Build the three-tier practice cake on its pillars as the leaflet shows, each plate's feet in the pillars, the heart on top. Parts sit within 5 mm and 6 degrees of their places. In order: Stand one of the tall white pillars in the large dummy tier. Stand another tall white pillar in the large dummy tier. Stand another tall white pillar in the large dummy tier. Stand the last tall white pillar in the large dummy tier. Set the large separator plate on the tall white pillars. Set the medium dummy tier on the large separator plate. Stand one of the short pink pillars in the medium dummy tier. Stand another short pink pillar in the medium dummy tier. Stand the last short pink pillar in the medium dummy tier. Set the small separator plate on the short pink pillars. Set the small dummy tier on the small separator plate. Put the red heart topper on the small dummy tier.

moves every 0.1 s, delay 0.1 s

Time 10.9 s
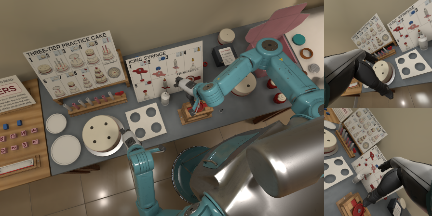C573 R523731336500600500440500580096t515488623i521606624m504606625e598687360 L469736283500600500561500420096t515512623i521394624m504394625e489733207

hold
B500502499
B501506498
B503513496
B505520494
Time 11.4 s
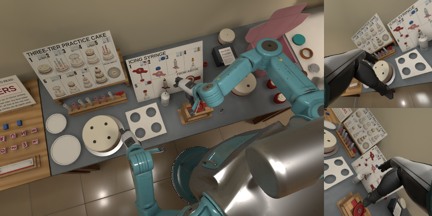C573 R522731335500600500440500580096t515488623i521606624m504606625e596687358 L467736283500600500560500420096t515512623i521394624m504394625e487733207

B506526491
B507532489
B508537488
B509542486
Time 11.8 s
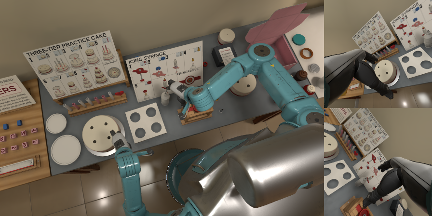C573 R511731331500600500443500582096t515488623i521606624m504606625e587687352 L455736280500600500557500418096t515512623i521394624m504394625e472733204

B510547484
B511552483
B512556482
B513559480
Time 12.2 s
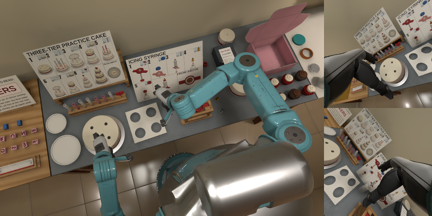C573 R494731324500600500447500585096t515488623i521606624m504606625e571687341 L435736277500600500553500415096t515512623i521394624m504394625e449733200

B514562479
B515565478
B516567478
B516568478
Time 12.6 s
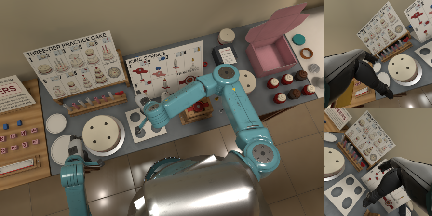C573 R472731318500600500453500588096t515488623i521606624m504606625e550687330 L410736275500600500547500412096t515512623i521394624m504394625e418733197

B515568477
B515568477
B515568477
B515567478
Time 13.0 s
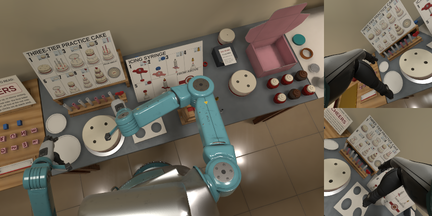C573 R449731313500600500459500591096t515488623i521606624m504606625e527687319 L383736274500600500541500409096t515512623i521394624m504394625e386733195

B515566478
B515564479
B514561480
B513557481
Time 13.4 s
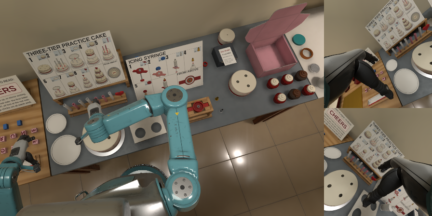C573 R426731309500600500466500594096t515488623i521606624m504606625e504687310 L358736275500600500535500406096t515512623i521394624m504394625e356733197

B512553482
B511549484
B509544485
B508539487
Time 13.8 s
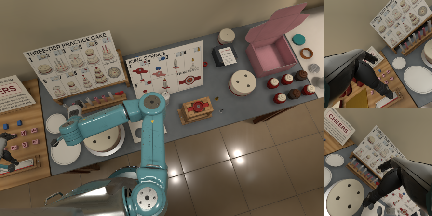C573 R408731308500600500471500596096t515488623i521606624m504606625e487687304 L339736277500600500530500404096t515512623i521394624m504394625e333733199

B507534489
B506528491
B505522492
B504516494
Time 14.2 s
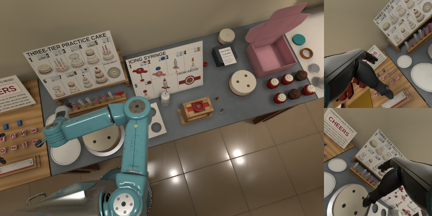C573 R398731307500600500473500596096t515488623i521606624m504606625e476687302 L328736279500600500527500404096t515512623i521394624m504394625e319733201

B502509497
hold
hold
hold
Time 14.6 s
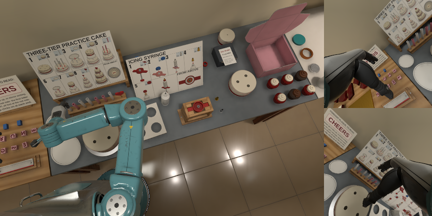C573 R397731307500600500474500597096t515488623i521606624m504606625e474687301 L326736279500600500526500403096t515512623i521394624m504394625e317733201

hold
hold
hold
hold
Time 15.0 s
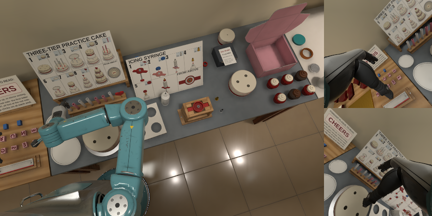C573 R396731307500600500474500597096t515488623i521606624m504606625e475687301 L326736279500600500526500404096t515512623i521394624m504394625e317733201

hold
R500502500e500509498 L500502500
R500508500e500525495 L500508500e498507500
R500516500e499539493 L500516500e497514500
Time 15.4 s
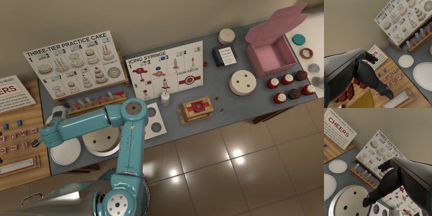C573 R397733307500600500474500597096t515488623i521606624m504606625e474692300 L326737279500600500526500404096t515512623i521394624m504394625e317734201

R500523500e498546492 L500522500e497519498
R500527501e498548491 L500527500e498521496
R500526500e498544492 L500526500e499521497
R500522500e497538494 L500522500e498521500
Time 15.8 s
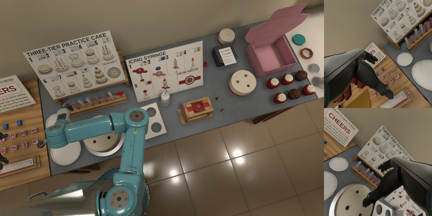C573 R397744307500600500474500597096t515488623i521606624m504606625e474712297 L326748279500600500526500403096t515512623i521394624m504394625e316743199

R500521500e496535495 L500521500e498520501
R499522500e496536494 L500522500e498520500
R500521500e496535494 L500521500e498520500
R500519500e496535494 L500520500e497520501
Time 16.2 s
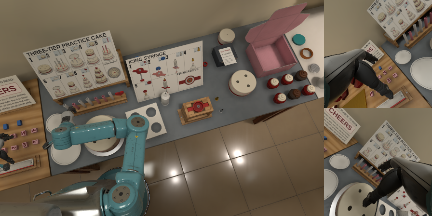C573 R396753307500600500474500597096t515488623i521606624m504606625e472727294 L326758279500600500526500403096t515512623i521394624m504394625e315752199

R500519500e494537493 L499519500e497520502
R500516500e492537493 L500515500e496519505
R500509500e491530492 L500508500e496513505
Re494517493 Le497505503
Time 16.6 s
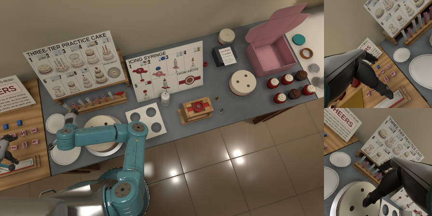C573 R397759307500600500474500597096t515488623i521606624m504606625e469742291 L326764279500600500526500403096t515512623i521394624m504394625e313759201

R500500499
hold
hold
hold
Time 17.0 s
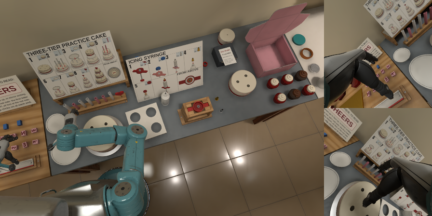C573 R397759307500600500474500597096t515488623i521606624m504606625e468743290 L326764279500600500526500404096t515512623i521394624m504394625e313759201

R498504508t500505501i500495501m500494500 L494508499501500500500
R495508517t500511501i500489501m500489500 L488518497503501501500
R492512528t500511501i500488501m500488500 L481529493506502501500
R489516536t500512500i500489500m500488500 L476536489508502501500
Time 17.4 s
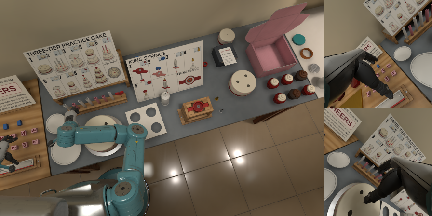C573 R395762314500600500474500597083t515498624i521595626m504596625e469743291 L321771278499600504525505403096t515512623i521394624m504394625e314759190

R488519542t500512500i500489500m500488500 L474540481509502502500
R487520545t500512500i500489500m500488500 L474540474509502502500
R487520546t500512500i500489500m500488500 L477537466510502502500
R487521545t500511500i500489500m500488500 L480534460510502502500
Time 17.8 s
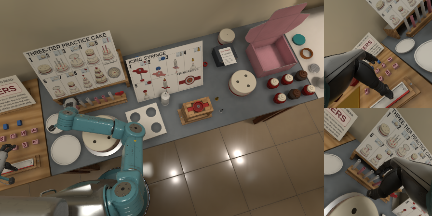C573 R389771333501600499474501597054t515512624i521581626m504581625e465741292 L310787268498598518521518404096t515512623i521394624m504394625e319752164

R488522541t500510500i500488500m500488500e485491504 L484530456509502503500
R490523535t500509500i500494500m500495500 L486526453509502502500
R494523522t500502500i500495500m500495500 L487525452509502502500
R497520509t500503500 L488525451509501502500
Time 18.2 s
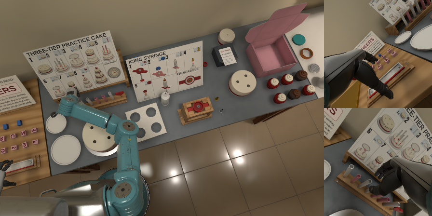C573 R385781347500600499474501597033t515522625i521571626m504571625e458738293 L304799248495595531517531407096t515512623i521394624m504394625e322736145

R499512502i500497499m500498499 L488524451508501502500
Rt501510498i500493498m500497499 L488524452508502502500
R500501500t500501500i500499500m500499500 L488524453509502502500
Rt500505499i500497500m500498500 L488525453509502502500
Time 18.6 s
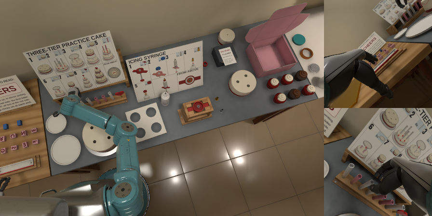C573 R385784348500600500474500597023t516528624i521565624m504567625e458739292 L298810227494590543514543411096t515512623i521394624m504394625e313722142

R500500500t499497501i500503501m500501501 L489528456508502501500
L491532462506502501500
L493535472504501501500
Rt500499500 L496536483502500501500
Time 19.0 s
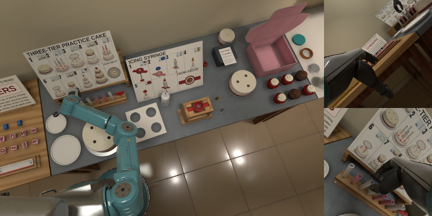C573 R385784348500600500474500597027t515526625i521568625m504568626e458739292 L294823211494585552511552415096t515512623i521394624m504394625e312729147

L498532492501500500500
L499525497500500500500
L500514499
hold
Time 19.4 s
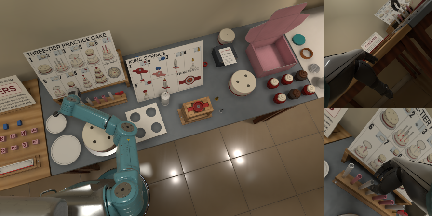C573 R385784348500600500474500597028t515525624i521568625m504568626e458739292 L294834209493585553511553416096t515512623i521394624m504394625e315740152

hold
hold
R499505500500499500500 L499500500
R498511500t500502500i500498500m500498500
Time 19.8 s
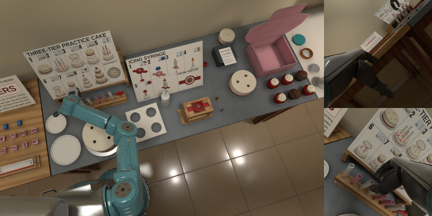C573 R385784348500600500473500596028t515525624i521568625m504568626e458739292 L294834209493585553511553416096t515512623i521394624m504394625e315740152

R498517500t500505499i500497499m500498499
R500521500t500502500i500498500m500497500
R500519500t500504500i500496500m500495500
R500514500m500495500
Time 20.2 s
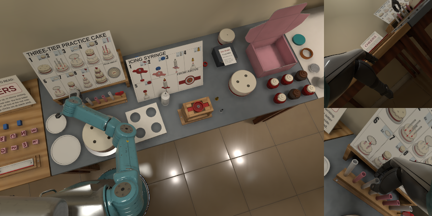C573 R385792348500600500473500596021t515529624i521565625m504565626e457741290 L294834209493585552511553416096t515512623i521394624m504394625e315740152

R500507500t500504500i500496500m500496500
Rt500504499i500497499m500498499
Rt501512496i500492497m500496498
Rt500501500i500499500m500499500
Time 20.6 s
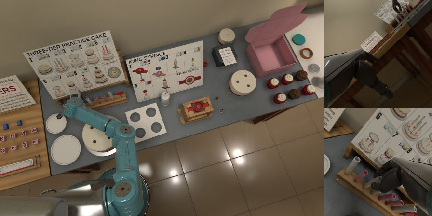C573 R384794348500600500473500596010t515535623i521559624m504560624e456742290 L294834209493585552511553416096t515512623i521394624m504394625e315740152

R500499500t500503500i500498500m500498500
R500492500t500505499i500497499
R500483500t501505499i500497499
R500470500m500497499
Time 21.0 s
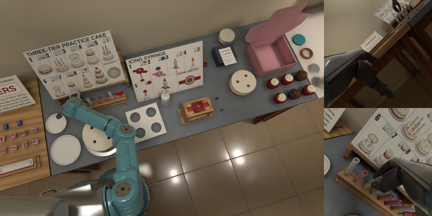C573 R384790348500600500473500596009t515535624i521559624m504560625e457741290 L293834209493585552511553416096t515512623i521394624m504394625e315740152

R501459499t500503499e505487511
R503454493e508486512
R506456485
R511466473t500504499
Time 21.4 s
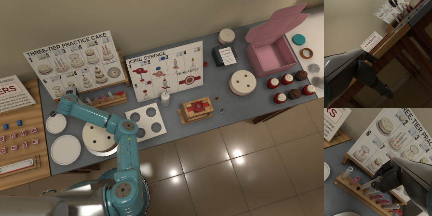C573 R386772345500600501473499596009t515535624i521559624m504559625e460736294 L294834209493585553511553416096t515512623i521394624m504394625e315740152

R515477463t500505499i499497500
R519490457
R519499454
R519503453t500506498i500496499m500497499e519513491
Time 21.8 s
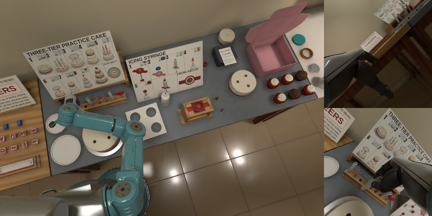C573 R393766327499600501473499596009t515535624i521558625m504559625e469741292 L294834209493585553511553416096t515512623i521394624m504394625e315740152

R519503453e517511491
R520504453e515512488
R520504453e513513487
R518504454e510512487
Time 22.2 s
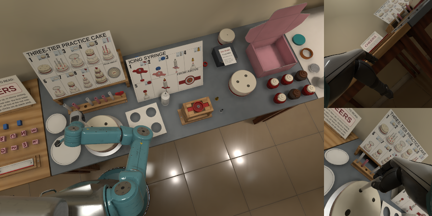C573 R401767307499600501473499596008t515535624i521558625m504559625e477746287 L294834209493585553511553416096t515512623i521394624m504394625e315740152

R516504459e507511488
R512507470498501499500
R508510482
R503506492
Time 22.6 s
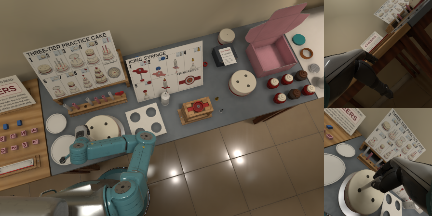C573 R407770294500600500474500596008t515535624i521558625m504559625e479750283 L294834209493585552511553416096t515512623i521394624m504394625e315740152

hold
hold
hold
R500502500502500501500
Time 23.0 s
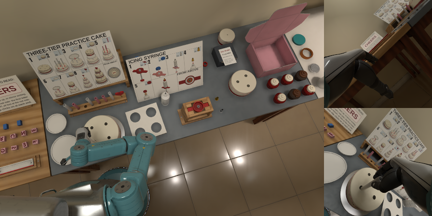C573 R407770293500600499474501596008t515535624i521558625m504559625e479751282 L294834209493585552511553416096t515512623i521394624m504394625e315740152

R500504499503500502500
R500506499503500503500
R500507499503500503500
R500508499
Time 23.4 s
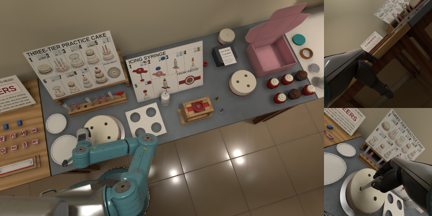C573 R407772293497600504474495596008t515535624i521558625m504559625e482752281 L294834209493585552511553416096t515512623i521394624m504394625e315740152

R500509500
hold
R500502500
hold
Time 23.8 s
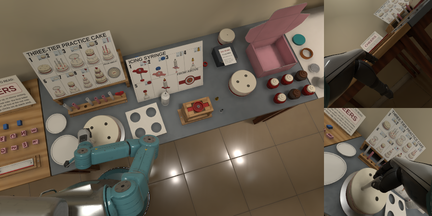C573 R407775293496600504474495596008t515535624i521558625m504559625e483752280 L294834209493585552511553416096t515512623i521394624m504394625e315740152

hold
R500508500
R500517500
R500525500
R500530500e509503493
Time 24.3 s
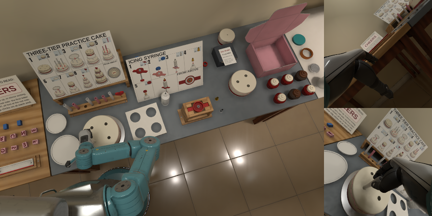C573 R406781293496600504474495596008t515535624i521558625m504559625e485754277 L294834209493585552511553416096t515512623i521394624m504394625e315740152

R500528499
R500521499t500504499i500497499
R500513500t500501500i500499500m500499500
R500508500t500499500i500501500m500501500
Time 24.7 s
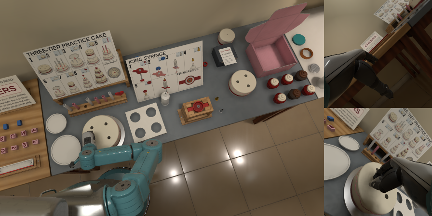C573 R406791293496600504474495596009t515534624i521558625m504559625e487755275 L294834209493585552511553416096t515512623i521394624m504394625e315740152

Rt500499500i500502500m500502500
Rt500498500i500502500m500502500
Rt500498500i500503500m500503500
Rt500494500i500506500m500506500
Rt500494500i500507500m500507500
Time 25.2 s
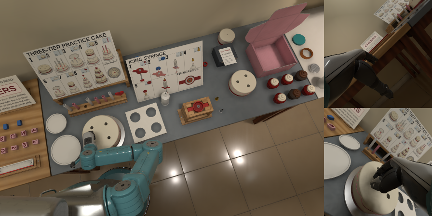C573 R406792293496600504474495596015t515532624i521561625m504562625e487755274 L294834209493585552511553416096t515512623i521394624m504394625e315740152

R500497500t500495500
R500488500i500503500
R500477503
R498465508
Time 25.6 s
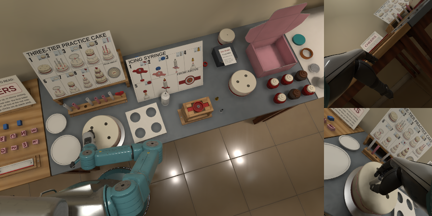C573 R407788293496600504474495596026t515526624i521568625m504568625e487754276 L294834209493585552511553416096t515512623i521394624m504394625e315740152

R496461518t500499500e488487520
R493468532499499499500e489483523
R491481544e490483521
R490493550499500499500e492485517
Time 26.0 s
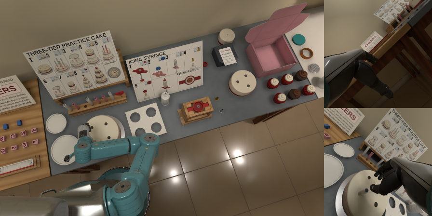C573 R404774303497600503473496596027t515526624i521568625m504568625e482748284 L294834209493585553511553416096t515512623i521394624m504394625e315740152

R489501552499500499500e491487514
R489504552499500499500e489488512
R489505552e487488512
R489506553500500500500
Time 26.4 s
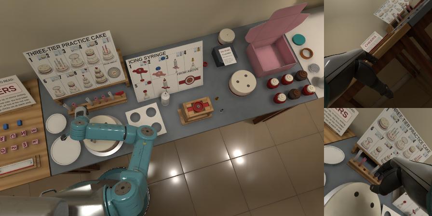C573 R400774325499600501473499596028t515526624i521568625m504568625e477742290 L293834209493585552511553416096t515512623i521394624m504394625e315740152

R489508551
R490510548500500499500
R492513540500500499500
R495518523
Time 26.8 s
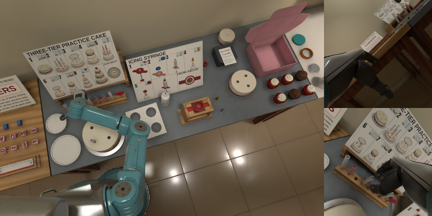C573 R396778347500600500473500596028t515526624i521568625m504568625e468738294 L294834209493585552511553416096t515512623i521394624m504394625e315740152

R499518508
R500511501
hold
R500501500
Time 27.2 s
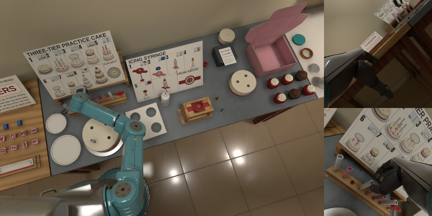C573 R395783351500600500473500596028t515526624i521568625m504568625e467739294 L294834209493585552511553416096t515512623i521394624m504394625e315740152

hold
hold
R500506500
R500512500t500501500i500498500m500498500
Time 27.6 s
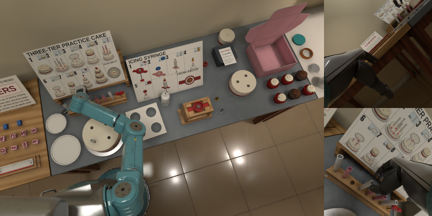C573 R395783351500600500473500596028t515526624i521568625m504568625e467739293 L294834209493585552511553416096t515512623i521394624m504394625e315740152

R500518499t501502500m500499500
R500520500t501509499i500494499m501497499
R500518500500500501500t500503500i500496500m500496500
R500514500t500502500i500496500m500496500
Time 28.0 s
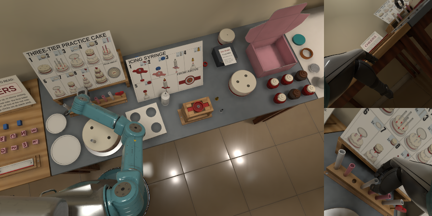C573 R395791351500600500473500596020t516530624i521564625m504566625e466742291 L294834209493585552511553416096t515512623i521394624m504394625e315740152

R500508499t500501501i500497501m500496501
Rm500497500
R499500500t500499500i500499500m500499500
Rt500508498i500494498m500496499
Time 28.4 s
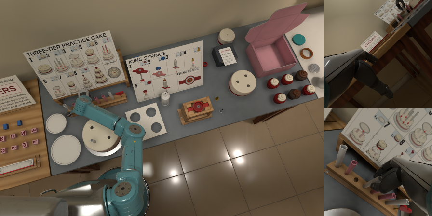C573 R395794350499600500473500596014t516532624i521561626m504561625e466743291 L294834209493585552511553416096t515512623i521394624m504394625e315740152

R500498500t500502500i500496500m500497500
R500491500t500503500i500497500m500495500e503494505
R500482500t499500500i499500500m500500499
R500469500t500506498i500498498m500499499
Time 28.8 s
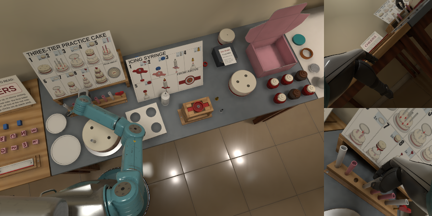C573 R395791351499600500473500596010t515533624i521557625m504559626e467741292 L294834209493585552511553416096t515512623i521394624m504394625e315740152

R501458499500499500500t501509497i500497498
R505453493500495500500t501506498
R509456485499491500500t501506498m500497499
R515467477499487499500t501507498i499496499
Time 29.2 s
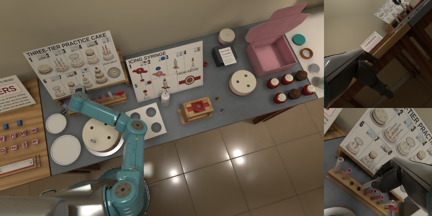C573 R396774348499600501469499595008t516535623i521557624m504560625e472736296 L293834209493585552511553416096t515512623i521394624m504394625e315740152

R518479472500484499500i499495498m501496498
R519491469500482499500t500508498i499494498e536497496
R519498469499482500500
R519502469499482500500
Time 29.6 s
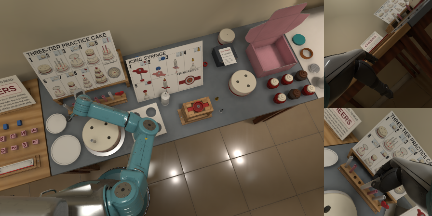C573 R403765336500600501447499585008t516535623i521557624m504559625e487735294 L293834209493585553511553416096t515512623i521394624m504394625e315740152

R519503469499482500500i500495499
R519503469499482499500
R519503469499482499500
R519503469499482500500
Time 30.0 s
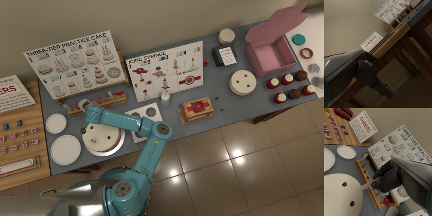C573 R412766323500600501426500568008t515535624i521556625m504559625e501734289 L294834209493585553511553416096t515512623i521394624m504394625e315740152

R519503469499482500500
R519502469499482500500
R519503469499482500500
R518502470499482500500
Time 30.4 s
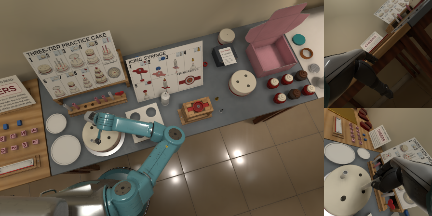C573 R420767309500600501411500546008t515535624i521556625m504559625e513730283 L294834209493585553511553416096t515512623i521394624m504394625e315740152

R516503473499484500500
R512506480499489500500
R508508488500493500500
R503505495500496500500
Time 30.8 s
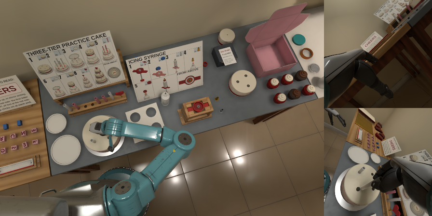C573 R426769299500600500404500527008t515535624i521556625m504559625e520727278 L294834209493585553511553416096t515512623i521394624m504394625e315740152

R501502498
hold
hold
R500505499499500501500
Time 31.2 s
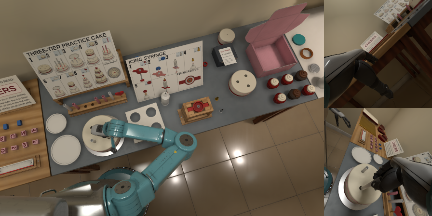C573 R426770298500600500403500524008t515535624i521556625m504559625e520727278 L294834209493585552511553416096t515512623i521394624m504394625e315740152

R499509498
R499511499
R500511499
R500507500
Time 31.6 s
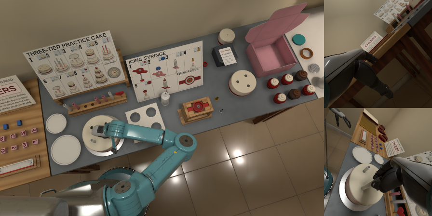C573 R426775297499600499403499524008t515535624i521556625m504559625e520728277 L294834209493585552511553416096t515512623i521394624m504394625e315740152

hold
R500500500
hold
R500501500
R500508500
R500516500
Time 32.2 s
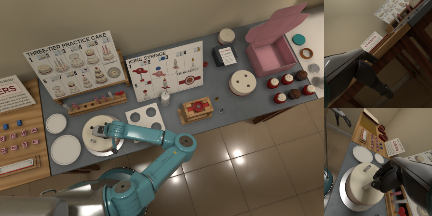C573 R426776298499600500403499524008t515535624i521556625m504559625e520729276 L294834209493585552511553416096t515512623i521394624m504394625e315740152

R500525500
R500531500500500501500
R500528500
R500521500t501507498i500497499m500497499
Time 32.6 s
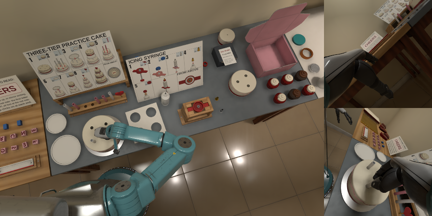C573 R426787298498600499403499524008t515535624i521556625m504559625e519733274 L294834209493585552511553416096t515512623i521394624m504394625e315740152

R500513500t500502500i500499500m500499500
R500507499t500499500i500501500m500501500
R500503500t500499500i500501500m500501500
Rt500498500i500502500m500502500
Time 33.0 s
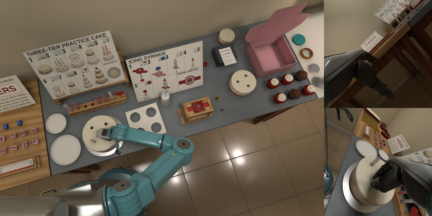C573 R426792297498600499403499524010t515534624i521557625m504560625e519735273 L294834209493585552511553416096t515512623i521394624m504394625e315740152

Rt500498500i500503500m500503500
Rt500494500i500508500m500506500
Rt500494500i500509500m500506500
R500496500t500495500
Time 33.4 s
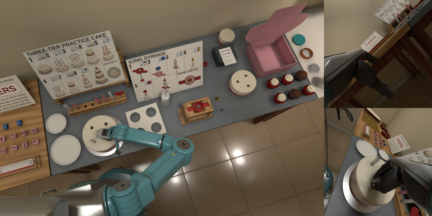C573 R426792298498600499403499524019t515530624i521563625m504565625e519735273 L294834209493585552511553416096t515512623i521394624m504394625e315740152

R500487500t500497500m500502500
R500477505500501500500
R500468513500504500500
R499469526500507499500e497487514
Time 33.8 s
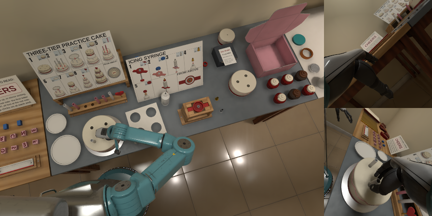C573 R426785299498600500403498526027t515526624i521568625m504568625e520731275 L294834209493585553511553416096t515512623i521394624m504394625e315740152

R499480540500510499500
R498491549500512500500
R499497552500513500500
R499499553500513500500
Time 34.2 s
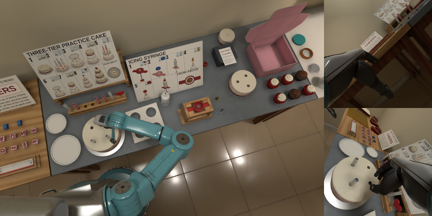C573 R426777317499600499409499540027t515526624i521568625m504568625e514730281 L294834209493585552511553416096t515512623i521394624m504394625e315740152

R499499553500513499500
R499499553501513499500
R498500553501513499500
R499502551501513500500
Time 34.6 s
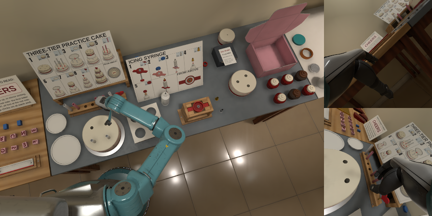C573 R426777340500600499418500557027t515526624i521568625m504568625e504731288 L294834209493585552511553416096t515512623i521394624m504394625e315740152

R499505548501512500500
R499509538501510499500
R499515522
R500516508501502500500
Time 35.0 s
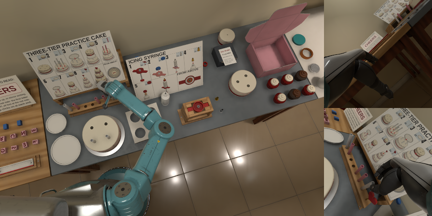C573 R425780358500600499428501570027t515526624i521568625m504568625e495732293 L293834209493585552511553416096t515512623i521394624m504394625e315740152

R501509501
hold
R500501500
hold
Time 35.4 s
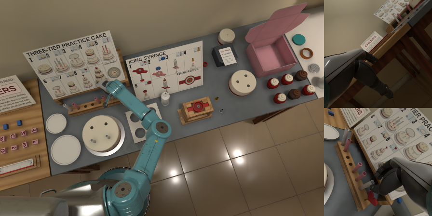C573 R425783359500600499429500570027t515526624i521568625m504568625e494733292 L294834209493585552511553416096t515512623i521394624m504394625e315740152

hold
R499505500501500500500
R499511500t500502500i500498500m500498500
R499518500t500503500i500499500m500499500
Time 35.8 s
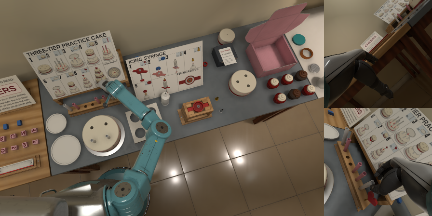C573 R425785359500600500429500570027t515526624i521568625m504568625e494734292 L294834209493585552511553416096t515512623i521394624m504394625e315740152

R499521500t501509498i500495499m500497499
R500519499t500503500i500497500m500496500
R501514499t500502501i500497501
R500508500i500497501m500496501
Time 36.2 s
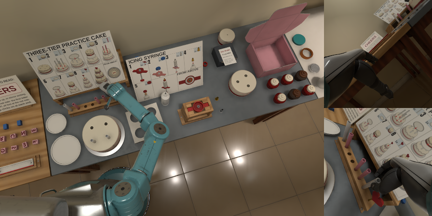C573 R425793359500600500429500570018t516531623i521564625m504564625e492736291 L293834209493585552511553416096t515512623i521394624m504394625e315740152

Ri500499500m500499500
Rt500509498i500493498m500496499
Rt500502500i500499500m500499500
R500498500t500504499i500497500m500498500
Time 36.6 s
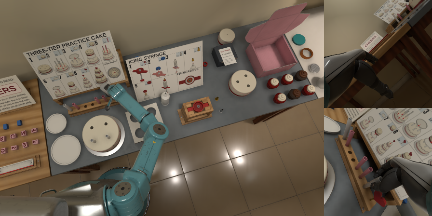C573 R425794359500600500429500570010t515535624i521559625m504561625e492737291 L294834209493585552511553416096t515512623i521394624m504394625e315740152

R500491500t501507498i499495499m500497499
R500481500
R500467500e508486506
R499456499t500508497i500495498m500496498e510481508
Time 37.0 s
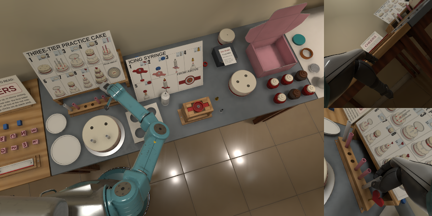C573 R425788359500600500429500570009t516536624i521558625m504560625e494734292 L294834209493585552511553416096t515512623i521394624m504394625e315740152

R496453491500501500500t500509497i500494498
R491456482499502500500
R485467470499503500500m500496499
R480481460500504500500
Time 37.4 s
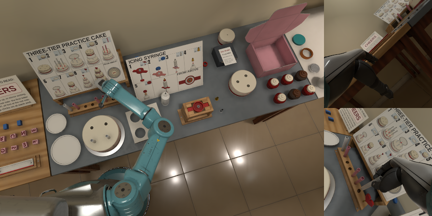C573 R422769353500600500430500572008t515536623i521558625m504560625e498728294 L294834209493585553511553416096t515512623i521394624m504394625e315740152

R477493454500505500500
R477500453499505500500
R477504453499504500500
R477504453500504500500
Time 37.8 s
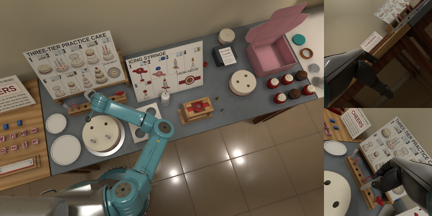C573 R412766334500600500436500576008t515536623i521558625m504560625e496733292 L294834209493585552511553416096t515512623i521394624m504394625e315740152

R477504454500505500500
R479504458499505500500
R485506469
R491508482500502499500
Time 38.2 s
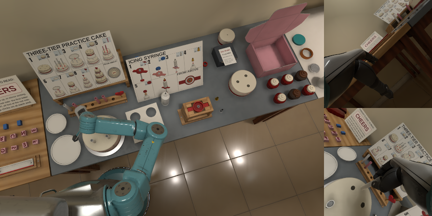C573 R403768315500600500441500581008t515536623i521558625m504560625e488740290 L293834209493585552511553416096t515512623i521394624m504394625e315740152

R496506492500501499500
hold
hold
hold
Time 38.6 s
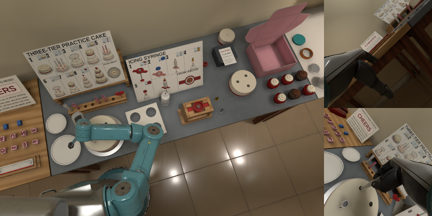C573 R401770312500600500442500581008t515536623i521558625m504560625e487741290 L294834209493585552511553416096t515512623i521394624m504394625e315740152

R501504499502500502500
R501507498503500503500
R500510498503500502500e507503496
R500512499
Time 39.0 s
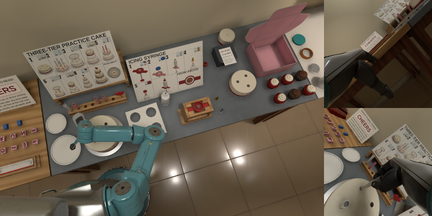C573 R401773311498600504442496581008t515536623i521558625m504560625e489742288 L294834209493585553511553416096t515512623i521394624m504394625e315740152

R500508500
R500503500
hold
hold
R500507500
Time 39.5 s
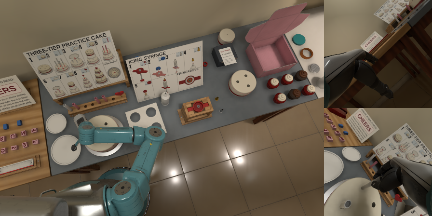C573 R401775311498600504442495581008t515536623i521558625m504560625e489743287 L294834209493585552511553416096t515512623i521394624m504394625e315740152

R500516500
R500526500
R500531500m501495498
R500527500
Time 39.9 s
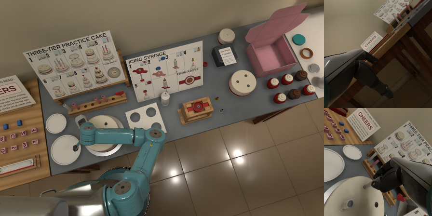C573 R401783311498600504442496581008t515536623i521558625m504560625e490746284 L294834209493585552511553416096t515512623i521394624m504394625e315740152

R500521500t500507498i500496499m500496498
R500514499t500502500i500499500m500499500
R500508500t500499500i500501500m500501500
Rt500499500i500502500m500502500
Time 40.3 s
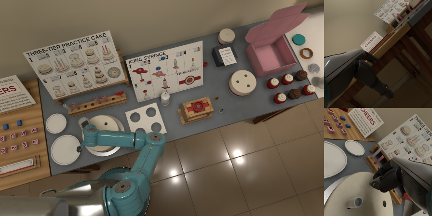C573 R401791311498600504442495581009t515535624i521558625m504560625e490748282 L294834209493585552511553416096t515512623i521394624m504394625e315740152

Rt500499500i500502500m500502500
Rt500498500i500503500m500502500
Rt500494500i500506500m500506500
Rt500493500i500507500m500506500
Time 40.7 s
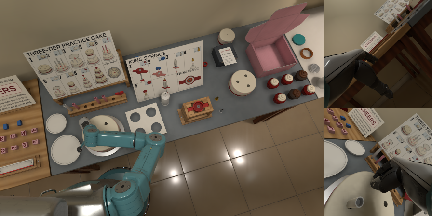C573 R401792311498600504442495581014t515533624i521561625m504563625e490748282 L294834209493585552511553416096t515512623i521394624m504394625e315740152

R500496500t500494500i500506500
R500487500
R498475502
R493464506e492487516
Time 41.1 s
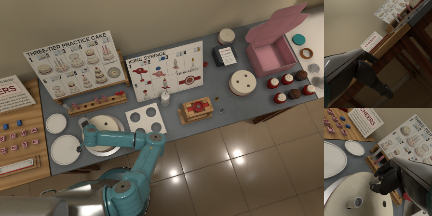C573 R401788311498600504442495581026t515526624i521568625m504568625e490747283 L294834209493585552511553416096t515512623i521394624m504394625e315740152

R484462513499500500500e481484520
R472470522e468486520
R463483529499500499500e460488517
R459495533499500499500e457490513
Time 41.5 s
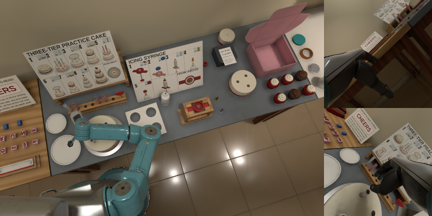C573 R392774319498600503442496581027t515526624i521568625m504568625e477741292 L294834209493585552511553416096t515512623i521394624m504394625e315740152

R459503534499500500500e456490509
R459507534499499500500
R460508533499499500500
R462511531
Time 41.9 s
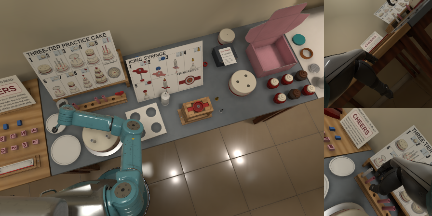C573 R375775333499600500441499581027t515526624i521568625m504568625e457735295 L294834209493585552511553416096t515512623i521394624m504394625e315740152

R470515524500500500500
R483519513
R494517506
R500510502
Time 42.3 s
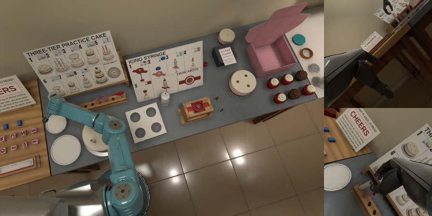C573 R364782342500600499441501581027t515526624i521568625m504568625e446733293 L293834209493585552511553416096t515512623i521394624m504394625e315740152

R500503500
hold
hold
R500506500
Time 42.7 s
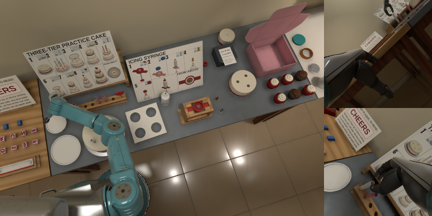C573 R364783342500600500441500581027t515526624i521568625m504568625e446733293 L293834209493585552511553416096t515512623i521394624m504394625e315740152

R500512500500501499500t500502500i500498500m500498500
R500518500t501503500i500499500m500499500
R500521500t501509498i500495499m500497499
R501519500t500503500i500497500m500495500e498504497
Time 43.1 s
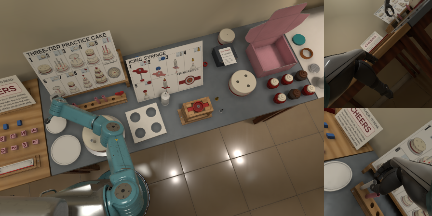C573 R364789342501600500442501581023t515528624i521567625m504567625e444735291 L293834209493585552511553416096t515512623i521394624m504394625e315740152

R500514500t500502501i500497501e500500499
R500508500i500498501m500496501e499500500
Rt500500501m500499500e501500500
Rt501508498i500493498m500496499
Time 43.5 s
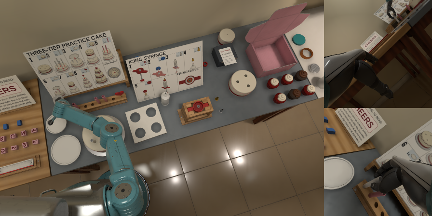C573 R364794342500600500442500581016t515532624i521563626m504562626e444736290 L294834209493585552511553416096t515512623i521394624m504394625e315740152

Rt500501500i500498500m500499500
R500498500t500502500i500498500m500497500 L500498500t500498501i500502501m500503500
R500491500i499500500m500499500 L501491501t500492501i500508501m500508500
R500482500t500505499i500497499m500498499 L503483505499500500500t500494501i500507501m500501500
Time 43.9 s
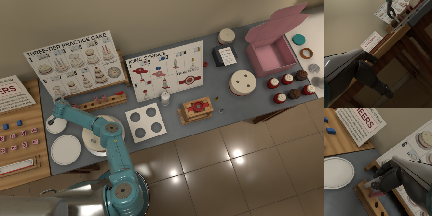C573 R364793342500600500442501581011t516534624i521560625m504560626e444735291 L294833209493585552511553416096t515511624i521396625m504396625e315738151

R500469500t500505498 L509476515496499499500t500494502i500504501m500503500
R502459500t500506498i500497499 L517473527493498499500t500498500i500501500m500502500
R508454497m500498499 L523472536492498498500t500496500i500504500m500505500
R517456493500500500500i499497499e523489513 L525473540491498498500t500498499i500503499m500505500
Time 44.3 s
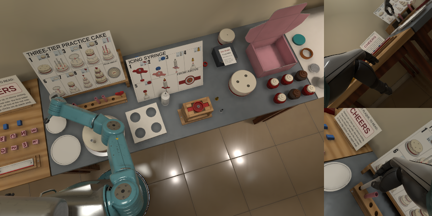C573 R365779341500600500442500581009t516536624i521559625m504560625e448731295 L299823217493589545513546412087t515503625i521403626m504400625e314727144

R529466488t500506498i500496499m500497499e534495511 L526474541490498498500i500500499m500501500
R539479483t500508497i500495498e543502507 L527474541490498498500t500496500i500502500m500502500
R545491481m501497498 L527474541491498497500t500499500i500501500m500502500
R548499480t500508497i499494498m501495498 L526475540491498497500
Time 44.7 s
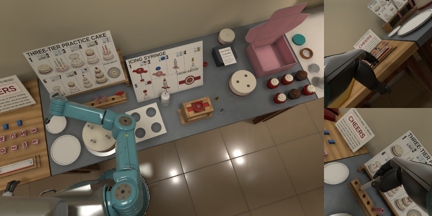C573 R378766336500600501442499581007t516536623i521558625m504559625e466731298 L310812234495595532518532407080t515500624i521406625m504404625e330734140

R548503480t500508498 L525475540490498498500
R548505480 L525476541490498498500m500501500e531544532
R548505479 L525476541490498498500
R547504479 L525476540489498498500
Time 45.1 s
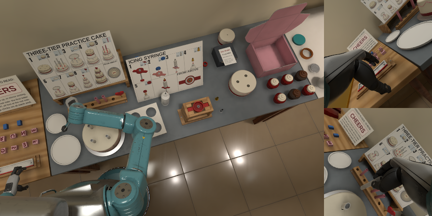C573 R399767327500600501442499581007t516536624i521558624m504559625e487735294 L321801251497598518521518404080t515500624i521406625m504405625e345753153

R545504481 L525476538490497497500e494534553
R542505482 L523478535491497498500e488527554
R531507486 L517483528492498499500e492520547
R518508492 L512488519495499499500e492511535
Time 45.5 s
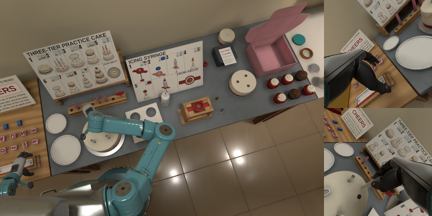C573 R417768319500600501442499581007t516536624i521558624m504559625e504733287 L331791267499600504526504403080t515500624i521406625m504406625e343766175

R508506497 L506494509497500499500e492504518
R502503499 L502499503
hold
hold
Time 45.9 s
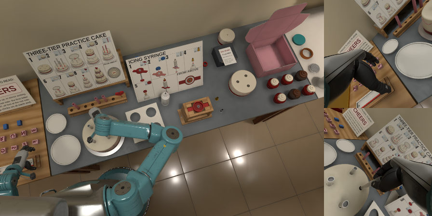C573 R420770317500600500442500581007t516536624i521558624m504559625e506733285 L334789270500600500526500403080t515500624i521406625m504406625e341767180

R500504499501500500500
R500509498503500500500
R500511499
R500510500
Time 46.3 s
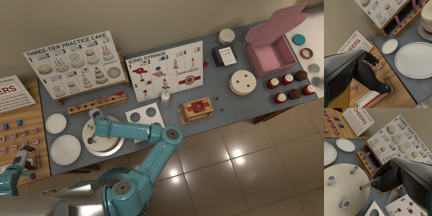C573 R420773317500600503442498581007t516536624i521558624m504559625e507735284 L334789270500600500526500403080t515500624i521406625m504406625e341767180

R500507500
hold
hold
hold
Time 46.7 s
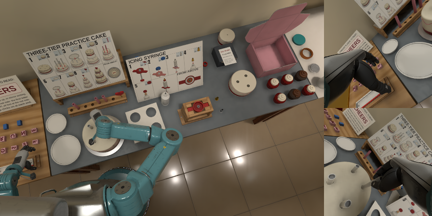C573 R420775317500600503442498581007t516536624i521558624m504559625e507736283 L334789270500600500526500403080t515500624i521406625m504406625e341767180

R500508500
R500517500
R500525500
R500530500e500508494
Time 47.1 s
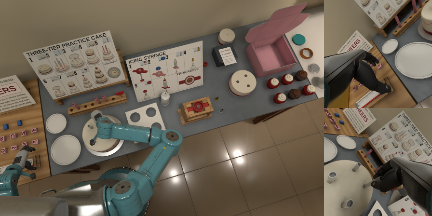C573 R420782317500600502442498581007t516536624i521558624m504559625e507738282 L334789270500600500526500403080t515500624i521406625m504406625e341767180

R500528500
R499521500t500507498i500497499m500497499
R499513499t500502500i500499500m500499500
R500508499t500499500i500501500m500501500
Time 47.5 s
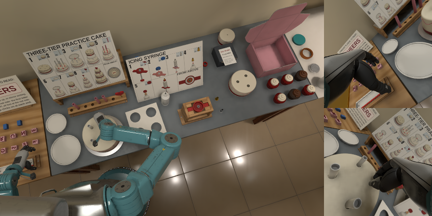C573 R420791317500600502442498581008t516535624i521558625m504559625e506741280 L334789270500600500526500403080t515500624i521406625m504406625e341767180

Rt500499500i500501500m500501500
Rt500498500i500502500m500502500
Rt500498500i500503500m500503500
Rt500494500i500506500m500506500
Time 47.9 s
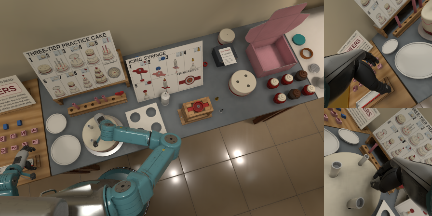C573 R420792317500600503442498581013t516533624i521560625m504562625e506741279 L334789270500600500526500403080t515500624i521406625m504406625e341767180

Rt500493500i500507500m500507500
Rm500505500
R500493500 L501503500501498499500
R499484500t500498500i500502501 L503507501501496497500e501499496
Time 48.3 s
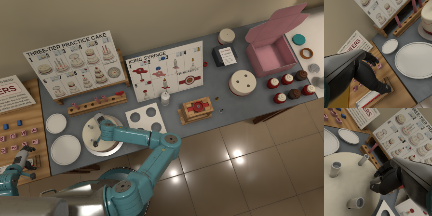C573 R420791317500600503442498581026t515527624i521567625m504568625e506741280 L334790270500600500527500404080t515500624i521406625m504406625e342767179

R493473497 L506512502501492496500e501498495
R484467491499502501500t500498500i500502500m500501500 L509517503502488495500e505498494
R471474485498504502500t500492500i500507500m500507500 L511520504503486493500e509499493
R460488479498505502500t500487500i500512500m500512500 L511522504504486492500e510500494
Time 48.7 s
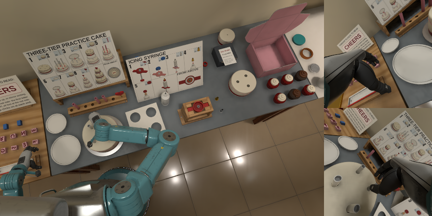C573 R413779313498600501444498583032t515524624i521571625m504570625e501740284 L338796272508600504542500409080t515500624i521406625m504406625e344766177

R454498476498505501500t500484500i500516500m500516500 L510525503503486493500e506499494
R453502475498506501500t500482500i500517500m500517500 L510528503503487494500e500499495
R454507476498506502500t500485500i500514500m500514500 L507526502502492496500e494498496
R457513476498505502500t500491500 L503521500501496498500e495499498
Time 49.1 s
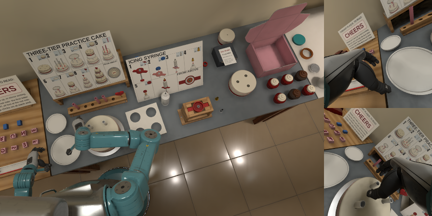C573 R393780303496600499452499588073t515503624i521591626m504591626e479749284 L342808273516598510557499418080t515500624i521406625m504406625e344766175

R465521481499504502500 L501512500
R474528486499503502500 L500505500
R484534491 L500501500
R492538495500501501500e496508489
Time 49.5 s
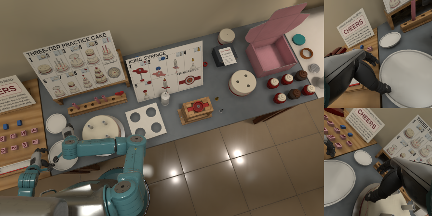C573 R381791296494600497456500590080t515499624i521594626m504594626e468755279 L342811273516598510558499419080t515500624i521406625m504406625e344766175

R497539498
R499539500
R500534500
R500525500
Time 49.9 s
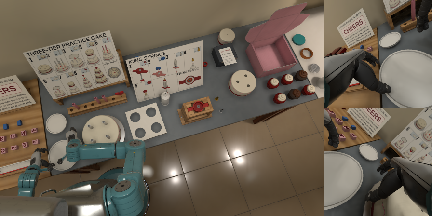C573 R380808296494600497456500590080t515499624i521594626m504594626e468758274 L342811273516598510558499419080t515500624i521406625m504406625e344766175

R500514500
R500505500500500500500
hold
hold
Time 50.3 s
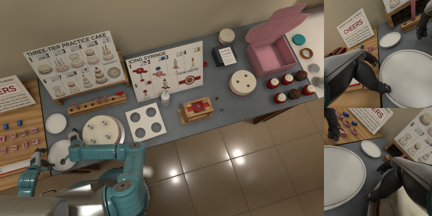C573 R380811296494600497456500590080t515499624i521594626m504594626e468758273 L342811273516598510558499419080t515500624i521406625m504406625e344766175

L499500492502501502500
L498501481504503504500
L497502468507504506500
L496503459509505509500
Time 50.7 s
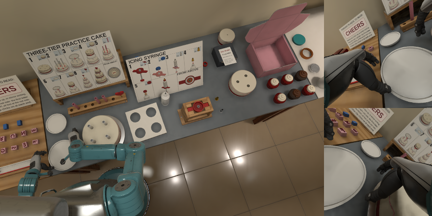C573 R380811296494600497456500590080t515499624i521594626m504594626e468758273 L341811266511598516555507417080t515500624i521406625m504406625e344761165

L496504453510506510500
L496504450511507511500
L496504449512507511500
L495504448511507511500
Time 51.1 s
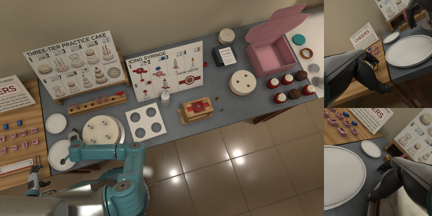C573 R380811296494600497456500590080t515499624i521594626m504594626e468758273 L339812246498595531544529415080t515500624i521406625m504406625e353745143

L496507448511507511500
L497512449510507511500e564481501
L497520456509505509500e540496509
L496526466507503507500e514508511
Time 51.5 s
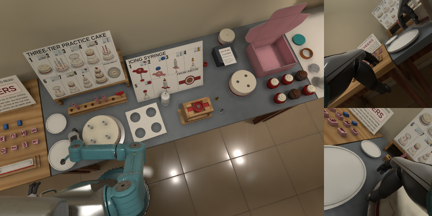C573 R380811296494600497456500590080t515499624i521594626m504594626e468759273 L337817225488588546529547417080t515500624i521406625m504406625e376736141

L497531477505502505500e497515510
R500500500 L498533487503501503500e488519510
L499529494e485517509
L500522498500500501500e487512507
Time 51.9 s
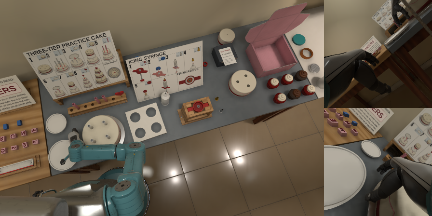C573 R380811296494600497456500590080t515499624i521594626m504594626e468758273 L336830218485585551525553419080t515500624i521406625m504406625e372743145

L500512500e493507504
Le498502501
hold
hold
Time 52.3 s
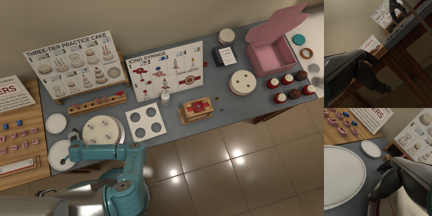C573 R380811296494600497456500590080t515499624i521594626m504594626e468758273 L336833218484585551525553419080t515500624i521406625m504406625e371745146

R499496495499500502500 L500491500
R497492490497500504500 L500480503499500499500e497484485
R497491486496500506500 L501469513497499496500
R496493484495500507500 L502463524494497494500
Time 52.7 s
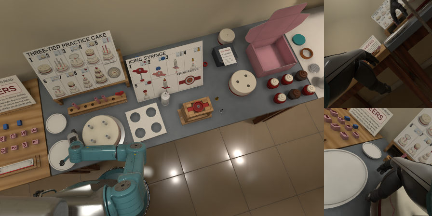C573 R379809292488599493456501590080t515499624i521594626m504594626e469759272 L336825220486586549526551418080t515500624i521406625m504406625e369740141

R497502489497500505500 L502468537491494491500
R499510495e502501498 L503476546489493489500
R499509499 L503481549489492488500
L502483549488492488500
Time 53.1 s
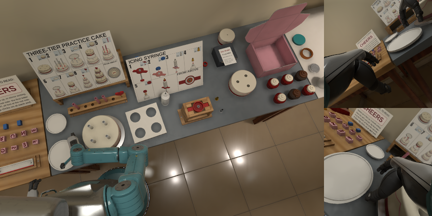C573 R378811289484598491456501590080t515499624i521594626m504594626e471760271 L337814238496594534541532415080t515500624i521406625m504406625e364741141

R500501500499500501500 L503484549488493488500e468536528
L504484549488493488500e458540538
R500500500500500500500 L502487547488493488500e460540549
L501492542488494489500e471534554
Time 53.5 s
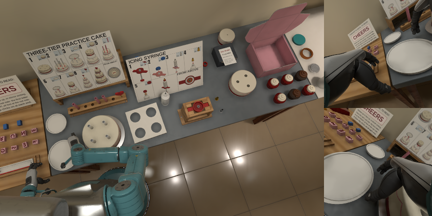C573 R378811289483598490456501590080t515499624i521594626m504594626e471760271 L340808259511598517554509416080t515500624i521406625m504406625e349757157

L501504527492496493500e486521539
L501514512496498497500
L501512503
hold
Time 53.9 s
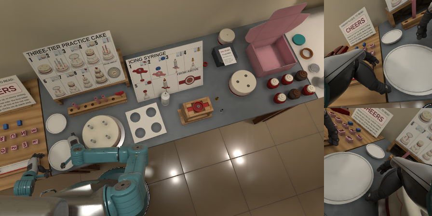C573 R378811289483598491456501590080t515499624i521594626m504594626e471760271 L340811266517598510558498418080t515500624i521406625m504406625e346763168

hold
hold
R500504499501498501500 L500504500501501500500
R500508499502497501500 L499508500
R500511499 L499511500
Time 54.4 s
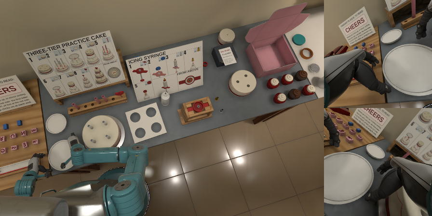C573 R378812289483598491455500589080t515499624i521594626m504594626e471760270 L340812266517598510557499418080t515500624i521406625m504406625e346763168

R500513500 L500512500
R499511500 L501511501
R499507500 L501507501500501501500
R497503498 L503503502e498501502
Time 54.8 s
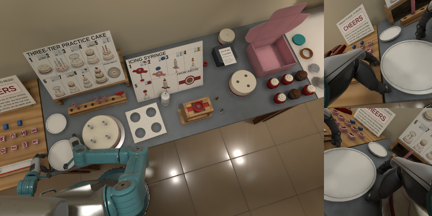C573 R378817289483598492454499589080t515499624i521594626m504594626e471761269 L340817266517598510557499418080t515500624i521406625m504406625e346763168

R495501496 L505501503500500500500e496501503
R493500496 L507500504e496501504
R493500496 L507500504e497501504
R494500496 L505500503e498501503
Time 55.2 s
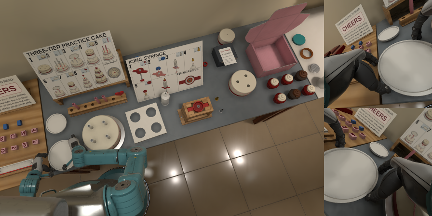C573 R376817288483598492454499589080t513499624i520595625m504594626e468761268 L342817268516598510557499418080t513501624i520405625m504406625e345764170

hold
Rt505501501 Lt505499501i502501501
Ri503498500 Lt506499501i503501501
R497499497t506501501 L504499502
R497493497t507501501i504498500 L504494502t507499500
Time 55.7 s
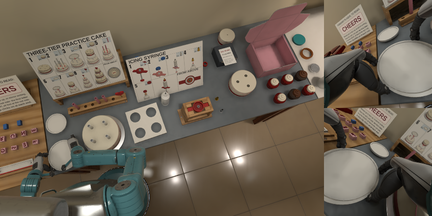C573 R376817287484598492455499589081t512499624i519595625m504594626e468761268 L342817268516598510557499418081t512501624i520405626m504406625e344764170

R497485498t507501500 L504486503t506499500i502500500
R497476501t508502500 L505476506t504495501i501503500m500502500
R499469506 L506469512501501499500t504492502i501505501m500503500
R502464514500500501500i503497501e504489517 L509465521501502499500t504495501i501503501m500502500
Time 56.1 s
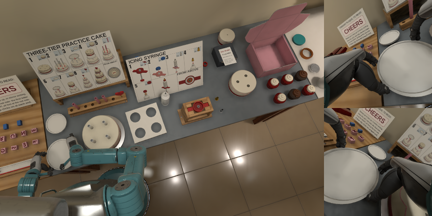C573 R376809289484598492455499589081t514499624i521595625m504594626e470760271 L343808270516598510557500418078t510500624i519405625m504407625e344764171

R504461522500501501500t507501501e505486521 L512463528500502499500t505498501
R506461525499501501500e505485521 L513461532500502499500m500499500e493512543
R507461525499501501500i503497501 L513461532500502499500t505498501e487509548
R509461524t507503500 L516462531501503499500t505495501i502505501m500501500e485505551
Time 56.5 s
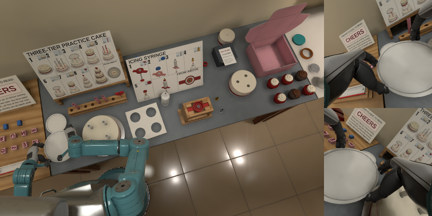C573 R380793301483598493457499590081t514498625i521595625m504594626e473754279 L347792282516598510555499416079t509500625i518405626m504407625e341769188

R514463524500501501500t505501500i502498500 L521463531501503499500t506491501i502507501m500502500e490502552
R522467521t502505501i500496501m500499500 L529467528500503499500t506490501i503508501e496500551
R530472517499501501500t501509502i500493501m500497500 L537472524500503499500e495496550
R537480511499501500500t502507501i501494501m500498500 L544480518501503499500t506494501i503506501e493493545
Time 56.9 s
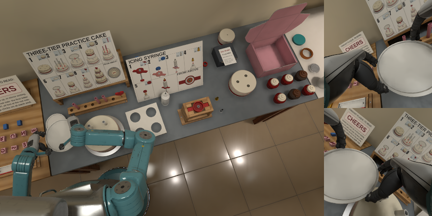C573 R391779311482598493460499592079t512500625i519595626m504593626e482747285 L357779293516598509552499415075t509497625i518405626m504409625e337769209

R542487506500501500500t503506501 L547487513501503499500t506497501i502505501m500499500e502493538
R545493502500501501500t504508501i502493501m500499500 L550493508500503499500t506499500i502504500e518497528
R546497500499501501500 L552497505500503499500t506499500i502503500m500498500e529499520
R547499499t504507501 L552499504e532500516
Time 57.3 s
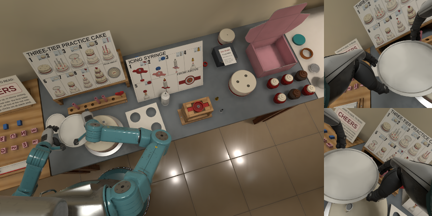C573 R411776313482598494463499593077t511502625i519595626m504591626e501742282 L376776296516598509550500413078t510499624i519405625m504408625e343767221

R545500498500500500500t504506501 L551500504501503499500t505499501i502502501
R539503498500501500500t504505501i502494501 L545502504t505500501m500499500
R531506498 L537505503500502499500i503501501e517496510
R518510498499500501500 L524509502t505498500i503502500e502496509
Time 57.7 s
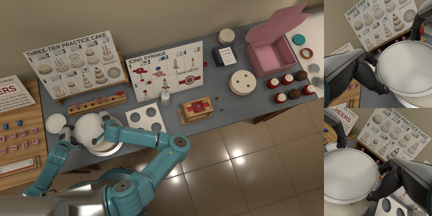C573 R429777313483598495464499593077t511501625i519595625m504591626e518734275 L394777298516598509548500412080t510500624i519404626m504407625e353766226

R505512498 L511512501t505494501i502505501m500501500e496499503
R498508497t504507501i502493501 L504509501t505491501i502507501m500503500
R497503497 Lt505493501i502505501m500502500
Lt505496501i502504501m499500500
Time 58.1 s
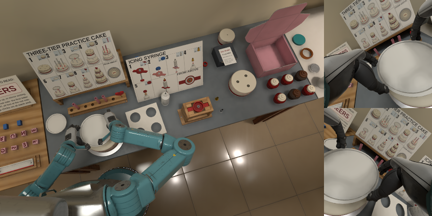C573 R431781313483598494465499594076t511502625i518595625m504591626e519734273 L396781298516598508548500412076t510498624i519405626m504409625e352766227

L504499500t505498501i502503500m500499500
Lt505500500i502502500m500498500
R497501497 L504502500500501499500t505500500
R498504497499499501500 L504504500
R498505497 L505505499499501499500t505500501i502501501
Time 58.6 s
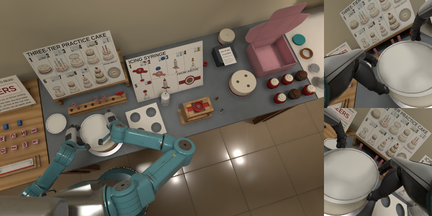C573 R431781313483598494465499594076t511502625i518595625m504591626e520734272 L396781298517598508548499412079t510500624i519405625m504407625e352766226

R497505497 L504505500m500499500
R497505497 L504504500i502501500
R497505497 L503504500t505497500i502503500m500501500
R497505498499499501500 L503504500t505493501i502506501m500502500
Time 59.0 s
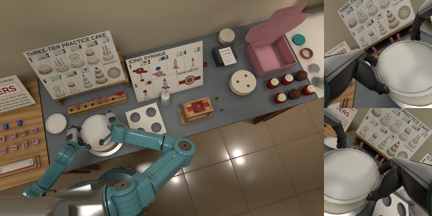C573 R432784313483598494465500594076t511502625i518595625m504591626e520735272 L397784297517598507548498412080t510500625i519404625m504406625e352766225

R496503498 L503503501t505489501i502508501m500503500
Lt504493501i502506501
Lt504497501i502504501m500499500
Lt505499501i502503501
R497500497 L503500500i502503501
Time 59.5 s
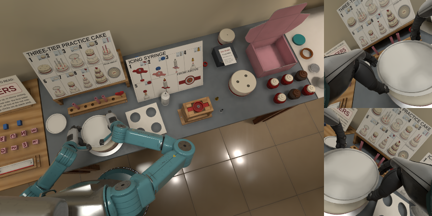C573 R432785313482598493465500594076t511502625i518595625m504591626e519735272 L397784297517598507548499412078t510499625i519404625m504408625e352767225

R499500498t504501501i502497501m500503500 L501500499t505501500i502501500m500497500
R501500499t504495500i502502500m500507500 L499500499t504505500i502497500m500494500
R503500501t504492499i502505500m500508500 L497500498t504507500i502495500m500493500
R505500502t503492499i502505500m500506500 L495499497t503507500
R506497502 L494497497
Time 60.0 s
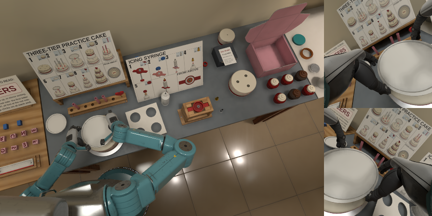C573 R433784313482598493464500593088t514496625i520599626m504598626e521734271 L396784297517598507547498412090t514506625i521400625m504401625e351767224

R505493502t501498500 L496494498t501500500m500499500
R502486501t500501500 L498486499t500499500
R501480500t500501500i500499500 L499480500
R500480500 L500480500
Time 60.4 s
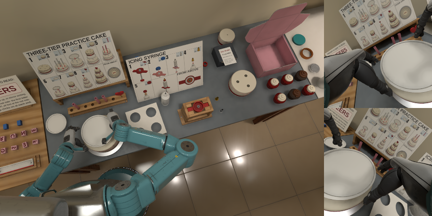C573 R434780314482598493464500593092t515493625i521601626m504600626e522731272 L394780296517598507547498412092t515507625i521399625m504400625e351766226

R500484500 L500484500
R500491500 L500491500
hold
hold
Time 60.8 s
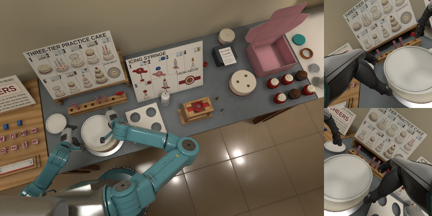C573 R434775314482598493464500593092t515493624i521600626m504600626e523729273 L394774296517598507547498412092t515507624i521399625m504400625e352766228

R500491500 L500496500e498498505
R500481500 L500491500
R500477501 L500488500
R500478500 L500489500
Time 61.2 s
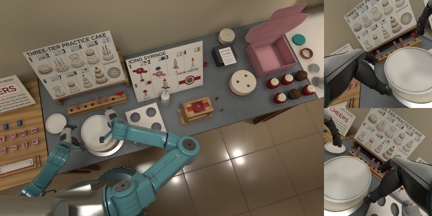C573 R434769314482598493464500593092t515493624i521600626m504600626e523727274 L394772296517598507547498412092t515507624i521399625m504400625e352765230

R500486500 L500493500
hold
hold
hold
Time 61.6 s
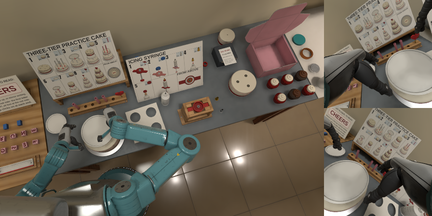C573 R434765314482598493464500593092t515493624i521600626m504600626e523726275 L394769296517598507547498412092t515507624i521399625m504400625e353764231

B500499500
B500495500
B500489500
B500484500
B500479500
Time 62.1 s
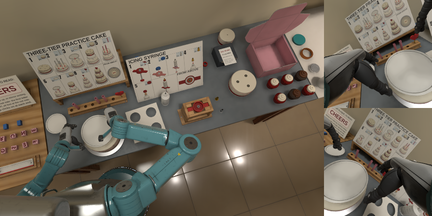C573 R437765315482598493464500593092t515493624i521600626m504600626e527726276 L397769297518598507547498412092t515507624i521399625m504400625e357764232

B500473500
B500468500
B500464500
B499460501
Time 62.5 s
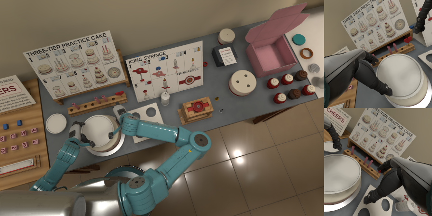C573 R450765318482598493464500593092t515493624i521600626m504600626e540726280 L409769300518598507547498412092t515507624i521399625m504400625e370764236

B499455501
B500451500
B500447500
B500443500
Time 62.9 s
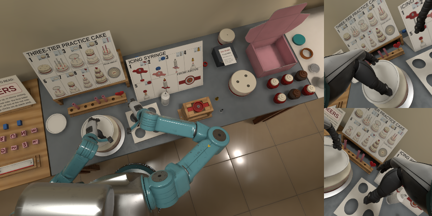C573 R470765323482598493464500593092t515493624i521600626m504600626e561726286 L429769305517598507547498412092t515507624i521399625m504400625e391764241

B500440500
B500438501
B499435501
B499433500
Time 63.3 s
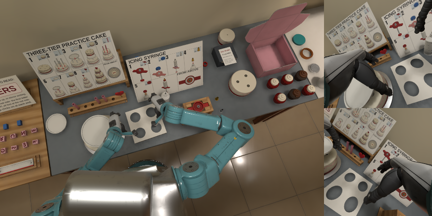C573 R496765331482598493464500593092t515493624i521600626m504600626e588726293 L456769312517598507547498412092t515507624i521399625m504400625e418764248

L501500500 B500431500
B500430501
B500429501
B499428500
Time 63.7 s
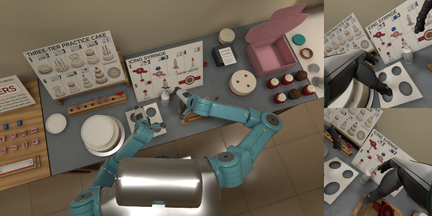C573 R526765339482598493464500593092t515493624i521600626m504600626e619726302 L486770320517598507547498412092t515507624i521399625m504400625e449764256

B499428500
B500428500
B500429500
B500430501
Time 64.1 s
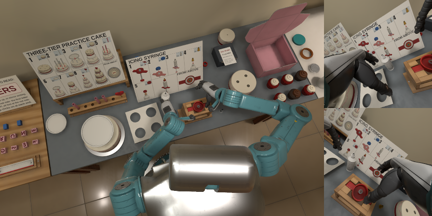C573 R557765347482598493464500593092t515493624i521600626m504600626e650726310 L517769329517598507547498412092t515507624i521399625m504400625e480764265

B499432501
B499434500
B500436500
B500438501
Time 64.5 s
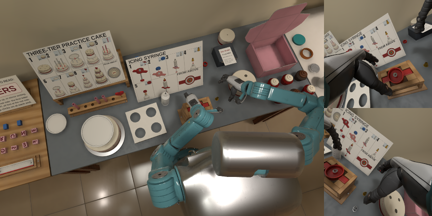C573 R587765355482598493463500593092t515493624i521600626m504600626e679726318 L547769337517598508548498412092t515507624i521399625m504400625e509764272

B500441501
B500445500
B499449500
B499453500
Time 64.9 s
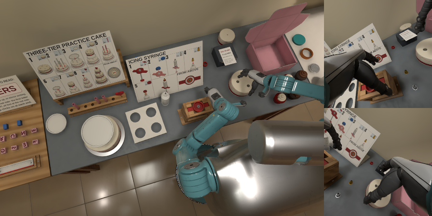C573 R612765362482598492463500593092t515493624i521600626m504600626e703726325 L572769344517598507548498412092t515507624i521399625m504400625e533764279

B500457500
B500461500
B500465500
B500470500
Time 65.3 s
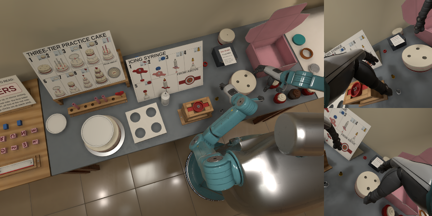C573 R630765367482598492463500593092t515493624i521600626m504600626e720726329 L590770349517598507548498412092t515507624i521399625m504400625e551764284

B500476501
B500481501
B500486500
B500492500
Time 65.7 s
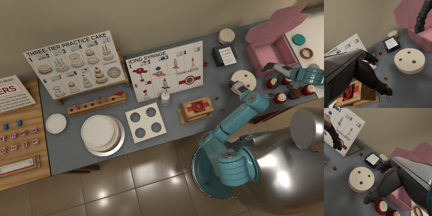C573 R639765370482598492463500593092t515493624i521600626m504600626e729726332 L599769351517598508548498412092t515507624i521399625m504400625e559764286

hold
hold
hold
hold
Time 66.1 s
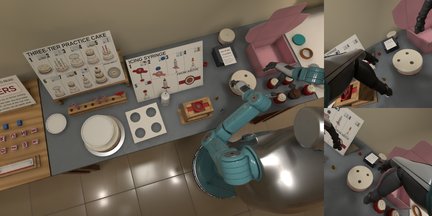C573 R640765370482598492463500593092t515493624i521600626m504600626e729726332 L600769351517598508548498412092t515507624i521399625m504400625e560764286

hold
R500503501500503500500t500506500i500495500m500495500 L500503506500503499500t500495500i500505500m500505500
R500507501500506501500t500511500i500489500m500490500 L500507513500507499500t500489500i500511500m500511500
R500513503500510502500t500504501i500498500m500499500 L500512521500512498500t500496501i500502500m500501500
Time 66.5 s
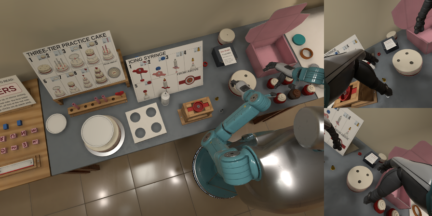C573 R640765370481598493466500594085t515497625i521596626m504597626e729727332 L601770353518598507545498411085t515503625i521403626m504403625e559764287

R500517504500514502500t500516501i500491501m500495500 L501517527500515497500t500485501i500509501m500505500
R500519504500516502500t500503500i500498500 L500519532501517497500t500498500i500503500e480493510
R500519504500516502500t500499499i500499499 L500519534501518497500t500502499i500502500e474488517
R500520504499517502500t500496499i500501499m500498500 L500519534501519496500t500504499i500500499m500502500e477487519
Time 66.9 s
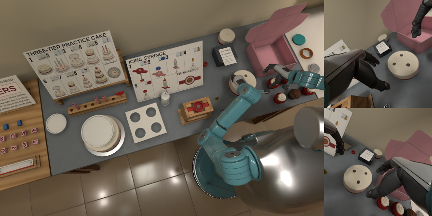C573 R640773372477597497486500599068t515507625i521589626m504591626e726734330 L601778365522597502523497403068t515494626i521411626m504409625e551761292

R500521504499517503500t500509499i500495500m500496499 L501519534501519496500t500494500i500503500m500503500e485488517
R500520504500517503500t500499500i500499500m500499500 L501520534501518496500t501479499i500512500m500507499
R501520504500517502500t500498500 L501520533500518496500t500502500i500499500m500501500
R500521503500517502500m500501500 L501522532501518496500t500507499m500497500
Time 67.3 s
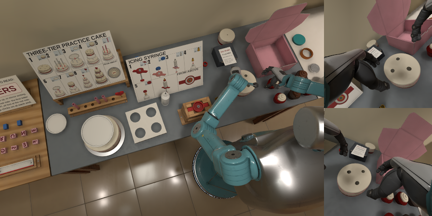C573 R640781374473596502512501599066t515507625i521588626m504589625e720742327 L602786379527596495496496400054t516485625i521417626m504415625e547755300

R500521504500517502500 L500524530501516497500
R500524504500516502500 L500523519501510498500m500498500
R500526503500514502500 L500520509501504499500
R500524501500510501500e491510495 L500513502
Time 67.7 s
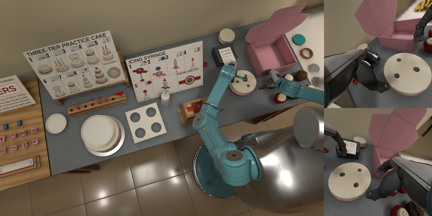C573 R640791376471595509535502593069t515505625i521589625m504589625e714750324 L602796389529595490476497403070t515495624i521411626m504411625e550751306

R500520501
R500512501500501500500 L500501500
hold
hold
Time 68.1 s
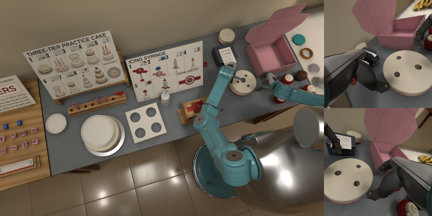C573 R640798376471595511541503591070t515505625i521589625m504589625e713752323 L602798390529595490476497403070t515496624i521411626m504411625e550751306

hold
R499506500501499500500 L501506500501502499500
R498512501 L501513500503503499500
R498518500501499500500 L500519499502502499500
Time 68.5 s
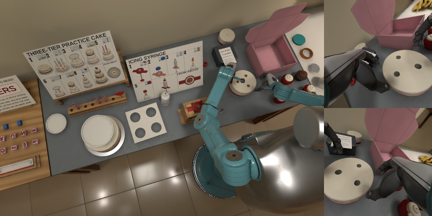C573 R640801377471595511541502591070t515505625i521589625m504589625e712752322 L602801390530595492474500403070t515496624i521411626m504411625e550751305

R499520500 L500521499
R500517500 L500517500
R499512501 L501511500
R496506501 L504506499
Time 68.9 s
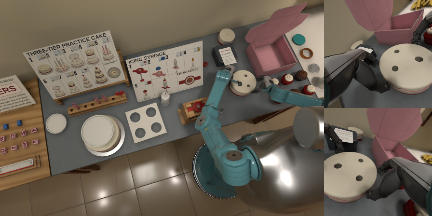C573 R639808377471595511540501592070t515505625i521589625m504589625e711754321 L603808390530595492473500404070t515496624i521411626m504411625e552752305

R493502502 L507502498
R491500503 L509500497
R489499503 L511500496
R491499503t503500500
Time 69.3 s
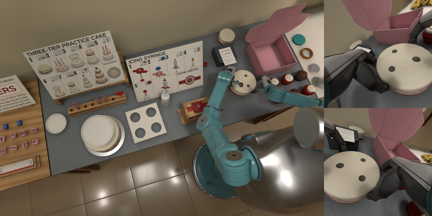C573 R637809378472595511541501591071t511504624i519590625m504589625e708755321 L605808389529595492474500403070t512496624i519410625m504411625e553752305

Rt506500500 L508500497i502501500
Rt508501500 Lt505500501
Rt509501500 L507500498t506500501i503502500
R493499501t510502500i503498500e497498505 Lt507500501
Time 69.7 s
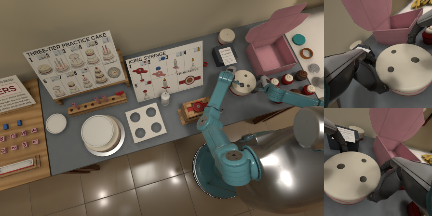C573 R637809378472595511541501591072t510503623i518591625m504589625e708755321 L605808389529595492474500403071t511496624i518409625m504411625e554753305

Rt511502501i504498500e500491515 Lt508499501i504503500
Rt511502501e501484523
Rt512502501i504496501e501481526 Lt509499500
Rt513502501i505496501e499480527 Lt507500500i504504501
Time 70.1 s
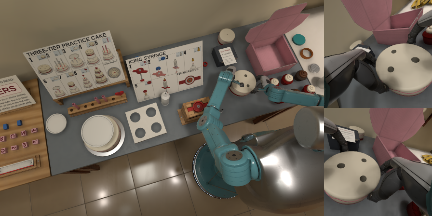C573 R637809378472595511541501591071t511504624i519591625m504589625e709749329 L605808389529595492474500403071t512496624i518410625m504411625e554752305

Re497480526 Lt504496501i503505501m500502500
R493499502t513503501e495480525 Lt504494501i503507501m500503500
Rt513503501i504496501e492479525 Lt504495501i503506501m500502500
Rt513504501e491479524
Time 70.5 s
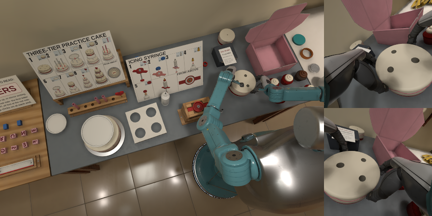C573 R637809378472595512541501591072t514503624i521590625m504589625e709740339 L605808389529595492474500403069t510495624i518409625m504413625e554752305

Re489479523
Rt508503500i502498500e487479522
Rt503506500i500497500m500498500e485478521 Lt506495500i503507500
Rt501511500i500494500m500497500e484478520
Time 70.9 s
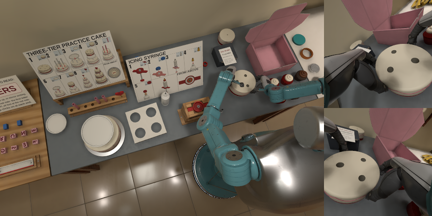C573 R637809378472595512540501591072t513503624i520590625m504589625e705731348 L605808389529595492474500403069t510495624i518409625m504413625e554752305

R493494502m500497500e488482515 L508495497
R494487502t504507501i502495501m500499500e496488508 L508488497t505497501i503506501
R491478500t505504501i502496501e499489506 L504479496t505499501i503505501m500499500
R487470497t505502501i502497501m500501500 L500473493t505500501i503504501
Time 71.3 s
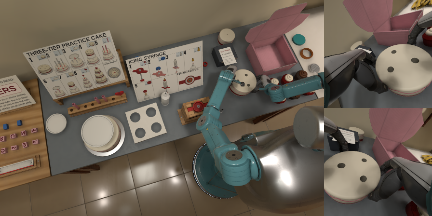C573 R636805377472595511541501591069t510505624i518591625m504586625e703725352 L605804389529595492475500403069t510495624i518409625m504413625e552753304

R478466493t505501500 L491469489
R470465489i503497500m500501500 L483467485t505498500i503505500
R466464487t506505501i503495500e475493511 L478466482t505494501i503507501m500501500
R465464486t506504501i503496500e472491512 L477465481t505492501i503508501m500502500
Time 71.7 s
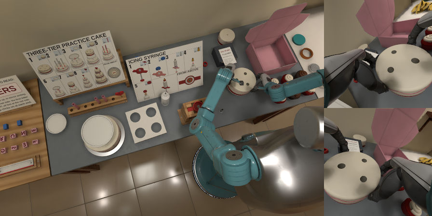C573 R627791373472595512541501591070t509504624i518591625m504587625e698722356 L596791384529595493475500403070t510496624i518410625m504412625e541753300

R465464485t506503501e470492511 L477465482t505494501i503507501m500501500
R465464485t506501501i503497501e468493509 L477466482
R465464485i503498501m500501500e465489509 L477466482
R465464485i503497500e463485509 L477466481
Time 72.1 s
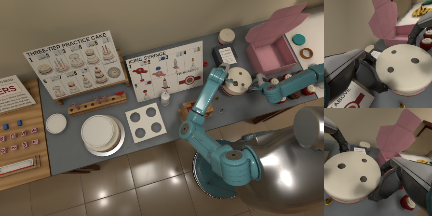C573 R615777366472595512541501591070t509504624i518592625m504588625e685719360 L583776377529595493475500403068t510495625i518409625m504413625e530751296

R465464485t506505500i503495500m500499500e463485507 L477466481t506494500
R466464486t506510501i503492501m500497500 L478466482
R469468487t506512500i503491501 L481469483
R472472489t506507501i503493501m500499500e470486501 L484474485t506497501i503506500
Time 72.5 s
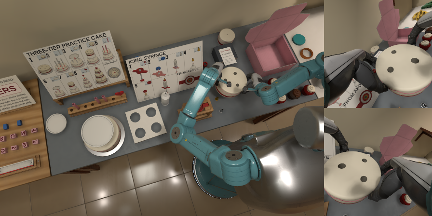C573 R602763360472595511541501591068t509506624i518592625m504586625e670714361 L571763371529595493475501403068t510494624i518409625m504413625e520747293

R478478492t507504501i503494501m500501500e475480501 L489480488t505498501m500499500
R483483494t507502501i503495501m500502500e482482501 L494485491t505499500i504505500
R489490497t507501500i503496500 L500491494t506499501i504504501
Rt507503500i503495500 Lm500499500
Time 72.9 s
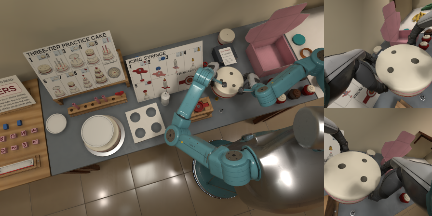C573 R597757357472595511541501591069t508505624i517592625m504587625e663708362 L566756368529595493475500403070t509496624i517409625m504413625e515745291

R495497501t507506501i503494501m500499500 L506499497t506500501
Rt507504501i504495501m500499500 Lt506497500i504505500
Rt507502501i504496501m500501500 Lt506493500i503508500m500502500
Rt507501501i504497501 Lt506487500i503512500m500504499 B500504500
Rt507500501 Lt506490501i503510501m500503500 B500510500
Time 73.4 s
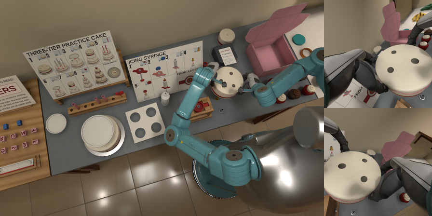C573 R597757356472595511541501591070t508505624i517592625m504587625e662708362 L565756367529595492475500403069t509495624i517410625m504413625e515744291

Rt507502501i504496501 Lt506494501i503507501m501500500 B500518500
Rt507506501i504493501m500498500 Lt506497501i504506501m500498501 B500526500
Rt507511501i503490501m500497500 Lt506499500i504505500m500498500 B500534500
Rt507513500i503489500m500496500 Lt506500500m500498500 B501540499
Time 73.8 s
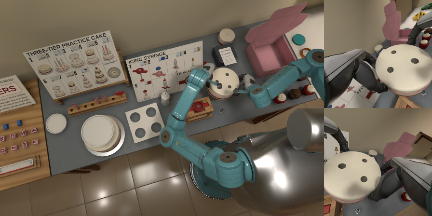C573 R588757354472595511541501591069t508505624i517592625m504587625e652708359 L557756365529595492475500403068t509495624i517409625m504414625e504744288

Rt507512500m500498500 Li504504501 B501546499
Rt507510500i503491500 Lt506500501 B501552499
Rt507506501i503493501m500501500 Lm500499500 B500557500
Rt507503501i504494501m500502500 Lt506501501 B500561500
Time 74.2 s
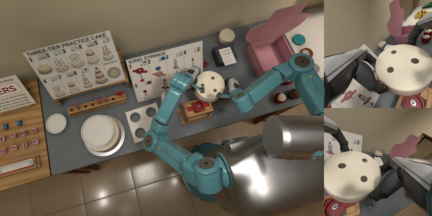C573 R567757349472595511541501591066t508507624i517592625m504585625e630708353 L536756360529595492475500403070t509496624i517409625m504412625e482744283

Rt507502501i504495501m500503500 Lt506500500 B501565499
Rt507501501i504496501 Lt506495501i504507501m500501500 B501567499
R495498502 Lt506491501i503509501m500502500 B501568499
Rt507505501i504494501m500499500 L506500497t506493501i503508500 B501568499
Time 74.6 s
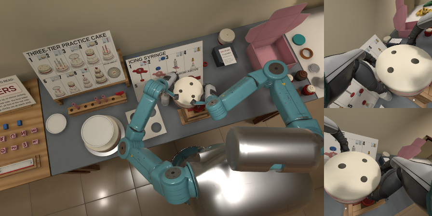C573 R539757341472595511541501591070t508505624i517592625m504587625e601708345 L507756352529595492475500403070t509495624i517409625m504412625e453744275

Rt507509501i503491501m500498500 B500568499
Rt507512500i503489501m500497500 Lt506495500i504507500 B500567500
Lt506496501i504506501m500499500 B501564500
Rt507510500i503490501 Lt506498501i504505501 B501561499
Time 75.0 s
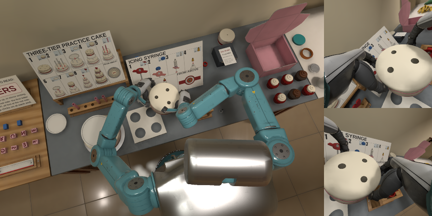C573 R509757333472595512541501591067t508507624i517592625m504585625e572708337 L478756344529595492474500403068t509495624i517409625m504413625e424744267

Rt507506501i504492501m500501500 Lt506499501i504505501 B500557499
Rt507503501i504494501 B500552499
Rt507502501i504495501m500502500 Lt506495500i504507501 B501546500
Rt507502500 Lt506492501i504509501m500501500 B501540500
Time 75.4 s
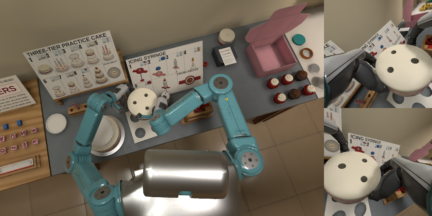C573 R485757327473595512542501591068t508506624i517592625m504586625e549708331 L454756338529595492474500403070t509495624i517409625m504413625e401744262

Rt507504500i504494500 B500533499
Rt507506501i503493501m501500500 Lt506495501i504508501 B500525499
Rt507505501i504494501 B500518500
Rt507503501i504495501m500501500 Lt506494500 B500510500
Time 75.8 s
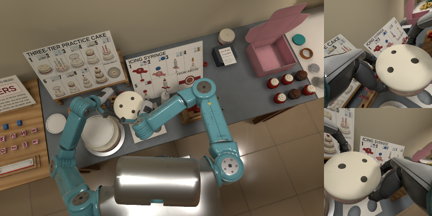C573 R472757323473595512542501591069t508506624i517592625m504587625e538708328 L441756334529595492474500403068t509495625i517409625m504413625e390744259

Rt507501501i504496500 Lt506493500
hold
Rt507502501 Lt506496501
Rt507505501i503494501 Lt506498501i503506500m500499500
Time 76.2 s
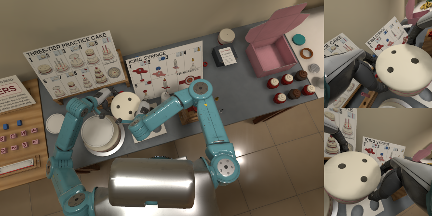C573 R471757323472595512542501591070t508505624i517592625m504587625e537708328 L440756334529595492474500403068t509494624i517409625m504413625e389744259

Rm500499500 Lt506499500i503505500
hold
Rt507506501i503493501
Lt506499501
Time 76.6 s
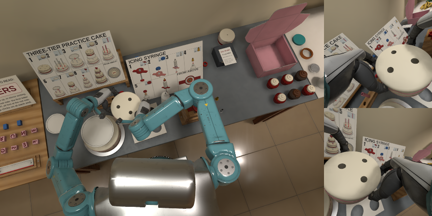C573 R471757323472595512542501591069t508505624i517592625m504587625e537708328 L440756334529595492474500403070t509496624i517409625m504413625e389744258

Li504504501m500499500
Rt507507501 Lt506500501
Rm500499500 Li504503501
R493498500500498501500 L504500495500501499500t506498501i504505501
R490499499500496501500 L500501492500499499500t506496501i504506501m500501500
R486500498501494502500 L494502488500497499500t506494501i504508501
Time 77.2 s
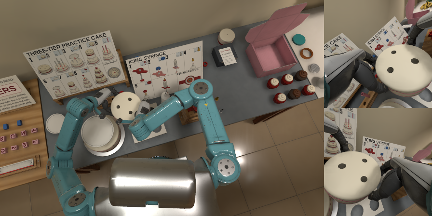C573 R470757323473596511541501591068t508506624i517592625m504586625e536708327 L439756334529595493475500403070t509496624i517409625m504412625e388745257

R482500497501492502500 L490502485500495499500t506492500i504509500m500502500
R478501495500490501500 L486503482499492499500t506492500
R474502494500488501500 L483504479499491499500
R472502493500487502500 L481505477500490499500t506496501i503507501
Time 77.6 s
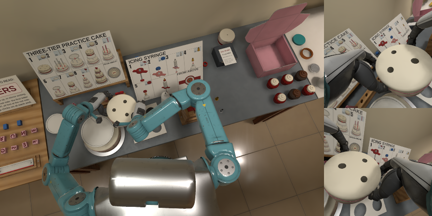C573 R464758321472596508530501595068t508506624i517592625m504586625e533708327 L432757328530595496487500401068t509494624i518409625m504413625e383746247

R471502493500487502500e487496497 L481505476500490499500t506498501i503506501m500499500
R471502492500487502500e486495497 L481505476500490499500t506499501i503505501
R470502493501486502500 L481505477500489499500t506499501i504504501m500498500
R470502493500486502500 L481505477500489499500t506500500
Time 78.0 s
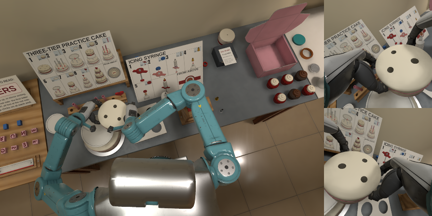C573 R454760318470595502513501599068t508506624i517592625m504586625e528707325 L421760319530595502504500400070t509495624i517409625m504413625e378745233

R469502492500486502500 L481504477500489499500t506498500i504505500
R469502491500486502500 L481504477500490499500t506494501i504508501m500501500
R469502491500487502500 L482504478500490499500t506495501i504507501
R469503491500487501500e487511492 L483505479500489499500t506497501i504506501
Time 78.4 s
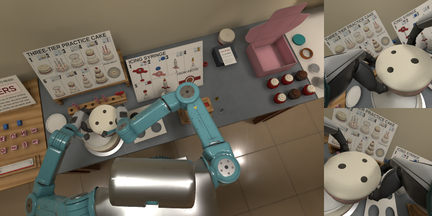C573 R442762315470595497494501600068t508506624i517592625m504586625e522708323 L410762310529595507522501403069t510495624i517409625m504412625e374742218

R469503490500487501500e488517491 L483505479500490499500t506499500i504505500m501500500e502496469
R471504490500488502500e490519491 L486506481500491499500e504498473
R475507492499489502500e492520491 L489509484500492499500t506499501m500499500
R482510494499492502500e495521491 L495512490500496499500t506500501
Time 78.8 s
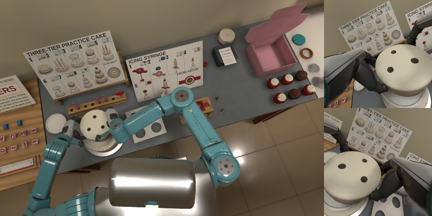C573 R432765312472596492478501598068t508506624i517592625m504586625e518716320 L401764302528595512538500408070t509495624i517409624m504412625e375740205

R489512495e499522491 L501514496500499499500i504504501
R494508496e499516493 L504509499
R495502496t508508501i504492501 L506504500t505498500i504505501
Lt505496501i504507501m500501500
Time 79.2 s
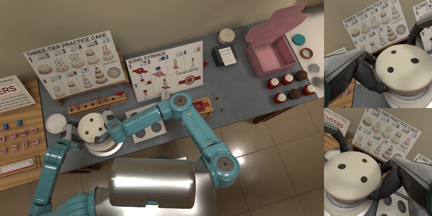C573 R430770311472595491474502597068t507506624i517592625m504586625e519722318 L399769300527595513542500409070t510496624i517409625m504412625e377741203

Lt505495501
Lt505497501i504506501
R495498496 L506500500501502498500
R495499496500498500500e496505496 L506502500501501497500t505495500i504508501
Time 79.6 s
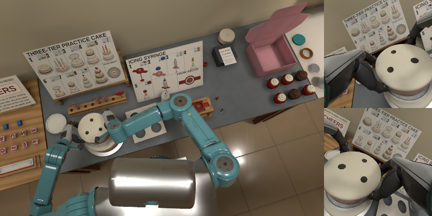C573 R429770312472595491474501597068t508506624i518592625m504586625e519722317 L398769300528595513542500409069t510495625i517408625m504413625e377741202

R495500495500498499500e495508494 L505504500500501497500t505494500m500501500
R494501495499499499500e495508494 L505505500500502497500
R494502496e496506495 L505506500501502497500t506496501i503507501
R495503496 L506506500t505498501i504506501m500499500
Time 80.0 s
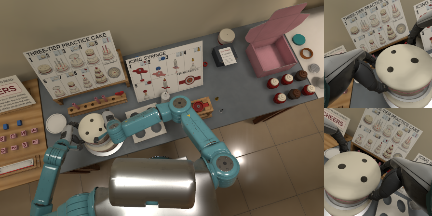C573 R429771311474596491474502597068t508506624i518592625m504586625e518725316 L398772300530594513542499409068t510494624i517408625m504413625e378742201

R495502496500498501500 Lt505500500
L507501501i504505500
R495498496 Lt505498500i504506500
Lt505499501
Rt507508500i502491500 Li503505501
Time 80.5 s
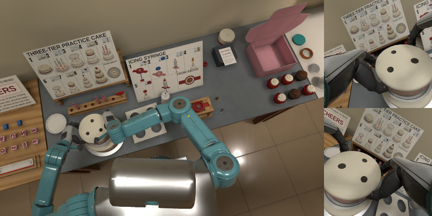C573 R429772311475596491474502596068t508506624i518592625m504586625e518726315 L398772300531594513542499409070t510496624i517409624m504412625e378742201

R497498497t507505500i502493500m500501500 L504500500t505500501i503503501m500498500
R500498498t507499500i502499500m500505500 L502500499t506503500i503500501m500495500
R502498499t507493500i504503500m500509500 L499500498t505505500i504497501m500493500
R505498501t506493500i502504500 L496500497t504506500i502496500
R506496502t505493500i502504500 L494498497t503505500i502497500
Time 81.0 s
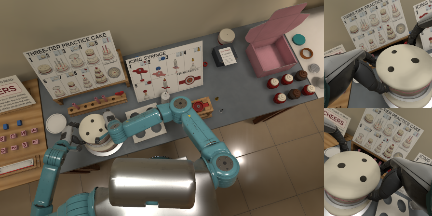C573 R430772311474596490473502596076t512502624i519593625m504593625e520726316 L398772299532594513541499409078t513499624i520406625m504406625e378741199

R506495502i502502500 L494495498t502502500
R503489501t501499500i501500500 L496489499t501500500i501500500
R501482501t500501500 L499482499t500499500
R500479500 L500479500
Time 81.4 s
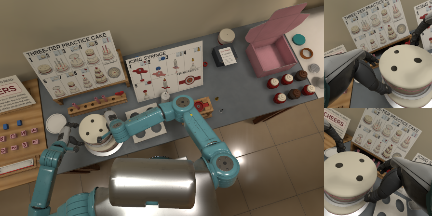C573 R432768312474596490473502596083t516497624i521596625m504595625e521724318 L396769298532594513541499409082t516502624i521404625m504405625e376738199

R500481500 L500482500
R500488500 L500488500
hold
hold
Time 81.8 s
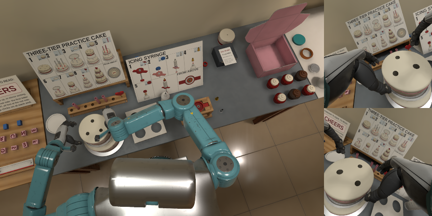C573 R432762312474596490473502596082t516498624i521595625m504595625e520722318 L396762298532594513541499409082t515502624i521405625m504405625e374736200

hold
R507500499 L500491501t500495500i500505500m500505500
R515500497e512499506 L499483504499500501500t500489500i500511500m500510500
R525500495e519500508 L494481515498500503500t500487500i500513500m500512500
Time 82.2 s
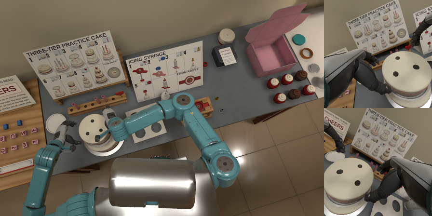C573 R434761311474596490472502596082t516498624i521595625m504595625e523722319 L396760298532594513541499409076t516499624i521408625m504408625e372735202

R534500494e526503508 L489485528498500505500t500488500i500513500m500512500
R540501493e531504508 L484499537497499507500t500489500i500512500m500512500
R543501492e533503507 L482514541497499508500t500490500i500512500m500512500
R541500492e533503506 L482522543497499509500t500491500i500505500m500510500
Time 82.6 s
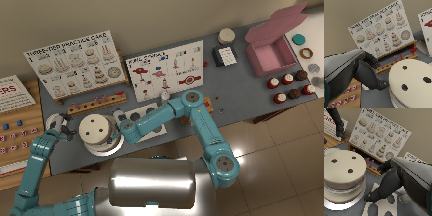C573 R449762308473596491472502596082t516498624i521595625m504595625e536723323 L390757311524597509542498409045t516484624i521425625m504424625e368732219

R537500493e530502504 L482524544497499509500t500492500i500505500m500505500
R529501495 L482524544497499509500t500497500m500503500
R520501496 L483525544497500509500t500501500i499500500m501500500
R510500498 L483527542497500508500t500496499i500503499m500503499
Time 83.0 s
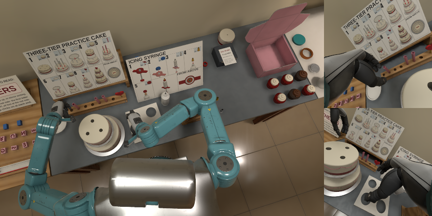C573 R464762306473596490473502596082t516498624i521595625m504595625e546724324 L382767330511599504543499410030t516476624i521431625m504431625e373738238

R503500499 L485530538497499508500t500498500i500501500m500501500
L489533528499499506500t500496500i500503500m500501500
L493535518500500504500t500492498i500506499m500503499
L497531509500500503500t499501500i500499500m500499500
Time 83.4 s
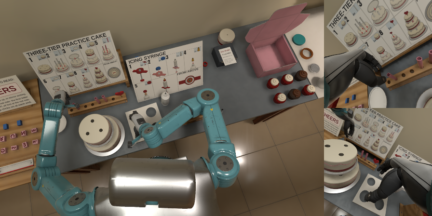C573 R465762305474596490472502596082t516498624i521595625m504595625e547724324 L375780344502600500544499410025t516473624i521433625m504433625e380741250

L499525503
L500515500
hold
hold
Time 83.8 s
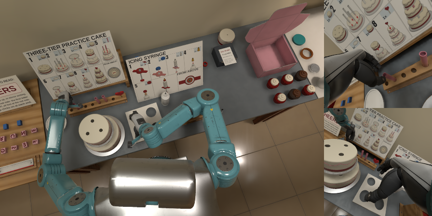C573 R465762305474596490472502596082t516498624i521595625m504595625e547724324 L375788345500600500544500410028t515474624i521432625m504432625e382743250

hold
L501506500
L501512500t500498500i500502500m500502500
L501517500t501497500i500501500m500501500
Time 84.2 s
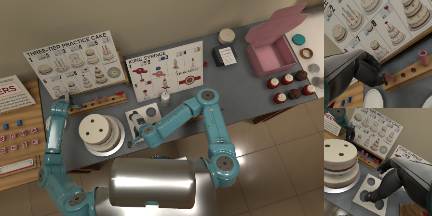C573 R465762305474596490472502596082t516498624i521595625m504595625e547724324 L375790345500600500544500410028t515475624i521431625m504432625e383744250

L501520500t501490498i500505499m500503499
L501519500t500497500i500504500m500504500
L500515500t500498501
L500508500t500500501i500503501m500503501
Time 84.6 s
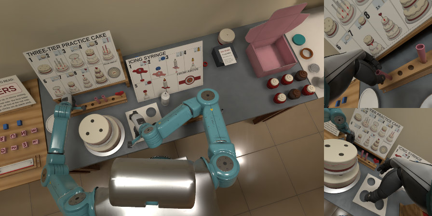C573 R465762305474596490472502596082t516498624i521595625m504595625e547724324 L375798345500600500544500410018t515469624i521436625m504435625e385746250

Lt500501500i500499500m500499500
Lt501490497i500507498m500504499
Lt500498500i500502500m500502500
Lt500496499i500503499m500502499
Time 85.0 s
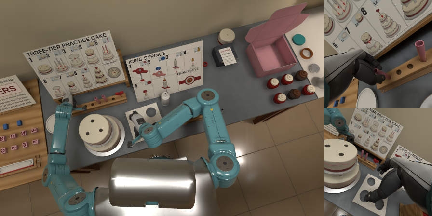C573 R465762305474596490472502596082t516498624i521595625m504595625e547724324 L375799345500600500544500410011t516465623i521439624m504438625e385746250

L500497500t501489496i500508497m500503498
L499490500t502484494i499510496m500504498
L499479500t501488496i499507498m500503499
L500466500500501499500t501491497
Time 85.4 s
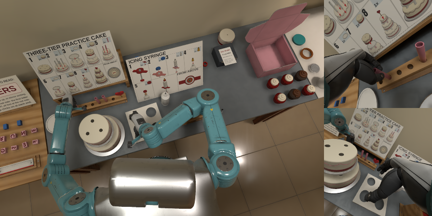C573 R465762305474596490472502596082t516498624i521595625m504595625e547724324 L375796345500600500544500410007t516462622i521441624m504439624e384745250

L500457500t500493498
L500451500500500500500i500506498
L500449500t500494498
L501449499
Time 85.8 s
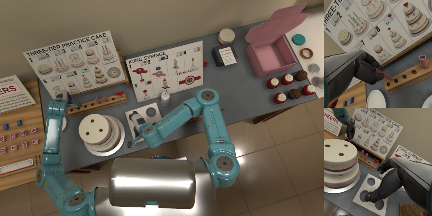C573 R465762305474596490472502596082t516498624i521595625m504595625e547724324 L375777345500600500543500410007t516463623i521441624m504440624e380740251

L503450496499502500500t500493498
L508452489499507500500
L513457481500511500500m501503500e485484492
L517466474500514499500
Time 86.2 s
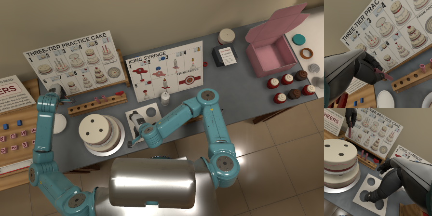C573 R465762305474596490472502596082t516498624i521595625m504595625e547724324 L378756342500600500537500407008t516463623i521441624m504440624e375733251

L521476469500516499500
L523484467499518499500
L523488467499518500500
L523490468499518500500
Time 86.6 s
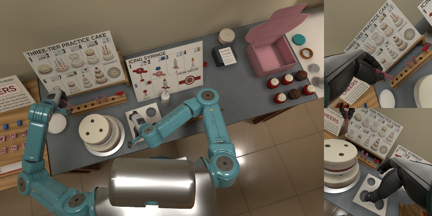C573 R465762305474596490472502596082t516498624i521595625m504595625e547724324 L387746329500600500514500401008t516463623i521441624m504440625e369730241

L523491468499518499500
L523491467499518499500
L523491467500518499500
L523491468500518499500
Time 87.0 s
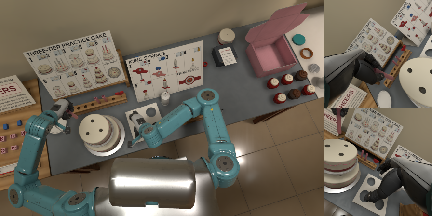C573 R465762305474596490472502596082t516498624i521595625m504595625e547724324 L396741314499600500487500401008t516463623i521441624m504440625e365726231

L523493468499518499500
L521500470499517499500
L517508476499513499500
L510515486500508499500
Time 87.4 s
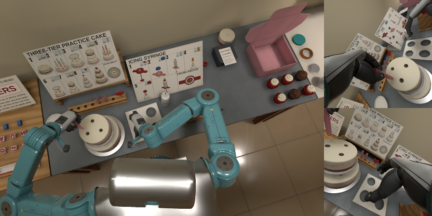C573 R465762305474596490472502596082t516498624i521595625m504595625e547724324 L405740301500600500463500407008t516463623i521441624m504440625e363723222

L504516495t501496499i500503500
L501510499m500502499
L500503500499500499500
Lt500496499
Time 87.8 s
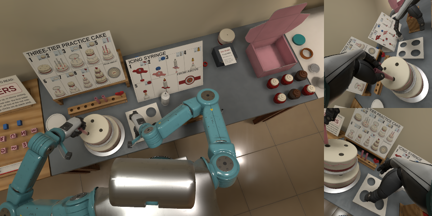C573 R465762305474596490472502596082t516498624i521595625m504595625e547724324 L407745299500600500458500409008t516464623i521441625m504440625e364724219

hold
L501501500501500500500
L501504498503500499500
L501507497505500499500
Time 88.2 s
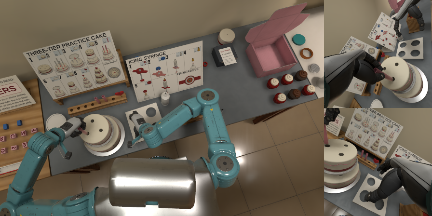C573 R465762305474596490472502596082t516498624i521595625m504595625e547724324 L408745299501600501458501409008t516464623i521441625m504440625e364724217

L500511498
L500512499
hold
L500502500
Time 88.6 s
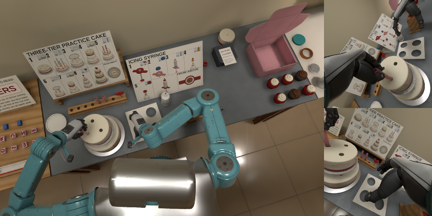C573 R465762305474596490472502596082t516498624i521595625m504595625e547724324 L408750298502600504458505409008t516464623i521441625m504440625e365726214

L500500500
hold
L500502500
L500508500
L500515500
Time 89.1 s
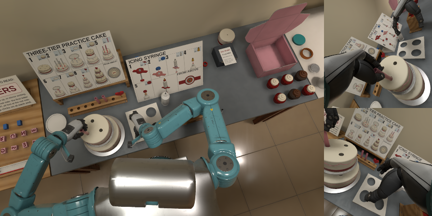C573 R465762305474596490472502596082t516498624i521595625m504595625e547724324 L408751298502600504458505409008t516464623i521441625m504440625e365726213

L500522500
L500525500
L500522500
L500516500t500497499i500502499m500501499
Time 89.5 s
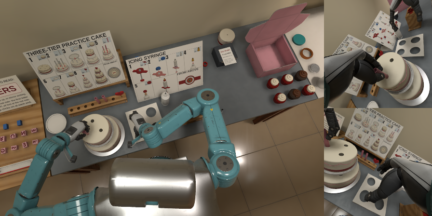C573 R465762305474596490472502596082t516498624i521595625m504595625e547724324 L408760298502600504458505409008t516464623i521441625m504440625e368730211

L500511500501500500500t500499500i500501500m500501500
L500507500t500501500i500499500m500499500
Lt500502500i500498500m500498500
Lt500502500i500498500m500497500
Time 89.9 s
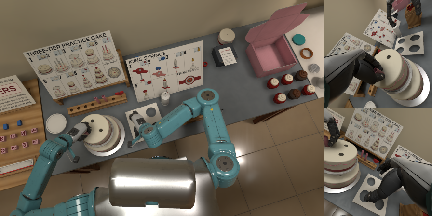C573 R465762305474596490472502596082t516498624i521595625m504595625e547724324 L408764298502600505458506409010t516465624i522441625m504439625e369732209

Lt500503500i500497500m500497500
Lt500506500i500493500m500494500
Lt500507500
hold
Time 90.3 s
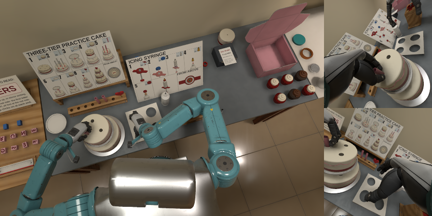C573 R465762305474596490472502596082t516498624i521595625m504595625e547724324 L408764298502600505458505409020t516470624i522435625m504434625e369732209

Lt499503501
Le491482501
Li499499500e483464502
Le482458503
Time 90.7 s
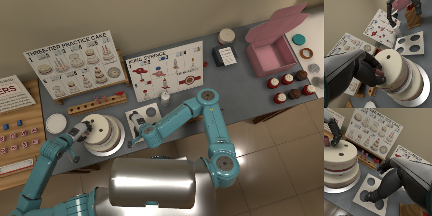C573 R465762305474596490472502596082t516498624i521595625m504595625e547724324 L408764298502600505458505409027t515474625i522433625m504432625e365724210

Le487464505
Le490469504
Le493475504
Lt500501500e495480504
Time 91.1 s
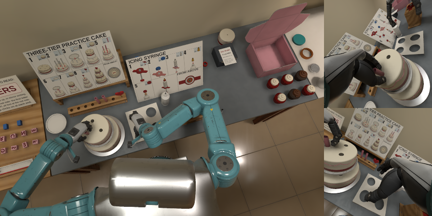C573 R465762305474596490472502596082t516498624i521595625m504595625e547724324 L408764298502600505458505409027t515474625i521432625m504432625e360711212

Le497485504
Le498488503
Le498490502
Le499493503
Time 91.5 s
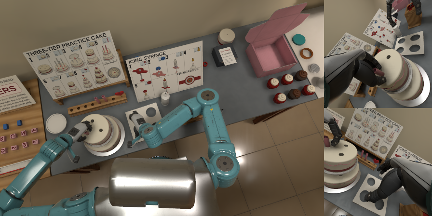C573 R465761305474596490472502596082t516498624i521595625m504595625e547724324 L408764298502600505458505409028t515475625i521432625m504432625e359705213

Le499493503
hold
Le499494502
hold
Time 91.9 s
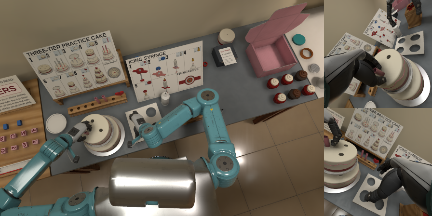C573 R465762305474596490472502596082t516498624i521595625m504595625e547724324 L408764298502600505458505409028t515475625i521432625m504432625e359703214

Le499495502
hold
Le499495502
hold
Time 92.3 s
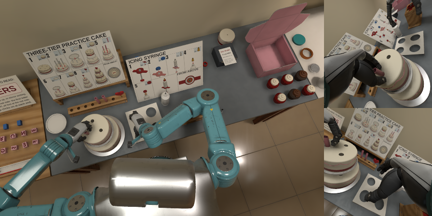C573 R465762305474596490472502596082t516498624i521595625m504595625e547724324 L408764298502600505458505409028t515475625i521432625m504432625e359701214

hold
Le499497502
hold
Le499496502
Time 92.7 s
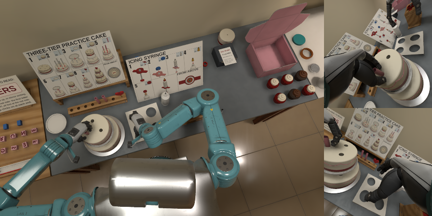C573 R465762305474596490472502596082t516498624i521595625m504595625e547724324 L408764298502600505458505409028t515475625i521432625m504432625e358699215

hold
hold
hold
L500491500
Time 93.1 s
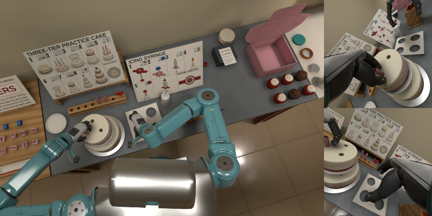C573 R465762305474596490472502596082t516498624i521595625m504595625e547724324 L408764298502600505458505409028t515475625i521432625m504432625e358699215

L500479501
L500467508500498500500
L500463518499495500500
L499478533498491500500e497495533
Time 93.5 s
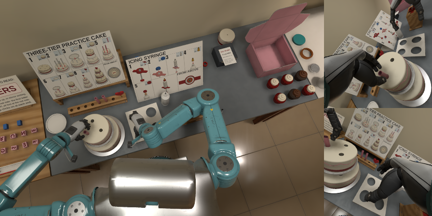C573 R465762305474596490472502596082t516498624i521595625m504595625e547724324 L408754300502600505460505408028t515475625i521432625m504432625e358697217

L498497546499487500500
L497512552499486500500
L498520551499486500500
L498524549499486501500
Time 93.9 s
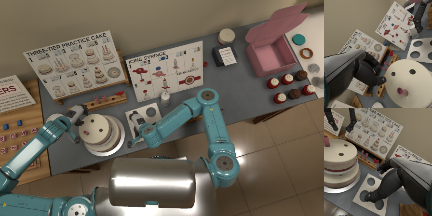C573 R465762305474596490473502596082t516498624i521595625m504595625e547724324 L407754320502600502478503403028t515475625i521432625m504432625e360698238

L498525549499486501500e514509547
L498526549500487500500e517511544
L498528547500487500500e520514542
L498533539500489500500e520517535
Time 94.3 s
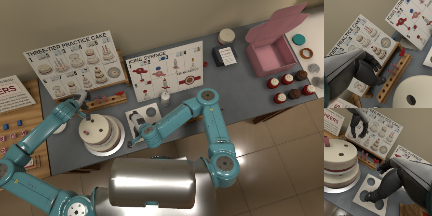C573 R465762305474596490473502596082t516498624i521595625m504595625e547724324 L406764341501600501498501400028t515475625i521432625m504432625e367702258

L499537530500492501500
L499540520500494501500
L499540512
L499534505501498500500
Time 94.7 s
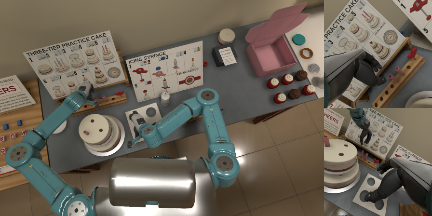C573 R465762305474596490473502596082t516498624i521595625m504595625e547724324 L406779353500600499509499400028t515475625i521432625m504432625e375711268

L499526501
L500514500
L500505500
hold
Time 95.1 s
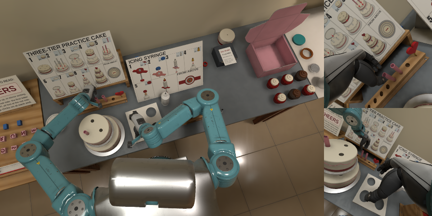C573 R465762305474596490472502596082t516498624i521595625m504595625e547724324 L405788354500600500510500401028t515475625i521432625m504432625e376715268

hold
L500506499
L500512499499501500500t500497500i500502501m500502501
L500518500t500495499i500501500m500500501
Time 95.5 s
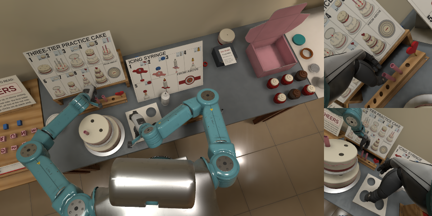C573 R465762305474596490472502596082t516498624i521595625m504595625e547724324 L405790353500600500510500401028t515475625i521432625m504432625e377716268

L500521500t501489498i500505499m500502500e506508504
L501519500t500496500i500505500m500505500e506507503
L500514500t500498501
L500508500t500500501i500504500m500505500
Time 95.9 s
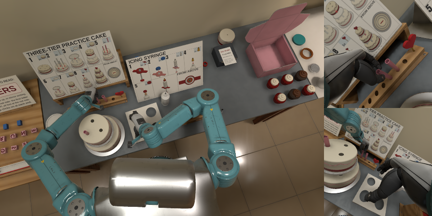C573 R465761305474596490472502596082t516498624i521595625m504595625e547724324 L406798354500600499510499400016t515467624i521437625m504436626e379719270

Lt500492498i500506498m500503499
Lt500499500i500501500m500502500
hold
hold
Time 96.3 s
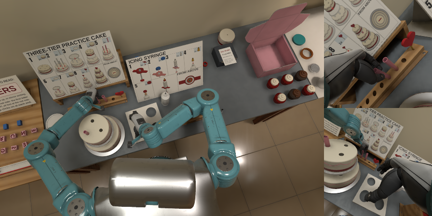C573 R465762305474596490472502596082t516498624i521595625m504595625e547724324 L405799354500600499510499400012t515466624i521439625m504439625e380720270

L500490500i500503500m500503500
L500479500t500498499i500502499m500501499
L500466500t500493498i500504499m500502499
L500456500t501488497i500506498m500503499
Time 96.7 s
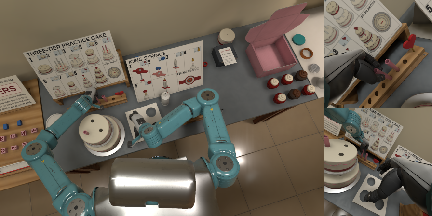C573 R465762305474596490472502596082t516498624i521595625m504595625e547724324 L405793353500600499510499400011t515467624i521440625m504441625e377716268

L500449500t501488497i500507498m500504499e489473496
L500447500m500504498e490471496
L500446500i500508498m500505498e492474496
L500446500e493475495
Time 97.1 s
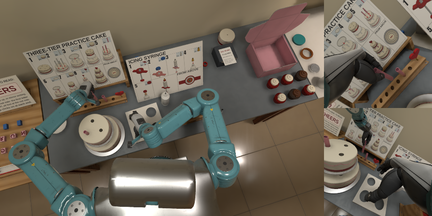C573 R465762305474596490472502596082t516498624i521595625m504595625e547724324 L405771354500600500510500400008t515464624i521441625m504441625e373704266

L501446498500501500500e494474495
L503448494500503500500
L506455484500508500500
L509464473500513500500
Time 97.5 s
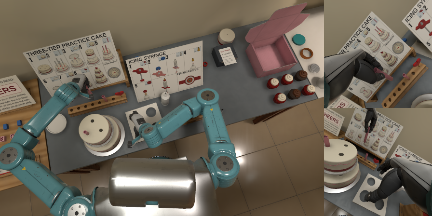C573 R465762305474596490472502596082t516498624i521595625m504595625e547724324 L406748352500600500506500400008t515464624i522442626m504442625e369695263

L511478466499516500500
L513490464499518500500
L514499463500519500500
L514503462500519500500e489500473
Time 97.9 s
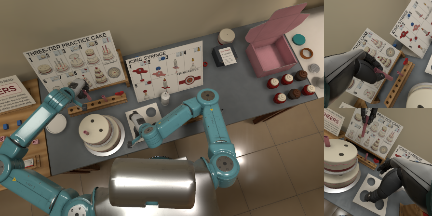C573 R465762305474596490472502596082t516498624i521595625m504595625e547724324 L411740337499600500482500402008t515464624i522442626m504442625e364693252

L513504461499519500500e490499473
L514504462499519499500
L514505463500519499500
L513505463500518500500
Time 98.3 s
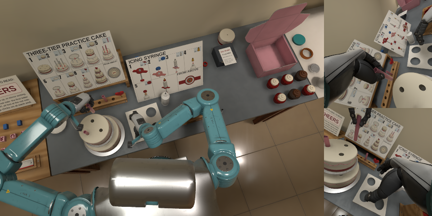C573 R465762305474596490472502596082t516498624i521595625m504595625e547724324 L417741320500600501455501411008t515464624i522442626m504442625e360694241

L513504463499518500500
L512504466499517500500
L509506475499513499500
L506509485499508499500
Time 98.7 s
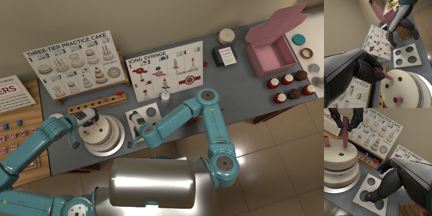C573 R465762305474596490472502596082t516498624i521595625m504595625e547724324 L422743305499600501434500425008t515464624i522442626m504442625e359695232

L503507493
hold
L500500500500500500500
hold
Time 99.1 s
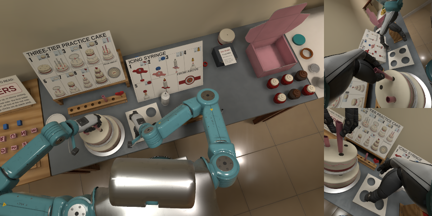C573 R465762305474596490472502596082t516498624i521595625m504595625e547724324 L423745302500600501430500428008t515464624i522442626m504442625e358696231

L500500500
L499503499500500498500
L499507499501500496500
L499510499i498508497m501503499
L500511499
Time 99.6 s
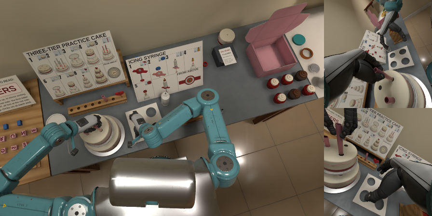C573 R465762305474596490472502596082t516498624i521595625m504595625e547724324 L423748302504600501430503428008t515464624i521442625m504442625e358697230

L500507500
L500503500
hold
hold
L500506500
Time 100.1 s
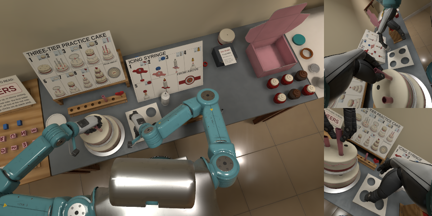C573 R465762305474596490472502596082t516498624i521595625m504595625e547724324 L423750302504600501430504428008t515465624i520442625m504441625e358697230

L500514500
L500522501
L500526500
L501523500
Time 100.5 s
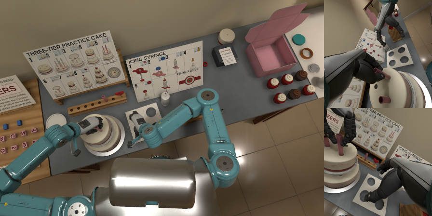C573 R465762305474596490472502596082t516498624i521595625m504595625e547724324 L423757302504600501431503428008t515465624i520442625m504441625e358700230

L501517500t501492497i500506498m500502499e501502504
L500511500t500497499i500502499m500501499
L499507500t500501500i500499500m500499500
Lt500501500i500499500m500499500
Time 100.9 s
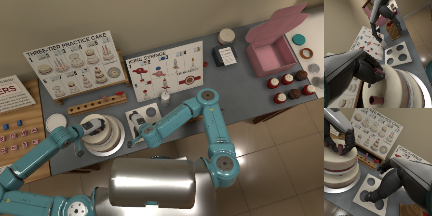C573 R465762305474596490472502596082t516498624i521595625m504595625e547724324 L423763302504600501430503428009t515465624i521441625m504441625e359701231

Lt500502500i500498500m500498500
Lt500502500i500498500m500497500
Lt500506500i500494500m500494500
Lt500507500i500493500m500493500
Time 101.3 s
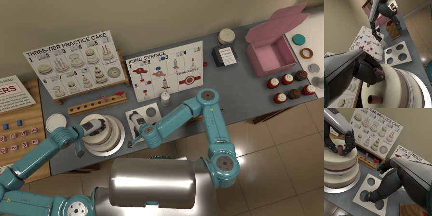C573 R465762305474596490472502596082t516498624i521595625m504595625e547724324 L423764302504600501430503428014t515468624i521438625m504438625e359701231

L500498500
L500490500
L500481503500499500500
L499473511500496500500
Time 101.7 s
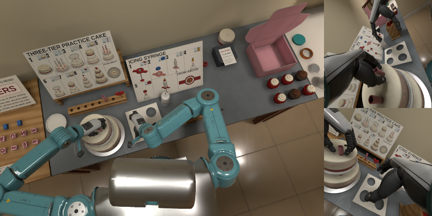C573 R465762305474596490472502596082t516498624i521595625m504595625e547724324 L423761302504600502431504428027t515474624i521432625m504432625e359700231

L497472521500493500500
L495485534499488500500
L494500543499484501500
L494509546499483501500e509502536
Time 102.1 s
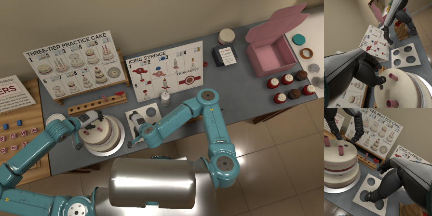C573 R465762305474596490472502596082t516498624i521595625m504595625e547724324 L421753313503600501441503419027t515474624i521432625m504432625e360698240

L494512547500483501500e511503536
L493512547500483501500e513505535
L493513546500482501500e515507534
L493515546500482501500e518508535
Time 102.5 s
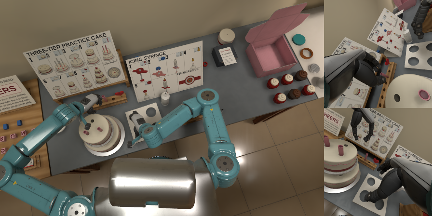C573 R465762305474596490473502596082t516498624i521595625m504595625e547724324 L419757334502600500464501407027t515474624i521432625m504432625e366700256

L494519544500484501500e520510534
L495524539501486501500
L496530530501489501500
L497533521501492501500
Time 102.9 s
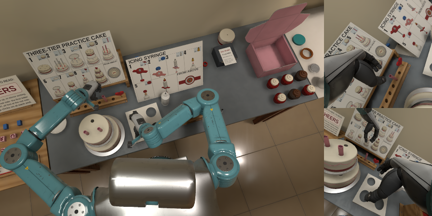C573 R465762305474596490473502596082t516498624i521595625m504595625e547724324 L416766351501600500486500401027t515474624i521432625m504432625e374705268

L497536513501495501500
L498538507501497501500
L500536503
L500529500e506512503
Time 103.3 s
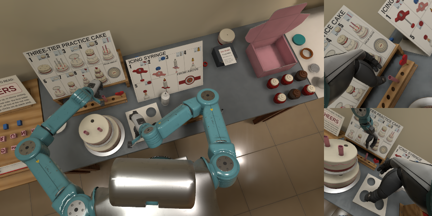C573 R465762305474596490472502596082t516498624i521595625m504595625e547724324 L416781357500600500492500400027t515474624i521432625m504432625e379714272

L500520499500500500500
L500509500
L500503500
hold
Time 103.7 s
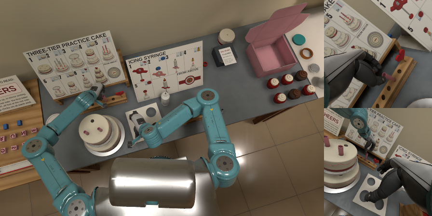C573 R465762305474596490472502596082t516498624i521595625m504595625e547724324 L416788357500600500493500400027t515474624i521432625m504432625e380716272

hold
L500506500
L499512499t500498500i500502500m500502500
L499517499t501495499i500503499
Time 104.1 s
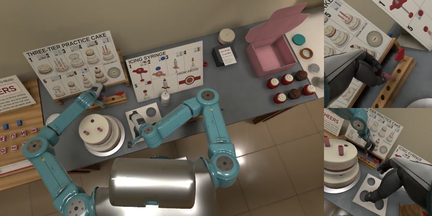C573 R465762305474596490472502596082t516498624i521595625m504595625e547724324 L416791356500600500492500400026t515474624i521432625m504432625e381717272

L499520500t500498500i500502500
L500519500t500496500i500504500m500505500
L501514500
L500508500t500497500i500505500m500505500
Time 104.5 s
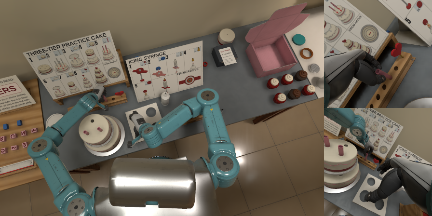C573 R465762305474596490472502596082t516498624i521595625m504595625e547724324 L415799356500600500492500400017t515469624i521437625m504437625e383721273

Lt500497499i500503499m500501499
Lt501488496i500508497m500504498
Lt500501500i501500500m499500500
L500498500t500496499i500503499m500502500
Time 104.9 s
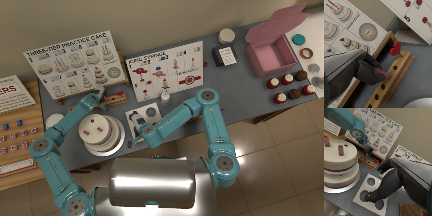C573 R465762305474596490472502596082t516498624i521595625m504595625e547724324 L415799356500600500492500400010t515465623i521440624m504440624e383722273

L500491500t501492498i499507498m500502500
L500480500t501492498i499506498
L500466500t501494499i500505499
L500456500t501495499e489475498
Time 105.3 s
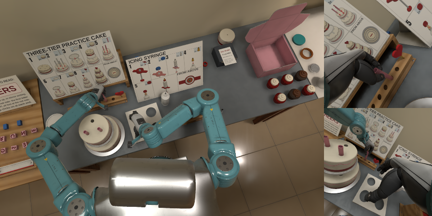C573 R465762305474596490472502596082t516498624i521595625m504595625e547724324 L415791356500600500493500400009t515465623i521440625m504441624e381718272

L500449500e489471499
L500447499t501496499e489472497
L500448494t501495499m500502500e488475493
L499449487e486476487
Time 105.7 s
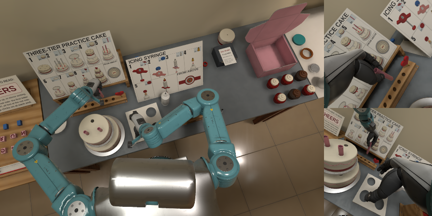C573 R465762305474596490472502596082t516498624i521595625m504595625e547724324 L415769355500600501493501400009t515465624i521441625m504442625e375706270

L498454476e484477482
L497459467
L497467459
L497472455
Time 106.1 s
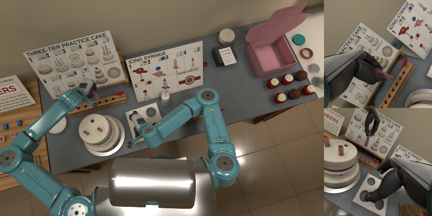C573 R465762305474596490472502596082t516498624i521595625m504595625e547724324 L414751342500600501493501400009t515465624i521441625m504442625e367697259

L496475453
L496478452
L496484454
L497493459
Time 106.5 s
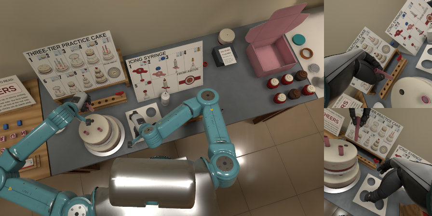C573 R465762305474596490472502596082t516498624i521595625m504595625e547724324 L412741322500600501492501400009t515465624i521441625m504442625e361694243

L498506474
L499515489
L500513498499500500500t502496499i499504499
Lt502497499
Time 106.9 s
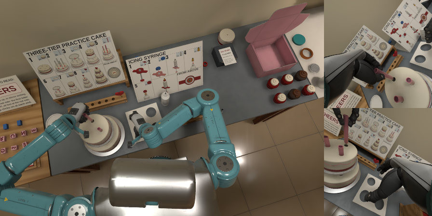C573 R465762305474596490472502596082t516498624i521595625m504595625e547724324 L412745315500600500492500400009t515466624i521441625m504442625e359696237

hold
hold
L500505499i500503499
L500509499
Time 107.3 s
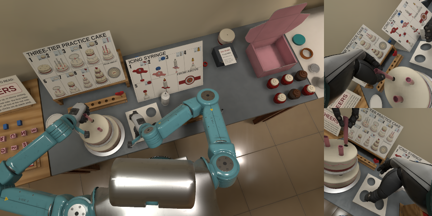C573 R465762305474596490472502596082t516498624i521595625m504595625e547724324 L412746314500600500493500400009t516466624i521441625m504443625e359696237

L500511499e501500501
L500510500
L500506500
hold
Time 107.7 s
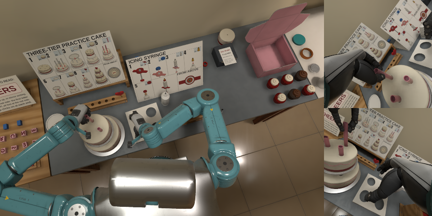C573 R465762305474596490472502596082t516498624i521595625m504595625e547724324 L412750314500600500493500400009t516466624i521441625m504443625e359697237

hold
hold
L500506501t500496499
L500513501
L500521500
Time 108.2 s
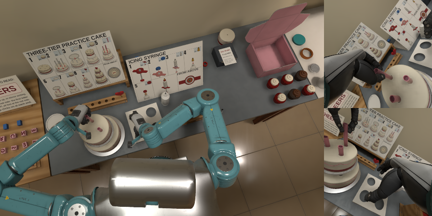C573 R465762305474596490472502596082t516498624i521595625m504595625e547724324 L412751314500600500493500400009t516466624i521441625m504443625e359698237

L500526500
L501523500
L501517500t500497500
L500511500t500499500i500501500
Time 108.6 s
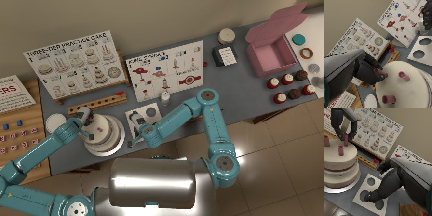C573 R465762305474596490472502596082t516498624i521595625m504595625e547724324 L412761314500600500493500400009t516466624i521441625m504443625e360701238

L500507500t500501500i500499500m500499500
L500503500i500498500m500498500
L500501500t500502500i500498500m500497500
Lt500503500i500497500m500497500
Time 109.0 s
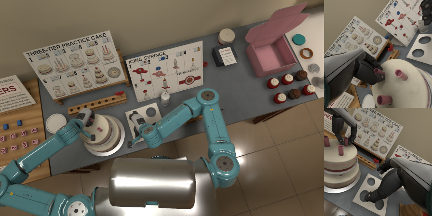C573 R465762305474596490472502596082t516498624i521595625m504595625e547724324 L412764315500600500493500400012t516468624i521439625m504441625e360702238

Lt500506500i500494500m500493500
Li500494500m500492500
L500495500t500504500
L500489500
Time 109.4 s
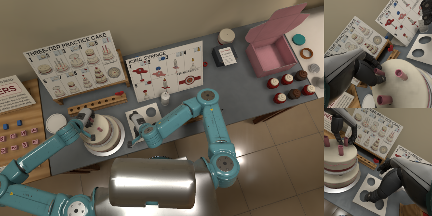C573 R465762305474596490472502596082t516498624i521595625m504595625e547724324 L412764314500600500493500400025t515473624i521433625m504433625e360702238

L500483500i500499500
L500479500
L500481500
L500485500
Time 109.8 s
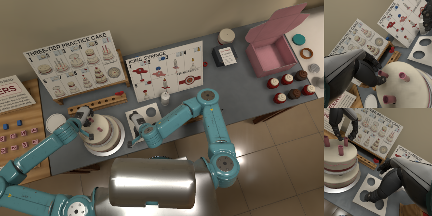C573 R465762305474596490472502596082t516498624i521595625m504595625e547724324 L412756315500600500493500400027t515474624i521432625m504432625e359699237

L500492500
L500497500
hold
hold
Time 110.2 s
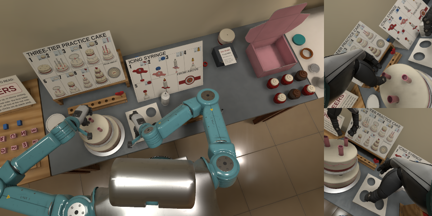C573 R465762305474596490472502596082t516498624i521595625m504595625e547724324 L412753314500600500493500400027t515474624i521432625m504432625e359698237

hold
Lt500506502i500491501m500497501
Lt499525501i500472498m500481500
Lt500546493i500453490m500459495
Lt499550484i500451482m500453488
Lt498536483m500462485
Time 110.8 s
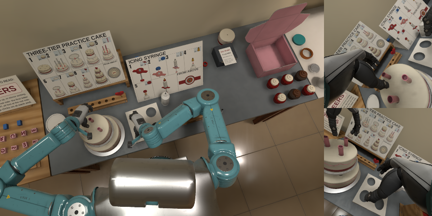C573 R465762305474596490472502596082t516498624i521595625m504595625e547724324 L412753314500600500493500400095t515508623i521394621m504402623e359698237

Lt499518487i500484490
Lt501507493m500488493
hold
L499501500t501498502i500503503m500501502
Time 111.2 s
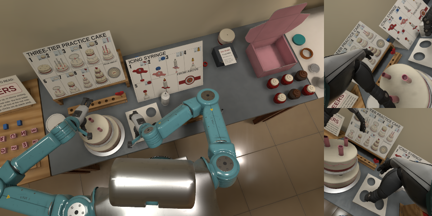C573 R465762305474596490472502596082t516498624i521595625m504595625e547724324 L412753314500600500493500400096t514535607i521370607m504371609e359698237

L492503501500499500500t501495505i500506505m500505504
L483507502500497500500i500506505m500505505
L472512504500495500500t500496503i500506505m500505504
L462516505500494500500t500497502i500504503m500504503
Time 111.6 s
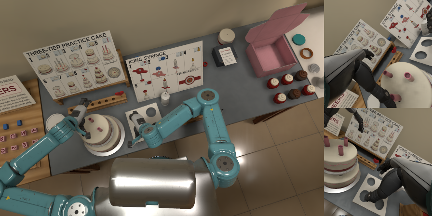C573 R465762305474596490472502596082t516498624i521595625m504595625e547724324 L407755315500600500495500400096t515531612i521376612m504375614e359699234

L455518505500494500500i500503502
L452519506501493500500t500498501e499499488
L451520506501493500500t500501499i500502501
L451520506500493500500t500498501i500504502m500502501
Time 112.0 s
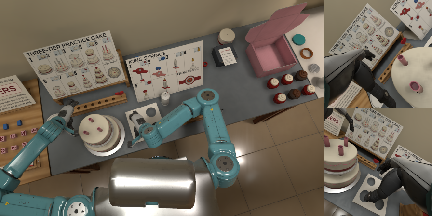C573 R465762305474596490472502596082t516498624i521595625m504595625e547724324 L387763318500600500505500400096t515528613i521379615m504379616e358699228

L452520505500493500500i501500500m500501500
L452520506500493500500t500500501i500501500
L451520506500493501500t500498501i500502501m500502500
L452521506500493501500t500498501
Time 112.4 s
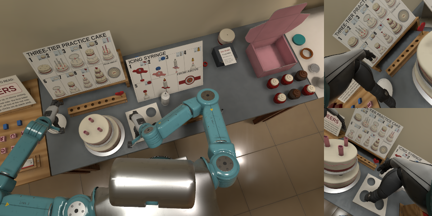C573 R465762305474596490472502596082t516498624i521595625m504595625e547724324 L366772320501600500515500401096t515527614i521382616m504380616e358701229

L456524505501493500500t500501499i500498499m500499500
L460529505501494500500t500501499
L469533504500495501500
L479535503500497501500e505512519
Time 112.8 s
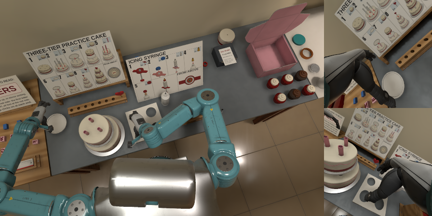C573 R465762305474596490472502596082t516498624i521595625m504595625e547724324 L348783323501600500525500403096t516526615i521381615m504380616e360706235

L488537502500498501500i500499500e506513518
L493538501
L497540500
L499539500
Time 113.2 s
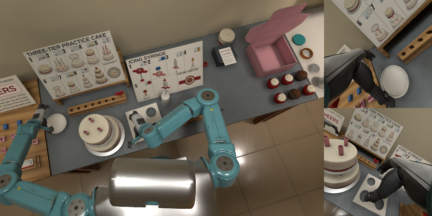C573 R465762305474596490472502596082t516498624i521595625m504595625e547724324 L343800323500600500527500404096t515526615i521379615m504379616e363713242

L500533500
L499524500
L499513500
hold
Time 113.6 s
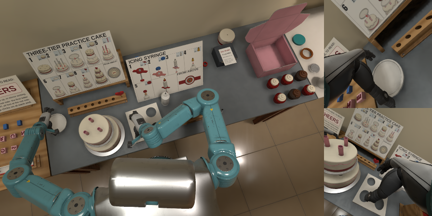C573 R465762305474596490472502596082t516498624i521595625m504595625e547724324 L343812323500600500527500404096t514526614i521379615m504379616e366720246

hold
hold
L500507500
L500514500500500499500
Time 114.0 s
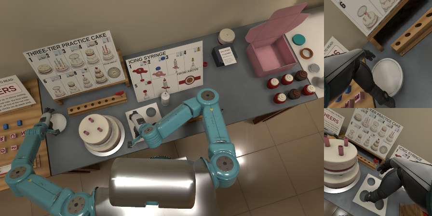C573 R465762305474596490472502596082t516498624i521595625m504595625e547724324 L343814323500600500527500404096t514526614i521379615m504379616e367721247

L501517500
L500515500
L500509501
hold
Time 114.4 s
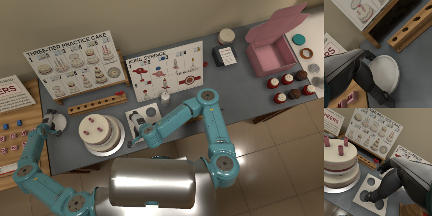C573 R465762305474596490472502596082t516498624i521595625m504595625e547724324 L343820323501600500527500404096t514526614i521379615m504379616e370727248

hold
Lt501498502i500504503m500502502
Lt501495503i500506504m500504503
Li500506504m500505503
Lt500497502i500506503m500505503
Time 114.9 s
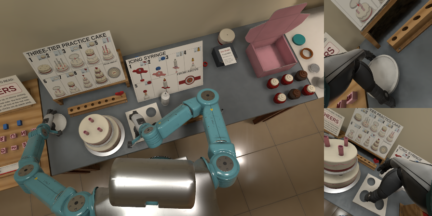C573 R465762305474596490472502596082t516498624i521595625m504595625e547724324 L343820324501600500527500404096t515524616i521384618m504382618e370727248

Lm500504503
Lt500498501m501500500
Lt500491503i500508503m500502500
Lt501481505i499514504m500505500
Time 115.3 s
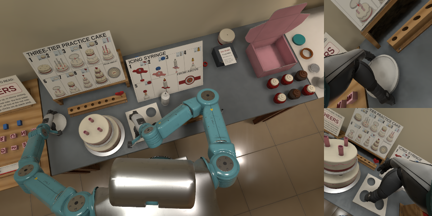C573 R465762305474596490472502596082t516498624i521595625m504595625e547724324 L343820324501600500527500404096t515521618i521387620m504386620e370727248

Lt501480506i499516505m500507501
Lt501481505i499518505m500507502
Lt500480505
Lt500481505i499517505m500505502
Lt499484504i499515505m500504501
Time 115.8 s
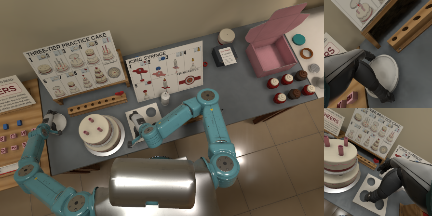C573 R465762305474596490472502596082t516498624i521595625m504595625e547724324 L343820323501600500527500404096t516518620i521388620m504389621e370727248

Lt499488503i499512504m500503501
L500498500t499492502i499511504m500502501
L500494500t499495501i499510503
L500486500t499497500i500509503m501502500
L500477501t499498500i500509503e489477496
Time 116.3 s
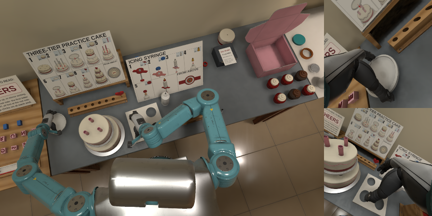C573 R465762305474596490472502596082t516498624i521595625m504595625e547724324 L343817324501600500527500404096t516518619i521387620m504388622e368724247

L500465500t499498500i500508503m500501500
L500454499t499498501i499507503
L500447499
L501445500t500498501
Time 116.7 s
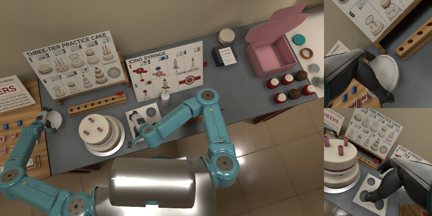C573 R465762305474596490472502596082t516498624i521595625m504595625e547724324 L343798323500600500527500404096t515519619i521388621m504388621e362711241

L503445500
L507446499500502500500
L516449496500505500500t500498500i500506502
L526454493500508499500
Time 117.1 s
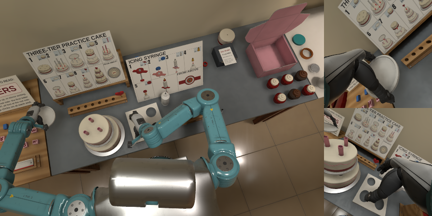C573 R465762305474596490472502596082t516498624i521595625m504595625e547724324 L346775323500600500524501403096t515520619i521388621m504388621e359702231

L537463491500511499500e497485481
L545472490499513500500
L550478489499515500500
L551481488500516499500
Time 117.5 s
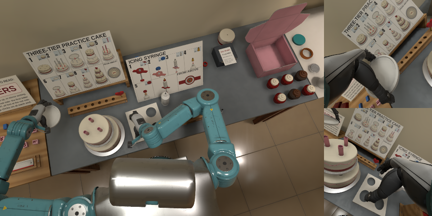C573 R465762305474596490472502596082t516498624i521595625m504595625e547725324 L364762318499600500506500400096t515520618i522388621m504388621e358697224

L552482488500515499500
L552483488499515499500
L552483488499516499500
L552483488499516499500
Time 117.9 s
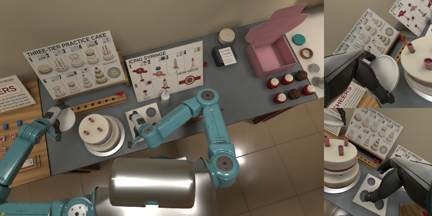C573 R465762305474596490472502596082t516498624i521595625m504595625e547725324 L386754312500600500484500401096t515520618i522388621m504388621e358696221

L552483488500515499500
L551484488500515499500
L547494489499514499500
L540504491499512499500
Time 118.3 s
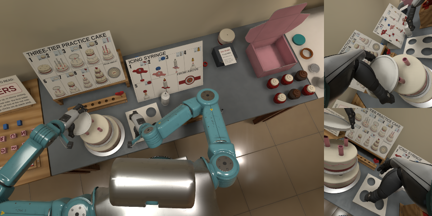C573 R465762305474596490472502596082t516498624i521595625m504595625e546725324 L408748307500600500463500407096t515520618i522388621m504388621e358696225

L524514494500507500500
L509519497500503500500
L502513499
L500505500
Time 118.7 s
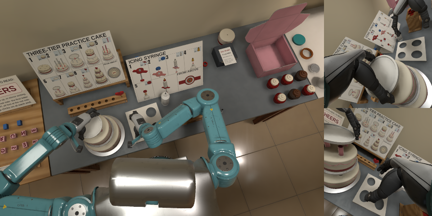C573 R465762305474596490472502596082t516498624i521595625m504595625e546725324 L414754305500600500456500410096t515520618i522388621m504388621e358697228

hold
hold
hold
L500502500501500499500
L500504500e500497499
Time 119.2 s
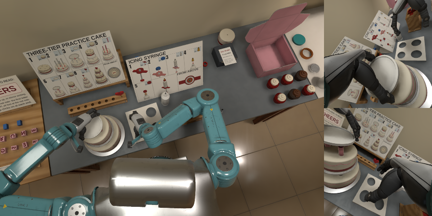C573 R465762305474596490472502596082t516498624i521595625m504595625e546725324 L414755306501600500456501410096t515520618i522388621m504388621e358698228

L500506500501500499500
L500505501
L500506500500500499500
L500506500
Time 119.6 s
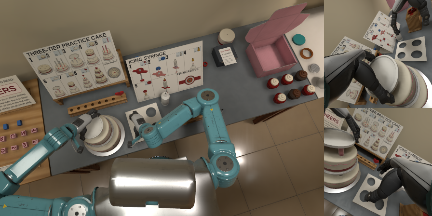C573 R465762305474596490472502596082t516498624i521595625m504595625e547724324 L414757306502600501456502410096t515520618i522388621m504388621e358697228

L500506500
L500504500
hold
hold
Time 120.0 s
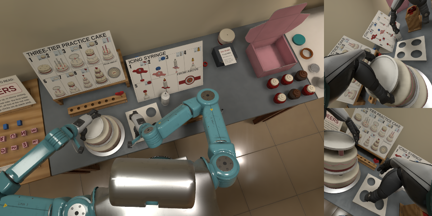C573 R465762305474596490472502596082t516498624i521595625m504595625e547724324 L414759306502600501456502410096t515520618i522388621m504388621e358698228

Lt499498501i499504501
Lt500499500i500501500
Lt500501500i500499500m500499500
Lt501502499i500499499m500498499
Lt501502499i500499499m500497498
Lt501503498i500498498
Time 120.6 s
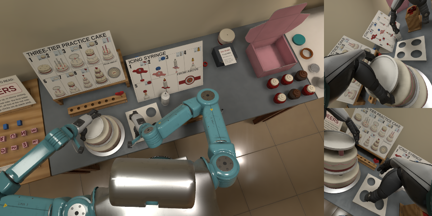C573 R465762305474596490472502596082t516498624i521595625m504595625e547724324 L414759306502600501456502410096t516522618i521387620m504387621e358698228

Lt499505497i500493496m500494496
Lt498504497i500494496
Lt499502498m500495497
hold
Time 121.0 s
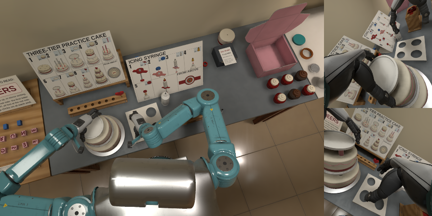C573 R465762305474596490472502596082t516498624i521595625m504595625e547724324 L414759306502600501456502410096t515527614i522381616m504381617e358698228

Lt500501500
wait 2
Rt499499500i500502500m500501500
Rt499491499i500511497m500507499
Rt500478493i500523490m500517494
Rt501472486i500525487m500526488
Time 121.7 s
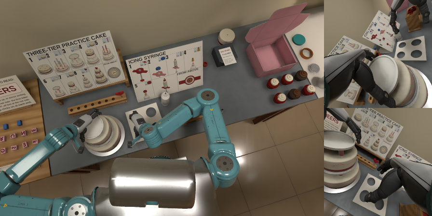C573 R465762305474596490472502596094t515492624i521603623m504599625e547724324 L414759306502600501456502410096t515527614i522380615m504379616e358698228

Rt502476484i500522486m501524487
Rt499487489
Rt499495494i500507495m500510494
hold
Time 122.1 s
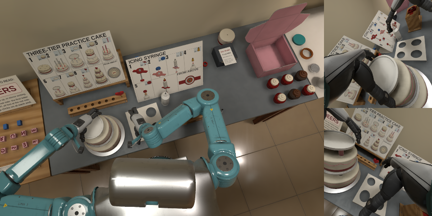C573 R465762305474596490472502596096t516465608i521628608m504626611e547724324 L414759306502600501456502410096t515527614i522380615m504379616e358698228

Rt500499499i500501499m500503498
R502499504500501500500t500505505i500494505m500493505 L500496500
R507497510500504499500t500511509i500488510m500487510 L500488500
R513493518500507499500t500511509i500488510m500488510 L499476505
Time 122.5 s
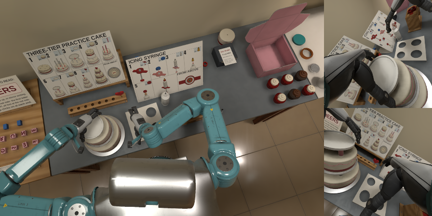C573 R466761306474596491474502596096t515467609i521627610m504626612e548724324 L414758306503600501456502410096t515527614i522380615m504379616e358697227

R519490527500510499500t500509506i500491506 L497466511
R524488534500512498500t500506503i500493504m500495503e523486504 L495460517
R527486538501514497500t500504502e524484504 L494459521
R527486539501514498500t500500501m500497501e523485502 L495464519
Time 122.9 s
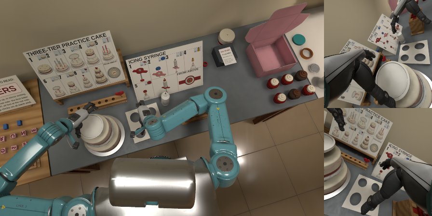C573 R475757319475597495489503599096t515478617i521614619m504616620e557719325 L413743311502600501456502410096t515527614i522380615m504379616e358693231

R527486539500514498500t500504502i500491504m500494502 L496474514
R527486538500515497500t500497498i500500501m500499500 L497485508
R527486539501515497500t500502500i500499500m500499500 L499493504
R527486539501514498500t500500499i500504498m500503499
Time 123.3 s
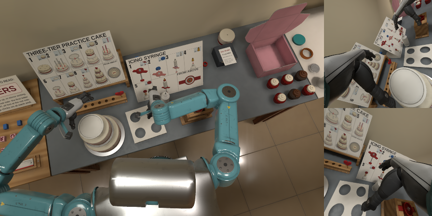C573 R487751336478598500511503599096t515479618i521611621m504612621e566714325 L411733316502600501456502410096t515527614i522380615m504379616e359690235

R527486538501514498500t502501501m500502500
R526486537501514497500t501500500e512486500
R525487536500513497500t499500500
R521489531500511498500t499500500
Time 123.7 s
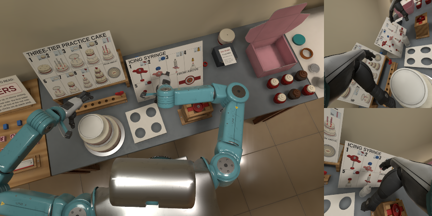C573 R499745352482598505532501595096t516480619i521613620m504614621e572708325 L411733317502600501456502410096t515527614i522380615m504379616e359690235

R516492522501509499500
R509495513501505499500
R504498506
hold
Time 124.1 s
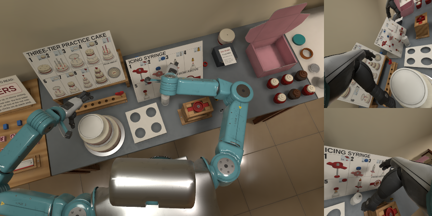C573 R505742361484598507542500591096t515480619i521613620m504614621e573707325 L411733316502600501456502410096t515527614i522380615m504379616e359690235

hold
hold
B500497500
B502490500
L501500500 B504480501
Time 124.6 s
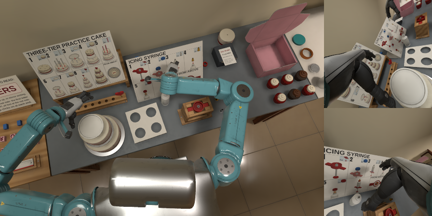C573 R505742361484599507542500591096t515480619i521613620m504614621e575707326 L412733317503600501456502410096t515527614i522380615m504379616e361690235

R502501501 B505469501
B506460501
B508452501
B509446501
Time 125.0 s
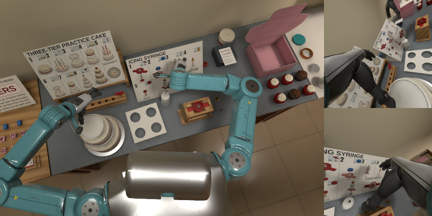C573 R519742367484599507541500591096t515480619i521613620m504614621e590707333 L426733323502600501457502410096t515527614i522380615m504379616e376690242

B509441502
B510437502
B511436502
B511437502
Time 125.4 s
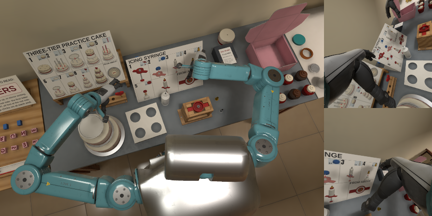C573 R543742379484599507541500591096t515480619i521613620m504614621e615707345 L450733334502600501457502410096t515527614i522380615m504379616e402690253

B510439501
B509443501
B508449501
B507456502
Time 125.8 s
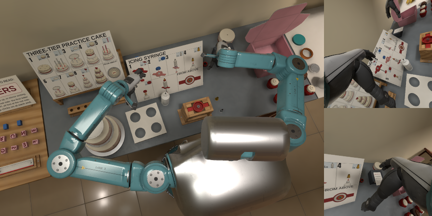C573 R568742391484598507540500591096t515480619i521613620m504614621e639707357 L475733345502600501457502410096t515527614i522380615m504379616e426690263

B506464501
B504473501
B503483500
hold
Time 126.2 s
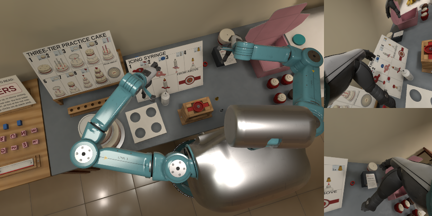C573 R581742397484598507540500592096t515480619i521613620m504614621e650707362 L488733351502600501458502409096t515527614i522380615m504379616e437690269

hold
hold
hold
hold
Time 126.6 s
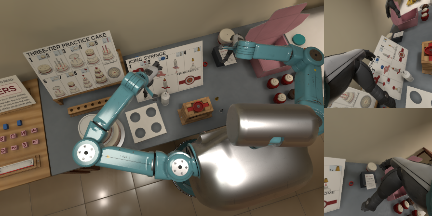C573 R581742397484599507540500592096t515480619i521613620m504614621e650707362 L488733351502600501458502409096t515527614i522380615m504379616e437690269

hold
hold
hold
hold
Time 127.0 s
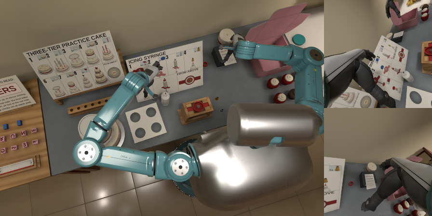C573 R581742397484599507540500592096t515480619i521613620m504614621e650707362 L488733351502600501458502409096t515527614i522380615m504379616e437690269

hold
R500502500e499505500 L500502500
R500507500e497518500 L500507500e499513502
R499513500e496530500 L500513500e499525503
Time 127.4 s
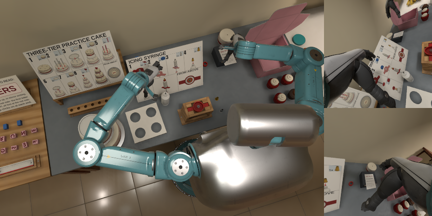C573 R581742397484599507540500592096t515480619i521613620m504614621e650710362 L488734351502600501458502409096t515527614i522380615m504379616e437693269

R499519501e495537500 L499519501e499531503
R500525501e495541499 L499524501e499532503
R500527500e496540499 L500526500e499531503
R500523500e496534501 L500523500e499528502
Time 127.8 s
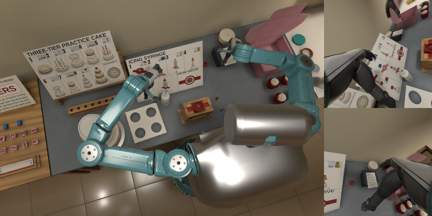C573 R581752398484599507540500592096t515480619i521613620m504614621e648727362 L488743352502600501458502409096t515527614i522380615m504379616e437706270

R500522500e496531502 L500522500e499527503
R500522500e497528503 L500522500499500500500e499527503
R500521500e499522504 L500521501e499526503
R500518500e500516506 L500519500e499524503
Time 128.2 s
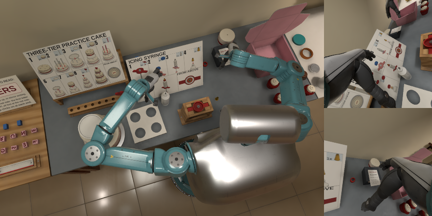C573 R581762398484599507540500592096t515480619i521613620m504614621e647739363 L488753352502600500458501409096t515527614i522380615m504379616e436718271

R500520500499500500500e501516506 L500520500e498525502
R500521500e501516506 L500520500e498526502
R500520500e502515506 L500520500e498526502
R500519500e502515507 L500519500e498525502
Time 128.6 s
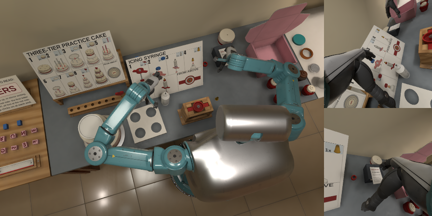C573 R581770398484599506540501592096t515480619i521613620m504614621e648746366 L488761352502600500458501409096t515527614i522380615m504379616e435729272

R500520500e502515507 L500520500e498526502
R500519500e501514507 L500519500e498526502
R500513500501500500500e500512508 L501514499e498524503
R500506499e500508506 L501507499501500500500e499518503
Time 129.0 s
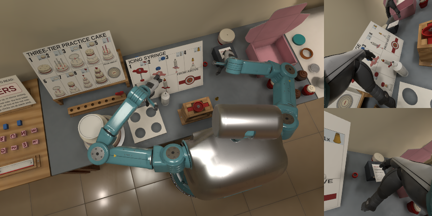C573 R581778398484599506540501592096t515480619i521613620m504614621e649752369 L488770352502600500458501409096t515527614i522380615m504379616e435740273

Le500509501
L500499500
hold
hold
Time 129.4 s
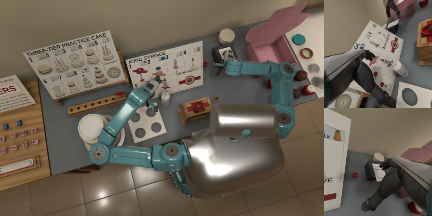C573 R581779397484598507540500592096t515480619i521613620m504614621e648753370 L488770351502600501458502409096t515527614i522380615m504379616e435742274

hold
R502501507500503501500e502495501
R504503516501506502500e504490501
R506505528503510503500e505486502
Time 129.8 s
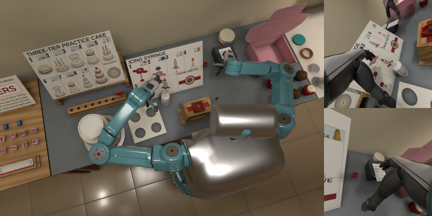C573 R582779399483598508543500590096t515480619i521613620m504614621e649751370 L488770351502600501458502409096t515527614i522380615m504379616e435742274

R507505537504513504500e502489502
R508506543504515504500e497496502
R509507545504516505500
R509507545504517505500
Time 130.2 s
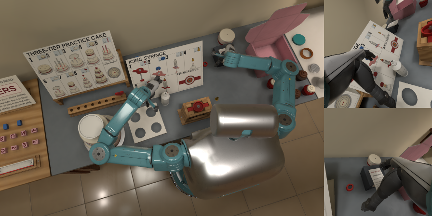C573 R585782416481597516560499580096t515480619i521613620m504614621e648748371 L488770351502600501458502409096t515527614i522380615m504379616e435742274

R509507545504516505500
R510508546505515504500
R513510547505514504500
R516511546504511503500
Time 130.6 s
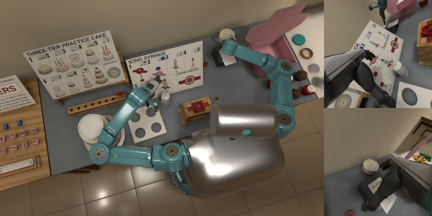C573 R589785436479594526577499564096t515480619i521613620m504614621e642750372 L488770351502600501458502409096t515527614i522380615m504379616e435742274

R520512544502507502500
R524513543501504501500
R525515540
R522520533
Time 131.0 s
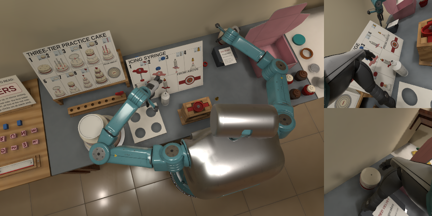C573 R599790456479593530583501556096t515480619i521613620m504614621e637750373 L488770351502600501458502409096t515527614i522380615m504379616e435742274

R517523525
R509524515
R503521506
R500512501501500500500
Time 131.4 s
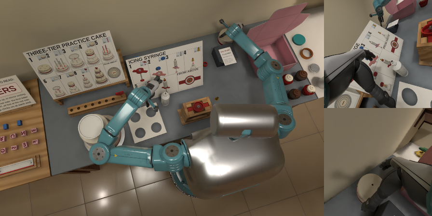C573 R605800465479593530583500556096t515480619i521613620m504614621e632753373 L488770351502600501458502409096t515527614i522380615m504379616e435742274

R500504500
hold
hold
R500506501
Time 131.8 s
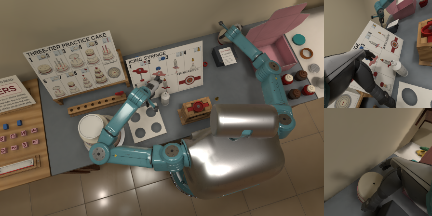C573 R605801465479593531583500556096t515480619i521613620m504614621e632753373 L488770351502600501458502409096t515527614i522380615m504379616e435742274

R500512501500500501500
R499516500
R499517500
R500516500
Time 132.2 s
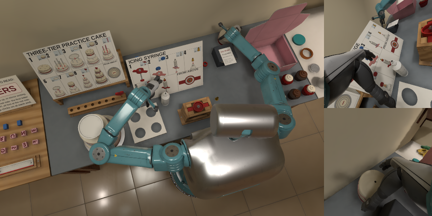C573 R605807465479593531583501556096t515480619i521613620m504614621e630756372 L488770351502600501458502409096t515527614i522380615m504379616e435742274

R501514500
R500508500
hold
hold
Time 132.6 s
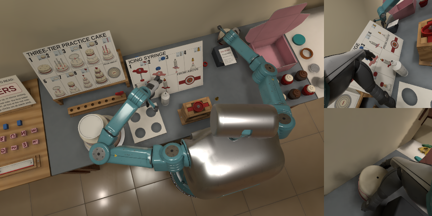C573 R605811465479593531583501556096t515480619i521613620m504614621e629757372 L488770351502600501458502409096t515527614i522380615m504379616e435742274

Rt500503502i500497502m500497502
Rt500508504i500492504m500491504
Ri500494503m500499500
Rt500507502i500495501m500497500
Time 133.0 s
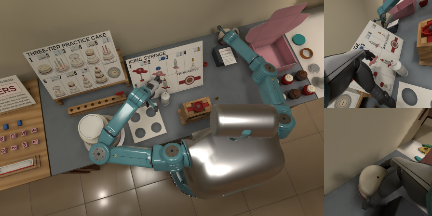C573 R605811465479593531583501556096t515485622i521608623m504609624e629757372 L488770351502600501458502409096t515527614i522380615m504379616e435742274

Rt500514503i500491502m500496500
Rt500524504i499485504m500491502
Rt500522503i499486503
Rt500521503i499482505m500493502
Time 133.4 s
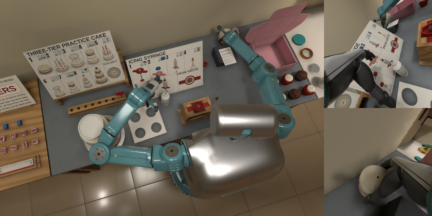C573 R605811465479593531583500556096t515493623i521607623m504603625e629757372 L488770351502600501458502409096t515527614i522380615m504379616e435742274

Rt501520503i499480505
hold
Ri499480505
Rt501520503i499483504m500496500
R500499500t501518503i499485504m500497500
R500495500t501516503i499486504m500498500
R498486500t501515503
R496477499t502515503i499486504m500499500e506488503
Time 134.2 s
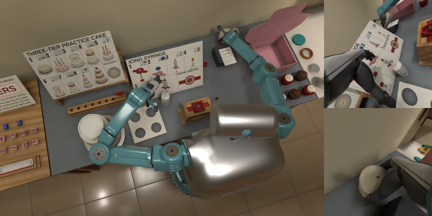C573 R605810465479593531583500556096t515490623i521608623m504603625e630756372 L488771352502600501458502409096t515527614i522380615m504379616e435742274

R494466498t502514503i499486504
R493459498
R490456495500498500500t501513503i499487504
R489458489500496500500
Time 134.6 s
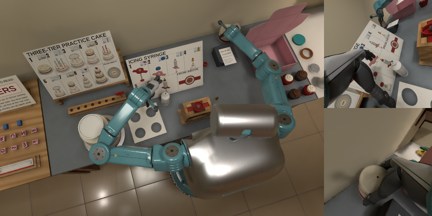C573 R602795464479593531583500556096t515490623i521608623m504604625e633750374 L488770351502600501458502409096t515527614i522380615m504379616e435742274

R487467477500491500500
R484477465500486500500m500499501e533496495
R484486457499482500500e537499492
R486491454499481500500t500513503e535502490
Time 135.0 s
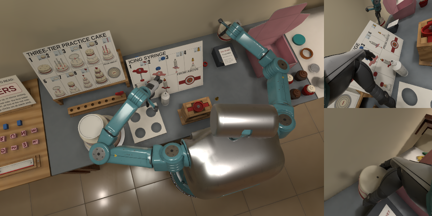C573 R595782453474592528573500568096t515489623i521608623m504604625e645748372 L488770351502600501458502409096t515527614i522380615m504379616e435742274

R489495454499481500500e533503488
R492495454499481500500e532501487
R496496452499480500500e533499485
R500497452499480501500i500486504e534498483
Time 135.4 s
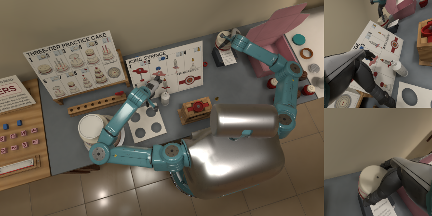C573 R591779432468593520551499586096t515488623i521608623m504604626e659748366 L488770351502600501458502409096t515527614i522380615m504379616e435742274

R502497452499480501500e535497480
R504497452499481500500e532495479
R504497453499481500500e529492479
R503498455499482500500
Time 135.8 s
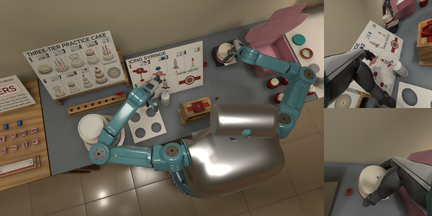C573 R592778411464593510524499597096t515488623i521608623m504603626e673746357 L488770351502600501458502409096t515527614i522380615m504379616e435742274

R503499465499486500500
R502498476499490500500
R501499488
R500500496
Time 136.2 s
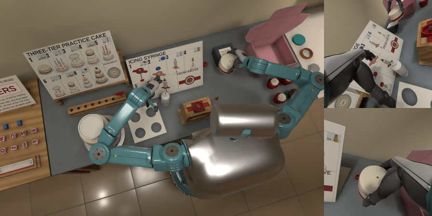C573 R593777398463593503506500600096t515488623i521607623m504603626e679744352 L488770351502600501458502409096t515527614i522380615m504379616e435742274

hold
hold
R500499500
R500495500t502514503m500500499e500500498 L500496499e501499500
R500489500e499499497 L500490499e502496500
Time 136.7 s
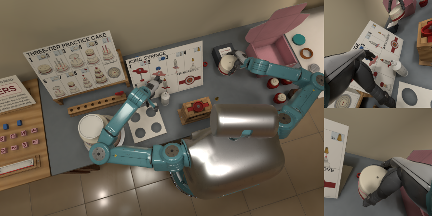C573 R593777397463593502506500600096t515488623i521607623m504603626e679744352 L488770351502600501458502409096t515527614i522380615m504379616e435742274

R500483499e498494496 L500483499e503490500
R500478499501500500500t501512503i499487504m500498501e498489495 L500478499e503485500
R500473500e497486496 L500474500e503482501
R501471500e496486497 L500472500e503483502
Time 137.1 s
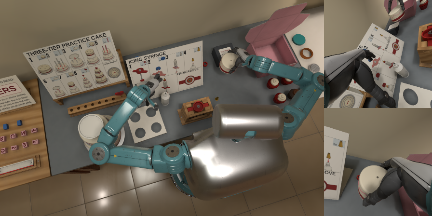C573 R593768397463593503506499600096t515488623i521608623m504603625e678740350 L488762351502600501458502409096t515527614i522380615m504379616e436736274

R500474500e497486497 L500475500e503483501
R500478500e497486496 L500479500e503483500
R500478500e497485496 L500478500e503483499
R500477500e497484497 L500477500e503482500
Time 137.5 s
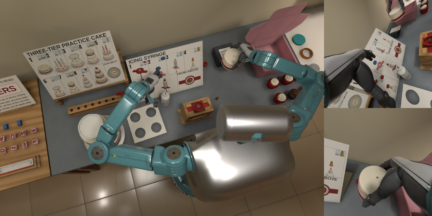C573 R593758397463593503506499600096t515487622i521608623m504602626e676734349 L488751351502600501458502409096t515527614i522380615m504379616e438728274

R500480500e498485497 L500480500e503483499
R500480500e497486497 L500481500e503483499
R500479500e497486497 L500480500e503483499
R500479501e496486497 L500479500e503483500
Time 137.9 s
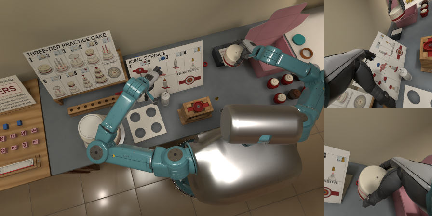C573 R593748397463593503506499600096t515487622i521608623m504602626e675727347 L488742351502600501458502409096t515527614i522380615m504379616e439721274

R500480501e496487497 L500480500e503483500
R500482500e496489496 L500482501e503484500
R500487500499500500500e496491495 L500487501e503487498
Re496499496 Le502494499
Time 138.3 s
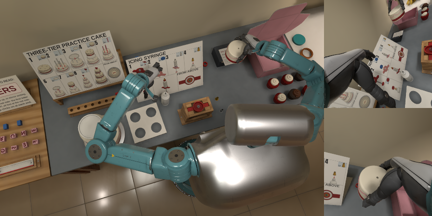C573 R593740397463593502506500600096t515487622i521608623m504602626e673722346 L488734351502600501458502409096t515527614i522380615m504379616e440714274

hold
R499500500
hold
hold
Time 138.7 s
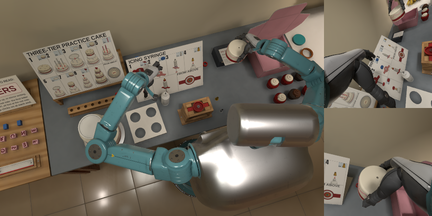C573 R592740398463593502506500600096t515487622i521608623m504602626e672723346 L488733352502600501458502409096t515527614i522380615m504379616e440714274

hold
B500503500
B499509500
B498516500
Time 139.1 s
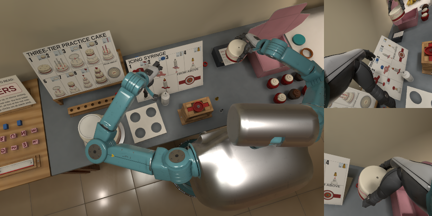C573 R592740397462593502506500600096t515487622i521608623m504602626e671723345 L488733351502600501458502409096t515527614i522380615m504379616e439714273

B497524501
B496532501
B496538500
B495544500
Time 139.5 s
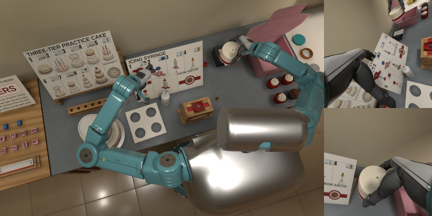C573 R581740393462593502506500600096t515487622i521608623m504602626e658723340 L477733346502600501458502409096t515527614i522380615m504379616e426714268

B494550501
B494555501
B494559501
B493563501
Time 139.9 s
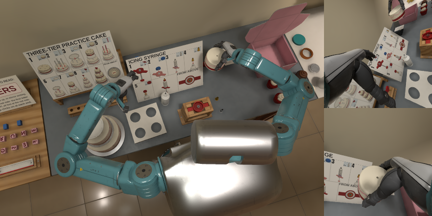C573 R559740384462593502506500600096t515487622i521608623m504602626e635723331 L455733337502600501458502409096t515527614i522380615m504379616e404714258

B492566501
B492567501
B492568501
B492568501
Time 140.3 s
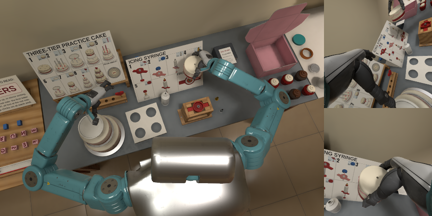C573 R530740372463593502505500600096t515487622i521608623m504602626e607723319 L427733325502600501458502409096t515527614i522380615m504379616e376714246

B493568501
B493566501
B493563501
B493560501
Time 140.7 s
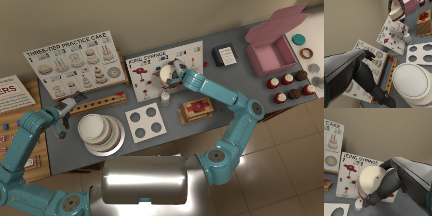C573 R502740360463593501505500600096t515487622i521608623m504602626e579723308 L398733313502600501459502409096t515527614i522380615m504379616e348714234

B493556501
B494551501
B495546501
B496540501
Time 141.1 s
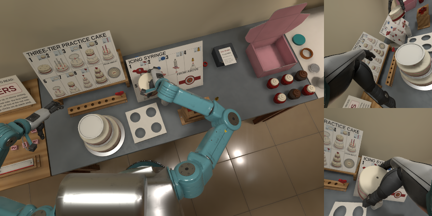C573 R479740350463593501505500600096t515487622i521608623m504602626e557723299 L375733303502600501459502409096t515527614i522380615m504379616e326714224

B496533500
B497526500
B498519500
B499512501
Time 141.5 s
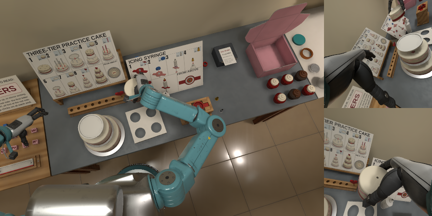C573 R466740345463593501504500600096t515487622i521608623m504602626e546723294 L362733297502600501459502409096t515527614i522380615m504379616e315714219

hold
hold
hold
hold
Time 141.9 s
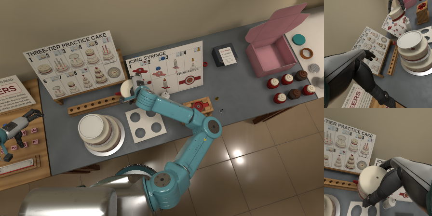C573 R464740345463593501504500600096t515487622i521608623m504602626e545723294 L361733297502600501459502409096t515527614i522380615m504379616e314714218

hold
hold
hold
R499500499
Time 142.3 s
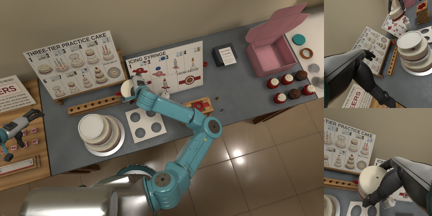C573 R464740344463593501504500600096t515487622i521608623m504602626e545723294 L361733297502600501459502409096t515527614i522380615m504379616e314714218

R493499494
R485499488
R474500480
R465500472
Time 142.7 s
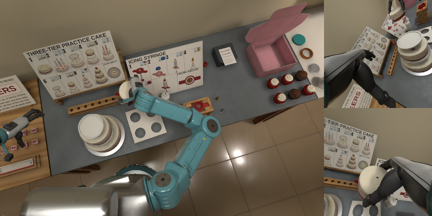C573 R459740341462593501504500600096t515487622i521608623m504602626e540725296 L361733297502600501459502409096t515527614i522380615m504379616e314714218

R460500468500501500500
R458500467
R457500467
R458500466e451504512
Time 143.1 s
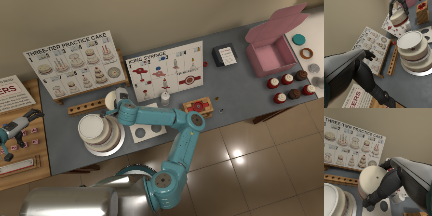C573 R442740327462593502505500600096t515487622i521608623m504602626e521731303 L361733297502600501459502409096t515527614i522380615m504379616e314714219

R458500466e453492514
R458499467e455480515
R459499468e455474514
R463501470499501500500e458473510
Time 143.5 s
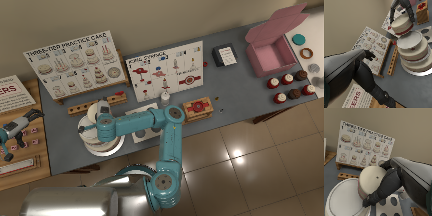C573 R423740313463593502505500600096t515487622i521608623m504602626e501724309 L361733297502600501459502409096t515527614i522380615m504379616e314714219

R475508480e473480506
R488512490e490489503
R497509496e499496501
hold
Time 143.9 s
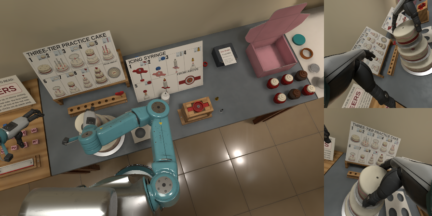C573 R414744305463593502507501600096t515487622i521608623m504602626e493718310 L361733297502600501459502409096t515527614i522380615m504379616e314714218

R500500500
hold
hold
R500502500502499499500e500496502
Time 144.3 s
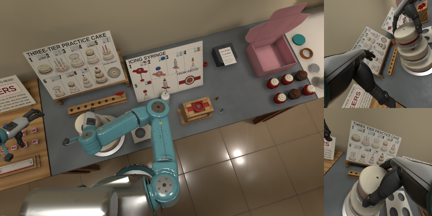C573 R414744305463593502506501600096t515487622i521608623m504602626e494718310 L361733297502600501459502409096t515527614i522380615m504379616e314714218

R500505500503498499500e500493502
R500506500e501494502
R500506500501499499500i499486504m500500499e501495502
R501504500e501497501
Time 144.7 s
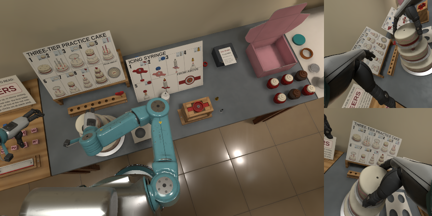C573 R414746305464593504505498600096t515487622i521608623m504602626e494716311 L361733297502600501459502409096t515527614i522380615m504379616e314714219

R500501500500500500500e501498500
hold
hold
Rt501510503i500489503
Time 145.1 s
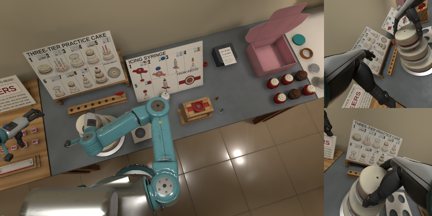C573 R414747306464593504504498600096t515486622i521607624m504603625e494715311 L361733297502600501459502409096t515527614i522380615m504379616e314714218

Rt500503501i500496501
Rt499500500i500501500m500501500
Rt500499500i500502499m500502500
Ri500502499m500503500
Rt501500500i500503498m500503500
Rt500499499i500505496m500506498
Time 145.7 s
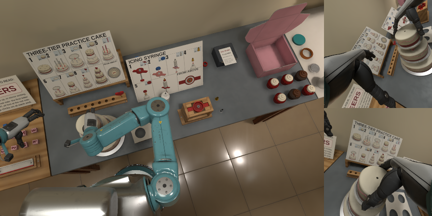C573 R414747306464593504504498600096t515481620i521610622m504605625e494715311 L361733297502600501459502409096t515527614i522380615m504379616e314714218

Rt500494496i500511492m500509496
Ri500511490
Rt500499498i500506494m500504498
Rt500503501i500499501
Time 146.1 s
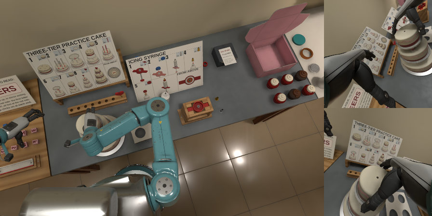C573 R414747305464593504504498600096t515476617i521620615m504614621e494715311 L361733297502600501459502409096t515527614i522380615m504379616e314714218

Rt501503501i500495504
Rt500502501i500493505
hold
Rt501501501
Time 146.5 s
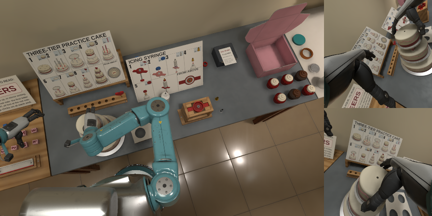C573 R414747305464593504504498600096t516480618i521615619m504614621e494715311 L361733297502600501459502409096t515527614i522380615m504379616e314714218

R500499500
R500491500t499500500e499488503
R501481502e499475506
R503472509500499498500e505463508
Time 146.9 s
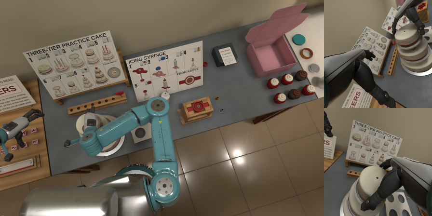C573 R414744306464593504504498600096t516480619i521614620m504614621e494710313 L361733297502600501459502409096t515527614i522380615m504379616e314714218

R507469520500497496500t500503502i500497502m500497502e513462506
R513479534500495494500t500509505i500492505m500491505e526474504
R517492545500493492500t500512505i500488505m500488504e531486501
R519498551501492491500t500512504i500487504m500487502e530491499
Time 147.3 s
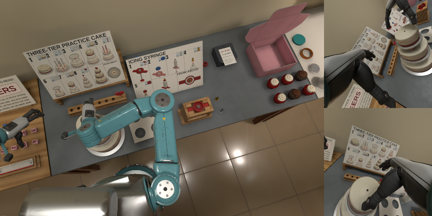C573 R418735316471596502499497600096t515485622i521609623m504608624e503699314 L361733297502600501459502409096t515527614i522380615m504379616e314714218

R519499551501492491500t500510501i500490501m500488500e525493498
R519500550501492491500i500491500m500488500e521494498
R519500551501492491500t500502500i500489500m500488500
R519502551501492491500t500505500i500487500m500488500
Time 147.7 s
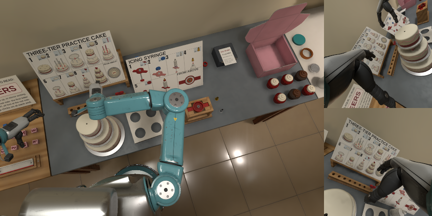C573 R427734338484599500486498599080t515497624i521594625m504592625e512696313 L361733297502600501459502409096t515527614i522380615m504379616e314714218

R518505549501492491500t500510500i500487500m500488500
R516515542501494492500t500512500i500488500m500488500
R512525533501495494500t500511500i500488500m500488500
R508533522501496496500t500511500i500488500m500488500
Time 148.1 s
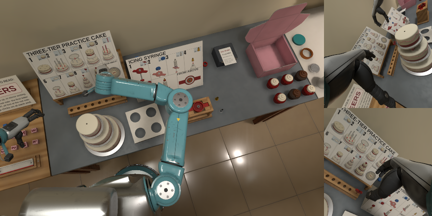C573 R435739358497600499476500597054t515508624i521577625m504577625e513697313 L361733297502600501459502409096t515527614i522380615m504379616e314714218

R505537513501498498500t500511500i500495500m500495500e499514500
R502540505t500511500i500495500m500495500
R500541501501500500500t500511500
R500541500t500501500
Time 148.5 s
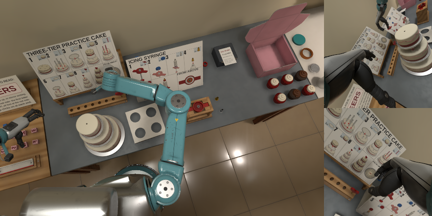C573 R437755363500600500473500596032t515521624i521568625m504568625e513705313 L361733297502600501459502409096t515527614i522380615m504379616e314714219

R500541500t501505499i500494499m500497499
R500541500t500503500i500499500m501500500
R500541499t500506499i500498499m500499499e495517497
R500540499t500501500i500503500m500501500
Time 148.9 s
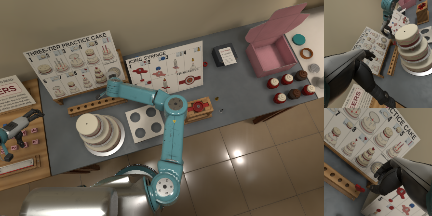C573 R437773363500600500473500596024t515526624i521564625m504565625e511713312 L361733297502600501459502409096t515527614i522380615m504379616e314714219

R500539500
R500533500t500499501i500502501
R500524500
R500513500
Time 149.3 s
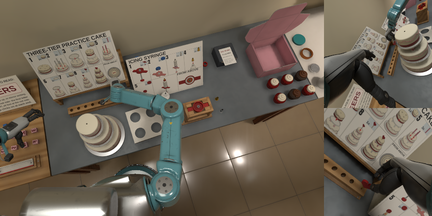C573 R437788363500600500473500596025t515527624i521567625m504566625e508720310 L361733297502600501459502409096t515527614i522380615m504379616e314714219

hold
hold
hold
R500509500
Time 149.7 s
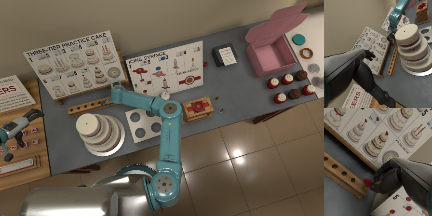C573 R437790363499600500473500596024t515527625i521566626m504566625e508721310 L361733297502600501459502409096t515527614i522380615m504379616e314714219

R499518499500499499500t500504500i500496500m500498501
R499522499t500507500i500494500m500496501
R500520500500500500500i500494500m500495500e493507497
R500513500t500506500i500494500m500494500
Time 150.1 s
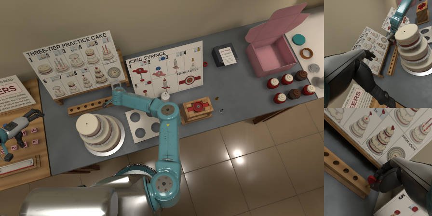C573 R437799363500600500472500596014t515532625i521561626m504562626e505725308 L361733297502600501459502409096t515527614i522380615m504379616e314714218

Rt500506500i500494500m500494500
R500501500t500506500i500494500m500495500
Rt500506500i500493500m500494500
Rt500504499i500497499m500499499
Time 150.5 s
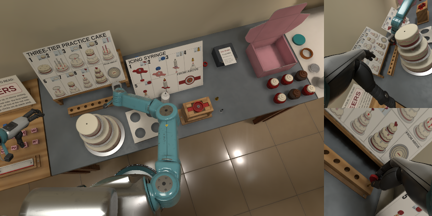C573 R437800363500600500472500596005t515536626i521556627m504557626e505725308 L361733297502600501459502409096t515527614i522380615m504379616e314714218

Rt500508497i500495497m500498498
R501500500t501513495i499492496m500497498
R500497500t502515494m500496498
R500493500t502513495i499492496
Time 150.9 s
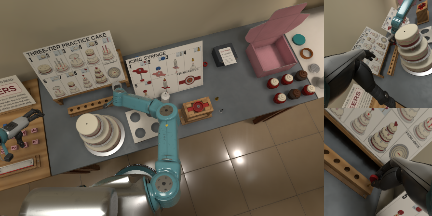C573 R437800363500600500472500596003t515538625i521556626m504557625e505725308 L361733297502600501459502409096t515527614i522380615m504379616e314714218

R500487500
R500479500i500491496
R500467500
R500457500
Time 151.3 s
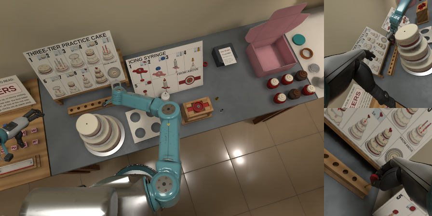C573 R437790363500600500472500596003t515538624i521556625m504557625e508721310 L361733297502600501459502409096t515527614i522380615m504379616e314714218

R500450501e509473508
R500448500e507470508
R500447500
R500447500
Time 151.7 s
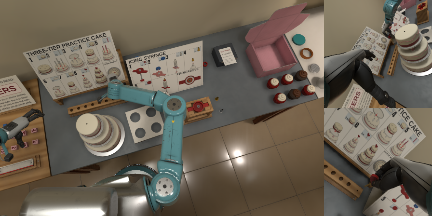C573 R437768363500600501472499596003t515538624i522556625m504557625e512709312 L361733297502600501459502409096t515527614i522380615m504379616e314714218

R500447500
R499447500
R498447496e500474502
R496449490e497473502
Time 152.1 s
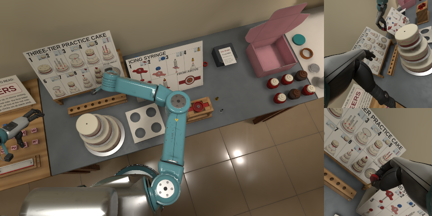C573 R436745362500600500472500596003t515538624i522556625m504557625e513699313 L361733297502600501459502409096t515527614i522380615m504379616e314714218

R492454480e496476501
R488460471e495479500
R485469463500500501500e493483500
R482476457
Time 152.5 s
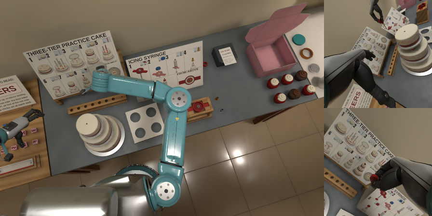C573 R432727350499600501472499596003t515538624i522556625m504557625e511690314 L361733297502600501459502409096t515527614i522380615m504379616e314714218

R482481454
R481482454499501501500
R481483454
R481483454
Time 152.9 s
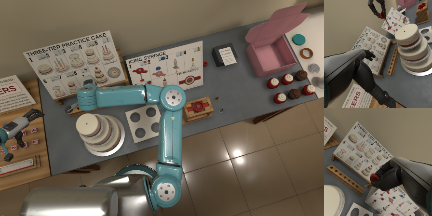C573 R424720330498600500473499596003t515538624i522556625m504557625e504685314 L361733297502600501459502409096t515527614i522380615m504379616e314714219

R482483453500500501500e474483497 Le500499500
R482485454e475476494
R483494458e476477493
R486506465e480481493
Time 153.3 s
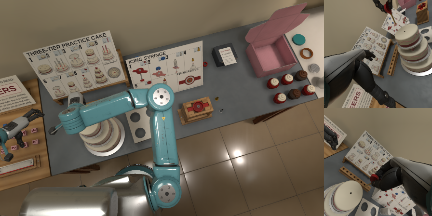C573 R416714311497600501473498596003t515538624i522556625m504557625e493676312 L361733297502600501459502409096t515527614i522380615m504379616e314714218

R491515479e488488495
R497518492e496498499
R500512499
R500505500499499501500
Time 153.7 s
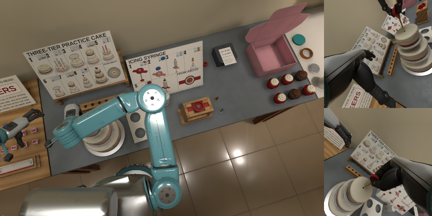C573 R414720305497600501473499596003t515538624i522556625m504557625e489674310 L361733297502600501459502409096t515527614i522380615m504379616e314713218

hold
R500499500500500500500
hold
hold
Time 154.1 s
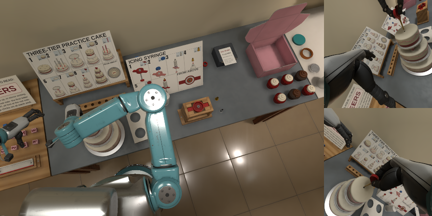C573 R413720305496600500473499596003t515538624i522556625m504557625e489674311 L361733297502600501459502409096t515527614i522380615m504379616e314713218

R500501500501502499500
R499503500502503497500
R498504499502503497500
R499506499501503497500e493492496
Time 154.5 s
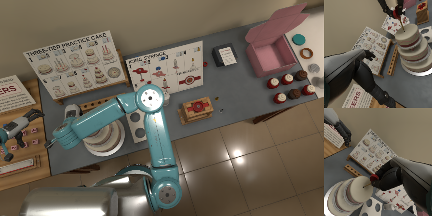C573 R413721305499600502476498597003t515538624i522556625m504557625e487674310 L361733297502600501459502409096t515527614i522380615m504379616e314713218

R500508500e496491496
R500508500e499495498
R500505500
hold
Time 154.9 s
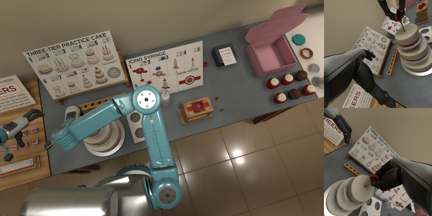C573 R413724305501600503478498597003t515538624i522556625m504557625e485671309 L361733297502600501459502409096t515527614i522380615m504379616e314714218

hold
R500507500
R501514500500499501500
R500517500
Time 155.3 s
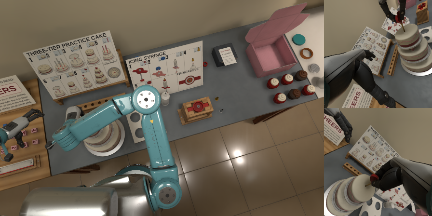C573 R413727305500600503477498597003t515538624i522556625m504557625e486673309 L361733297502600501459502409096t515527614i522380615m504379616e314714218

R500515500t501509498i499493498m500497499
R500512500500499500500t500503499i500498499m500499499
R500508500t500499500i500501500m500501500
Ri500501500
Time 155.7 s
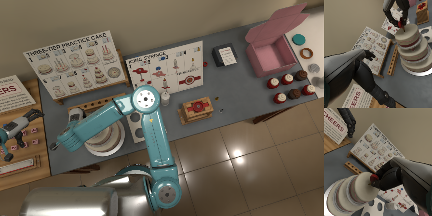C573 R413732305500600503476498597005t515537625i522557626m504557625e485676310 L361733297502600501459502409096t515527614i522380615m504379616e314714218

Rt500498500i500502500m500502500
Rt500498500i500502500m500503500
Rt500495500i500506500m500506500
Rt500499500i500501500m500499500
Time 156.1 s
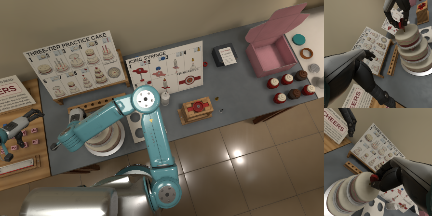C573 R413733305500600503476498597012t515534625i522560626m504561625e485676310 L361733297502600501459502409096t515527614i522380615m504379616e314714218

R500495500t500495500i500505500m500504500
R500487500t500491500i500509500m500509500
R500479500t500488500i500512500m500513500
R501474500m500509500
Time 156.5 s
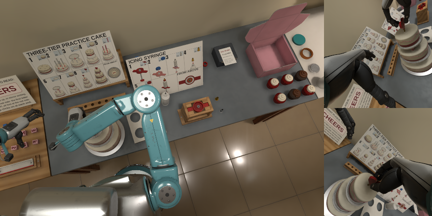C573 R413727305500600503476497597029t515525625i522569626m504570625e486674310 L361733297502600501459502409096t515527614i522380615m504379616e314714218

R507475499e508484496
R515478498
R527483497t500499500
R539488495
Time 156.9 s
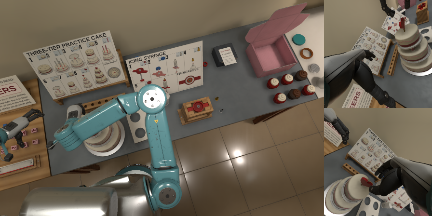C573 R420718304500600503476497597038t515521625i522573626m504574625e493668309 L360733297502600501459502409096t515527614i522380615m504379616e314714218

R546492494
R547493494
R545493494
R543493495e543497492
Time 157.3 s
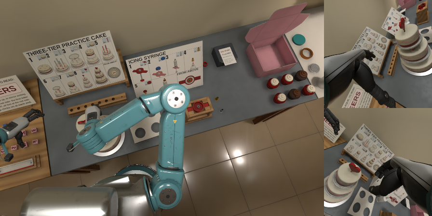C573 R439714302499600503476497597038t515520625i522573626m504574625e511668308 L361733297502600501459502409096t515527614i522380615m504379616e314714218

R535494496
R525496497
R513498498
hold
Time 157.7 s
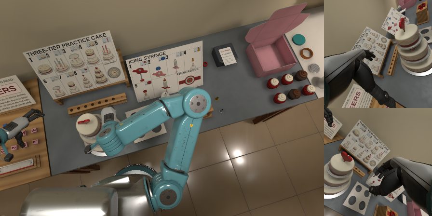C573 R451713300500600503476497597038t515520625i522573626m504574625e523667305 L361733297502600501459502409096t515527614i522380615m504379616e314714218

R500500500
hold
hold
hold
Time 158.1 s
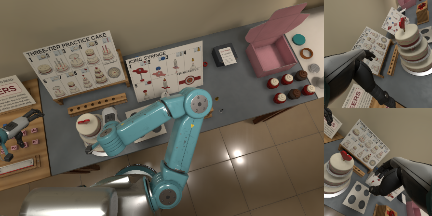C573 R451713300500600503476498597038t515520625i522573626m504574625e523667305 L361733297502600501459502409096t515527614i522380615m504379616e314714218

hold
hold
hold
hold
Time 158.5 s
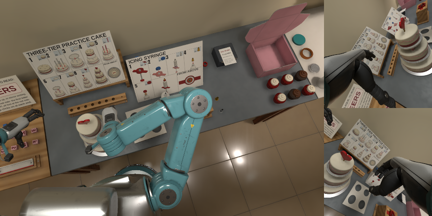C573 R451713300500600503476498597038t515520625i522573626m504574625e523667305 L361733297502600501459502409096t515527614i522380615m504379616e314714218

hold
hold
hold
hold
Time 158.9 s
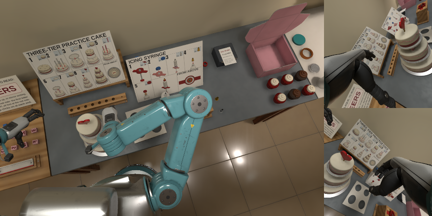C573 R451713300500600503476498597038t515520625i522573626m504574625e523667305 L361733297502600501459502409096t515527614i522380615m504379616e314714218

done
